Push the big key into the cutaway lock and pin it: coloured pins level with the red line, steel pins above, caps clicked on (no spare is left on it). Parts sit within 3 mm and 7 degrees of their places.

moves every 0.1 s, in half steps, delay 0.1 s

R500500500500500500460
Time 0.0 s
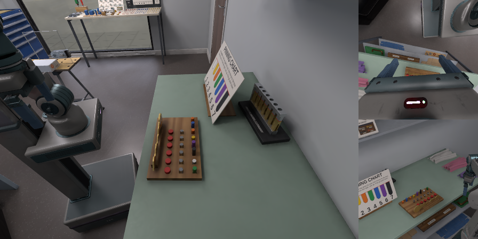C544 R405569336500600500471500596110e336511390

R514508509501498496460
R537522520503496492460
R564538536506494486460
R583548547507494482464
R595554553510492479500
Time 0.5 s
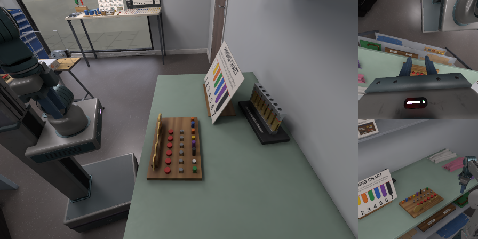C544 R414575341506600503468500595029e337511390

R596554554510490476500
R596554554510490476500
R596554554509492477500
R596554554509492477500
R599556554510490476500
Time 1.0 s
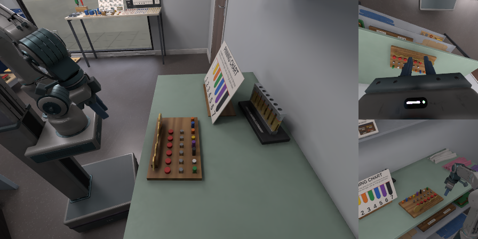C544 R441590356526596513460499592030e352509389

R595556553510490476500
R595556553509492477500
R585558548507494479500
R571562540506494480500
R547558524504494487500
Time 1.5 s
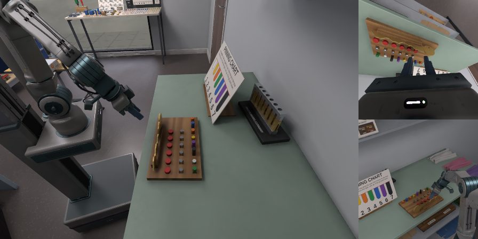C544 R461603368540589522454499589030e369509394

R524546510501498493500
R507528501
hold
R500504500
hold
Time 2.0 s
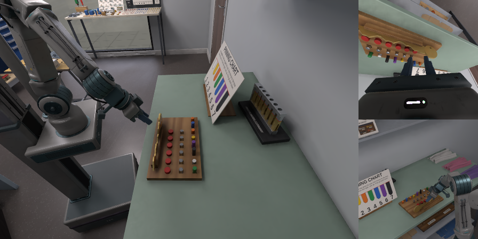C544 R465611370544587523453500588030e381510398

hold
hold
R503500494494488503486
R506502489490476507500
R510506482484464510500
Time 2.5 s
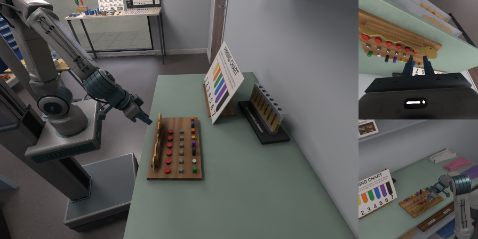C544 R466611370542588523448502585015e382511398

R510506479482458513500
R510506473479454513500e557518514
R511506472479452513500
R513506473479452513500
R513506470479452513500
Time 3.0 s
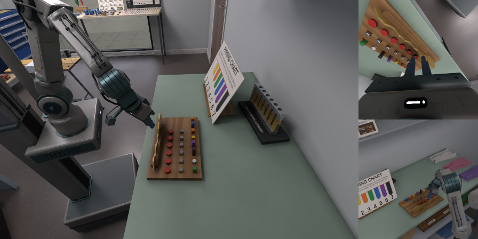C544 R468613363523595521419507559016e395514400

R514508469479452513500
R513510468477454514500
R511510472477454514500
R509510477479454513500
R507516479482462510500
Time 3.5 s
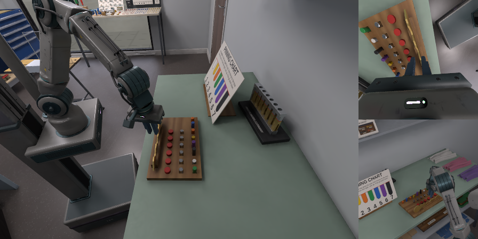C544 R471615356505600508402504519016e406520401

R506520483487472507500
R504524490493484504500
R501524496e516512507
R500518500e510508507
R500508500
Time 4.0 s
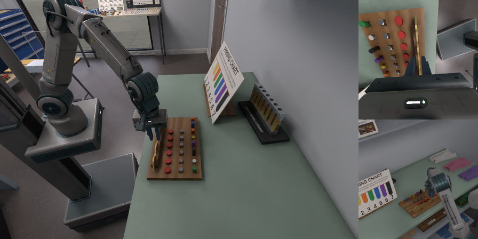C544 R472620353500600500400500502016e411523402

hold
hold
hold
R499514499
R499528496499502499500
R499538496
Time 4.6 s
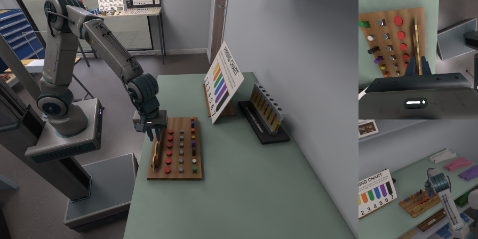C544 R472621353500600500400500502016e412524402

R499540499500502500500
R499534499
R500526500
hold
R500504500
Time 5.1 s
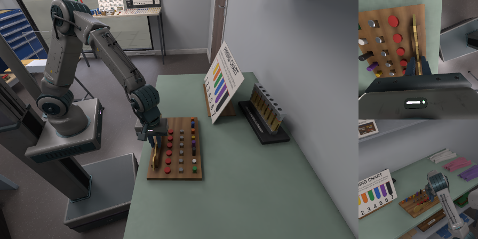C544 R472630352500600500400500503016e416526401

hold
hold
R500500500500500500484
hold
hold
hold
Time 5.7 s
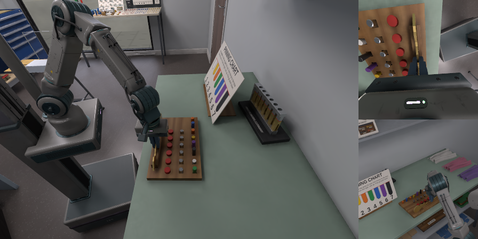C544 R472631352500600500400500503005e416527401

R500498500
R500482500
R500462500500502500500
R499444501500512500500
R499438507500528500500
R497444517500544500500e477486525
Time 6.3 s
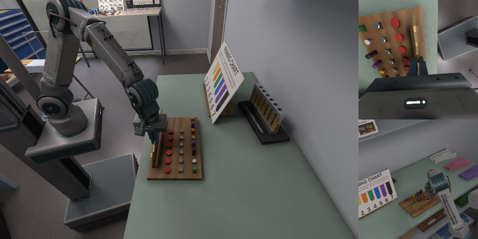C544 R472623352500600500400500509005e413524402

R494456531500554500500e480490534
R493468544501558501500
R489474554503560500500
R487478561501560499500
R487482566501560499500
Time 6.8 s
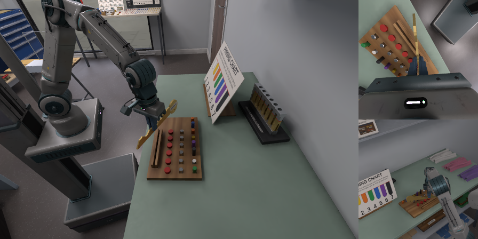C544 R470613363500600500419501559005e404520411

R486488574501560501500e469492542
R484492578501560501500e467492544
R481494581500560500500e463492542
R481496578501558499500e460494540
R481496572501556499500
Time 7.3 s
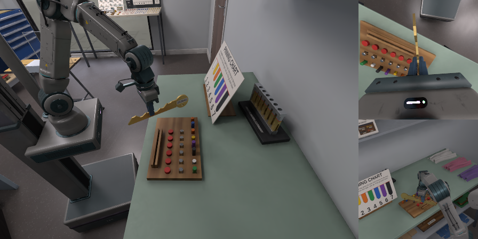C544 R466611383500600499460501592005e395518422

R481498566503548500500
R484498555503532500500
R487498541500516500500
R493498521500506500500
R496500510
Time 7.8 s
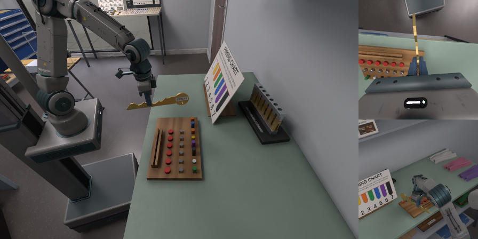C544 R463611395500600499485501599005e389517427

hold
hold
hold
R500496500
R500486500e499488501
R500472500e500472503
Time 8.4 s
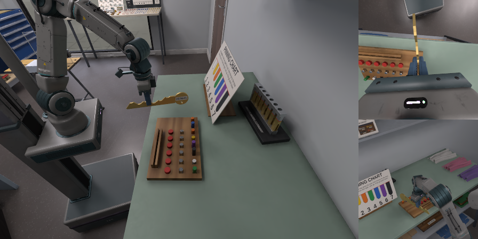C544 R462610395500600500485500599005e388516427

R500460500e501458501
R501450499e497452497
R500444500e493452496
R500448500e494454497
R500454500e497456500
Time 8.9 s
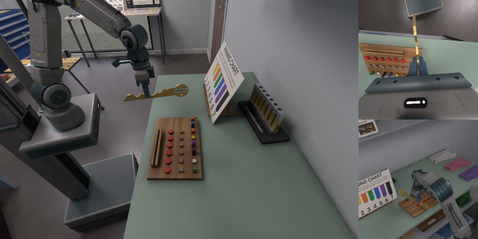C544 R462599395500600500485500599005e388507427

R501456499e500456500
R501456499e499456499
R500456500e499456499
R500456500e497456500
R500456500e499456501
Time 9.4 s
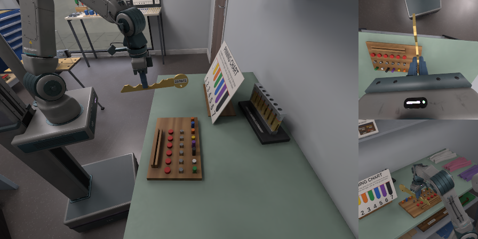C544 R462587395500600500485500599005e388494427

R500456500e500456500
R500456500e499454499
R500456500e499454499
R500460500e500456500
R500468500e504460504
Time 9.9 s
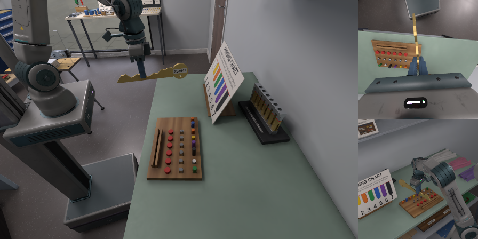C544 R462576395500600500485500599005e388483427

R500482500e504472504
hold
R500498500
hold
hold
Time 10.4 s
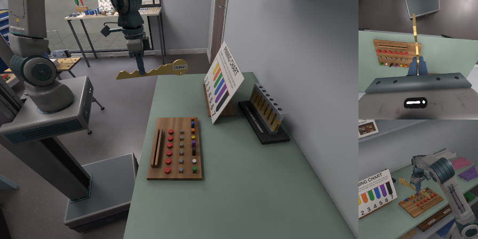C544 R462574395500600500485500599005e389480427

hold
B500500498
B500500492
B500500483
B500500473
R500498497 B500500464
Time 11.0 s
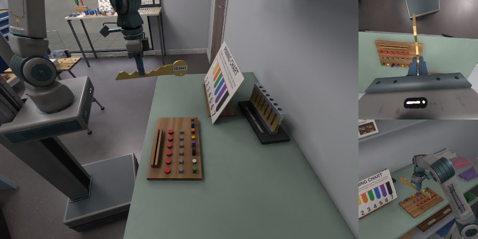C544 R462573392500600500488500599005e389480427

B500500456
B500500448
B500500441
R500500497 B500500434
B500500428
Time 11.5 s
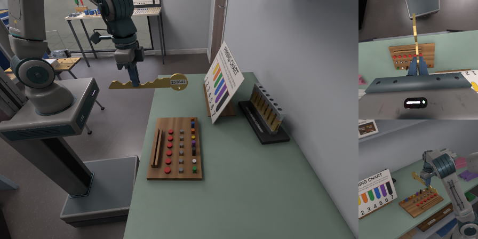C544 R460573369500600500507500600005e395480417

B500500423
B500500419
B500500416
B500500413
B500500411
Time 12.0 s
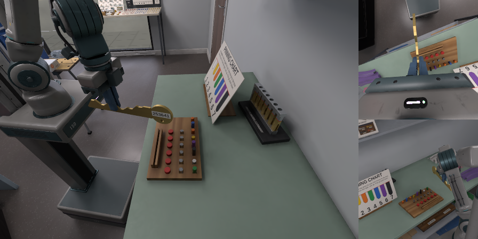C544 R448573338499600500535500594005e399480402

B500500410
B500500411
B500500412
B500500415
B500500418
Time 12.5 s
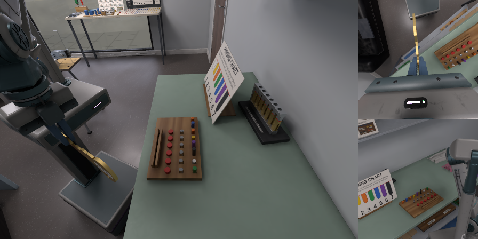C544 R428573311500600500560500580005e400480388

R500498500499500499500 B500500423
B500500428
B500500434
B500500441
B500500448
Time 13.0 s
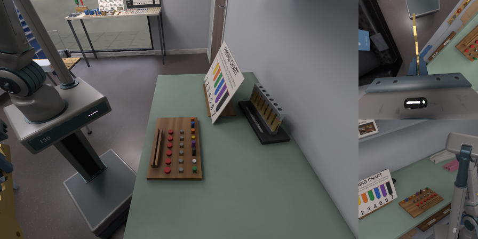C544 R402573292500600500579500561005e395479372

B500500456
R501500501 B500500465
B500500474
B500500483
R503498500 B500500491
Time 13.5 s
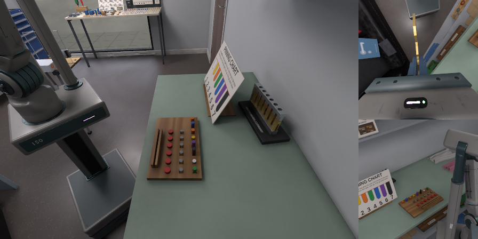C544 R390574286500600500586500551005e392479367

B507500495
B520500491
B537499482
R503502494 B550499473
B557498470
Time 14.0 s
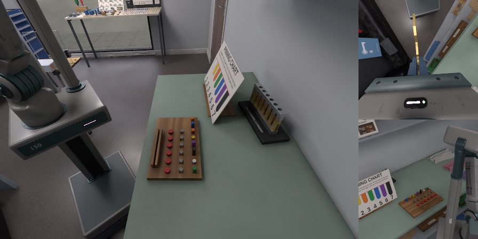C544 R392573277500600500588500548005e396479360

R499500499 B558498470
B553499473
B542499480
B525500488
B510500496
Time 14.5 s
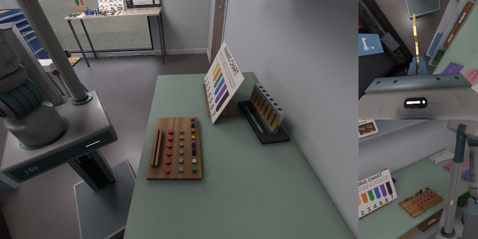C544 R396574250500600500592500539005e409479330

R497496506 B502500508
B501500517
B504500528
B506500538
R503498500 B508500548
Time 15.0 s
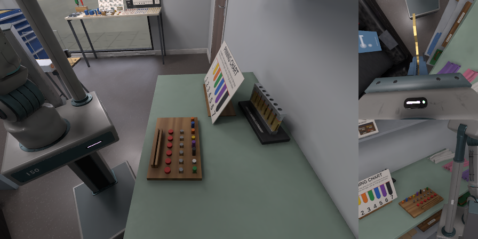C544 R402573252500600500590500544005e410479331

B509500556
B511500563
B512501570
B513501576
R501500501 B514501581
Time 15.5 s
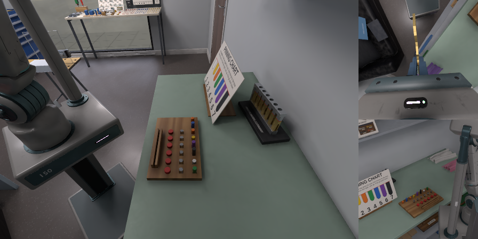C544 R432573259500600500577500564005e421479339

B514501584
B515501587
B515501589
B515501588
B514501587
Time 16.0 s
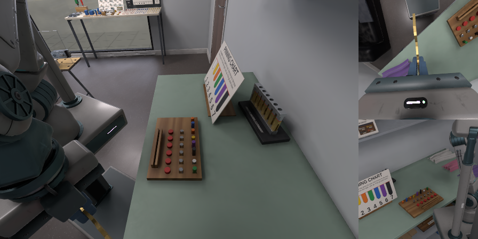C544 R465574278500600500555500584005e431479350

R500498500 B514501584
B514501580
B513501574
B511501567
B510501560
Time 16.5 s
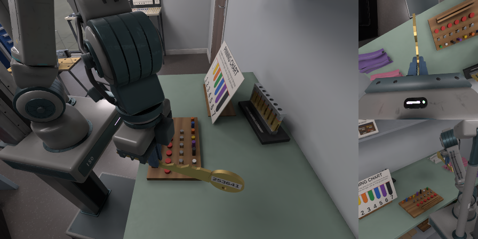C544 R489573302500600500530500595005e436479363

B509501551
B508500542
R500500497 B506500532
B504500522
R499498499 B502500512
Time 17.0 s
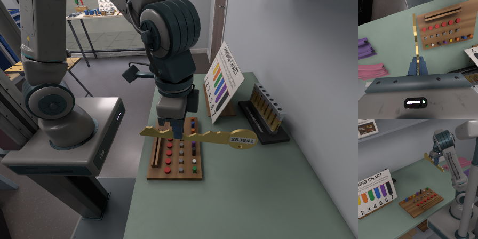C544 R498573317500600500516500599005e438479370

R499498499
hold
hold
hold
B501500500
B510500500
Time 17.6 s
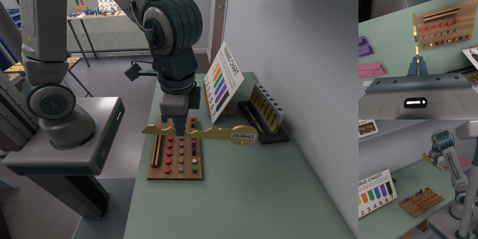C544 R499573318500600500515500599005e438479370

B524500500
B537500500
B539500501
B530500501
hold
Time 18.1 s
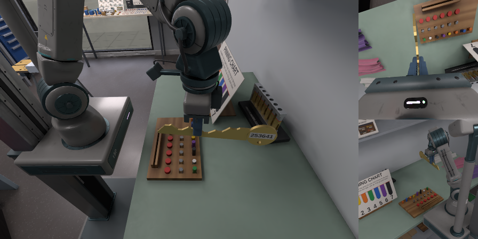C544 R513574318500600500515500599005e453479370

hold
hold
hold
hold
hold
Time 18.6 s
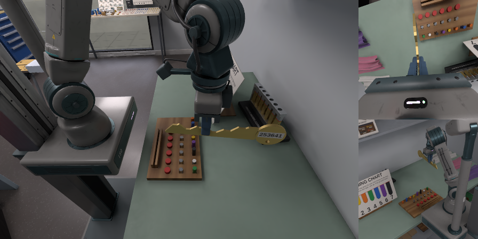C544 R514573318500600500515500599005e453479370

hold
hold
R525514506500508500500
R552528513500516500500
R582544520500522500500
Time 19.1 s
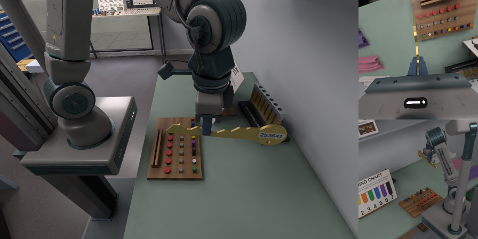C544 R516574318500600500517500599005e455480371

R598550521501526499500e592562527
R602554523503530497500e595572524
R605554523501532496500
R606552524500534497500
R606550524500538497500
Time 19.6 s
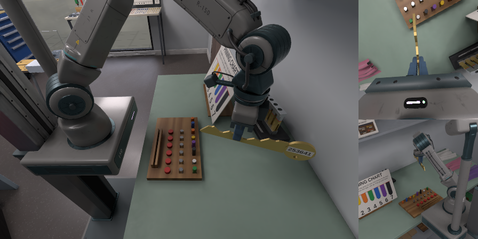C544 R542588324500600500543500590005e482500377

R607552526503540497500
R607552526503540497500e569588496
R606550524501538496500e566592493
R603550524500538497500
R596548523500544497500
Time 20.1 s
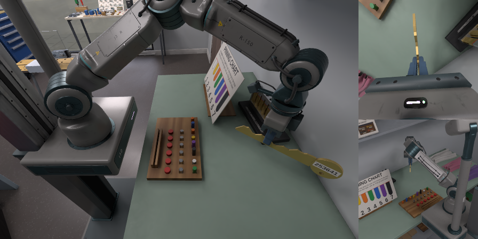C544 R566600329500600501568499573005e496518377

R588546520501550496500
R576542517501556496500
R568540517501558496500
R562538514500556497500
R558538516500550497500
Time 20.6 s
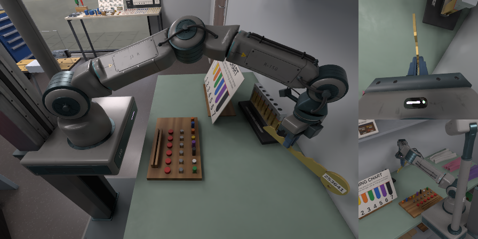C544 R588611334502600501593498536005e507539369

R544534516500532497500
R530528516501516499500
R520522514
R516518513
R508512509
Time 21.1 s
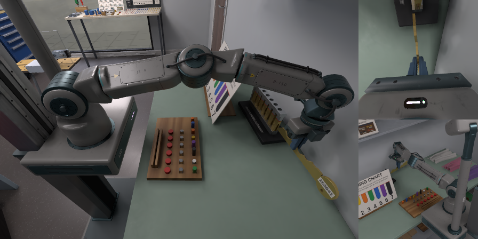C544 R598620338503600501599497511005e512555359

R503502503499500499500
R500498500
R500498500
hold
hold
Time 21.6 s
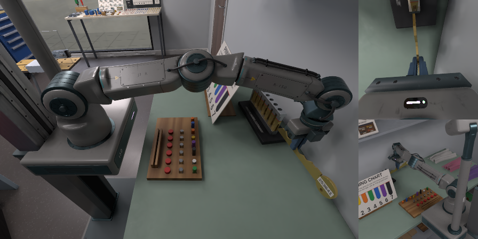C544 R599621339504600500599496511005e512555359

hold
R501510501
R503518503
R501518507
R501506510
R500500514
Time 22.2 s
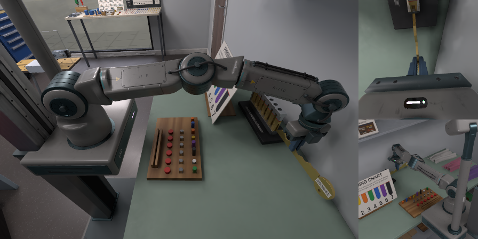C544 R600624340503600500599497511005e512557359

R499498513
hold
R500498503
hold
hold
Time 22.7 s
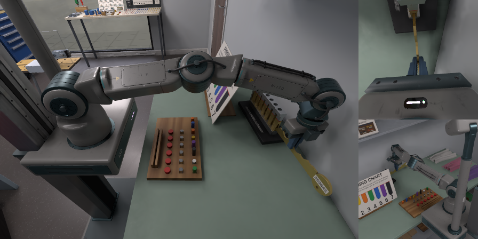C544 R600624342504600500599496511005e512557360

R497502511500500503500
R496506524499500504500
R496508538499500504500
R496506547
R493502552499502501500
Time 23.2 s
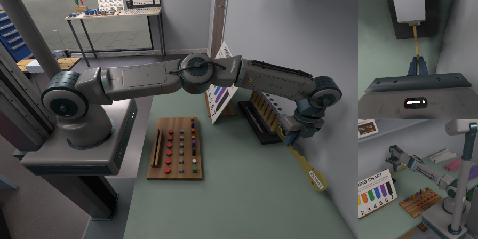C544 R599626348501600500599499511005e512558361

R493500555499502501500
R493500555500500503500
R494502548504500501500
R496502530513500501500
R497500514520500503500
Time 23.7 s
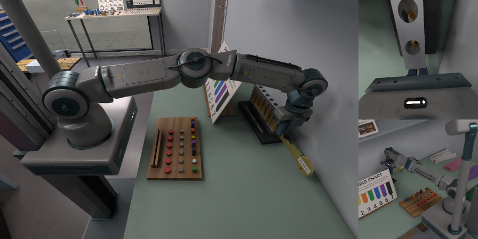C544 R597626361500600502599500511005e511558369

R499500501520500503500
R500502500514500503500
R499500501507500501500
hold
R500496500
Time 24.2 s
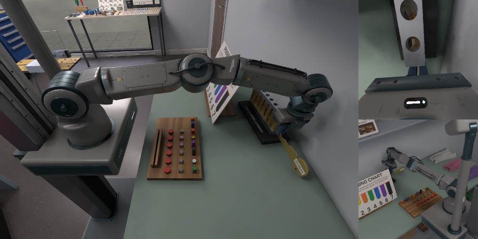C544 R597627361498599514599501511005e512559363

hold
hold
R500496500500500500517
hold
hold
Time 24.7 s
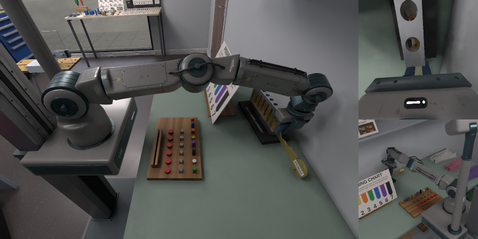C544 R597626362498599514599501511022e512559363

R499502499
R500502494
R503506475496500499500
R506512449489502497500e500512494
R507516425482502496500
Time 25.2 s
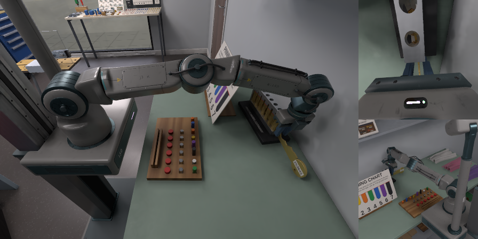C544 R598627358498599512599500511022e512559362

R509518418479500496500
R507514431482500496500
R506510449489500497500
R504504476494500497500
hold
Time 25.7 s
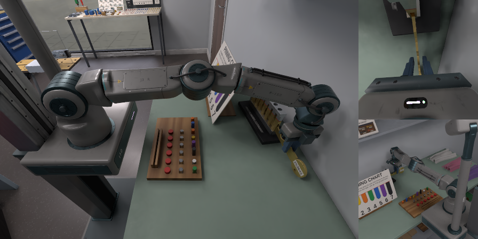C544 R599631342501600498599499510022e512562359

hold
hold
hold
R500500500500500500478
hold
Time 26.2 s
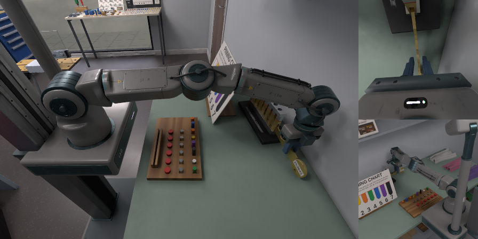C544 R600631342502600498599498510011e512562359

hold
hold
R500498500497500500500
R499492501490500499500
R500484503482500499500
R499476507475500497500
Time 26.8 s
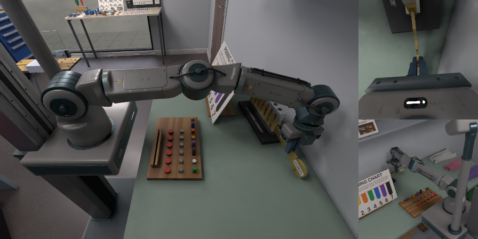C544 R599630341502600495599498510005e512562360

R500474511472500497500
R497482531480500500500
R496492549
R494500554500500503500
R493500549506500503500
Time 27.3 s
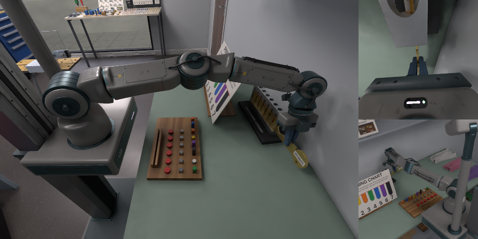C544 R599626349503598479599500511005e510560373

R496502530508500503500
R499502513510500501500
R500502500508500500500
hold
hold
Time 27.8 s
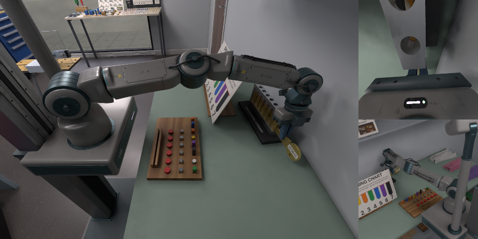C544 R598627354501599484599500511005e510560372

hold
R499500499500500500517
hold
hold
hold
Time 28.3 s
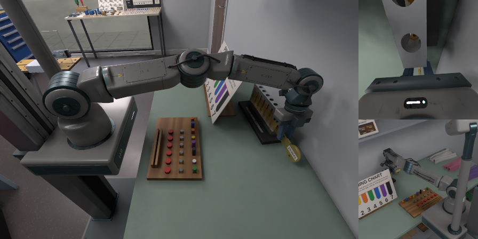C544 R598627354501599485599500511022e510559372

R500500497
R501498479
R504498456503500500500
R507498434507500499500
R509498426507500499500
R507496439507502499500
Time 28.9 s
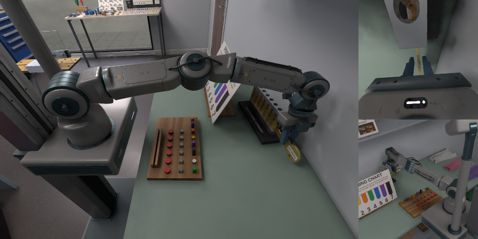C544 R599626345502599488599499511022e512559364

R504498459
R501500482
R500500494
hold
hold
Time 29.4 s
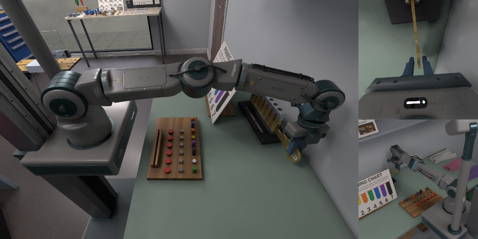C544 R600626337502599490599499510022e512560359

hold
R500500500500500500478
hold
hold
hold
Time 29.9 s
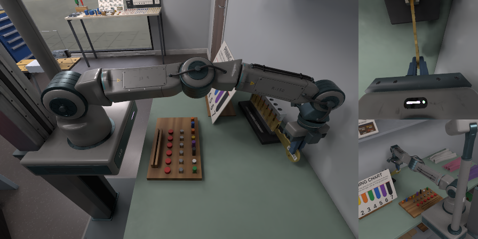C544 R600626337502599490599499510006e512560359

R500496500496500499500
R499488504490500499500
R499484516486500500500
R499486533487498501500
R494490545493498501500e494500542
R493494555496500501500
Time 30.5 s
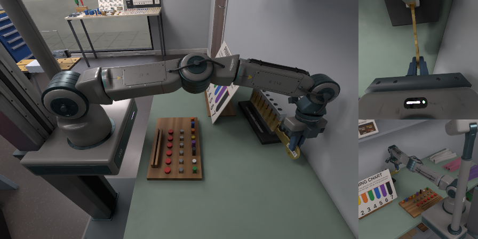C544 R600623341502598482599500511006e511559366

R493498558
R493498555
R494500545
R496500535
R497500525
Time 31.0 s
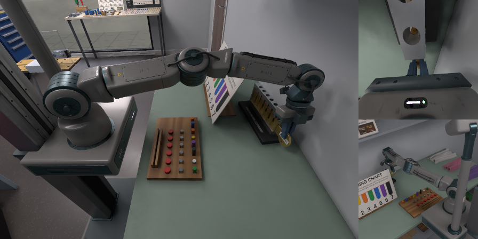C544 R598623354502598480599500510006e510558374

R499500518
R499500513
R499500507
hold
hold
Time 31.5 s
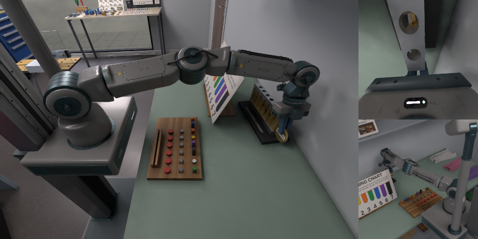C544 R598623358502598480599500510006e509558376

hold
R500500503
R499500507
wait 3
R500500506501500501518
hold
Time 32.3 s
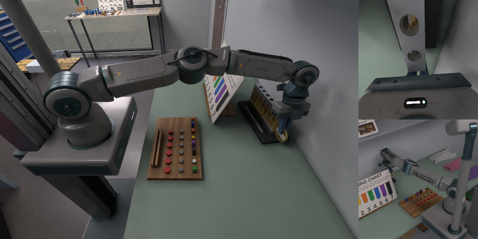C544 R598623358502598480599501510009e509558376

hold
R500500497
R500488497
R500466494
R497438492500496500500
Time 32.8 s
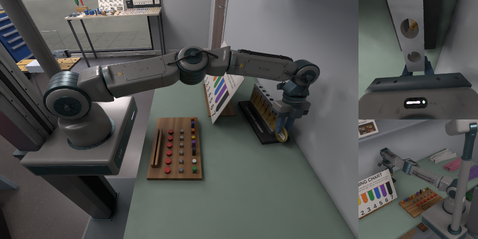C544 R598620359501598481599501510024e509557376

R492416489500492500500
R476422487501488499500e474432545
R451450484501488499500
R429476483500488500500
R414488479499488501500
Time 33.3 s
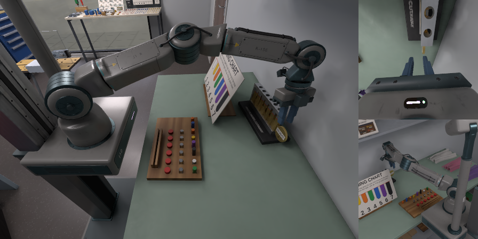C544 R588606356503598483598500520024e502540388

R400494473500488500500
R390498471500486500500e435430562
R384502471499484501500e435434551
R386508470499484501500e439438538
R386512470499486501500e442438524
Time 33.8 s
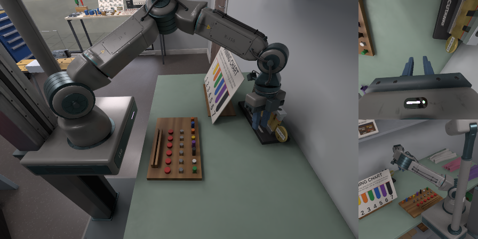C544 R561606349506599484595500532024e486522402

R386516470500486500500e446442514
R387520471501484501500
R388524470500484503500
R390526471499486501500
R390530471499486501500e466452480
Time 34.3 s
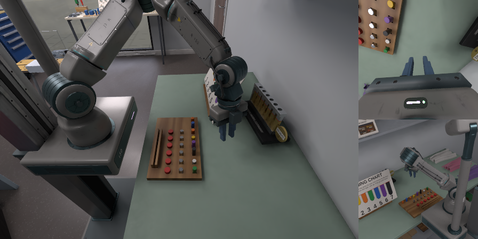C544 R532612342508599485589500545024e474507401

R391534473501486501500e473454470
R401542474501488501500e487462462
R418548477501490501500
R443548486499492501500
R473544493
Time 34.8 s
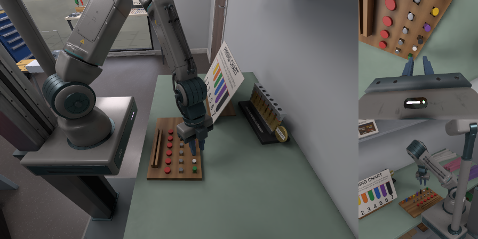C544 R511621337509599487584499554024e471499394

R493530499
hold
R500502500
hold
hold
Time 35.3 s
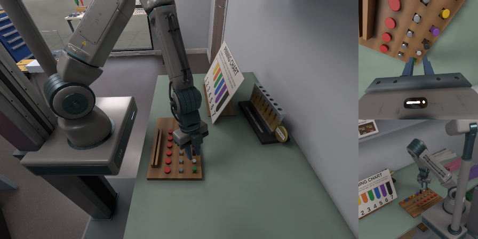C544 R509626337509599487584500555024e474499390

hold
R503516500
R504530501
R504540501
R501538501
R499534499e525520492
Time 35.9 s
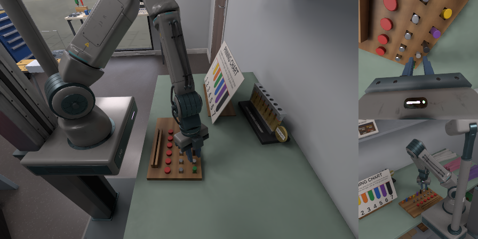C544 R509632337509599486584500554024e479503388

R500526500
R500516500
hold
hold
R500500500501500501476
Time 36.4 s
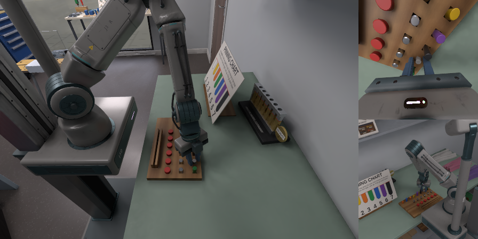C544 R509637337509599487584500555024e482505387

hold
hold
hold
R499496499
R500480500500498500500
R503458500500494500500
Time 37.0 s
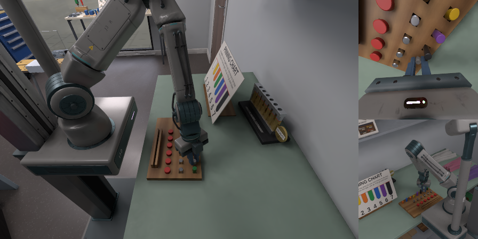C544 R509636337508599487584500555014e481505387

R507428504500484500500
R517410509500472500500e435450514
R547416521500466500500e448468524
R579434534500464500500e474494528
R602452543500464500500e496512527
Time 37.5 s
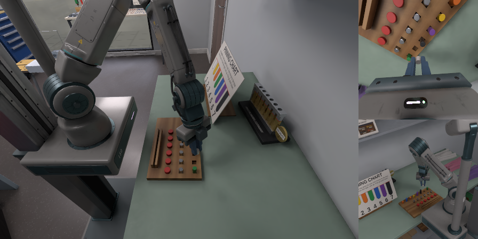C544 R513620339511599489573499568014e470496390

R606462544500464500500
R606464544500466500500
R606464544500466500500
R605464545501466499500
R605464545501464499500e530526499
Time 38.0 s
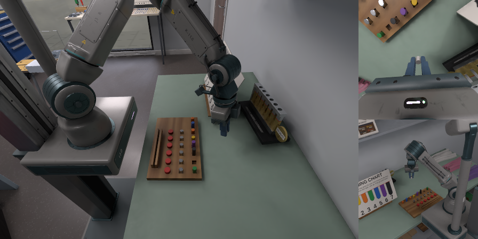C544 R540609350513599492549501587014e473501394

R605464545500466497500
R606466547500466500500
R605468545501466499500
R606470544501464499500
R606476547501464499500e557554478
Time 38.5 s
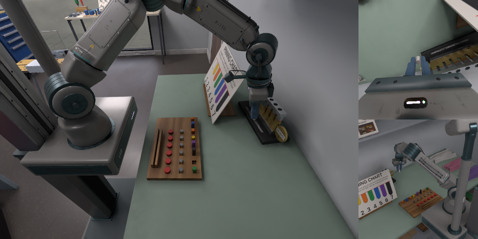C544 R567600361515599496521500598014e482509392

R606484547500466500500e562568475
R600498544501468499500e565576466
R589508538501472499500
R559518526501480499500
R530522513501490499500
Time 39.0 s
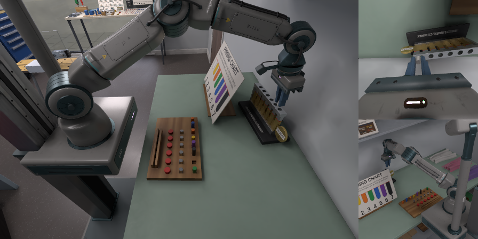C544 R592597372515599501492500600014e498526384

R508514503
R501506501
hold
hold
hold
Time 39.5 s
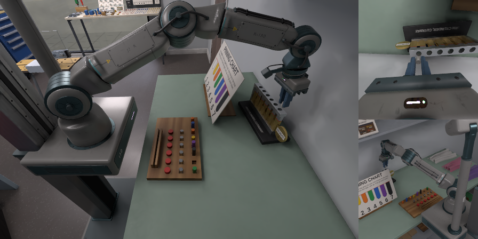C544 R596600373515599502488500599014e501531382

hold
R497506500
R496514501
R497518503
R499518501
R499518499
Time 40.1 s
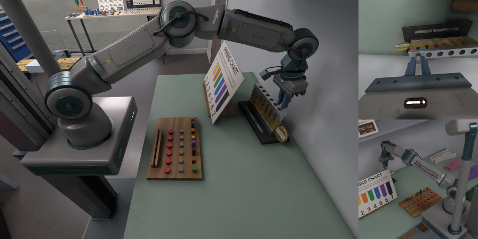C544 R596602374516599502488500599014e501531383

R499518499
hold
hold
hold
hold
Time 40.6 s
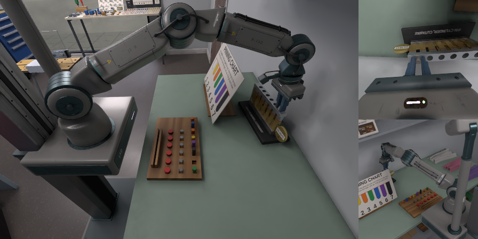C544 R596605374515599502488500599014e501532383

hold
R501500501500500500510
hold
hold
hold
R497498497
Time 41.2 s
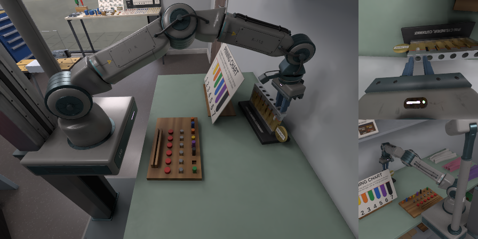C544 R596605374515599502488500599024e501532383

R489482491500498500500
R475466486
R448468470500496500500
R419486456500496500500
R405502447500496500500e443420517
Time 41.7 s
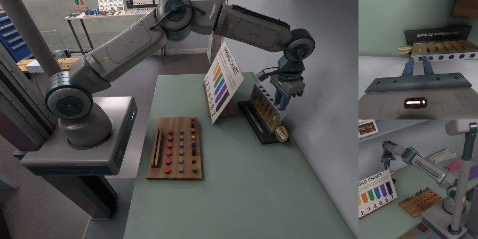C544 R588601370515599502486500599024e494520385

R401510446
R404518446499496501500
R405522447499496501500
R405522447499496501500
R405522447500496500500e465454482
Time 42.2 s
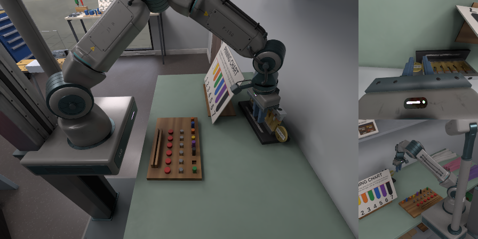C544 R566604358516599503482500598024e484506385

R405524447500496500500e468458476
R404526446499496501500
R405524445499496501500
R404524446499496501500
R405524447499496501500
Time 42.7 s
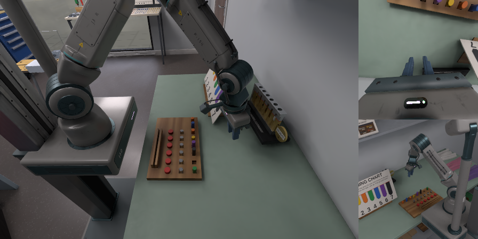C544 R539611343516599504478500598024e475493374

R405524447e480472455
R405526447500496500500e485476450
R407530449e489482446
R422538456499496501500e500492443
R441544466e513504448
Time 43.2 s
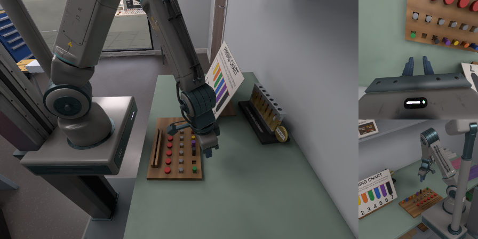C544 R515618331516599504475500597024e471487361

R468542482
R484534493501500501500
R497520500
hold
hold
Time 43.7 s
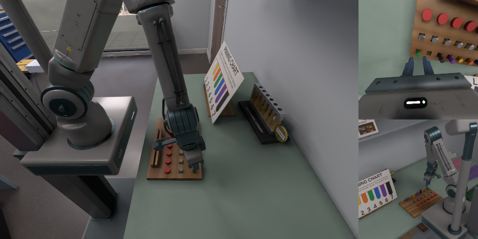C544 R509626328515599504474500597024e475490355

R500500500
hold
hold
R500512500
R501524501
R501532499
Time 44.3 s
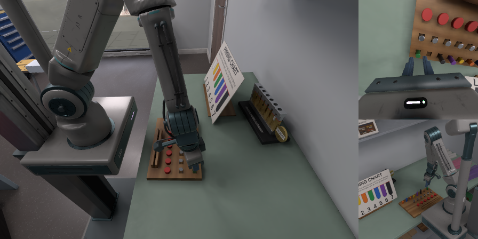C544 R509628328515599504474500597024e477491353

R500532500
R500528500
R500522500
R500512500
hold
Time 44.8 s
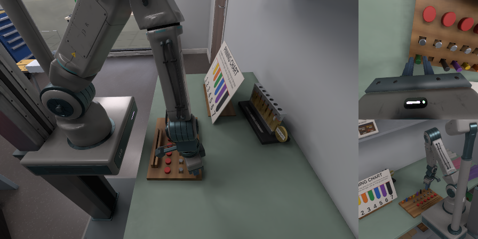C544 R510635328515599504474500597024e481495349

hold
hold
R500500500500500500476
hold
hold
hold
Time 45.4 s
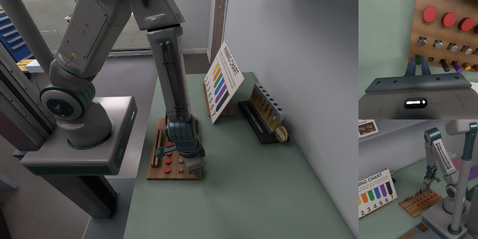C544 R510635328515599504474500597014e481495349

R500496500
R500482500
R501460499
R506430503
R516410510
R541416527e453472572
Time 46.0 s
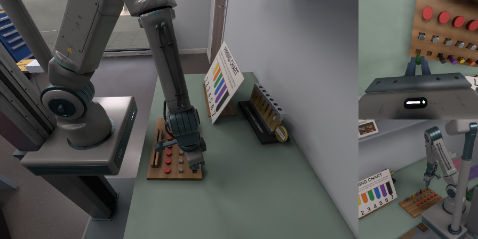C544 R510625328515599505474500597014e476490353

R569436544e477494573
R588456557e500510568
R593466560e510518558
R592470561e515524552
R592470561e517526548
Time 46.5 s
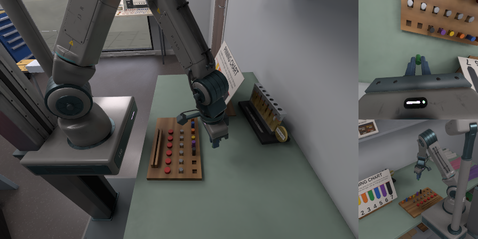C544 R531610341514599504474500597014e471490373

R592470561e518528544
R593470560e523532540
R593470560501498499500e525534534
R592470561e528536531
R592470561e530540527
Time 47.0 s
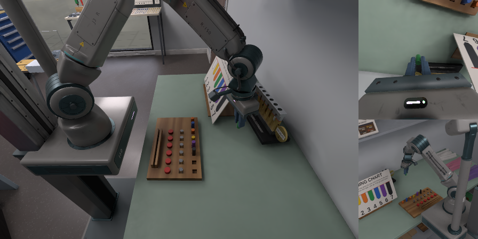C544 R552603355514599504474500596014e476496381

R592470561e534544523
R593472560e540550517
R593476560e544556513
R593484560e548564506
R592490561e552572499
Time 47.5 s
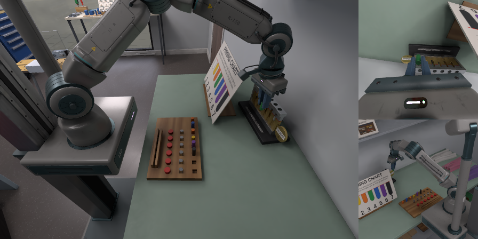C544 R576596370514599504474500596014e485509387

R588500557e555578490
R576508551e552578485
R551516534e538560487
R525520517
R508514503
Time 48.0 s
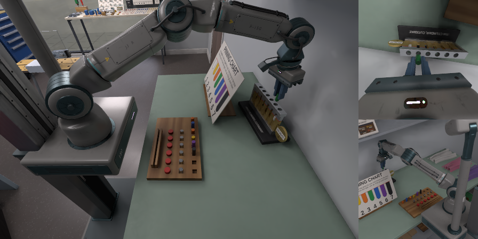C544 R594597382515599503474500597014e498527385

hold
R501500499
hold
hold
R499508499
R499516499
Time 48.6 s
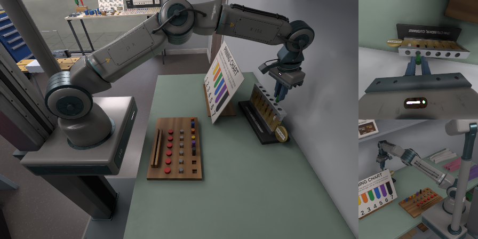C544 R595598382515599504474500597014e499529384

R500522500
R500524500
R499526499
R500524500
R501516501
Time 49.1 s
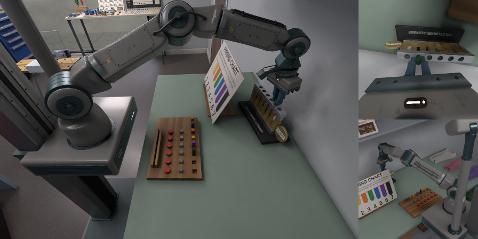C544 R595605382515599504474500597014e500531385

hold
hold
R500500500500500500510
hold
hold
R499498499
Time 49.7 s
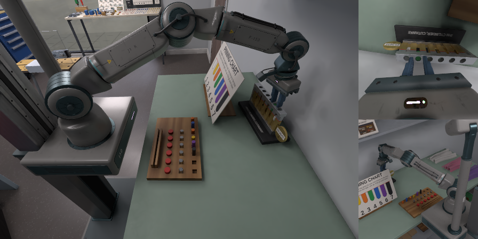C544 R595606382515599504474500597024e500532385

R497496497
R486480494500496500500
R467466490500492500500
R436470479501490499500
R410488463500488500500e439412518
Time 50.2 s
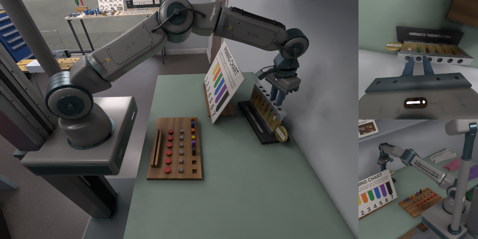C544 R591601380515599505470500596024e495522386

R401506443500486500500e443418506
R407514429499484501500
R410522426499484501500
R407526432499484501500
R401528443500486500500
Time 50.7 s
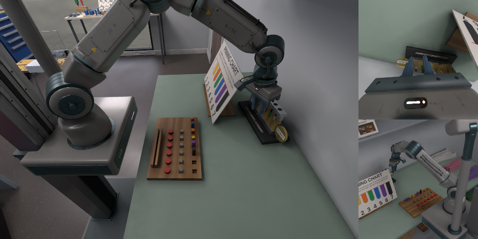C544 R569604367515599507459500591024e485507385

R395528452500488500500
R393528460499488501500e462454476
R390528466499488501500e463460477
R390528474499488501500
R388528479499488501500
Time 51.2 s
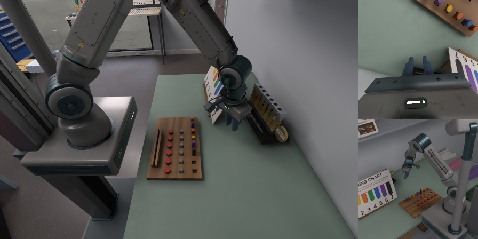C544 R542611356514599508449500586024e475494377

R387526491499486501500
R390528505500484503500
R409536514501486501500
R435544514501490501500e504498482
R463544508e520512489
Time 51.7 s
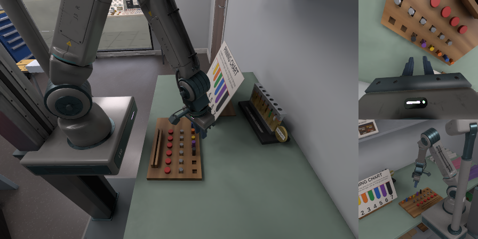C544 R515618355513599510438500579024e467486368

R486536506e527516490
R497522500e520510492
Re510504496
R500502500
hold
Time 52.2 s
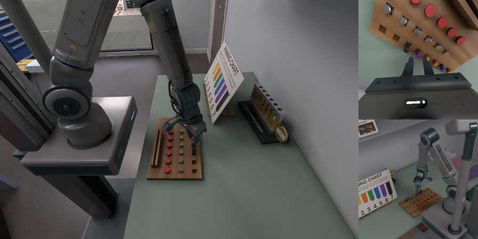C544 R510626356512599510437500577024e471488365

hold
hold
R500514500
R500528500
R499534499
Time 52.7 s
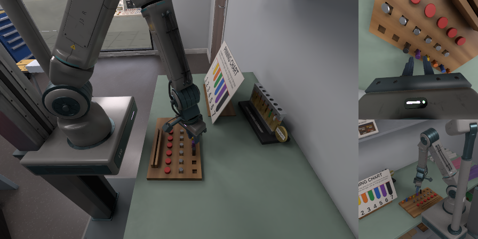C544 R510629356512599510437500577024e474490364

R499528499
R499516499
R500506500
hold
hold
R500500500500500500476
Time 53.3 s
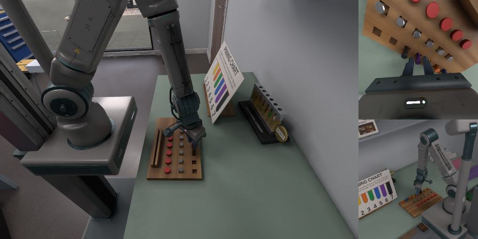C544 R510633356512599510437500577024e477492361

hold
hold
hold
R500496500
R500480500
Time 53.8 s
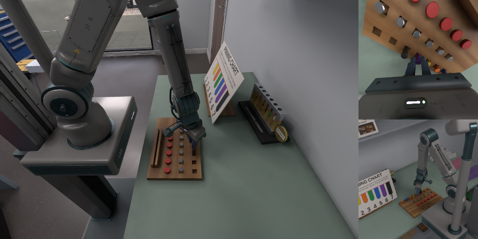C544 R510632356512599510437500577014e477492361

R500458500
R506426503
R516406507
R542406517
R568422528
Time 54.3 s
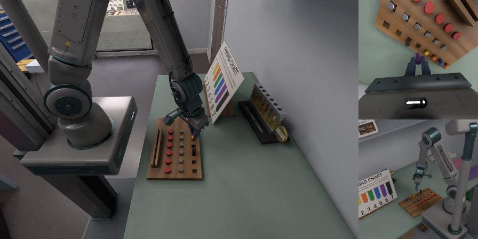C544 R514615358512599511437500577014e462483369

R590436537e491508545
R596446540e510518544
R599452540
R600456541
R603462541
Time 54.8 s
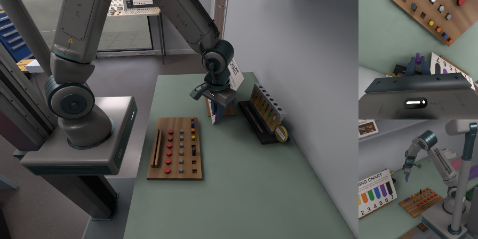C544 R538601367511599510437500578014e465488379

R602466543
R603472544e549546527
R605476543e554554526
R606482544e559562520
R606488544501498499500e564568510
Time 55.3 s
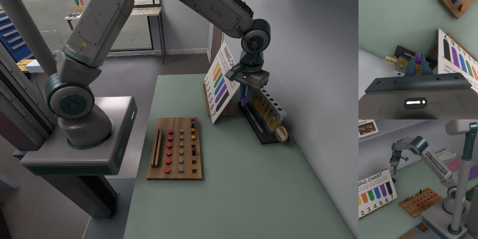C544 R564593378511599509437500578014e478501385

R606492544e569576504
R606496544
R602502543
R590508537
R559516523
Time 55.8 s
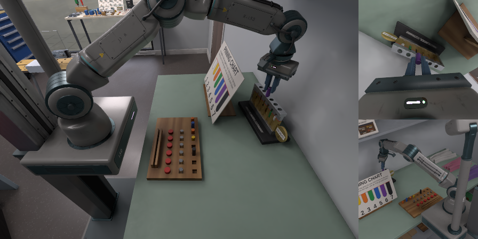C544 R590593388511599509437500577014e497523384

R530522510
R510514504
hold
hold
hold
hold
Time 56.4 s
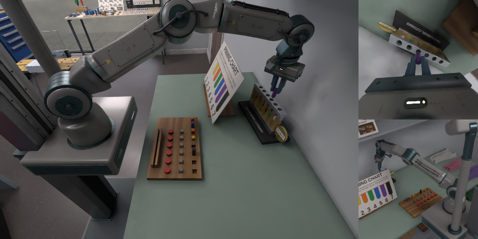C544 R594596390512599510437500578014e500529382

hold
R499510499
R499518499
R499526499
R500528500
R499528501
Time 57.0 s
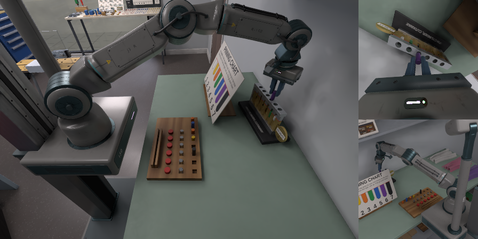C544 R594600390512599510437500577014e500530383

R500526500
R500518500
hold
hold
hold
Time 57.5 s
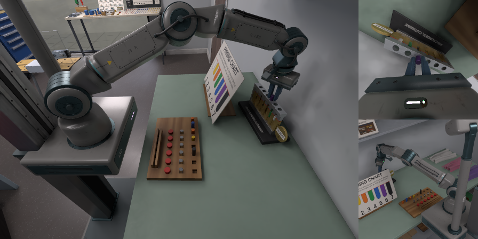C544 R594604390512599510437500577014e500531383

R500498500500500500510
hold
hold
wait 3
R493490499
R480474494
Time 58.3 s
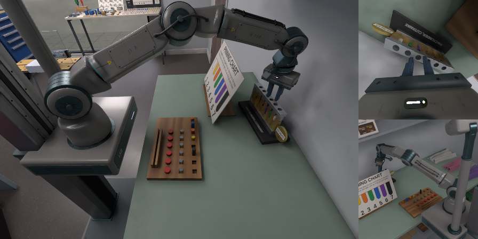C544 R594604390512599510437500577024e500530383

R455464489501498499500e462436518
R425472479
R410476463501496499500
R417470439
R434462419500496500500
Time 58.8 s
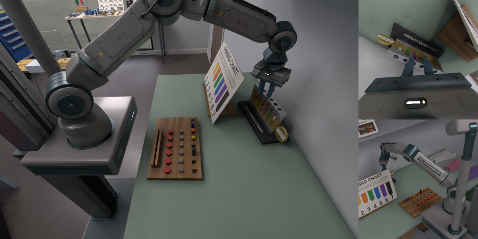C544 R578597384513598511435500576024e487509385

R442460411500496500500
R438466415500496500500
R424476423500496500500e449442469
R411492436501496499500e443444474
R401508452501496499500
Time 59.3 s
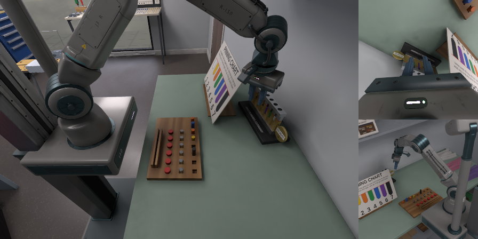C544 R563590366513598513433500574024e477496377

R397520467500496500500
R395532480500496500500
R398542497500496500500
R401550511500496500500
R408556527500496500500e470484499
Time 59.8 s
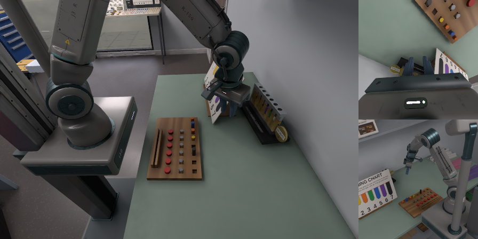C544 R537596358515598514430500571024e463484371

R416562538500496500500e483492506
R425568549e497500508
R433572558500496500500e510506507
R445572552e524514507
R459570541503498500500e538522502
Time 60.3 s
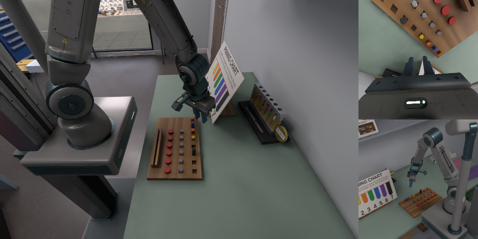C544 R515614371515598515427500568024e461483372

R476560524e544524493
R489548511e541522487
R497530503500500500500e528514489
Re514508492
R501502501
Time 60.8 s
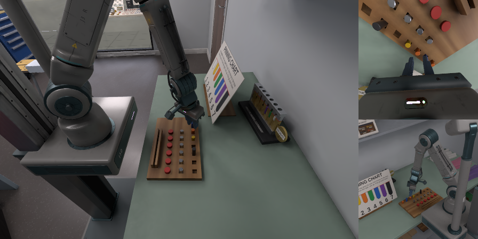C544 R510626375515598516427500568024e469488370

hold
R500500500
hold
hold
R500514500
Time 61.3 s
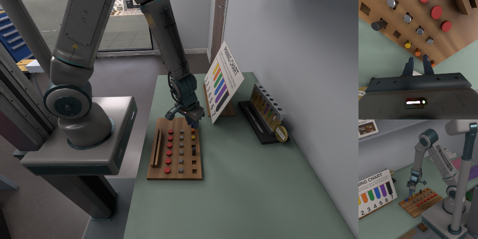C544 R510626375515598516427500568024e469488370

R501526499
R500536497
R500534497
R499530499
R500524500
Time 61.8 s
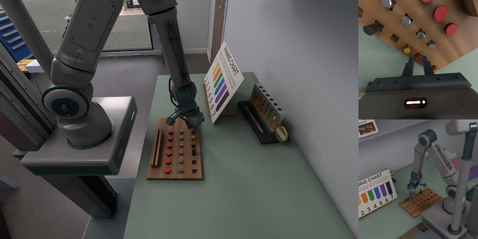C544 R511634375515598516427500568024e477493364

hold
R499504501
R500500500
hold
R500500500500500500476
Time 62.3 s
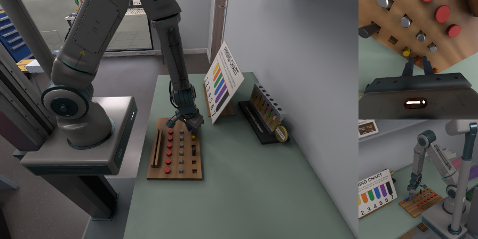C544 R511636375515598516427500568024e479494364

hold
hold
hold
R500496500
R500480500
R503458500
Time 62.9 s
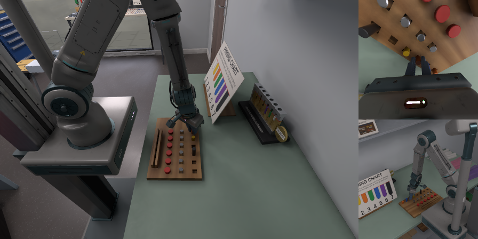C544 R511635375515598516427500568014e479494364

R506428494
R513408484
R527414456
R545438427
R562458410
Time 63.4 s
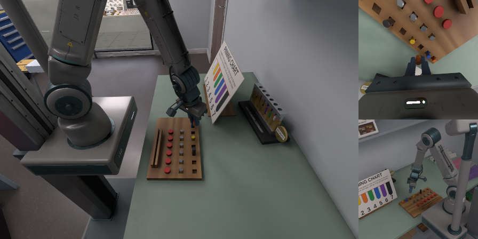C544 R513618371515598516427500568014e463484369

R571464410
R575464417e528514486
R581462425e534520492
R592460442e538524496
R599460461e542528497
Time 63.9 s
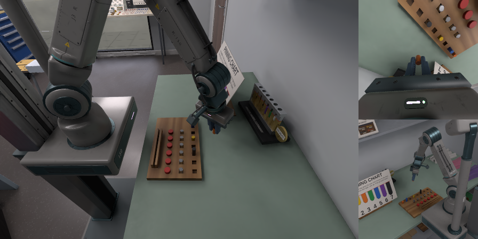C544 R533607348514598516427499568014e470487364

R603460485e544532504
R606460507501498499500e544536510
R602462534
R595468555
R579476579
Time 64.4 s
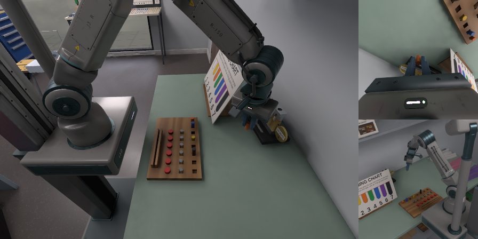C544 R557597347514598516426499568014e479495366

R562484596
R544492609
R529498612e504524555
R520504616
R520506616
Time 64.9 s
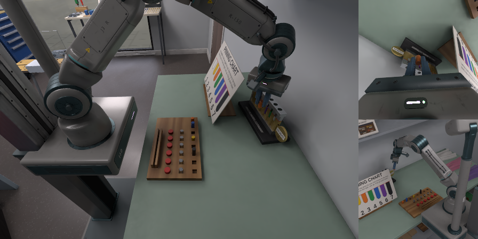C544 R572594371514598516427500568014e484502376

R539506605
R563506586
R582508560
R585512540
R561516519
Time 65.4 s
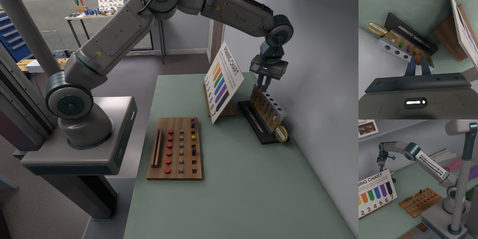C544 R584595395514598515427500568014e491515385

R533522507
R510514501
hold
R501500499
hold
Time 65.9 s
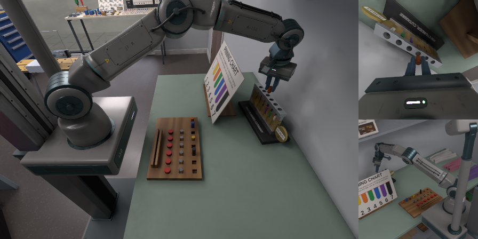C544 R593599397515598516427500568014e498526384

hold
hold
R500508500
R500516500
R500522500
R500520500
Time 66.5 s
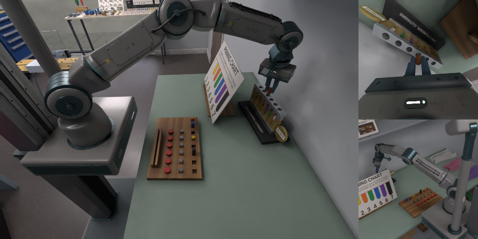C544 R593601398515598516427500568014e498527384

R500520500
R500520500
hold
hold
hold
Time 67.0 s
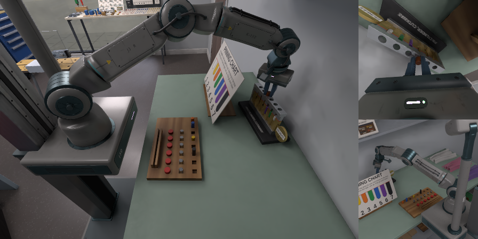C544 R593605398515598516427500568014e499528384

R500500500500500500510
Re500504506
hold
hold
R497496497
R492478489
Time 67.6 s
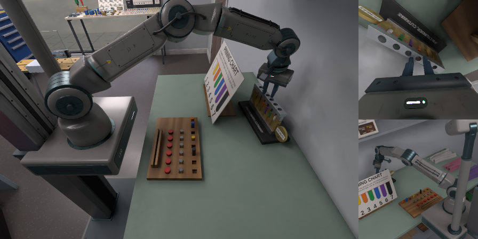C544 R593605398515598516427500568024e499528385

R479456479
R455448455
R431458433
R414470425
R404478429e435412486
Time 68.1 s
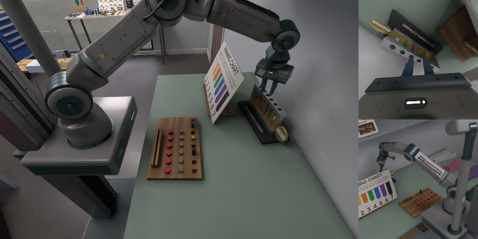C544 R584597389515598516427500568024e492515383

R397490442
R391504453
R388520470
R387532486
R388540504499500501500e446460500
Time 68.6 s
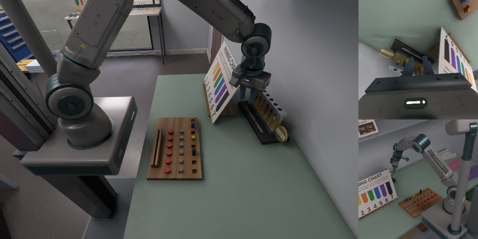C544 R558596376515597517427500568024e475494378

R390546511
R392550517
R395554520
R398556525
R402558527
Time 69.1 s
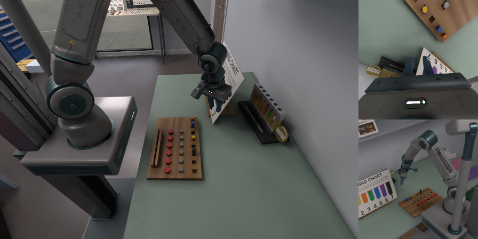C544 R530608379515597516426500568024e463486377

R417562524e503502500
R435562517e521512496
R462556510499502501500e533516490
R483542503e535516485
R494524500
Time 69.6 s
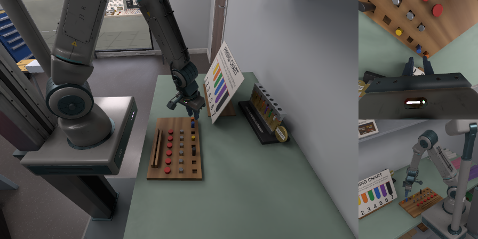C544 R511624385515598516427500568024e467488374

R500508500
hold
hold
R500500500
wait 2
R500510500
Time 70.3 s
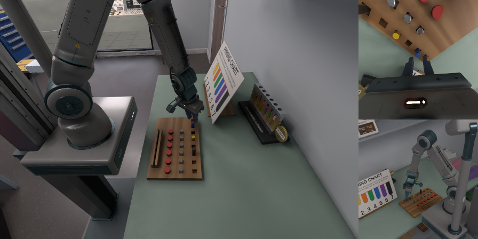C544 R511626385515598516427500568024e468488374

R499520499
R500528497
R501528499
R500526500
R500518500
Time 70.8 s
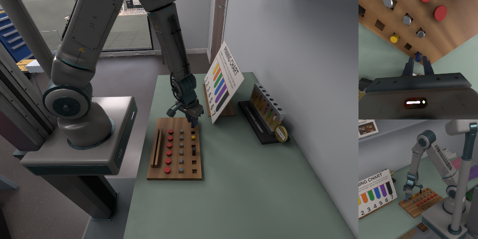C544 R511632384515598516427500568024e474491369

R499510499
hold
hold
hold
R500500500501500501476
hold
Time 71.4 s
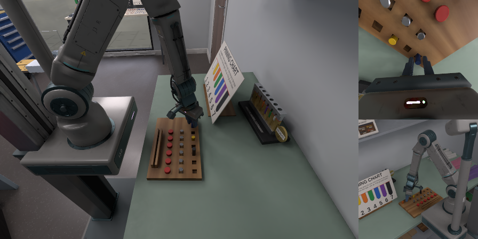C544 R511633384515598516427500568024e478493364

hold
hold
R500490500
R501470499499498499500
R506440500
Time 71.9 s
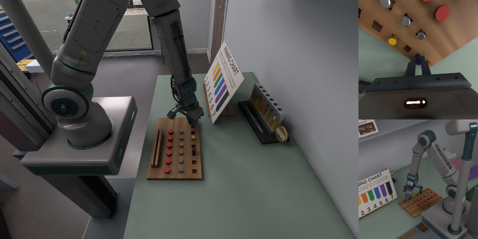C544 R511632384514598516427499568014e474491369

R511410500499496499500
R531400494500494500500
R559410483500494500500
R588428475500494500500
R602440475500494500500e516512510
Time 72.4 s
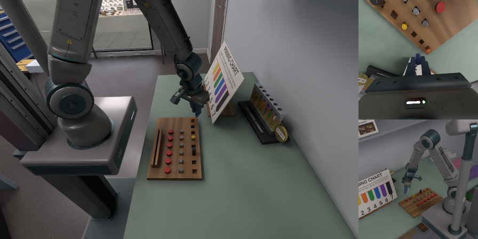C544 R517613383514598517424500565014e459484376

R606448479500494500500
R608454483500494500500
R613460486500496500500
R615468493501496499500
R615476505501496499500e564550510
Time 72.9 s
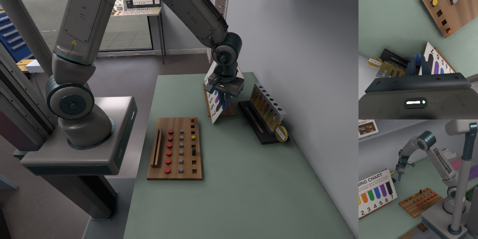C544 R544600377513598517421499562014e468489378

R615482516501496499500e568560514
R612486533500496500500
R606490550500496497500
R596492568500496497500
R585494582
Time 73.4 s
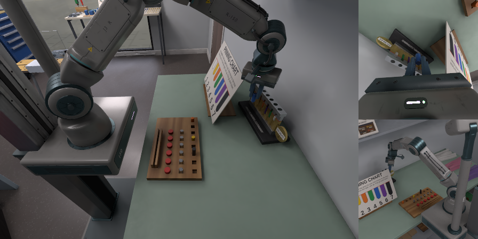C544 R572595383512598517419499559014e485505381

R575498589501498499500
R563502589501498499500
R547508572501498499500
R527516544
R513518518
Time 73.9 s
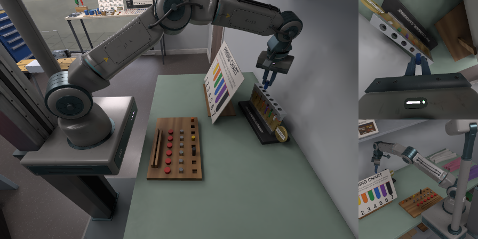C544 R591595403512598517418500557014e497525385

R504510504
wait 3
R500500500
hold
hold
R500508500
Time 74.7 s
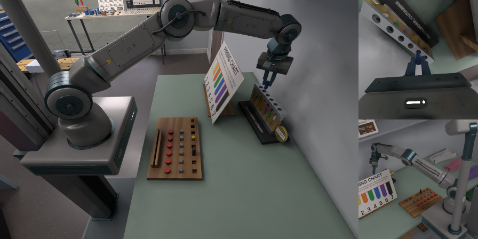C544 R592597406513598518418500557014e498528385

R500518500
R499526501
R499528501
R499528499e503512508
R501526499
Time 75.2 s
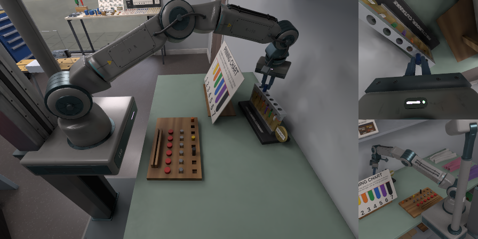C544 R592603406512598518418500557014e499530386

R500514500
R500504500
hold
hold
R500500500500500500510
hold
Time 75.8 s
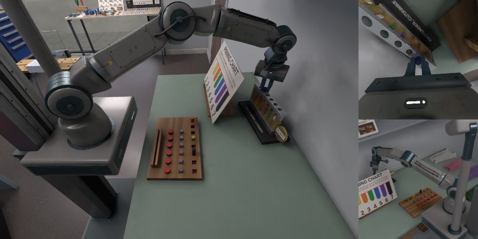C544 R592605406513598518418500557019e499531387

hold
hold
R497488494
R490468484
R477456463
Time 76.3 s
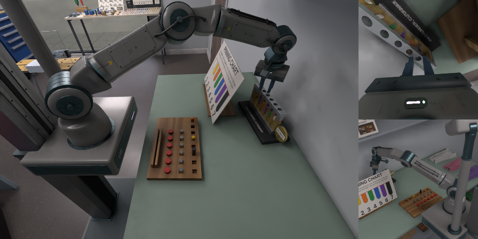C544 R592604405512598518418500557024e498529386

R459458433500502500500
R444468415
R432474409499502501500
R427484415499502501500e451424482
R420492422497504503500
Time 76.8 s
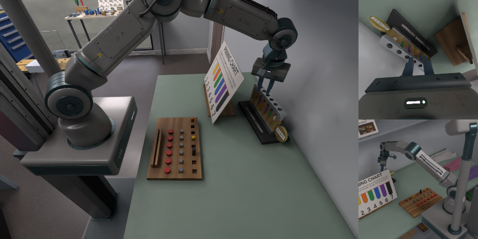C544 R581596389513598518419500558024e490512382

R411502430497506503500
R405512439497506503500
R400524450497506503500
R398532463497508503500e451456496
R397536473497508503500
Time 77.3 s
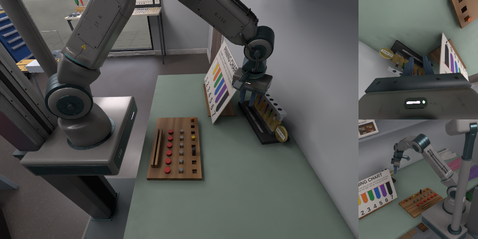C544 R555598372512598516422500562024e474493377

R397540476497506503500
R397544479497504503500
R397546481497504503500
R398548486497504503500
R400552490497504503500
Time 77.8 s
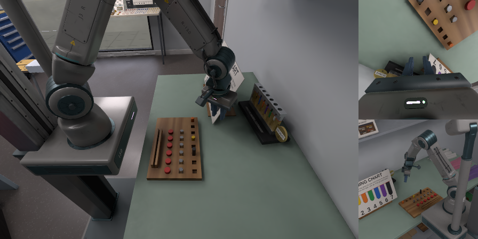C544 R529609367511598513425500566024e465486373

R412556491499504501500e494496489
R429560494499504501500e514506489
R453554496
R477544497
R493530499
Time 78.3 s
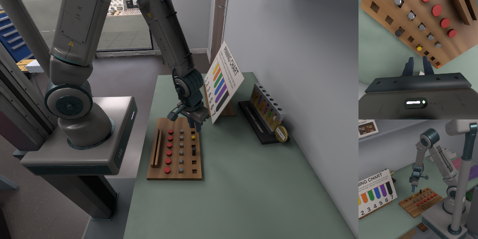C544 R511623366511599512426500568024e468487369

R500514500
R500504500
hold
hold
hold
R499516501
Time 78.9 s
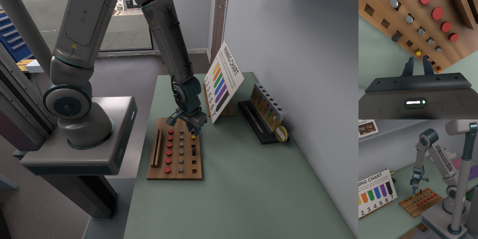C544 R511626365511599512426500568024e470488368

R497530500
R499540499
R499538499
R500534500
R500526500
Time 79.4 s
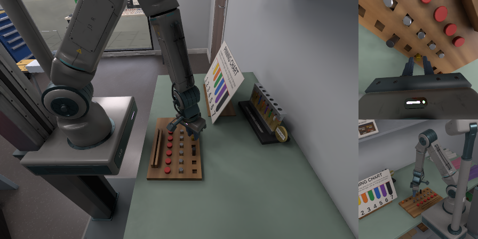C544 R510634365511599512426500568024e477492364

R500516500
hold
hold
hold
R500500500500502500476
hold
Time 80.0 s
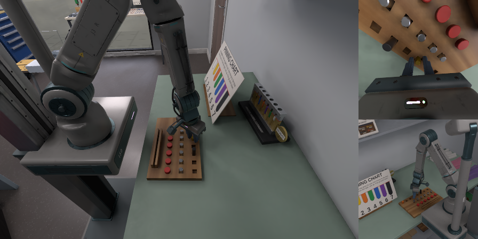C544 R510637365511599512426500568024e480495359

hold
hold
R500496500
R500480500
R503456500500498500500
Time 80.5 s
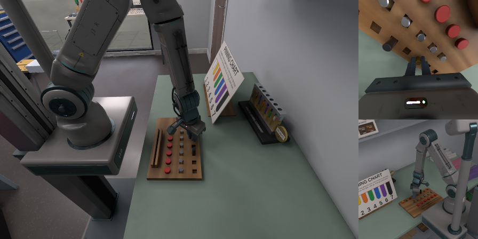C544 R510636365511599512427500568014e480494359

R507426501
R518404501500496500500
R547406502500496500500
R578422502499496501500e472492540
R599436503499496501500e500510534
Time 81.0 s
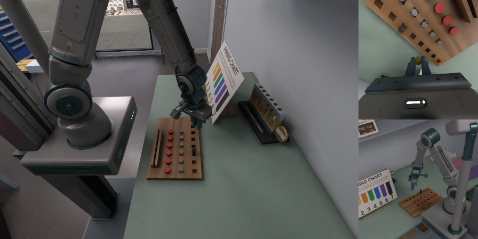C544 R519615366510599512425500566014e464485372

R605442506500496500500e517518525
R603446507
R605450512501496499500
R607454520
R607460529500494500500
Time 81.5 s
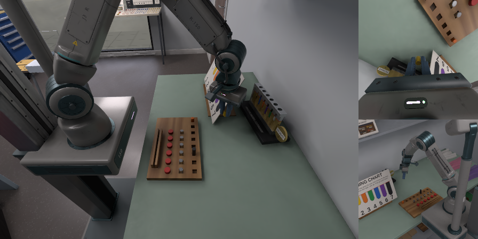C544 R546601368510599512423499564014e471491377

R605466540500494500500e548548523
R602474551501492499500
R596482565500492497500
R589490572500492497500
R582496582501494499500
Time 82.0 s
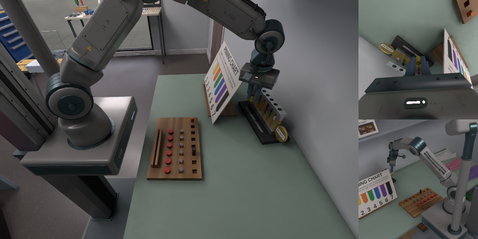C544 R571595381509599512419500559014e484505383

R575500589501496499500
R568504596
R559506602501498499500
R548512599
R539518588
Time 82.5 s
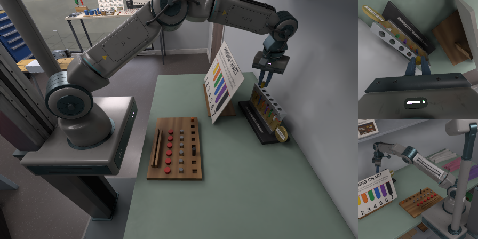C544 R588596405509599512418500557014e496526388

R525522559
R513524530
R504514507
hold
R500500500
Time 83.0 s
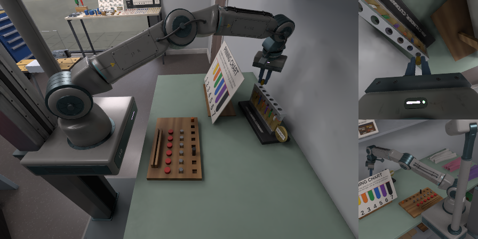C544 R591600414509599513418500557014e500536388

hold
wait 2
R499506499
R499514499
R500518500
R500516500
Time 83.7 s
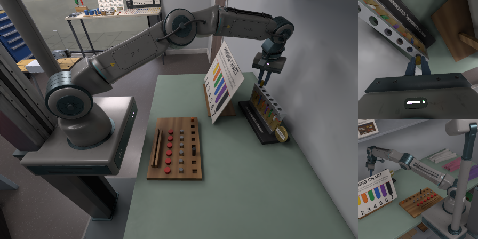C544 R591602413509599513418500557014e500536389

R500516500
R500516500e501510507
R500512500e503510508
hold
hold
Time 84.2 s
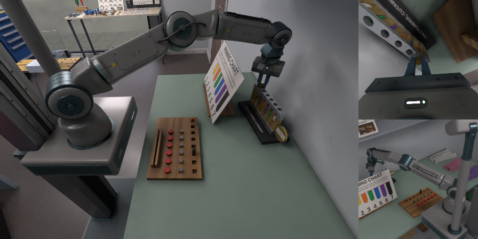C544 R591605414509599513418500557014e500538390

hold
R500500500500500500510
hold
hold
hold
R497488492
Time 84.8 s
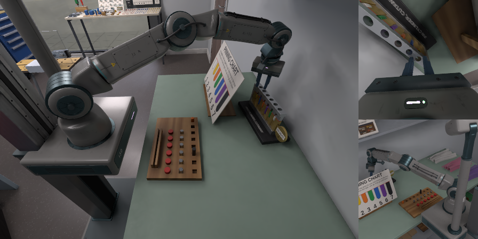C544 R591605414509599513418500557024e500538390

R492466480
R480452455
R466456424
R455468401
R445476394
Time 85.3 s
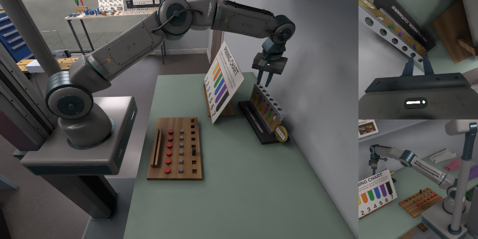C544 R586597402509599513418500557024e494521387

R438482398499502501500e455420477
R431490402499508501500e453428482
R424502409497516503500
R415512415497526503500
R410520421497530503500
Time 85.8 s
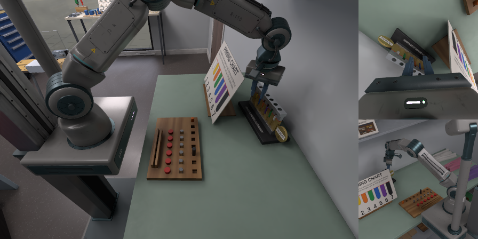C544 R571595380509599513421500561024e484505382

R407526429497532503500
R405530433496530504500
R405532433496528504500e463468491
R404532435497522503500e468470487
R405534433499518501500e472472477
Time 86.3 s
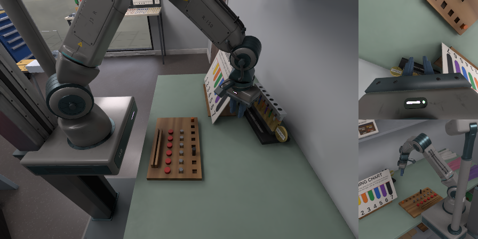C544 R547602362510599508440500580024e473493379

R404536432499514501500e477474469
R405536430499512504500
R407536432497512503500
R407536432499512501500
R405538433499512501500
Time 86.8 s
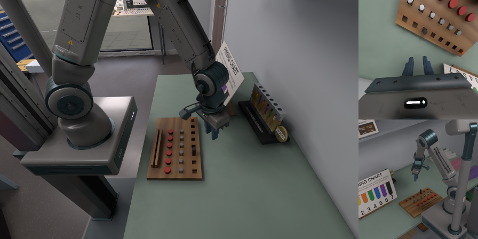C544 R523611345510599506450500587024e467487371

R407538432499512501500
R414544439500510503500e510500448
R427550449500510503500e521510445
R449552463e530516448
R475544480499504501500e531518455
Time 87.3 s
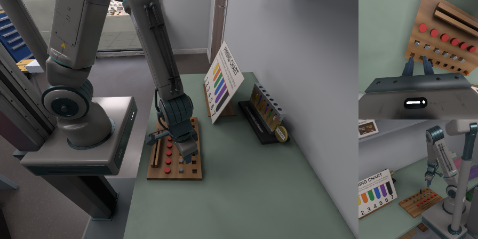C544 R500622330509599505459499591024e468485357

R492532494
hold
R500504500
hold
R500500500
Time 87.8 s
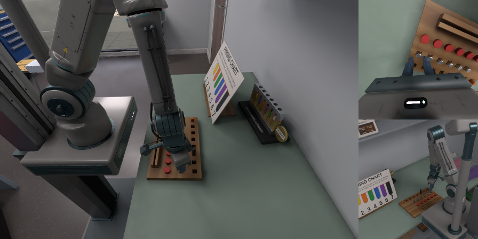C544 R497629328509600504461500592024e473488350

hold
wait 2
R501512501
R500524503
R500532503
R499532501
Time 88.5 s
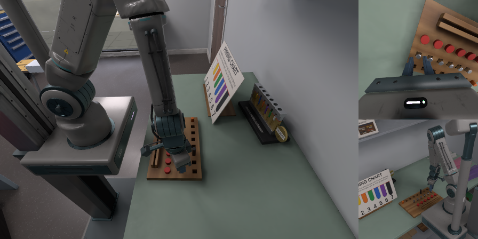C544 R497632328509600504461500592024e476491346

R499528501
R499522501
R500512500
hold
hold
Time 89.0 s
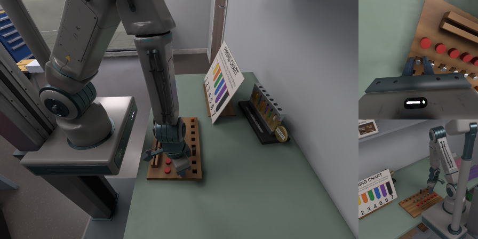C544 R497637328509600504461500592024e478493340

R503502500500500500476
hold
hold
hold
R503498500
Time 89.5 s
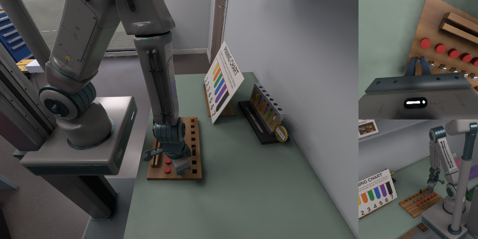C544 R497637328509600504461500592014e478493340

R503482500
R506458500
R514428506500502500500
R531410514500504500500
R558422530500504500500
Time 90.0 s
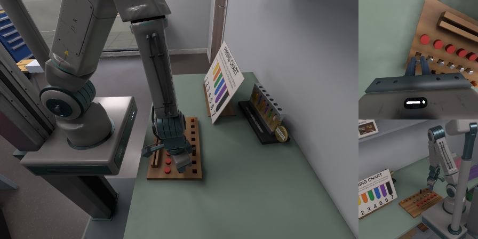C544 R498629328509600504461500592014e474489349

R583444541500504500500
R600462547500504500500e508516574
R606466550500504500500
R605466551
R603466550499504499500
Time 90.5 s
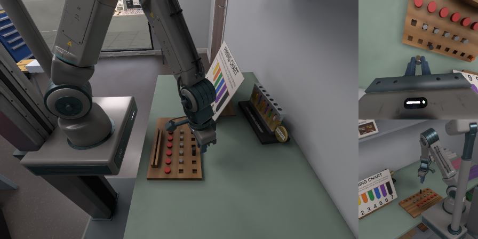C544 R519615338508600504465499593014e470488369

R603468550
R603468550501504499500
R603468550e531538534
R602468548501504499500e535542533
R603468550e538546527
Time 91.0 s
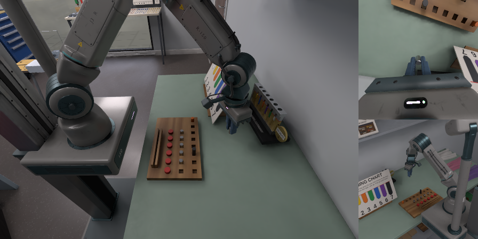C544 R545606350509600503468500595014e476496379

R603468550500504500500e541548518
R602470548e544554513
R603472550501504499500e548560506
R605478548e554568497
R605484548501504499500e559578489
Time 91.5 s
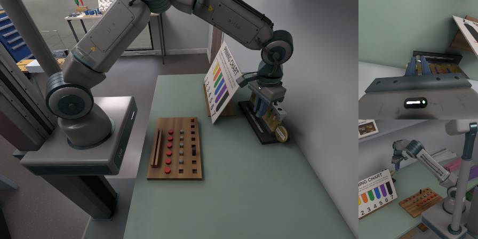C544 R571598362508600502471500596014e487509384

R599496548e562588480
R589506544501502499500
R559518528501502499500
R530522513
R510514504
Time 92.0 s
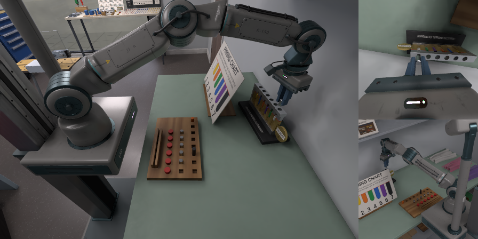C544 R594598373508600502474500596014e502531379

R504504501
hold
hold
hold
R500506500
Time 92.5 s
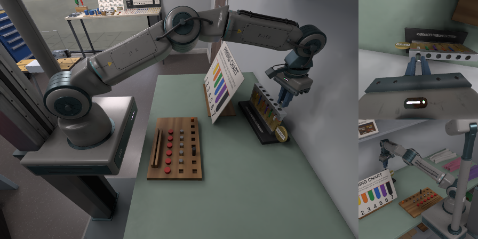C544 R595600374509600503474500597014e503533378

R500514497
R499518499
R499516499
R500516500
R500516500
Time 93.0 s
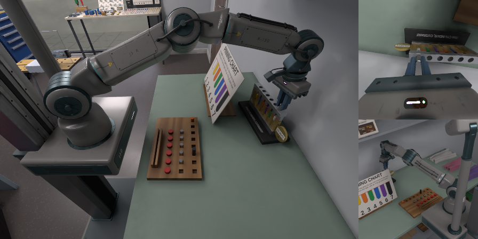C544 R595604374509600503474500596014e503534378

hold
R500502500
hold
hold
R500500500500500500510
hold
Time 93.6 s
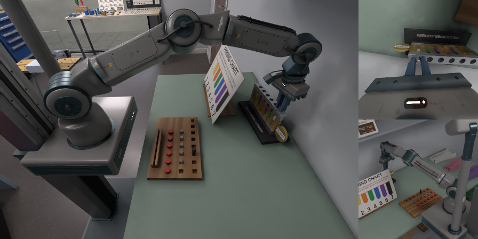C544 R595605374509600503474500597022e503535379

hold
hold
R499496499
R486482494500506503500
R469468489501512504500
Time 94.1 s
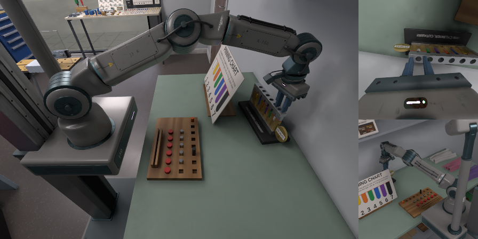C544 R595604373508600502475500597024e503533379

R436472476500516506500
R408488464500518508500e449422534
R393504457501520510500e445426532
R391514459501522510500
R391522459500522511500
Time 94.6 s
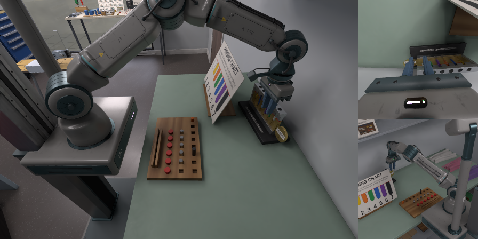C544 R575601366503600503489497599024e494519384

R391526459500522511500
R393528457500522511500
R394528459499520510500e467466507
R394528459499520510500e472470506
R393528460500522511500e475472500
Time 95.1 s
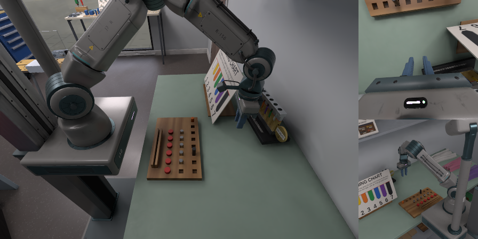C544 R548608356495600503508497600024e483506386

R393526460500522511500e479474493
R394528459500522511500e480478491
R393526460501520510500e483480489
R393528460501520510500
R394528459500520511500
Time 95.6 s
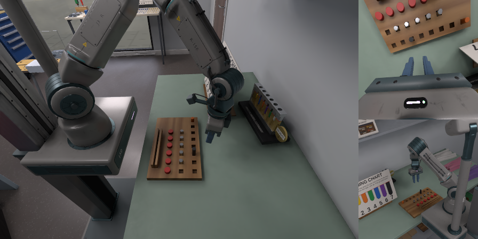C544 R520615346488599506527497596024e478500385

R398530460499520510500
R411538467500518508500
R429546474501516507500e525514483
R459544484
R484536493
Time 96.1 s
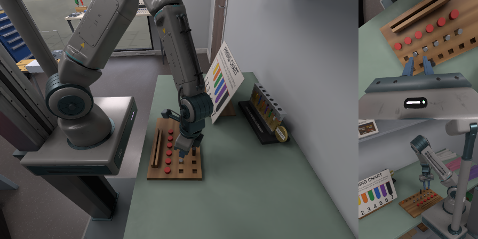C544 R498626338482598509542499591024e480500379

R497520500499500501500
R500508500
hold
hold
hold
R499512496
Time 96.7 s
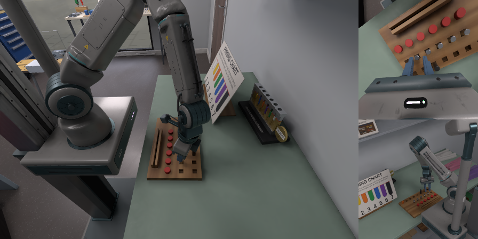C544 R497629338481598509542500591024e482501379

R497522494
R497530494
R500530497
R500526500
R500520500
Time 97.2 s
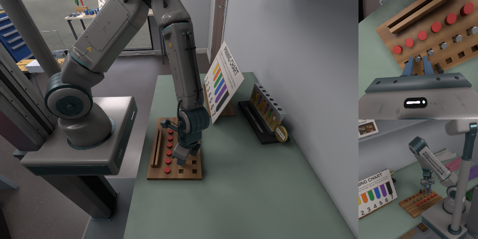C544 R497635337481598509542500591024e487506377

R500510500
R500504500
hold
hold
R499500499500500500476
hold
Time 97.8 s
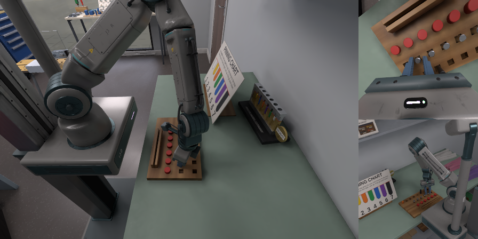C544 R497637337481598509542500591024e488506376

hold
hold
R500490500
R500470500500502500500
R504446504500512500500
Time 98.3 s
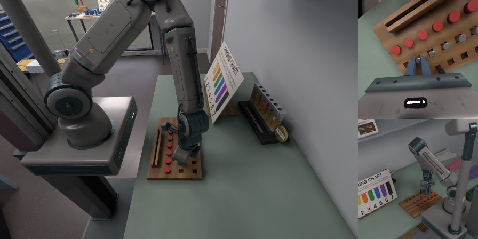C544 R497635337481598509542500591014e487506376

R513424507500526500500e453460521
R535422518500536500500e456468530
R568434531500538500500e473488532
R592452544501538501500e493508533
R605462548503538500500e506520531
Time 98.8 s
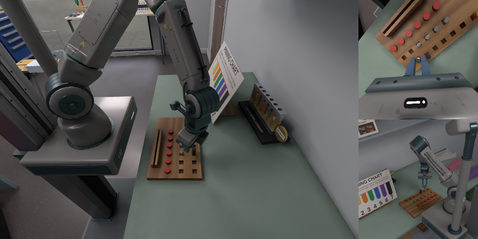C544 R506618342484598513564500577014e478498382

R606468550501540499500
R606468550501540499500
R605468551501540499500
R605468548501538499500e518532518
R605468548501538499500e523536517
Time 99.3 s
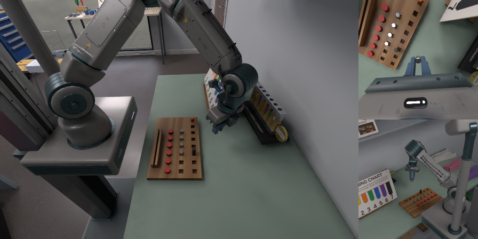C544 R536609355490598518588500548014e482506389

R605468548500540500500e527538513
R606468550501540499500e527538507
R605468548501540499500e530542501
R606468547501540499500e533544496
R606470547501538499500e538548490
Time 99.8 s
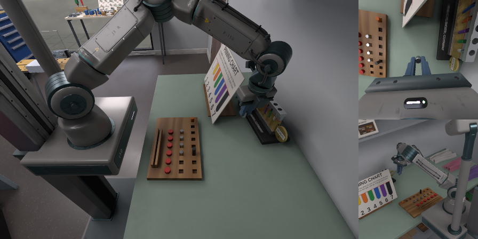C544 R563600367496598520599501515014e489517391

R607476548501538499500
R609484550501540499500
R603494547501538499500
R596504543501536499500
R573512531501528499500
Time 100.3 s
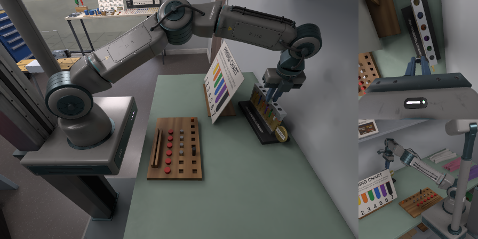C544 R587597378502598520599501485014e499529386

R542520517501516499500
R517518506
hold
R501502499
hold
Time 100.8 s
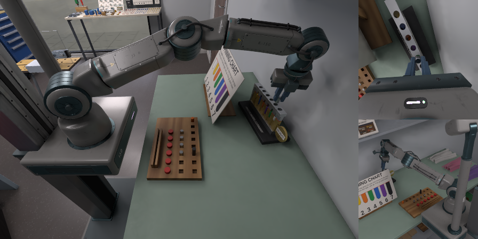C544 R595600381505598520597500475014e505539379

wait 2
R497510500
R497520500
R497524500
R499522499
R499514499
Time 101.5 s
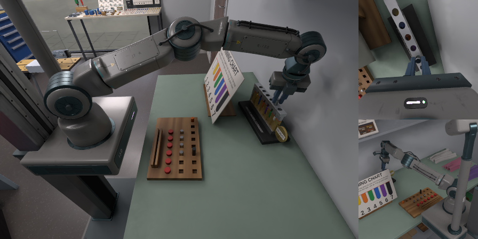C544 R595604381505598520597500475014e505540381

R500506500
hold
hold
R500500497500500500510
hold
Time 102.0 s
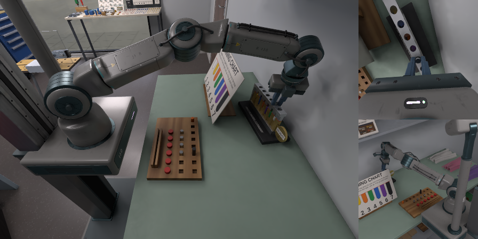C544 R595605381505598520597500475014e505541381

hold
hold
R497496500
R484480499
R466466497e470458538
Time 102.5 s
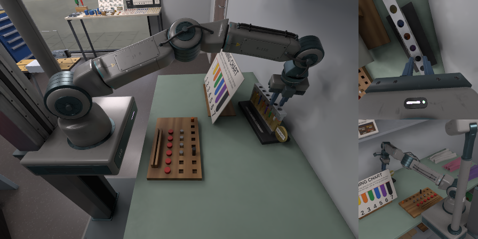C544 R594605381505598520597500475024e504539382

R431470493499500499500
R401486491
R383498490497500500500
R378506488e423428559
R378512488494498503500e425440552
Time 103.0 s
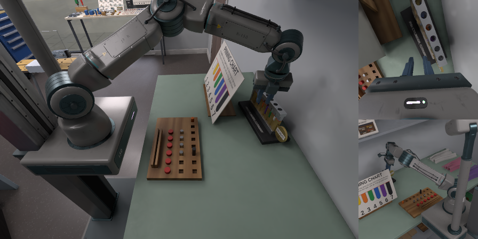C544 R576601380506598520597499475024e491523395

R381518491492496503500e425450546
R383522493487494501500e426456542
R383528493486494503500e426464542
R383532495486494503500e429470539
R385536495486494503500
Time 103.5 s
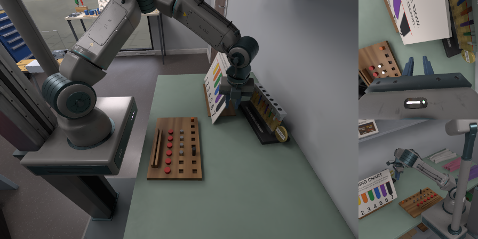C544 R545606378505599513598498478024e472510406

R390536497482492504500
R394534496476490504500
R402532496470486504500e429508554
R412530494466484503500e426524562
R417530493463482506500e422536566
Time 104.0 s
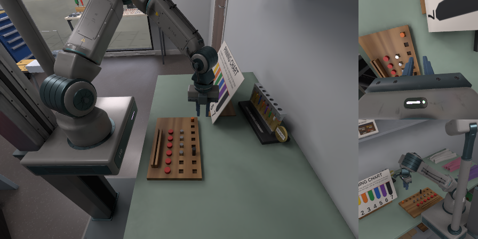C544 R515615377501600493599498488024e451508420

R418532494463482506500e422546563
R432538494467486504500
R451544496476488501500
R473544496487494501500
R487538499
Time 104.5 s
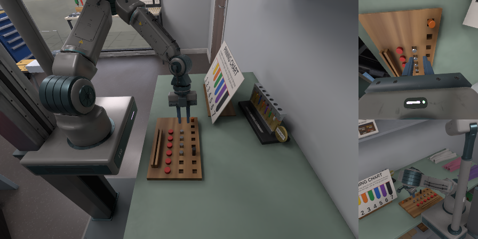C544 R499625376501595468600499502024e437518432

R497522500
hold
R500502500
hold
hold
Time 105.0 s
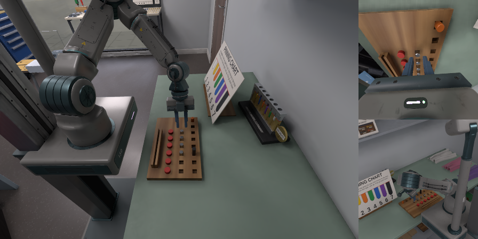C544 R498629376501594467600500502024e439520432

hold
R500510497
R497520494
R497528494499500501500
R499530496
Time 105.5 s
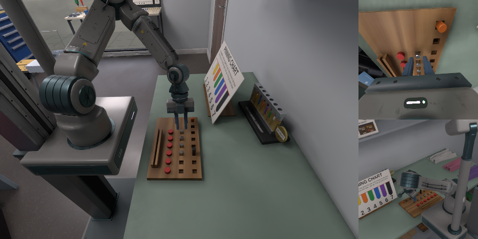C544 R498631375501594467600500502024e440521432

R500526497
R499522499
hold
hold
R500502500
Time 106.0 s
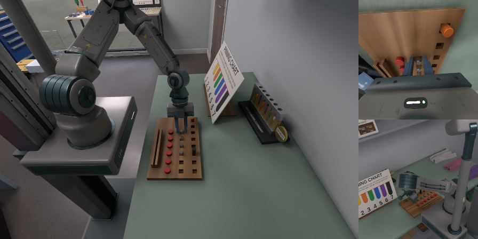C544 R497637375500594467600500502024e444524433

hold
R501502499500500500476
hold
R500502500
hold
R500498500
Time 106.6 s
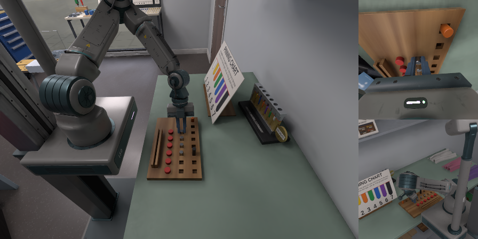C544 R498636375500594466600500502014e444524433

R500482500
R501460499500498500500e477482497
R508428497501494499500e465464490
R520404497500490500500
R545400494500488500500
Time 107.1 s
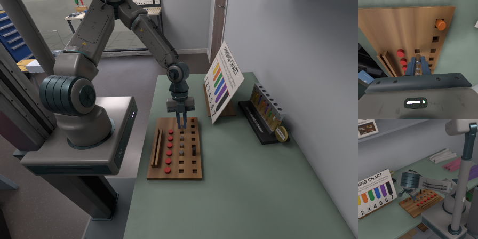C544 R499624374502594467600500506014e438517431

R569412490499488501500
R586422487499488501500
R593428489500488500500
R596434492499488499500
R600440493499488499500e554502480
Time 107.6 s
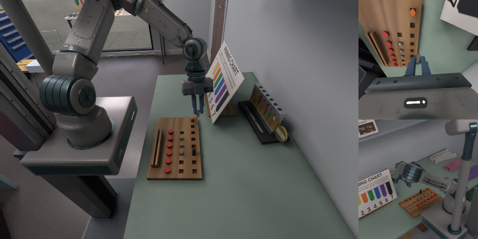C544 R518605372505594468599500515014e442512426

R606450499500484500500e561508479
R609458502500480500500e565508475
R612468505500480500500e569512473
R613474512501480499500e572518470
R616484517501478499500e574528472
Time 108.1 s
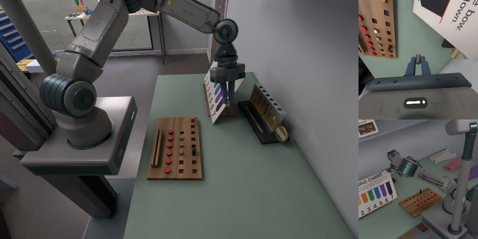C544 R545594372509594468596501530014e458513420

R615490521501478499500
R612498530500480500500
R610504537501482499500
R609512544501482499500
R605516548501484499500
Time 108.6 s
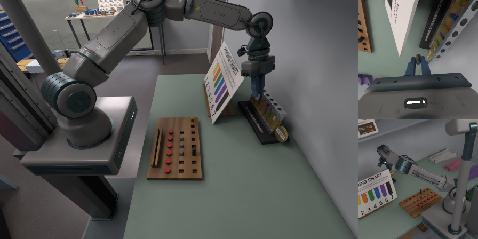C544 R577592380515594470588500547014e482526410

R593524551501486499500
R579530548503488500500
R551532534503490500500
R525530517
R506518508
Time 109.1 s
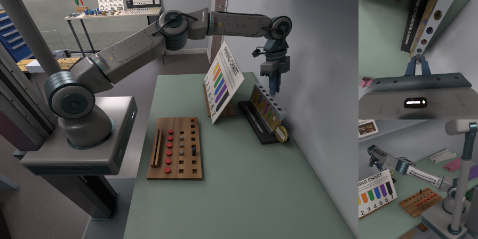C544 R594598389518594472584500555014e495539400

hold
R499502501
hold
R500500500
hold
hold
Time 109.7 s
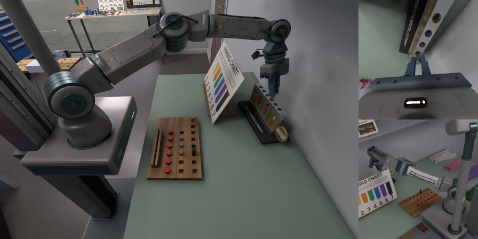C544 R594600389518594473584500555014e496541400

R500508500
R500518500
R499526501e499518510
R500524500
R500516500
hold
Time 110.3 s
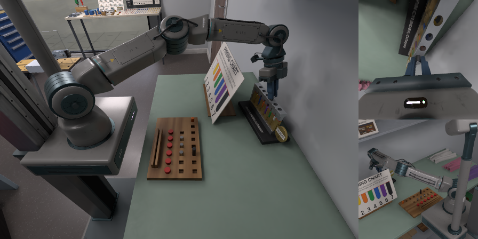C544 R594604390518594473584500555014e496543401

hold
hold
R499498499499500499510
hold
R500500500500500500500
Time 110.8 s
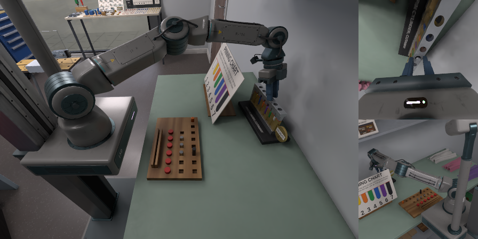C544 R594605389518594472584500555024e496544401

R500500500
R496488496500502500500
R483464491500504500500
R460450477501508501500
R432454457503510500500
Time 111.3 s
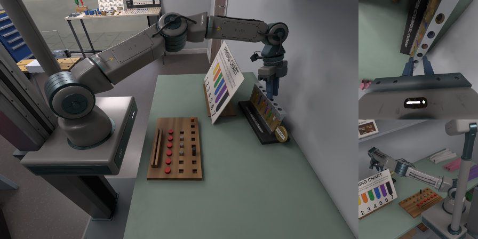C544 R592600388518594472585500553024e494541402

R408464445503512500500
R394472445501514501500
R391482447501516501500e425432532
R390492454501516501500e428442530
R387502460503518503500e429450525
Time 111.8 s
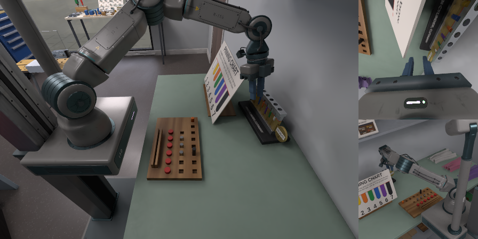C544 R567594376514595473590499543024e477521411

R386512467503518503500e433456521
R386524470504520501500e435464520
R388532476503520500500
R390540480503520503500
R391546484503520503500
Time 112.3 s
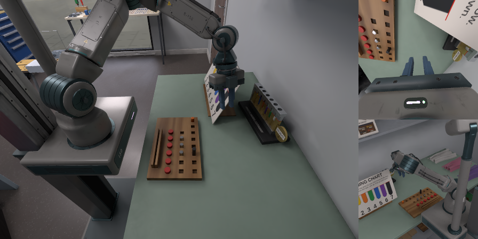C544 R538599369509596475596498528024e460510416

R393552486503520503500
R393556488504520501500e462490513
R397560490504518501500e470494510
R400564490503518503500e477496506
R411566493503518503500e492500503
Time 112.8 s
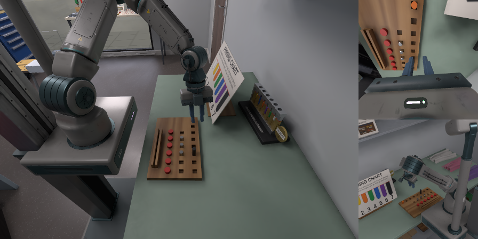C544 R511613366504597477599499512024e449506419

R426568494504516501500e508508503
R451562496503512500500e520512503
R475550497501506501500e525516500
R492532500e521512499
hold
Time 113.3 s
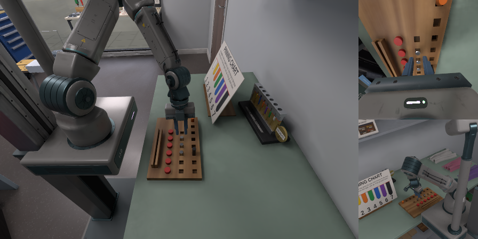C544 R497628365500598479600500502024e451508420

R501504501
hold
hold
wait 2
R500510500
R499520501
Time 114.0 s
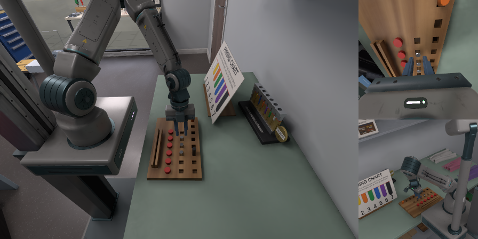C544 R498629365500598479600500502024e453509419

R499528501
R499528501
R500526500
R500520500
hold
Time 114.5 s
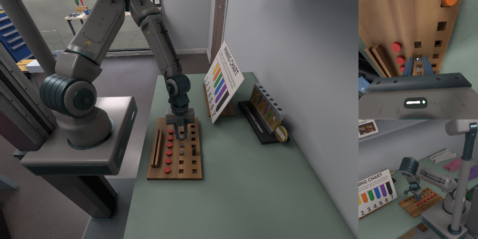C544 R497635365500598479600500502024e457512419

hold
hold
R500500500500500500476
hold
hold
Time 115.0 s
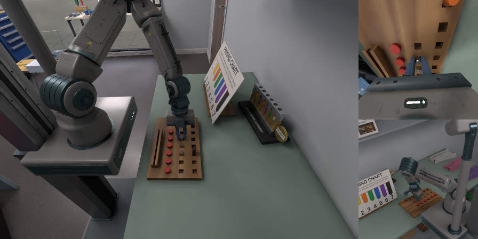C544 R497637365500598479600500502014e458513419

hold
R500490500
R500470500
R506440500500494500500
R516412501500488500500e442458496
R535402501500484500500
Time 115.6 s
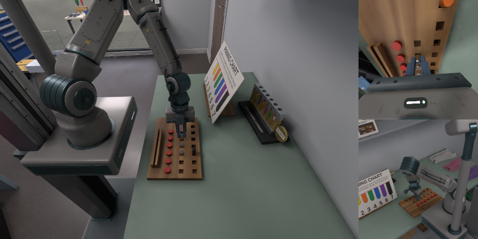C544 R498631366501598479600500503014e454509419

R561406504500484500500
R583418507499484501500
R596428509497484500500
R600436510499482499500
R603442510500482500500e540510489
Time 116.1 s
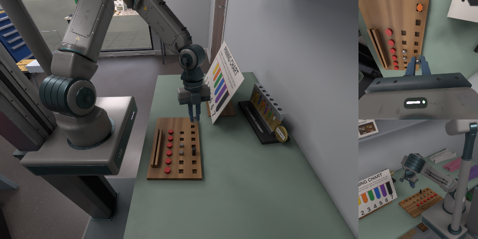C544 R514609367503598479599500517014e448503417

R606450513500482500500e548518489
R610458517500482500500e555522487
R612466521501480499500e562524483
R613474520501480499500
R613484529500480500500
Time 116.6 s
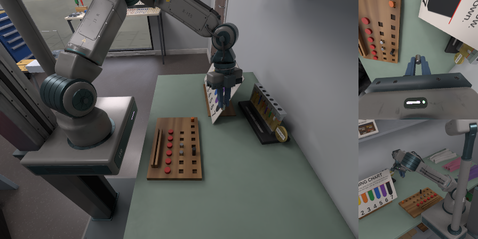C544 R544595371507598480594500534014e465509412

R612490536500480500500
R610494546501480499500
R607498551501478499500e568556478
R602504560501476499500e568564478
R599512568501476499500
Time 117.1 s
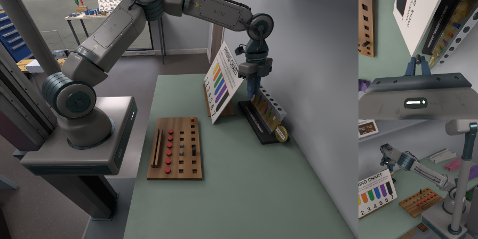C544 R569593379510598481587501549014e479519407

R592516570501476499500
R583520567503478500500
R562524554503484500500
R537528534501490499500
R514522517
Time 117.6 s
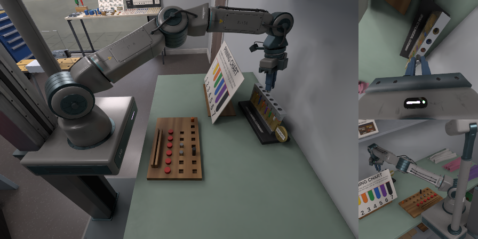C544 R592596395513598483577501564014e496538397

R503510506501498499500
hold
R501500499
R500500500
hold
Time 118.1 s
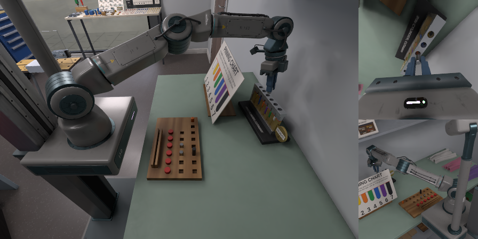C544 R593599397514598484575500566014e498541396

hold
hold
R497508500
R497514500
R497518500
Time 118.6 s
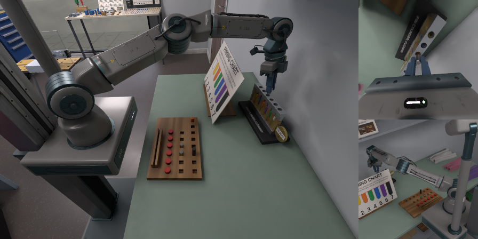C544 R593600397514598484575500566014e498541397

R500516500
R500518500
R500516500
R500510500
hold
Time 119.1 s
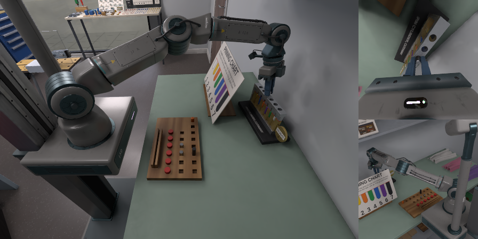C544 R593605397514598484575500566014e498542398

hold
R500500500500500500510
hold
hold
R499500499
R497498497
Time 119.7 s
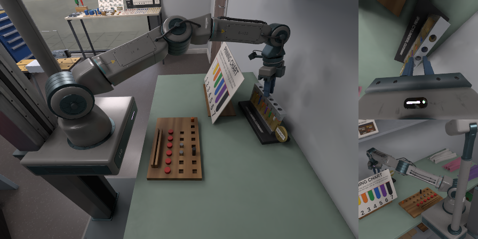C544 R593605397514598484575500566024e498542398

R487480493504502504500
R472462483510504507500
R445460459514506509500e463426514
R418476440514506511500
R403488433514506511500
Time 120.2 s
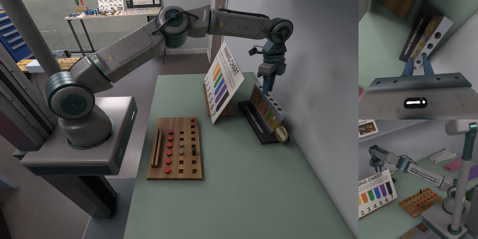C544 R587600393510599489577499564024e494534399

R398494435516506513500
R397500436517508514500
R395506440516508513500e462436484
R395512443514506514500e465444484
R393518446513506513500e469450480
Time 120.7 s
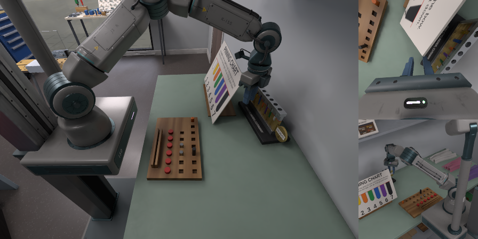C544 R561599378500600503581498559024e482513398

R393524452513506513500e473454476
R391530456513506513500e476460476
R393534460510504510500e480464477
R393538460507504507500e480470480
R393540463504502504500e479472482
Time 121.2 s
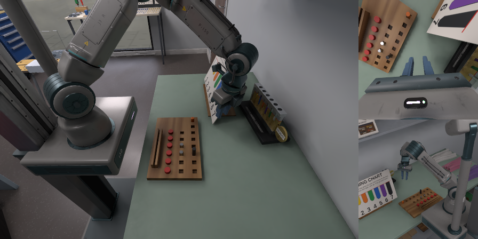C544 R531607365490598516583500555024e473499391

R394542467e480476483
R395546469e484480484
R398550471e494488486
R412556477
R432558483
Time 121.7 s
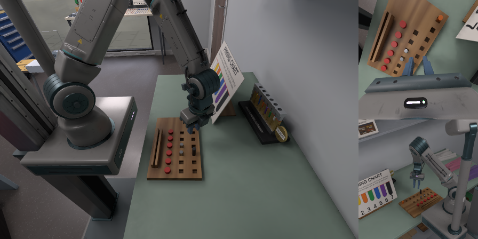C544 R504619358489598518584499555024e471495387

R460552489
R483540494
R497524497
R500510500
hold
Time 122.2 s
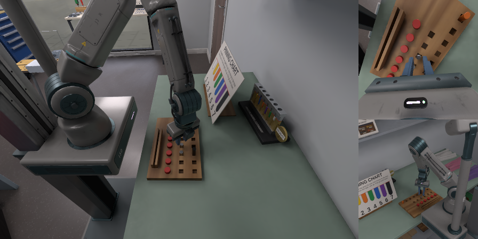C544 R497629356489598518584500555024e476498386

hold
hold
R500510500
R500522503
R500528503
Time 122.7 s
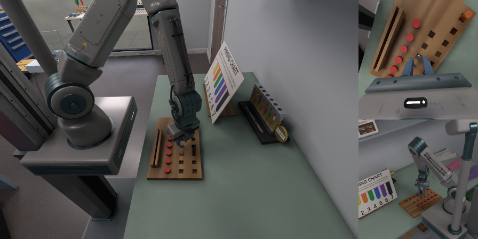C544 R497630356489598518584500555024e477499386

R499528501
R500524500
R500520500e516520504
R500512500
R500504500
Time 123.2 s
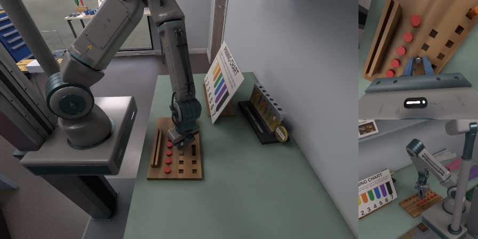C544 R497637356489598518584500555024e482504386

hold
hold
R500500500500500500476
hold
hold
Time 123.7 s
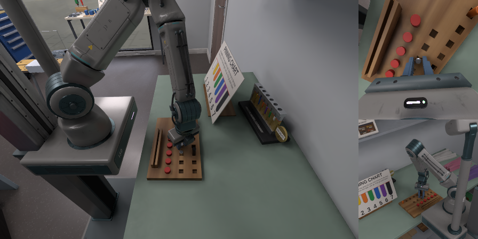C544 R497637356489598518584500555014e482504386

hold
R500496500
R500480500500502500500
R503456500500504500500
R513426504500512500500
R527406510500520500500
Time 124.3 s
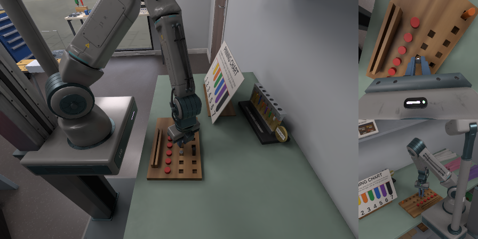C544 R498631356489598518585500553014e479501386

R555408519500524500500e442464515
R582422526501524501500e469490523
R599436531501524501500e493508524
R605444534500524500500e507516521
R606452536500522500500e516522521
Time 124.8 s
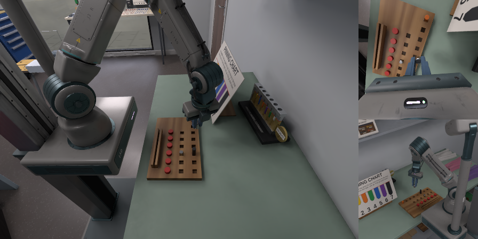C544 R518609363493598520595500532014e468495391

R607458537501522499500e524530518
R609464538501522499500
R609468538501522499500
R610474543501522499500
R612480544501522499500e548552509
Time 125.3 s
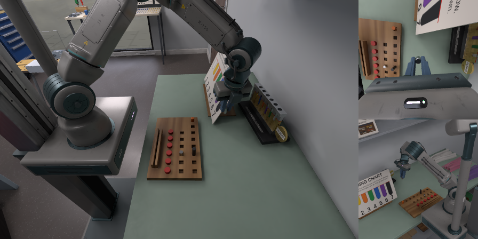C544 R543600371496598520599501515014e474502394

R610486548501522499500e549558507
R607488551501522499500e551562503
R605490560501522499500
R600492564501522499500
R596496574501524499500
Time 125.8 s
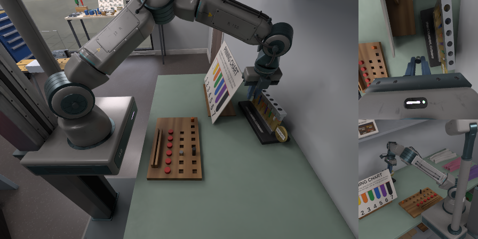C544 R571596384500598520600501496014e487517395

R589498581501524499500
R579504582501522499500
R566510575501520499500
R542518551501514499500
R521522527501508499500
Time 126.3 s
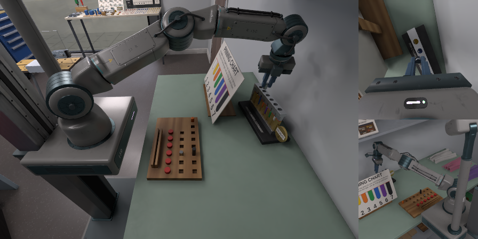C544 R591597403504598519597500476014e499536390

R507516510
hold
hold
hold
hold
R500506500
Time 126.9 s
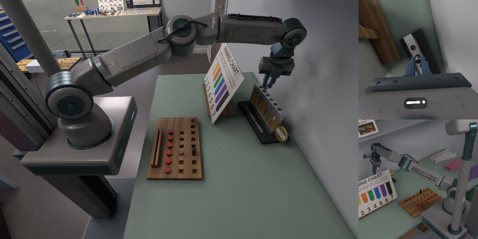C544 R592600405505598520597500474014e502540389

R499514501
R499518501
R499516501
R500516500
R500516500
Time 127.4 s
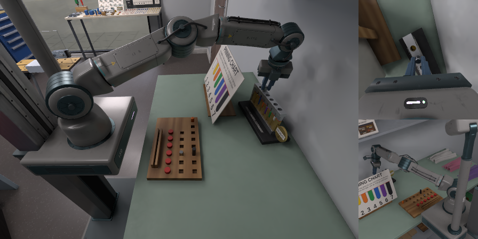C544 R592603405505598520597500474014e502541389

hold
hold
hold
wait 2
R499500499500500500510
hold
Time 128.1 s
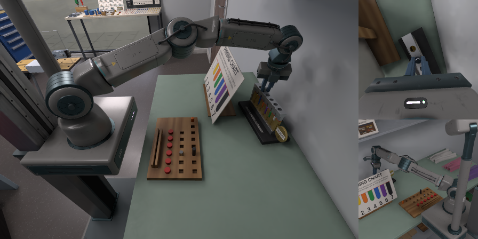C544 R592605405505598520597500474014e502542390

hold
hold
R497488494500498500500
R489468486500494500500
R472456463500490500500e476450516
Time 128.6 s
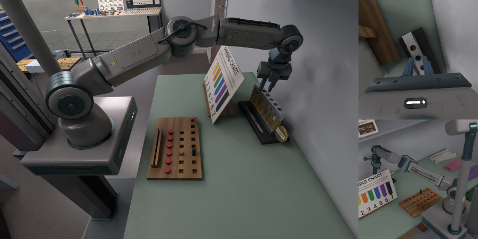C544 R592604405505598520597500475024e501541390

R448460436500486500500e460428525
R431470419500484500500e452418523
R421480415500484500500e449418514
R415488418500484500500e452426508
R411496422499484501500
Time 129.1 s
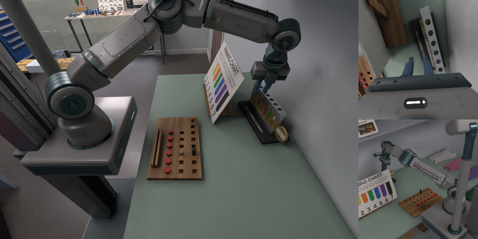C544 R576596388503598521599500488024e492524394

R407502426497484500500
R404510432497486500500
R400516439499486501500
R400524445499486501500e460456497
R398528446499486501500e465462496
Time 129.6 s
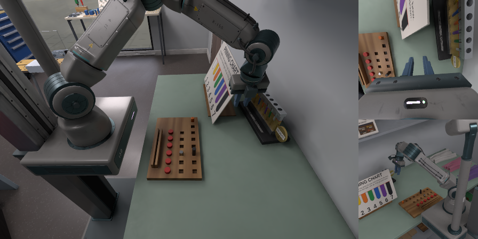C544 R552598371500598522600499501024e480507394

R397532450499486501500e469466491
R397536450499486501500
R400540450499486501500
R401542452499484501500
R401544455499484501500e492482480
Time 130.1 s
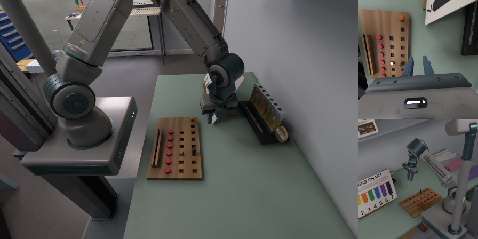C544 R526607359498598521599499513024e472498390

R401546455499484501500e500488480
R403550456499486501500
R412554460499486501500
R428560467499488501500
R453556479499492501500
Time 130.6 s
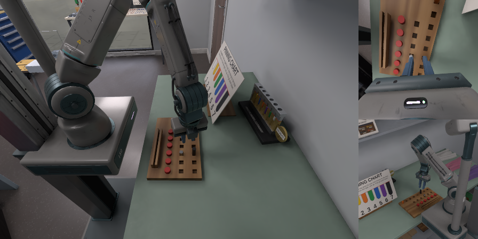C544 R500622348495598520596500528024e475496382

R476546490
R493530496500498500500
R499514499
hold
R500500500
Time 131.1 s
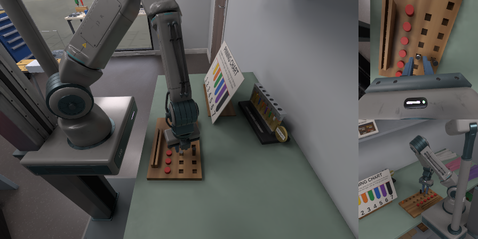C544 R497629347494598520595500530024e480499380

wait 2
R499512501
R497522503e517520506
R499530501
R500530503
R500526500
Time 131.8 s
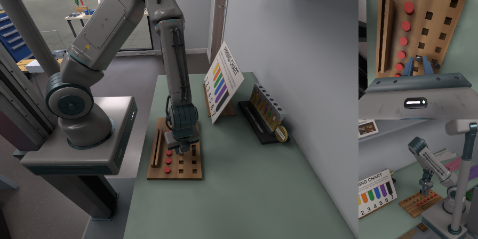C544 R497633347494598520596500530024e482502381

R500520500
hold
R500504500
hold
hold
R500500500500500500476
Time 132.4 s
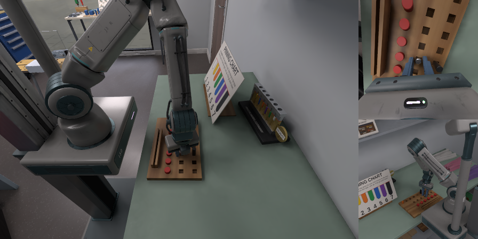C544 R497637347494598520596500530024e486505380

hold
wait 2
R500496500
R500480500500502500500
R501456501500504500500
R513426504500508500500
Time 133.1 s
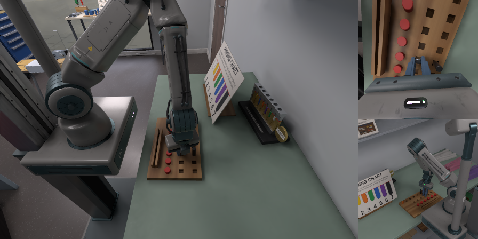C544 R497634347494598520596500529014e482502380

R530408510500514500500e431446518
R558414521500518500500e445466527
R582430531500518500500e469490531
R600444536500516500500e489506528
R605448537500516500500e500514525
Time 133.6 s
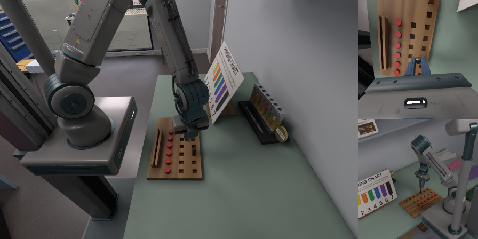C544 R508616351496598520598500518014e471495385

R603450538501518499500e507518524
R602452540501518499500
R602456543501516499500
R603458547501516499500
R602464551501518499500
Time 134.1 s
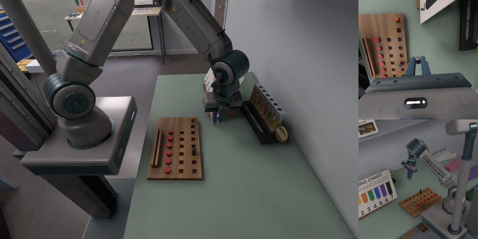C544 R536602362499598521600500501014e475501392

R602470554501520499500e532544518
R600478561501524499500
R599484565500524500500
R596488571501524499500
R593492574501524499500
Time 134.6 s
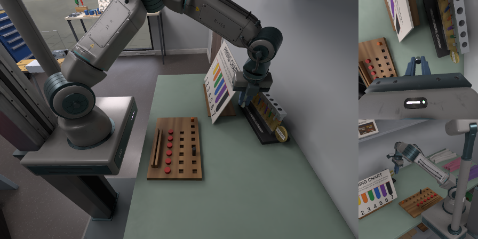C544 R560596375503598520599501484014e482510395

R587496579501524499500
R583500586501524499500e540568509
R575504592501524499500
R568508596501526499500
R554510596501526499500
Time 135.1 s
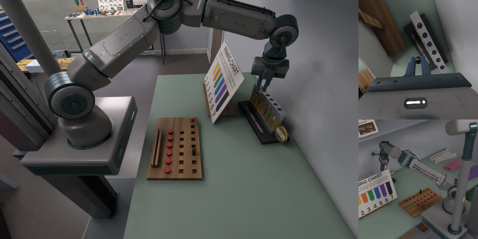C544 R582595395507598519593500463014e492526397

R541516586501522499500
R525522559501514499500
R514524528501508499500
R506516506
hold
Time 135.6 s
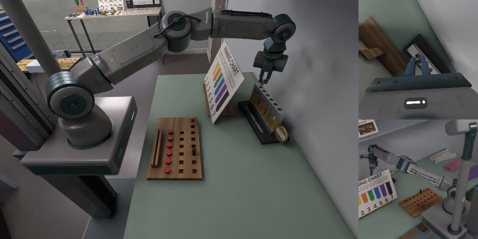C544 R592600413511598518586500449014e498540396

hold
R500500500
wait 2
R499506501
R496512504
R496518504
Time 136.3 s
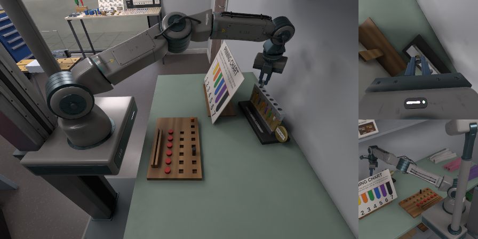C544 R591601413511598518586500449014e498540396

R499516501
R499518499
R500516500
R500510500
hold
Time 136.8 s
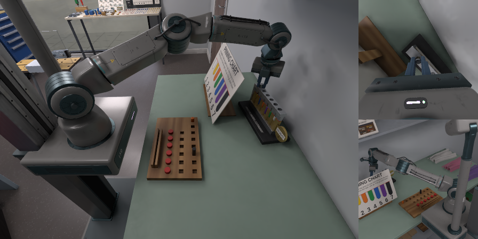C544 R591605414511598518586500449014e497541397

hold
hold
R500500500500500500518
hold
hold
hold
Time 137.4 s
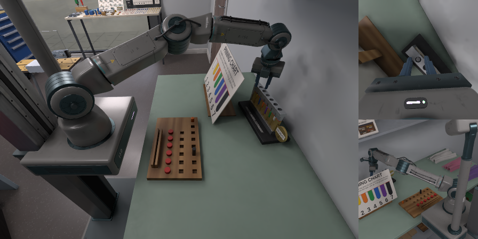C544 R591605414511598518586500449032e498541397

R497496497
R494478486499498501500
R492460469496496501500
R483458435492496503500e487464499
R471466405490496504500e480458506
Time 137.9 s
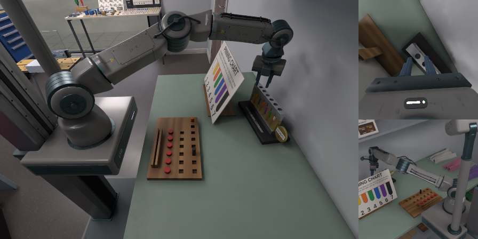C544 R590601411510598517586500450032e497538397

R456476394490496504500
R445480394490494504500
R432488401487494504500
R421494409484492507500
R407502426482492507500
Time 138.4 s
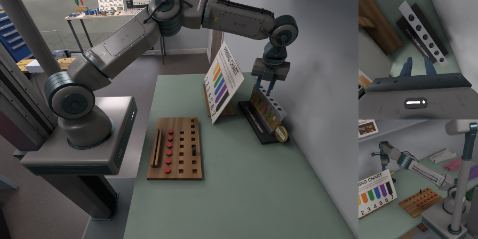C544 R576596384506600508589498454032e488523400

R397508439482492507500e442462541
R387516454482492507500
R386520464482492507500
R386526476483492508500
R385528484483492508500e432480545
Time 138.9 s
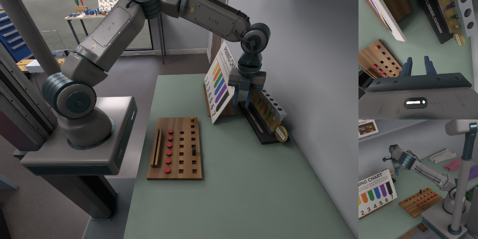C544 R549599371500600494592498461032e471513410

R387532494484492507500e428486547
R385536501486494506500e426490545
R385538507486494506500
R388538510486494506500
R390540514486494506500
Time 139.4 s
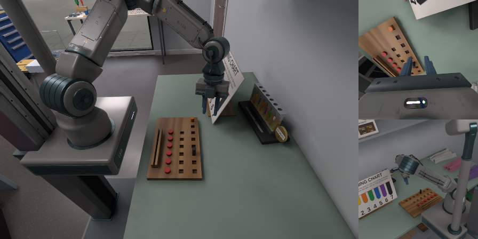C544 R523607371496598483594498467032e457510419

R391540515489494506500
R391542515489494506500e425510535
R395544514489494506500e426516534
R409550511489494506500e442524532
R429552508490496504500
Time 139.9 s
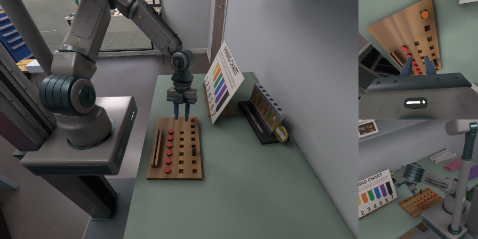C544 R495618375493596472596499472032e437511427

R459548504494498503500
R483540503
R497522500
R500508500
hold
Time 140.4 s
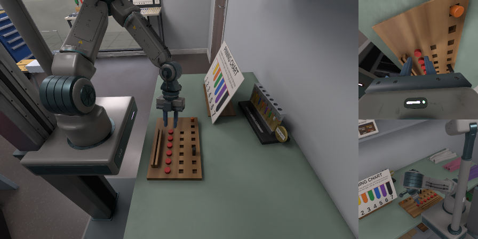C544 R485628376491594468597500474032e434517432

hold
hold
R500512497
R497522494
R497530494
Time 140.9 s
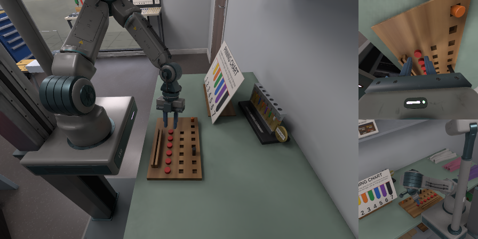C544 R485630376492594468597500474032e435517432

R497528497
R499526499
R500520500
R500512500
hold
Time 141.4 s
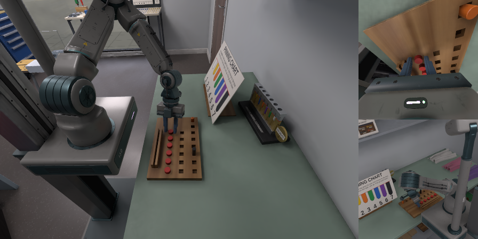C544 R485636375491594468597500474032e439520433

hold
hold
R500500500500500500468
hold
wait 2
R500488500500498500500
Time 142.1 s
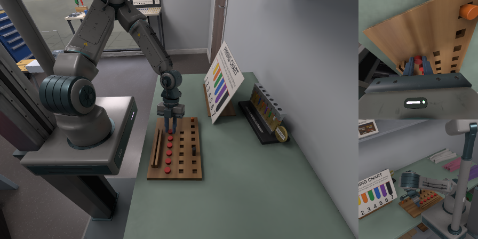C544 R485636375491594468597500474022e439521433

R500464500500496500500
R507434499500492500500
R520408497500484500500e455450477
R542402492500480500500e469454474
R566408487500480500500e497466477
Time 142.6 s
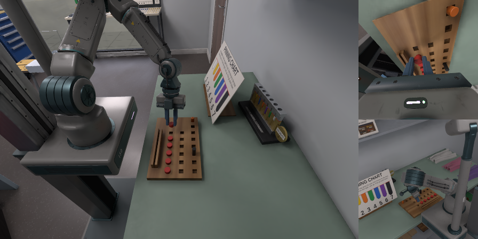C544 R488622375494594468598500482022e433513430

R588420486499482501500e526478477
R599430486499480501500e541484479
R602438486499480501500
R605444489500480500500
R609452493500480500500
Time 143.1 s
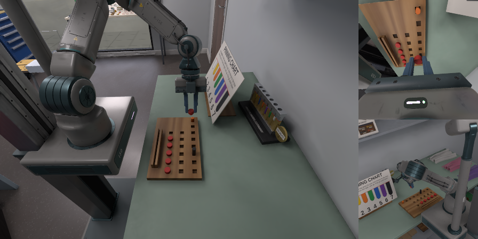C544 R513602371500594467600501501022e442506422

R613462495499480499500
R616472497499482499500
R617480502501482499500e578526482
R619488503501482499500
R617494505501484499500
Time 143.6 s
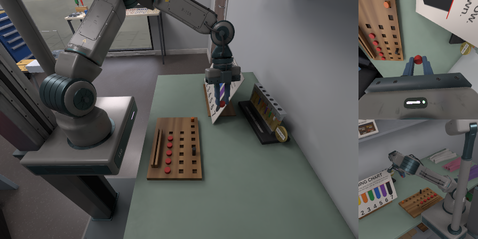C544 R543595371505594467599500517022e461511417

R617496505500484500500
R619496506501484499500
R619500506501484499500
R619504506501484499500
R613508506500480500500e581564451
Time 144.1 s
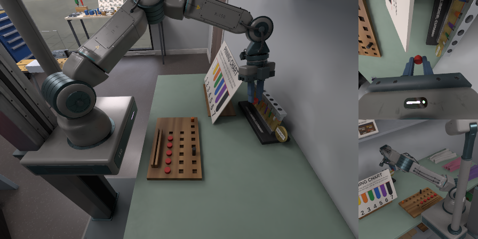C544 R570594372509594468596501529022e478520409

R603512507501472499500
R588516506501468499500
R574520506501466499500
R554526506501474499500
R530528504501486499500
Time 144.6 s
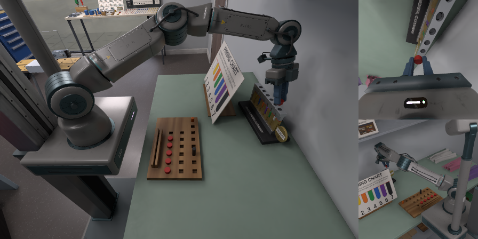C544 R594598373517594471585501553022e497535395

R511522503
R503512503
hold
hold
R499500499
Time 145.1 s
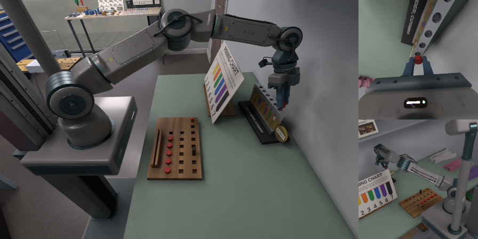C544 R596601373518594472584500554022e498537394

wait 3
R499508501
R499516501
R499522501
R499520501
R500518500
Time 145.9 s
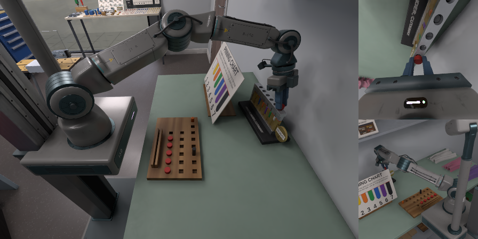C544 R596604373518594472584500554022e498538395

R500516500
R500516500
hold
hold
R499508499
R499504499
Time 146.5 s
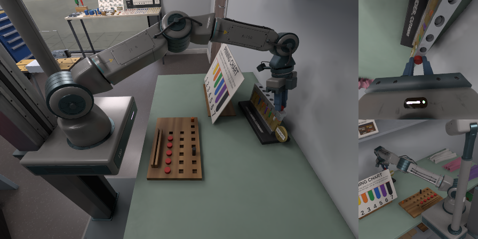C544 R596605374519594472584500554022e498539395

R499498499
R499496499
R499494499
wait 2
R499494501500500500510
hold
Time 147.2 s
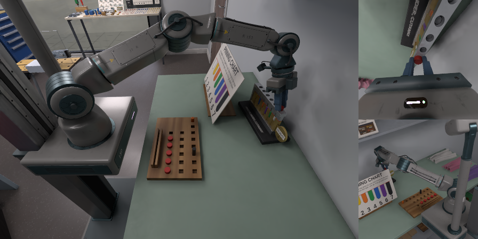C544 R596605374518594472584500554022e498539395

hold
hold
R497490500
R492466497
R467448496
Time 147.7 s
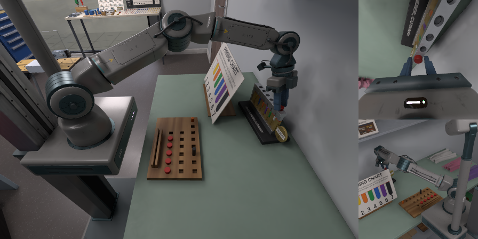C544 R595604374518594472584500554032e498538395

R432450491500502500500e439428544
R401460488499504499500e418416559
R387472488e408418555
R383484487500506500500e409426545
R381494486499510501500
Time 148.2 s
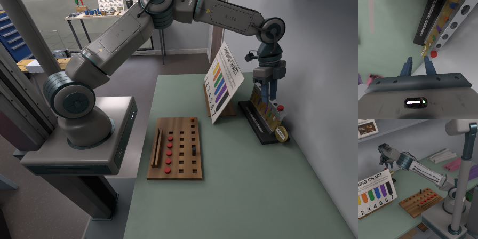C544 R574593372518594472585499553032e478517407

R381502488499520501500
R380512490497530500500
R383522490497538500500
R384530491496540501500e436500544
R385536490496538501500e442508544
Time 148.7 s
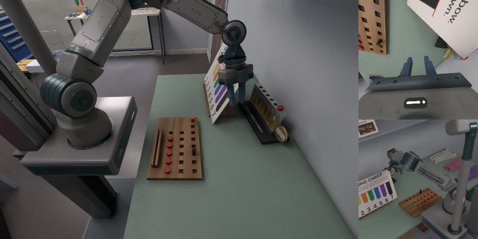C544 R547595369513594468593499536032e462509414

R387540491496538501500e445512541
R387544491497540500500e449512537
R388546493497540500500e452516534
R390548491497540500500e456520532
R390550491499540501500e459522530
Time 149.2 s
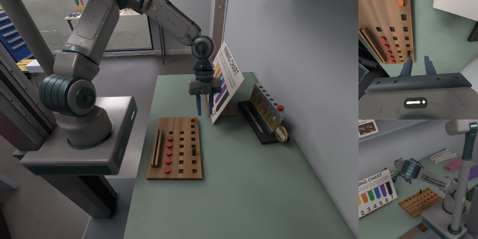C544 R518606367501593464600500503032e448511424

R393552491499540501500
R394554493497538500500
R407558494497534500500
R425558496499528501500
R453554496499520501500
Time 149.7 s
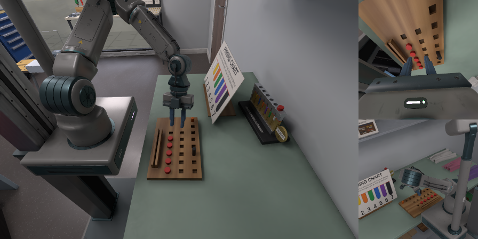C544 R491619366489592463595500470032e439516430

R477546497500510500500
R493532499
hold
R500502500
hold
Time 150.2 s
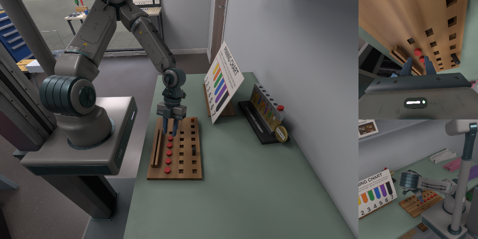C544 R485629365485592464592500461032e441521432

R500500500
hold
hold
R500516500
R500532500
R500536500
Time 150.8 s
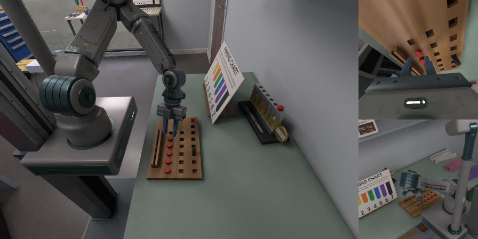C544 R485632365485592464592500461032e443523432

R500530500e516524507
R499518499
hold
hold
hold
R500500500500500500468
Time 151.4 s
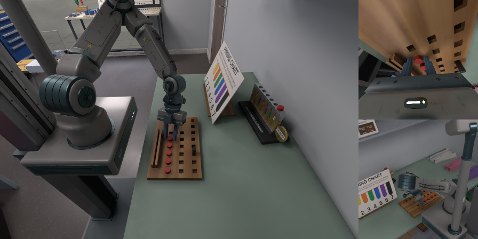C544 R485636365485592464592500461032e445526433

hold
hold
hold
R500488500500498500500
R503466500500494500500
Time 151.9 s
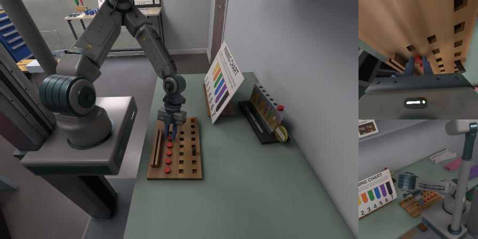C544 R485635365485592464592500462021e445525433

R506442500500484500500
R510426499500470500500
R528420500499462501500
R554424503499458501500
R578430504499458501500
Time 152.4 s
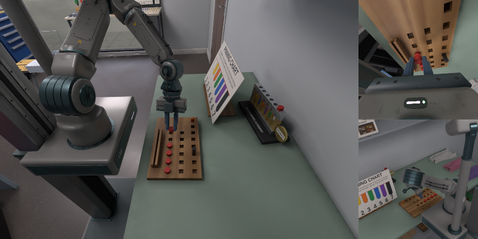C544 R489620365493592462598500482021e437515430

R591436503500458500500
R593442503499460499500e518478479
R595446504499460499500e524482479
R596450509499462499500
R599452509500466500500
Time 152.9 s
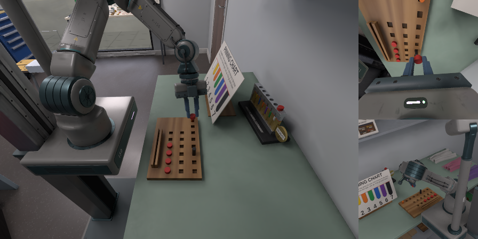C544 R514603367508592462598500522021e440506422

R603454510500474500500
R607456514500480500500
R610462517500484500500
R613470517500486500500
R617478519501486499500e574534486
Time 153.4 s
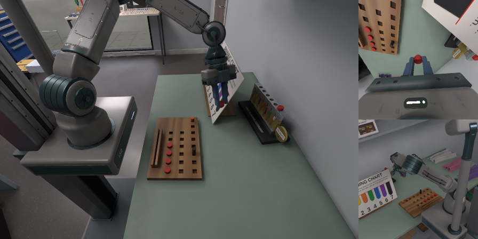C544 R542593370514592464592501539021e455508417

R617486521501486499500
R616494523501488499500
R617500524500488500500
R616508526501488499500
R616514529501488499500
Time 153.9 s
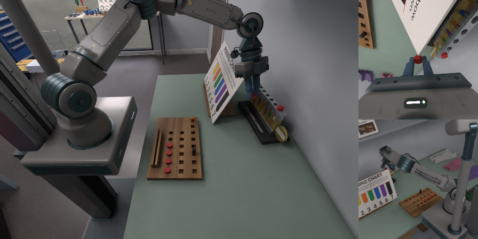C544 R572591376518592465587501548021e476520411

R612520527501490499500
R605524526501490499500
R579528520501492499500
R545530511
R518524507
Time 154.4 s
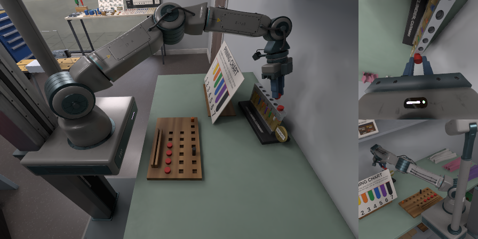C544 R594597381521592467584500554021e494536400

R506512503
hold
hold
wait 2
R499512501
R499522501
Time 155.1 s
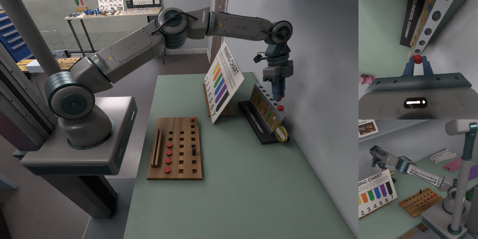C544 R595598381521592467584500554021e495538400

R499526501
R500522500
R499520499e500514508
R499520499
R500520500
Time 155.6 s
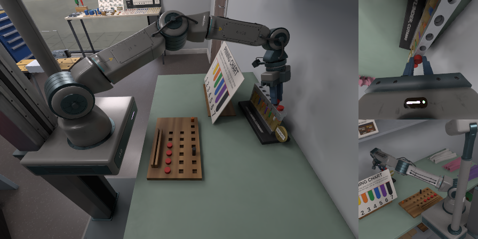C544 R595604381522592467584500554021e495541401

R499518501
R499518501
hold
hold
R497512500
R497506500
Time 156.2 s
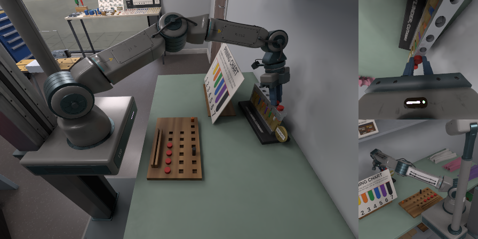C544 R595605381522592467584499554021e495541402

R499500501
R499496501
hold
hold
R499494501501500501511
hold
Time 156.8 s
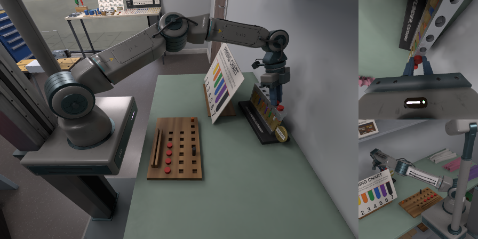C544 R595605381522592467584500554021e495541401

hold
hold
hold
R499500499500500500500
R497490497500502500500
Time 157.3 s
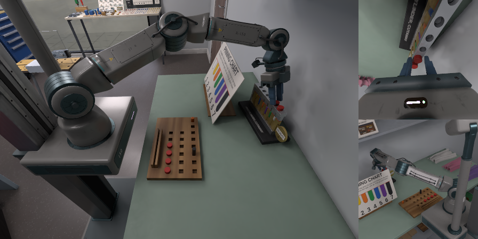C544 R595604382521592467584500555032e495540401

R492466497500506500500
R466448491500512500500
R431446481500518500500
R400456476500524500500
R386468473500526500500e418434554
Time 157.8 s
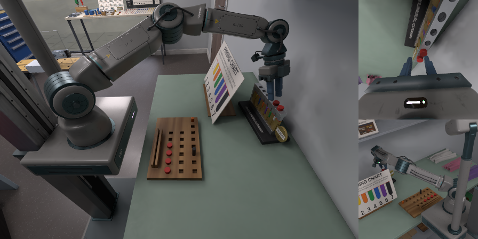C544 R585595379518592466589500546032e485528407

R384480471499528501500
R381490471499532501500
R380498470497536500500
R380510470500538500500
R383520470500540500500e439486532
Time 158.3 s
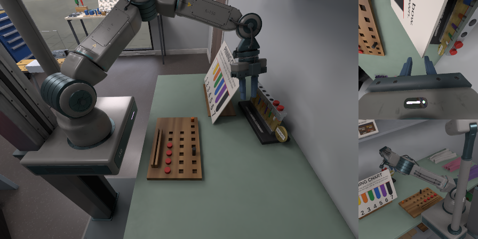C544 R558592373510592462597500524032e469518416

R383528470499542501500e445496532
R384534471499540501500e449500531
R387538471499538501500e455500525
R388542470500540500500e460502523
R388544473500540500500e465506521
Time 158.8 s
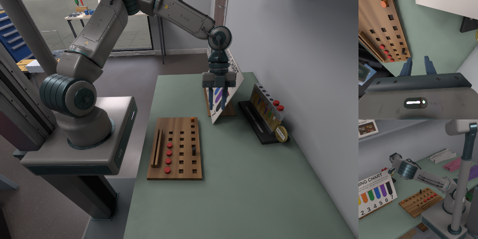C544 R529599366497592461600500490032e455515423

R390548474499536501500e469508520
R393552474499530501500e475508517
R395556474500528500500e479508513
R398558474501526501500e486508511
R410562477501522501500
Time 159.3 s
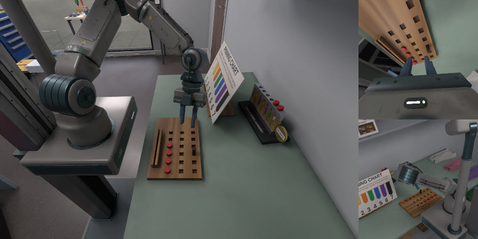C544 R501612360485592464592499461032e447516428

R428566481500518500500
R452562489500512500500
R477550494500506500500
R493532499
hold
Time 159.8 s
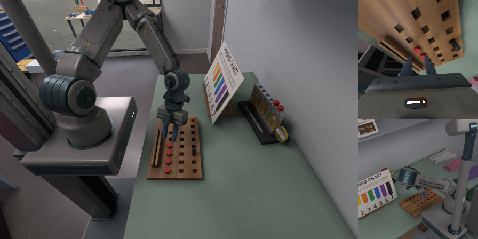C544 R485628356480592466586500449032e451521429

R500504500
hold
hold
hold
hold
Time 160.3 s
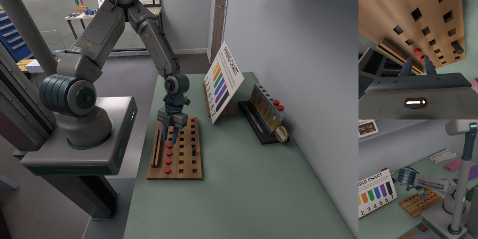C544 R485629356480592467586500449032e451522429

R500514500
R500530503
R500536500
R500532500
R499518499
hold
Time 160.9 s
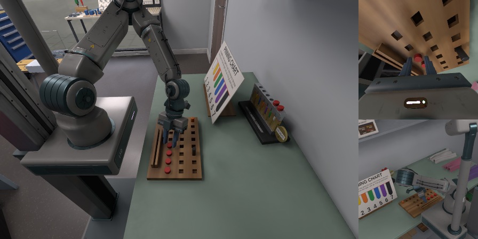C544 R485635356480592467586500449032e455525429

R500500500
hold
R500500500500500500468
hold
hold
hold
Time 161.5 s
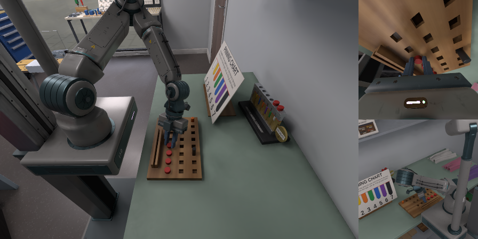C544 R485636356480592467586500449022e455525429

R500496500
R500476500500496500500
R503452500500490500500e467474501
R510430501500476500500
R524420501499466501500
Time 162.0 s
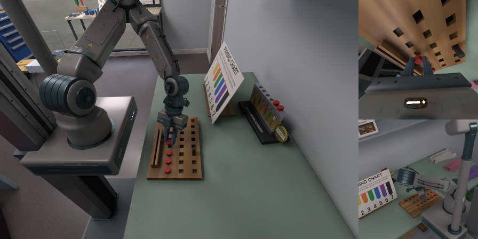C544 R485630356482592466588500453022e452522429

R552422507499460501500
R579432511499460501500
R598440516499460501500
R600446516500460500500
R603448516500460500500
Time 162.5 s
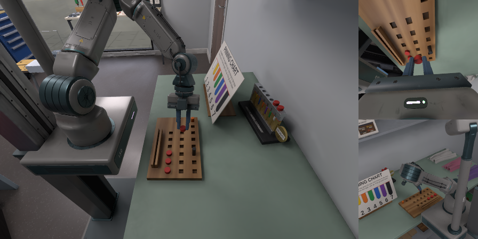C544 R502612359494592461599501486022e445512426

R605448517499460499500e521488482
R607450520499460499500e526492480
R607452523500460500500e531490477
R607456523500462500500e538492473
R607462526501464499500e542496475
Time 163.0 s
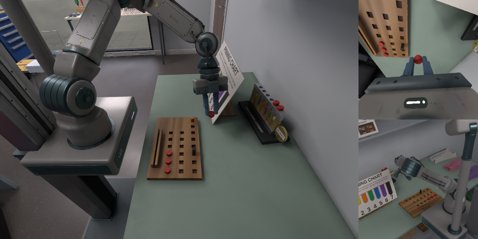C544 R532598364509592462597501524022e453509419

R606468530501472499500
R607472534501480499500
R609480538500486500500
R610486543500486500500
R609494544500486500500
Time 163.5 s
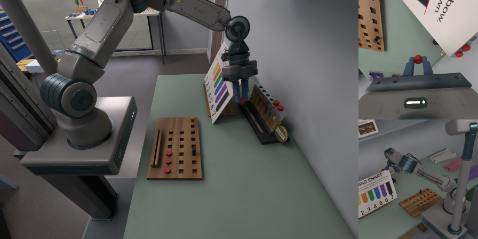C544 R560591373515592464591501541022e468515414

R607502548501486499500
R607508551501486499500e574564475
R605514554501486499500e576572469
R596520551501488499500e575576462
R582526545501488499500
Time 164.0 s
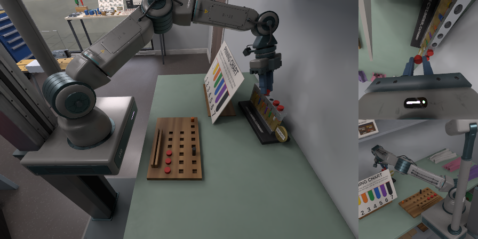C544 R586593385520592466586501551022e487531407

R555528530
R527528516503496500500
R508518506
R501508501
hold
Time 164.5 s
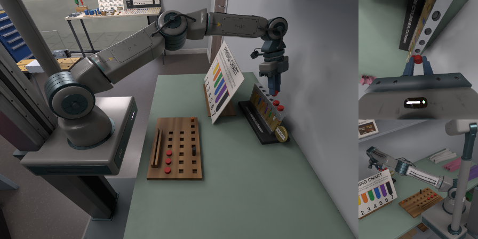C544 R594598389521592468584500555022e494540402

hold
hold
R499510501
R499520501
R499526501
R497524500
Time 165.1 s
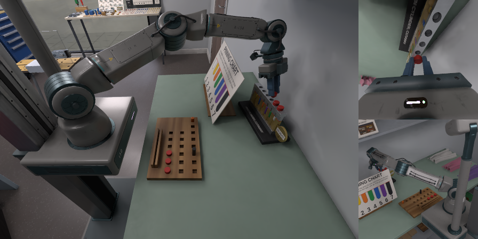C544 R594600389521592468584500554022e494540402

R497522500
R499520501
R500518500
R500518500
hold
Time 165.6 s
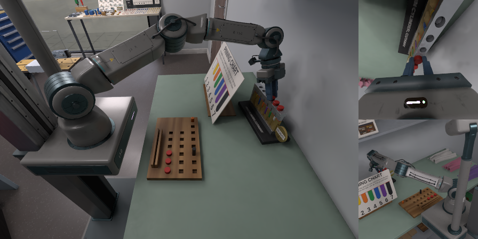C544 R594605389522592468584500555022e494542403

hold
R499512501
R499506501
R499500501
R500496500
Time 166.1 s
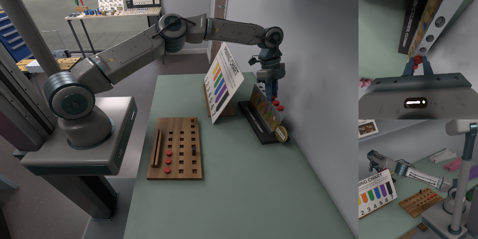C544 R594605389522592467584499554022e494542403

R500494500
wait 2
R499494501500500500510
hold
R497496500
hold
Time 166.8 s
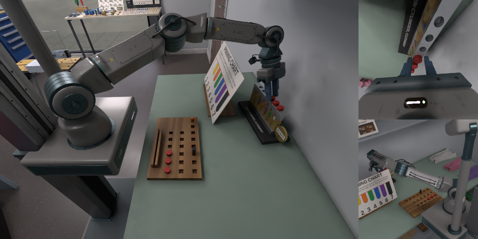C544 R594604390522592468584499554032e494541403

R497490497
R494466497500504500500
R475448486500510500500
R444446466500518500500
R415454452500522500500e435432545
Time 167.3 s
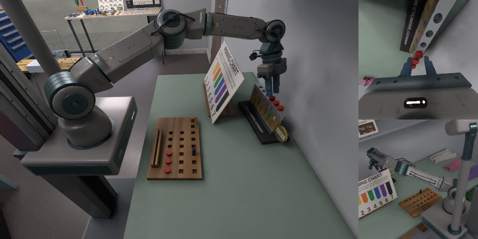C544 R592598389520592467585500552032e492538403

R403464447499524499500e429434545
R400476447497526500500e431442538
R397484447499526501500e433448530
R393494449499528501500
R391504450499532501500
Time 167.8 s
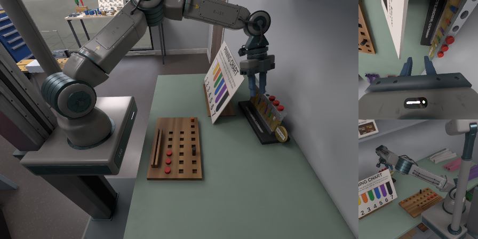C544 R565590375513592463595499531032e472519414

R393514454499534501500
R393524457500534500500
R393532460500534500500e455492525
R394536462500534500500
R397540462499536501500
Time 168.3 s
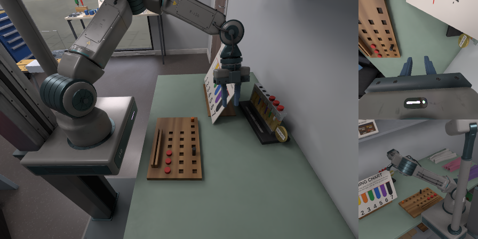C544 R538596364502592462600499503032e459514420

R398542463499536501500
R398544463499538501500
R400546464500538500500
R400550464500540500500e491514514
R401550466500540500500e497516511
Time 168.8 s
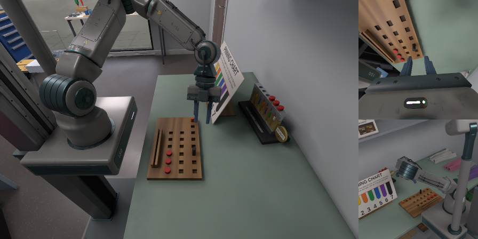C544 R514606356490592462597500474032e454514423

R402552467501538501500e506516508
R405554467501536501500
R417558470500534500500
R435558477500528500500
R458552486500518500500
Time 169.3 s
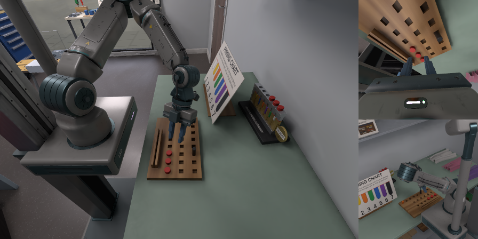C544 R490620348478592468583500444032e456518425

R482542493
R496528499500502500500
R500514500
R500504500
hold
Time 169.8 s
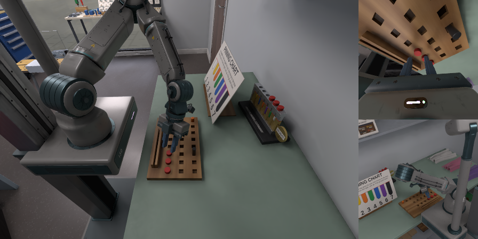C544 R485629347476592470578500437032e462522424

hold
hold
R500516500
R499530501
R499536501
R500530500
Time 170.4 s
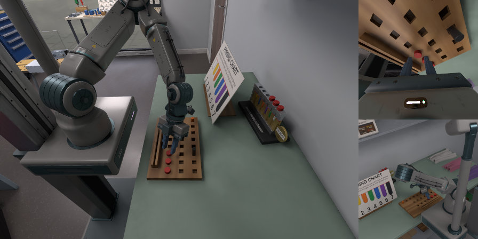C544 R484633347476592470578500437032e464525424

R499518499
hold
R500500500
hold
R500500500500500500468
hold
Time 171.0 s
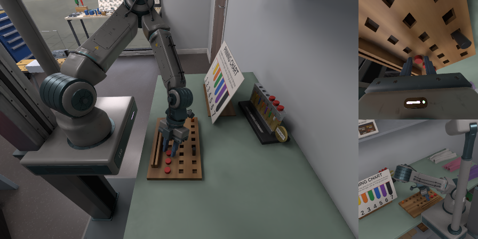C544 R484636347476592470578500438032e466526424

hold
R500500500
R500496500
R501476499500496500500
R503450500500490500500e465472504
R514424503500476500500e445456507
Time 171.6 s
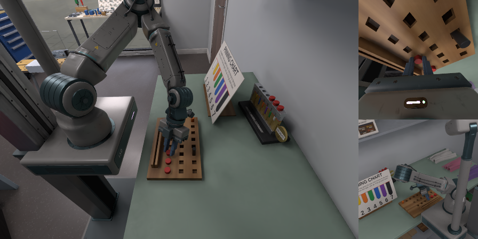C544 R484634347476592469579500438022e465525424

R530410507499466501500
R558414513499460501500
R583428519499462501500
R602438523499462501500
R607442529500460500500
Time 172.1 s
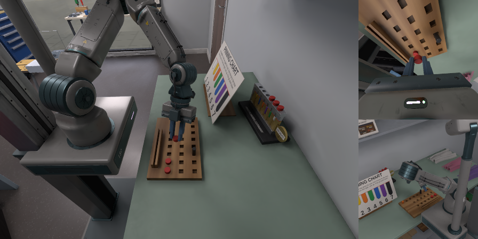C544 R495615349485592464592500462022e452514424

R609446530500458500500
R609452533500460500500
R610458534500462500500e521500487
R610460537501462499500e525502486
R610464540500460500500
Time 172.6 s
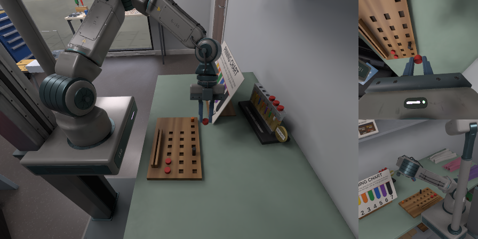C544 R523601357498592461600501496022e455512421

R612468541500460500500
R612474544500460500500
R612476547501462499500
R609480553501462499500
R607486557501462499500
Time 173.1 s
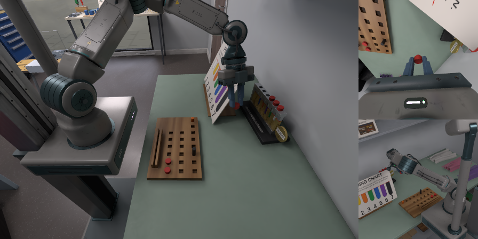C544 R551593367511592463595501530022e465513415

R605494562501468499500e552538485
R602500568501478499500
R596508574500486500500
R592514575500490500500
R582522574501494499500
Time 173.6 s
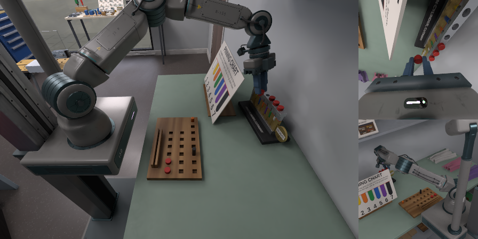C544 R580591385520592466585501552022e484528409

R571530568501496499500
R545534548
R523532523503498500500
R507518507
hold
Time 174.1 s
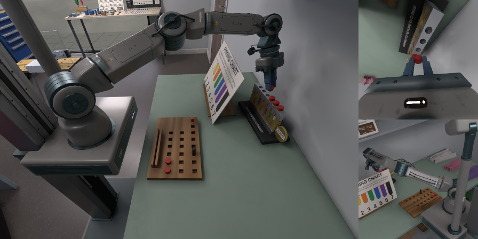C544 R593598397521592467584500555021e494541403

R499502501500500500500
hold
hold
hold
hold
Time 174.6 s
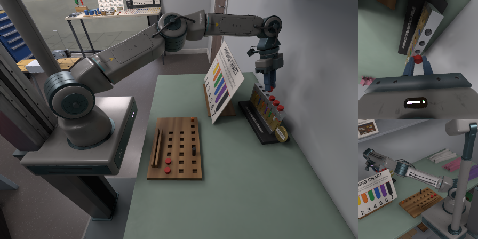C544 R593598397521592468584500555021e494541403

R500510500
R500520500
R500526500
R500524500
R499522499
R499520499
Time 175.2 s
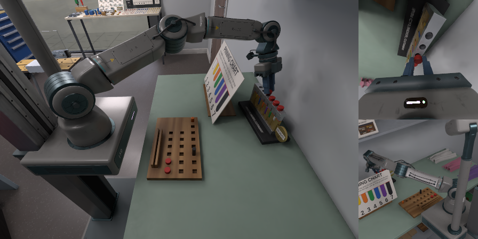C544 R593603397521592468584500555021e494544404

R500518500
R500520500
hold
hold
R500512500
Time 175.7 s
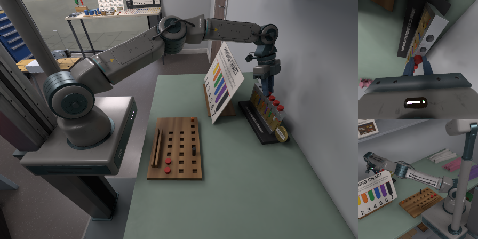C544 R593605397522592467584499555021e494544404

R500506500
R500500500
R500496500
R500494500
hold
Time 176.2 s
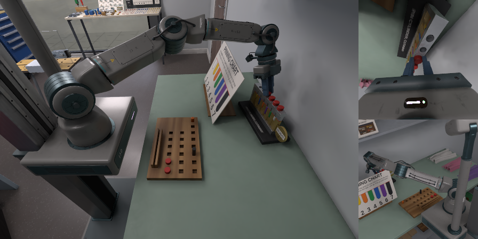C544 R593605397521592468584500555021e494544404

hold
R500494500500500500511
hold
R499496499
hold
R499490499501500501500
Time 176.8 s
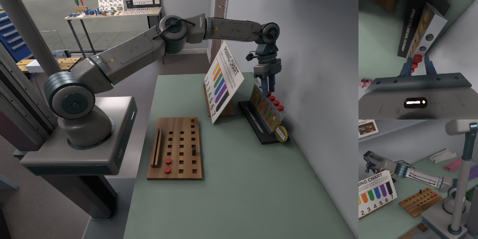C544 R593604397521592468584500555032e494543404

R497468500504498504500
R487458493513496510500
R469464483523494517500e493448482
R452476469528494520500e483434486
R436486456524494518500
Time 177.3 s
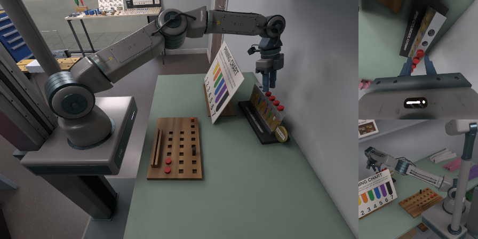C544 R590597396516596476582501557032e494537401

R425494445517496514500
R414500436510498507500
R407504429504498504500
R405506425503498503500
R407508423501500504500e452438491
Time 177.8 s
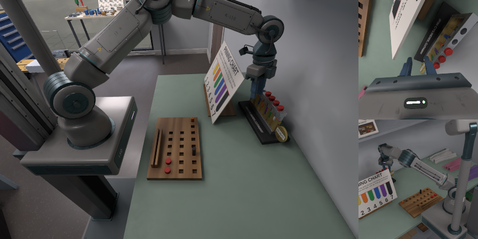C544 R571596382507599491580500560032e483516401

R407510423501500504500e456444487
R405514428501500504500e460448483
R405516428503500503500e465450476
R404520429504500504500
R404524432507498507500
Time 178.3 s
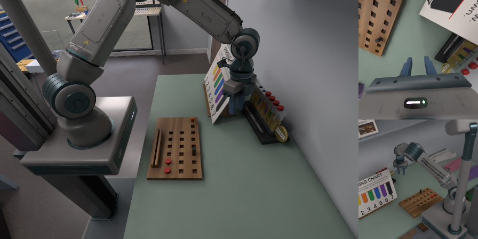C544 R546600364504600493579501561032e472501396

R403528436508498509500
R401532438510498510500
R401534440510498510500
R400534442510498510500e500480452
R401536443510496510500e506486452
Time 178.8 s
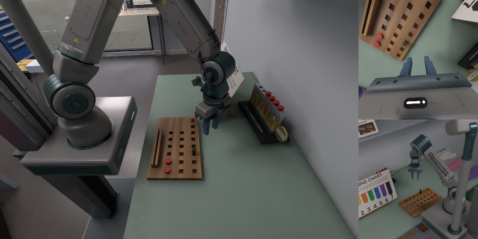C544 R521607348498600502578501563032e468491384

R400538445511496509500e513490448
R401538443511498509500
R400538445510498510500
R408542450510498510500
R421550457508498509500
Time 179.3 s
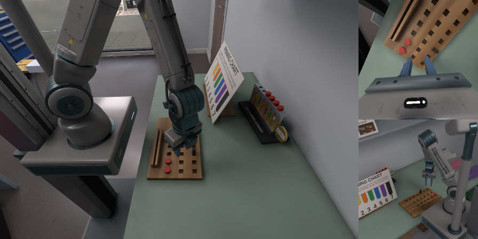C544 R493618333490599512576500565032e472489367

R446552469506498506500
R473546484
R492530497
R500514500
R500504500
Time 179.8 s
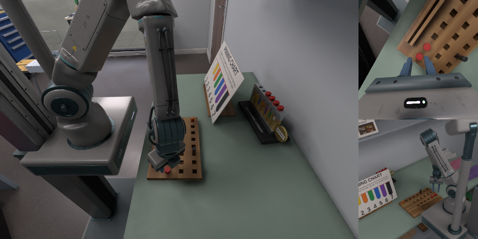C544 R484628328486598516575500566032e480494359

hold
hold
R500500500
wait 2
R501510501
R501522504
R501528504e524522496
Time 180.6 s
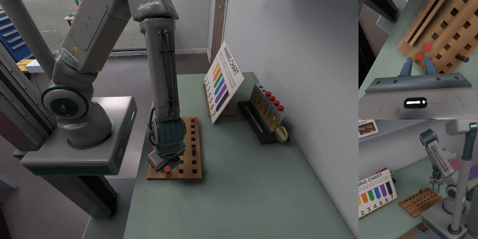C544 R484630328486598515575500566032e482496358

R500528503e524522496
R499524501e520520492
R500520500e513516490
hold
R500504500
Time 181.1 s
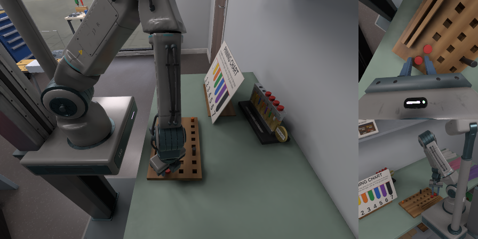C544 R484636329486598516575500566032e486500357

hold
hold
R501500499501500501468
hold
R500500500500500500500
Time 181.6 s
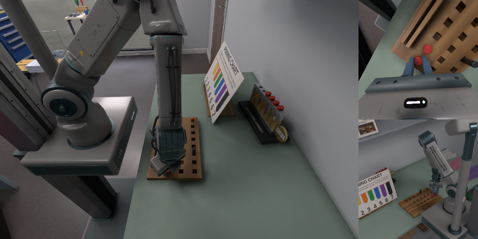C544 R484636329486598516575500566022e486500357

hold
R499494499
R500474500500506500500
R503450500500512500500
R511426506500524500500
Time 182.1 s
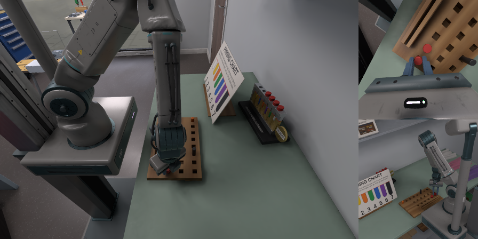C544 R484631328487598516578500563022e483497359

R525416514500534500500
R554420528500538500500
R579432540500540500500e460480554
R596442548500540500500e477494554
R600448553501540499500e486502548
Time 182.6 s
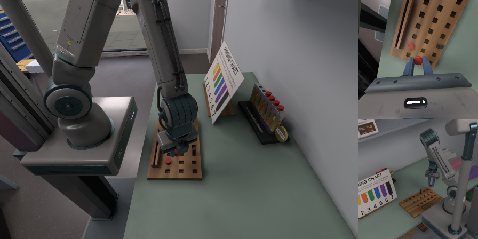C544 R496614334492598519593500538022e471489367

R600454555501540499500
R602460557501538499500
R602466560501530499500
R602470560501520499500
R600474561501514499500
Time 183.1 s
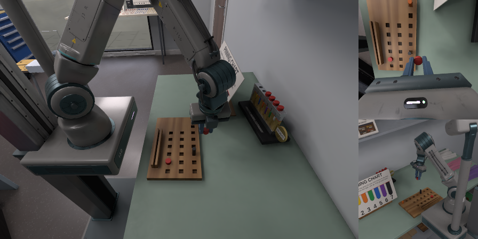C544 R522604348498598521600500508022e470491379

R600478564501512499500e528538537
R600484564501512499500
R600486567500512500500
R597486567500512500500
R597488570501512499500
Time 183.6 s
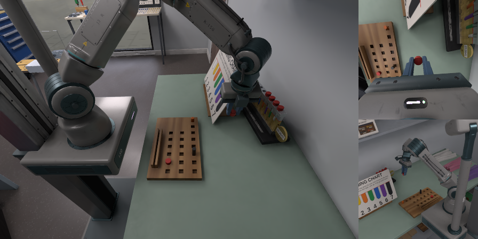C544 R547598364500598520600501497022e477500387

R595490572501512499500
R592490575501512499500e538558518
R590492579501512499500
R587494582501512499500
R585496585501512499500
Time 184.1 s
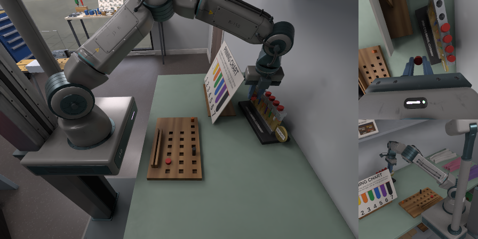C544 R571596383502598520599501486022e487514392

R580496586501512499500
R575500584501512499500
R566506575501512499500
R545516551501508499500
R524520524501504499500
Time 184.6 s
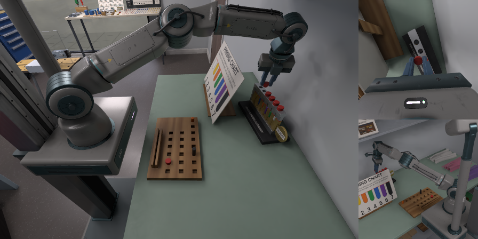C544 R590596404505598520597500475022e499534389

R508514506
R503506500
hold
R500500500
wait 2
R499510501
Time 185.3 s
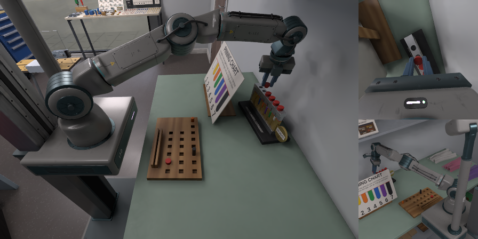C544 R592598405505598520597500475022e502539387

R499522501
R499528501
R500524503
R500522503
R500520500
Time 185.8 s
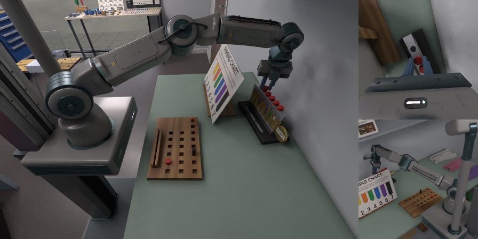C544 R592604406505598520597500475022e502541389

R499520499
R500516500
R500518500
R500516500
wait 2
R500510500
R500504500
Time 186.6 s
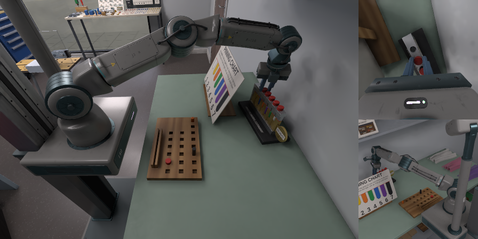C544 R592605406506598520597500475022e502541389

R500500500
R500494500
hold
hold
R500494500501500499510
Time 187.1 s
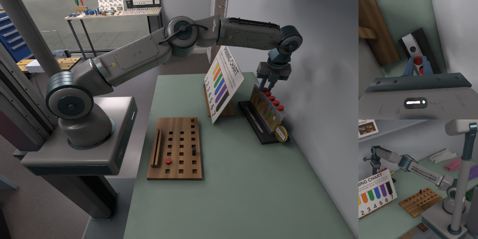C544 R592605406505598520597500475022e502541389

hold
hold
hold
R499496499
R494476494500496500500
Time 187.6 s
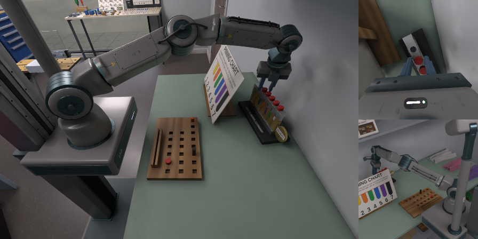C544 R592605406506598520597500475032e501541389

R489456486500492500500e492476503
R469454455500486500500
R444466426500480500500
R425476411500478500500
R418486409499476501500
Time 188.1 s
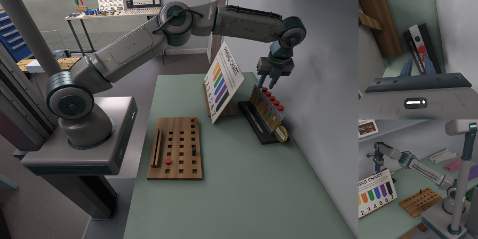C544 R586597398504598521599500484032e497530391

R414496414499474501500
R411502416499472501500e458434497
R404506423499468501500e459440496
R401512429499464501500e460444489
R398518435499462501500e460448483
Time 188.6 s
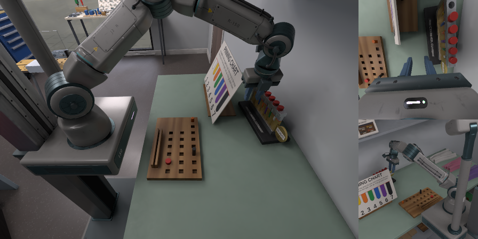C544 R561596375498598521599500510032e483508389

R395522438499462501500e463452483
R394526442499462501500e465456482
R394528445497462500500e466458480
R393532446499462501500e469462477
R394532447499464501500e473466476
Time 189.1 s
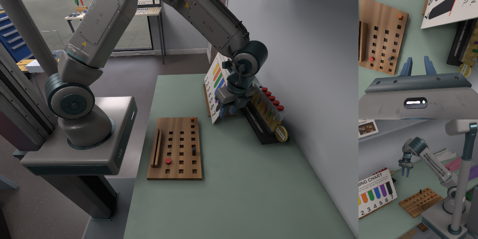C544 R534602360492598519591499543032e474496384

R394534447499468501500e476470473
R395536449499472501500e480474472
R394538450499476501500e485478470
R397540450499478501500e490482470
R398542452499480501500e496488467
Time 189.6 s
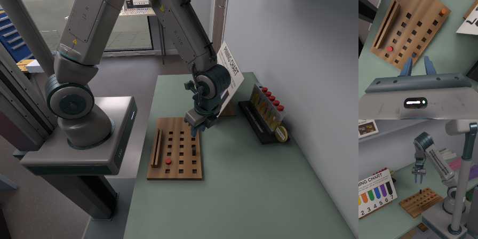C544 R507612348487598516577500564032e469490376

R400544453499480501500e506494466
R412550460499482501500
R432556469499486501500
R460552483500492500500
R483540491
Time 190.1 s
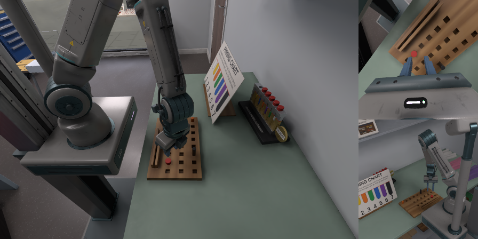C544 R487623339485598514567500575032e473490369

R496522499
hold
R501502501
hold
hold
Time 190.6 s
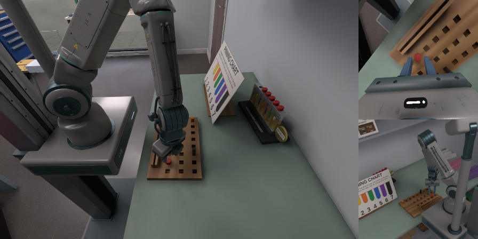C544 R485628338485598514566500576032e477493366

hold
hold
R499510499
R496522499
R497530497
R497530497
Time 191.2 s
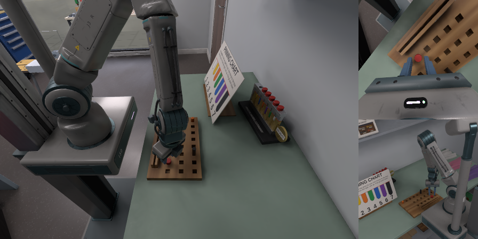C544 R485631338485598514566500576032e479494365

R499526499
R500520500
R500510500
hold
hold
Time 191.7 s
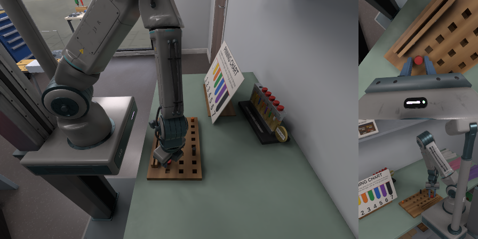C544 R484636338485598514566500575032e484498362

R500500500
R500500500499500501468
hold
R500500500500500500500
hold
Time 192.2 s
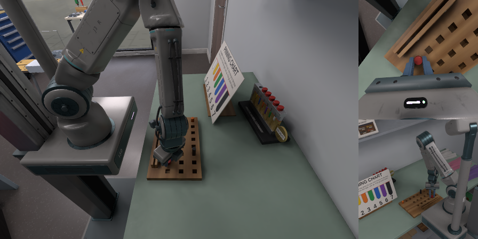C544 R484636338484598513565500576022e484498363

R500496500
R500476500500504500500e482486516
R503450500500512500500
R513428504500524500500
R527418513500534500500
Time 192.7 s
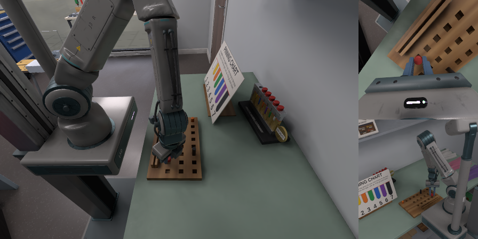C544 R485630338485598515570500572022e480495365

R558426527500538500500
R585442540500540500500
R602454545501540501500e491506545
R607458546500542500500e501514544
R606460547501542499500e506516540
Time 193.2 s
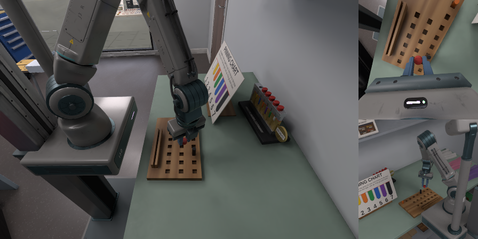C544 R506613347491598519591501541022e469490376

R606462550501542499500e508520537
R606464550501540499500e513524535
R606468553501538499500e517528534
R605470554501530499500e523530531
R603474555501522499500e527536527
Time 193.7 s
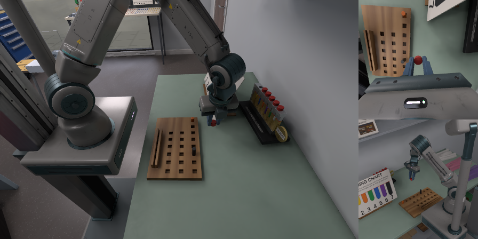C544 R530604358497598521599501510022e472494384

R603476558501514499500e531540526
R600480561501508499500
R600482564500506500500
R600484564500506500500
R597486567501506499500
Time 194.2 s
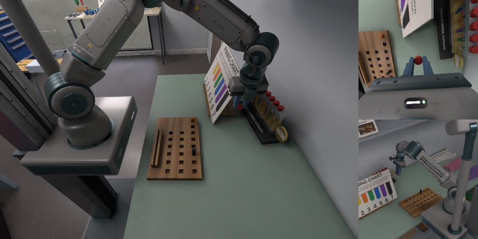C544 R556598373499598520600501500022e480505390

R595488572501506499500
R589488578501508499500
R583492586501510499500e542570506
R576494591501516499500e538572504
R568496596501522499500e538574502
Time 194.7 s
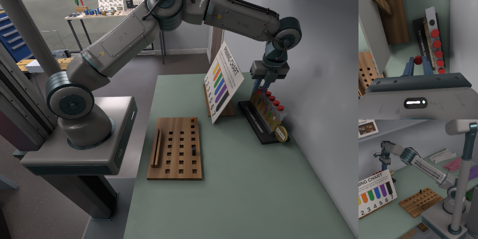C544 R581595395501598520600501490022e494525392

R559500596501524499500
R548508588501522499500
R530516561501514499500
R515522530501508499500
R506514508
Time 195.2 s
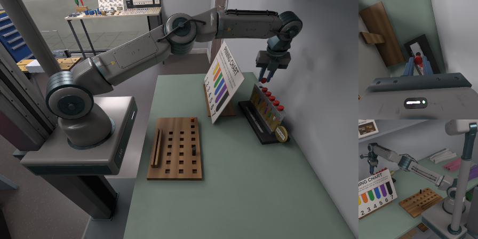C544 R591598413505598520597500475022e501541390

R501506501
hold
hold
hold
R500512500
R499522501
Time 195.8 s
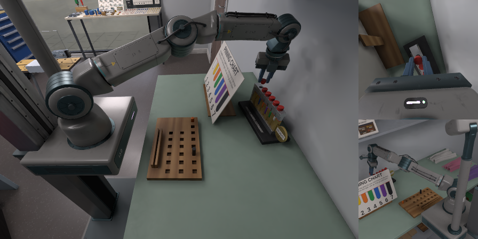C544 R591598413505598520597500475022e501541390

R499528501
R499522501
R499520501
R500520500
R500518500
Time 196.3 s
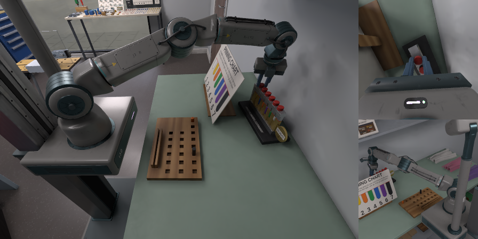C544 R591605414505598520597500475022e501543391

R500518500
hold
hold
R500512500
R500504500
R500500500
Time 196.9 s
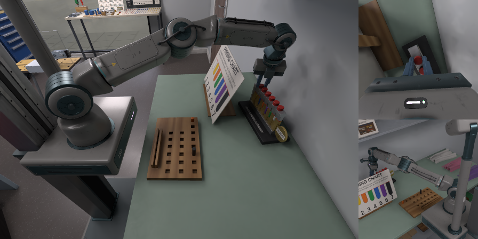C544 R591605414506598520597500475022e501543391

R500494500
hold
hold
R500494500501500499511
hold
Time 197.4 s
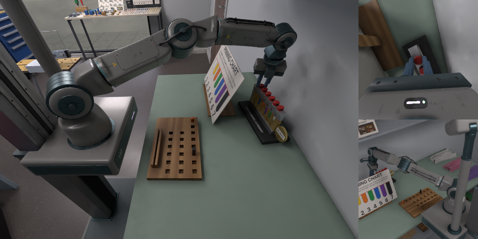C544 R591605414505598520597501475022e501543391

hold
hold
R500496497
R497476492
R493456482497496500500
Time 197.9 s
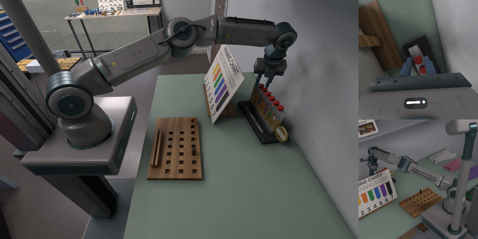C544 R591604414505598520597500475033e501542391

R480458449494494500500
R465472414494492500500e467432515
R455484392494492500500e463428514
R452488387494492500500e470436501
R456492385494492500500e476444490
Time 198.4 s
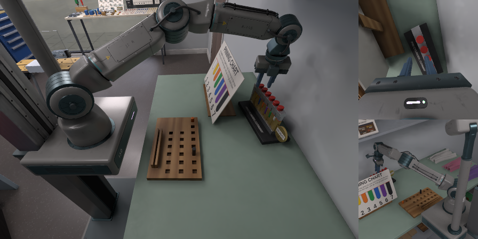C544 R584596396504598517598499480033e494526393

R456494385493492501500
R456492385490490501500
R458492387490486501500
R461490384487482501500
R463490384484478501500e497480477
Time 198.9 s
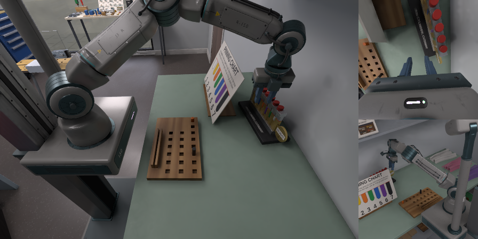C544 R573595370503599512599499489033e490516388

R468486400483476503500
R472486418483476503500
R478490438
R483496455
R492498477
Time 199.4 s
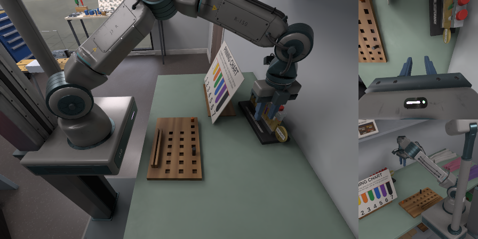C544 R565592347500600501600500507033e489511384

R497500492
hold
R500500500
hold
R499500501500498500500
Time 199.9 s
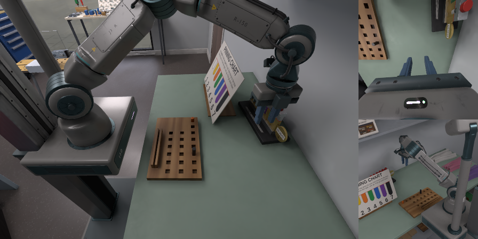C544 R564592343500600500600500507033e489511382

R500500500
hold
hold
hold
hold
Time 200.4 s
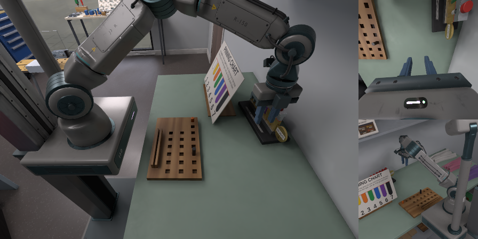C544 R564592344500600500600500508033e489510382

hold
hold
hold
hold
hold
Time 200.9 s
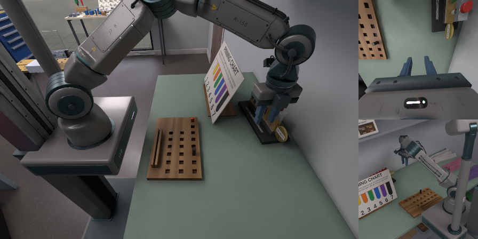C544 R564592344500600500600500508033e489510382

done
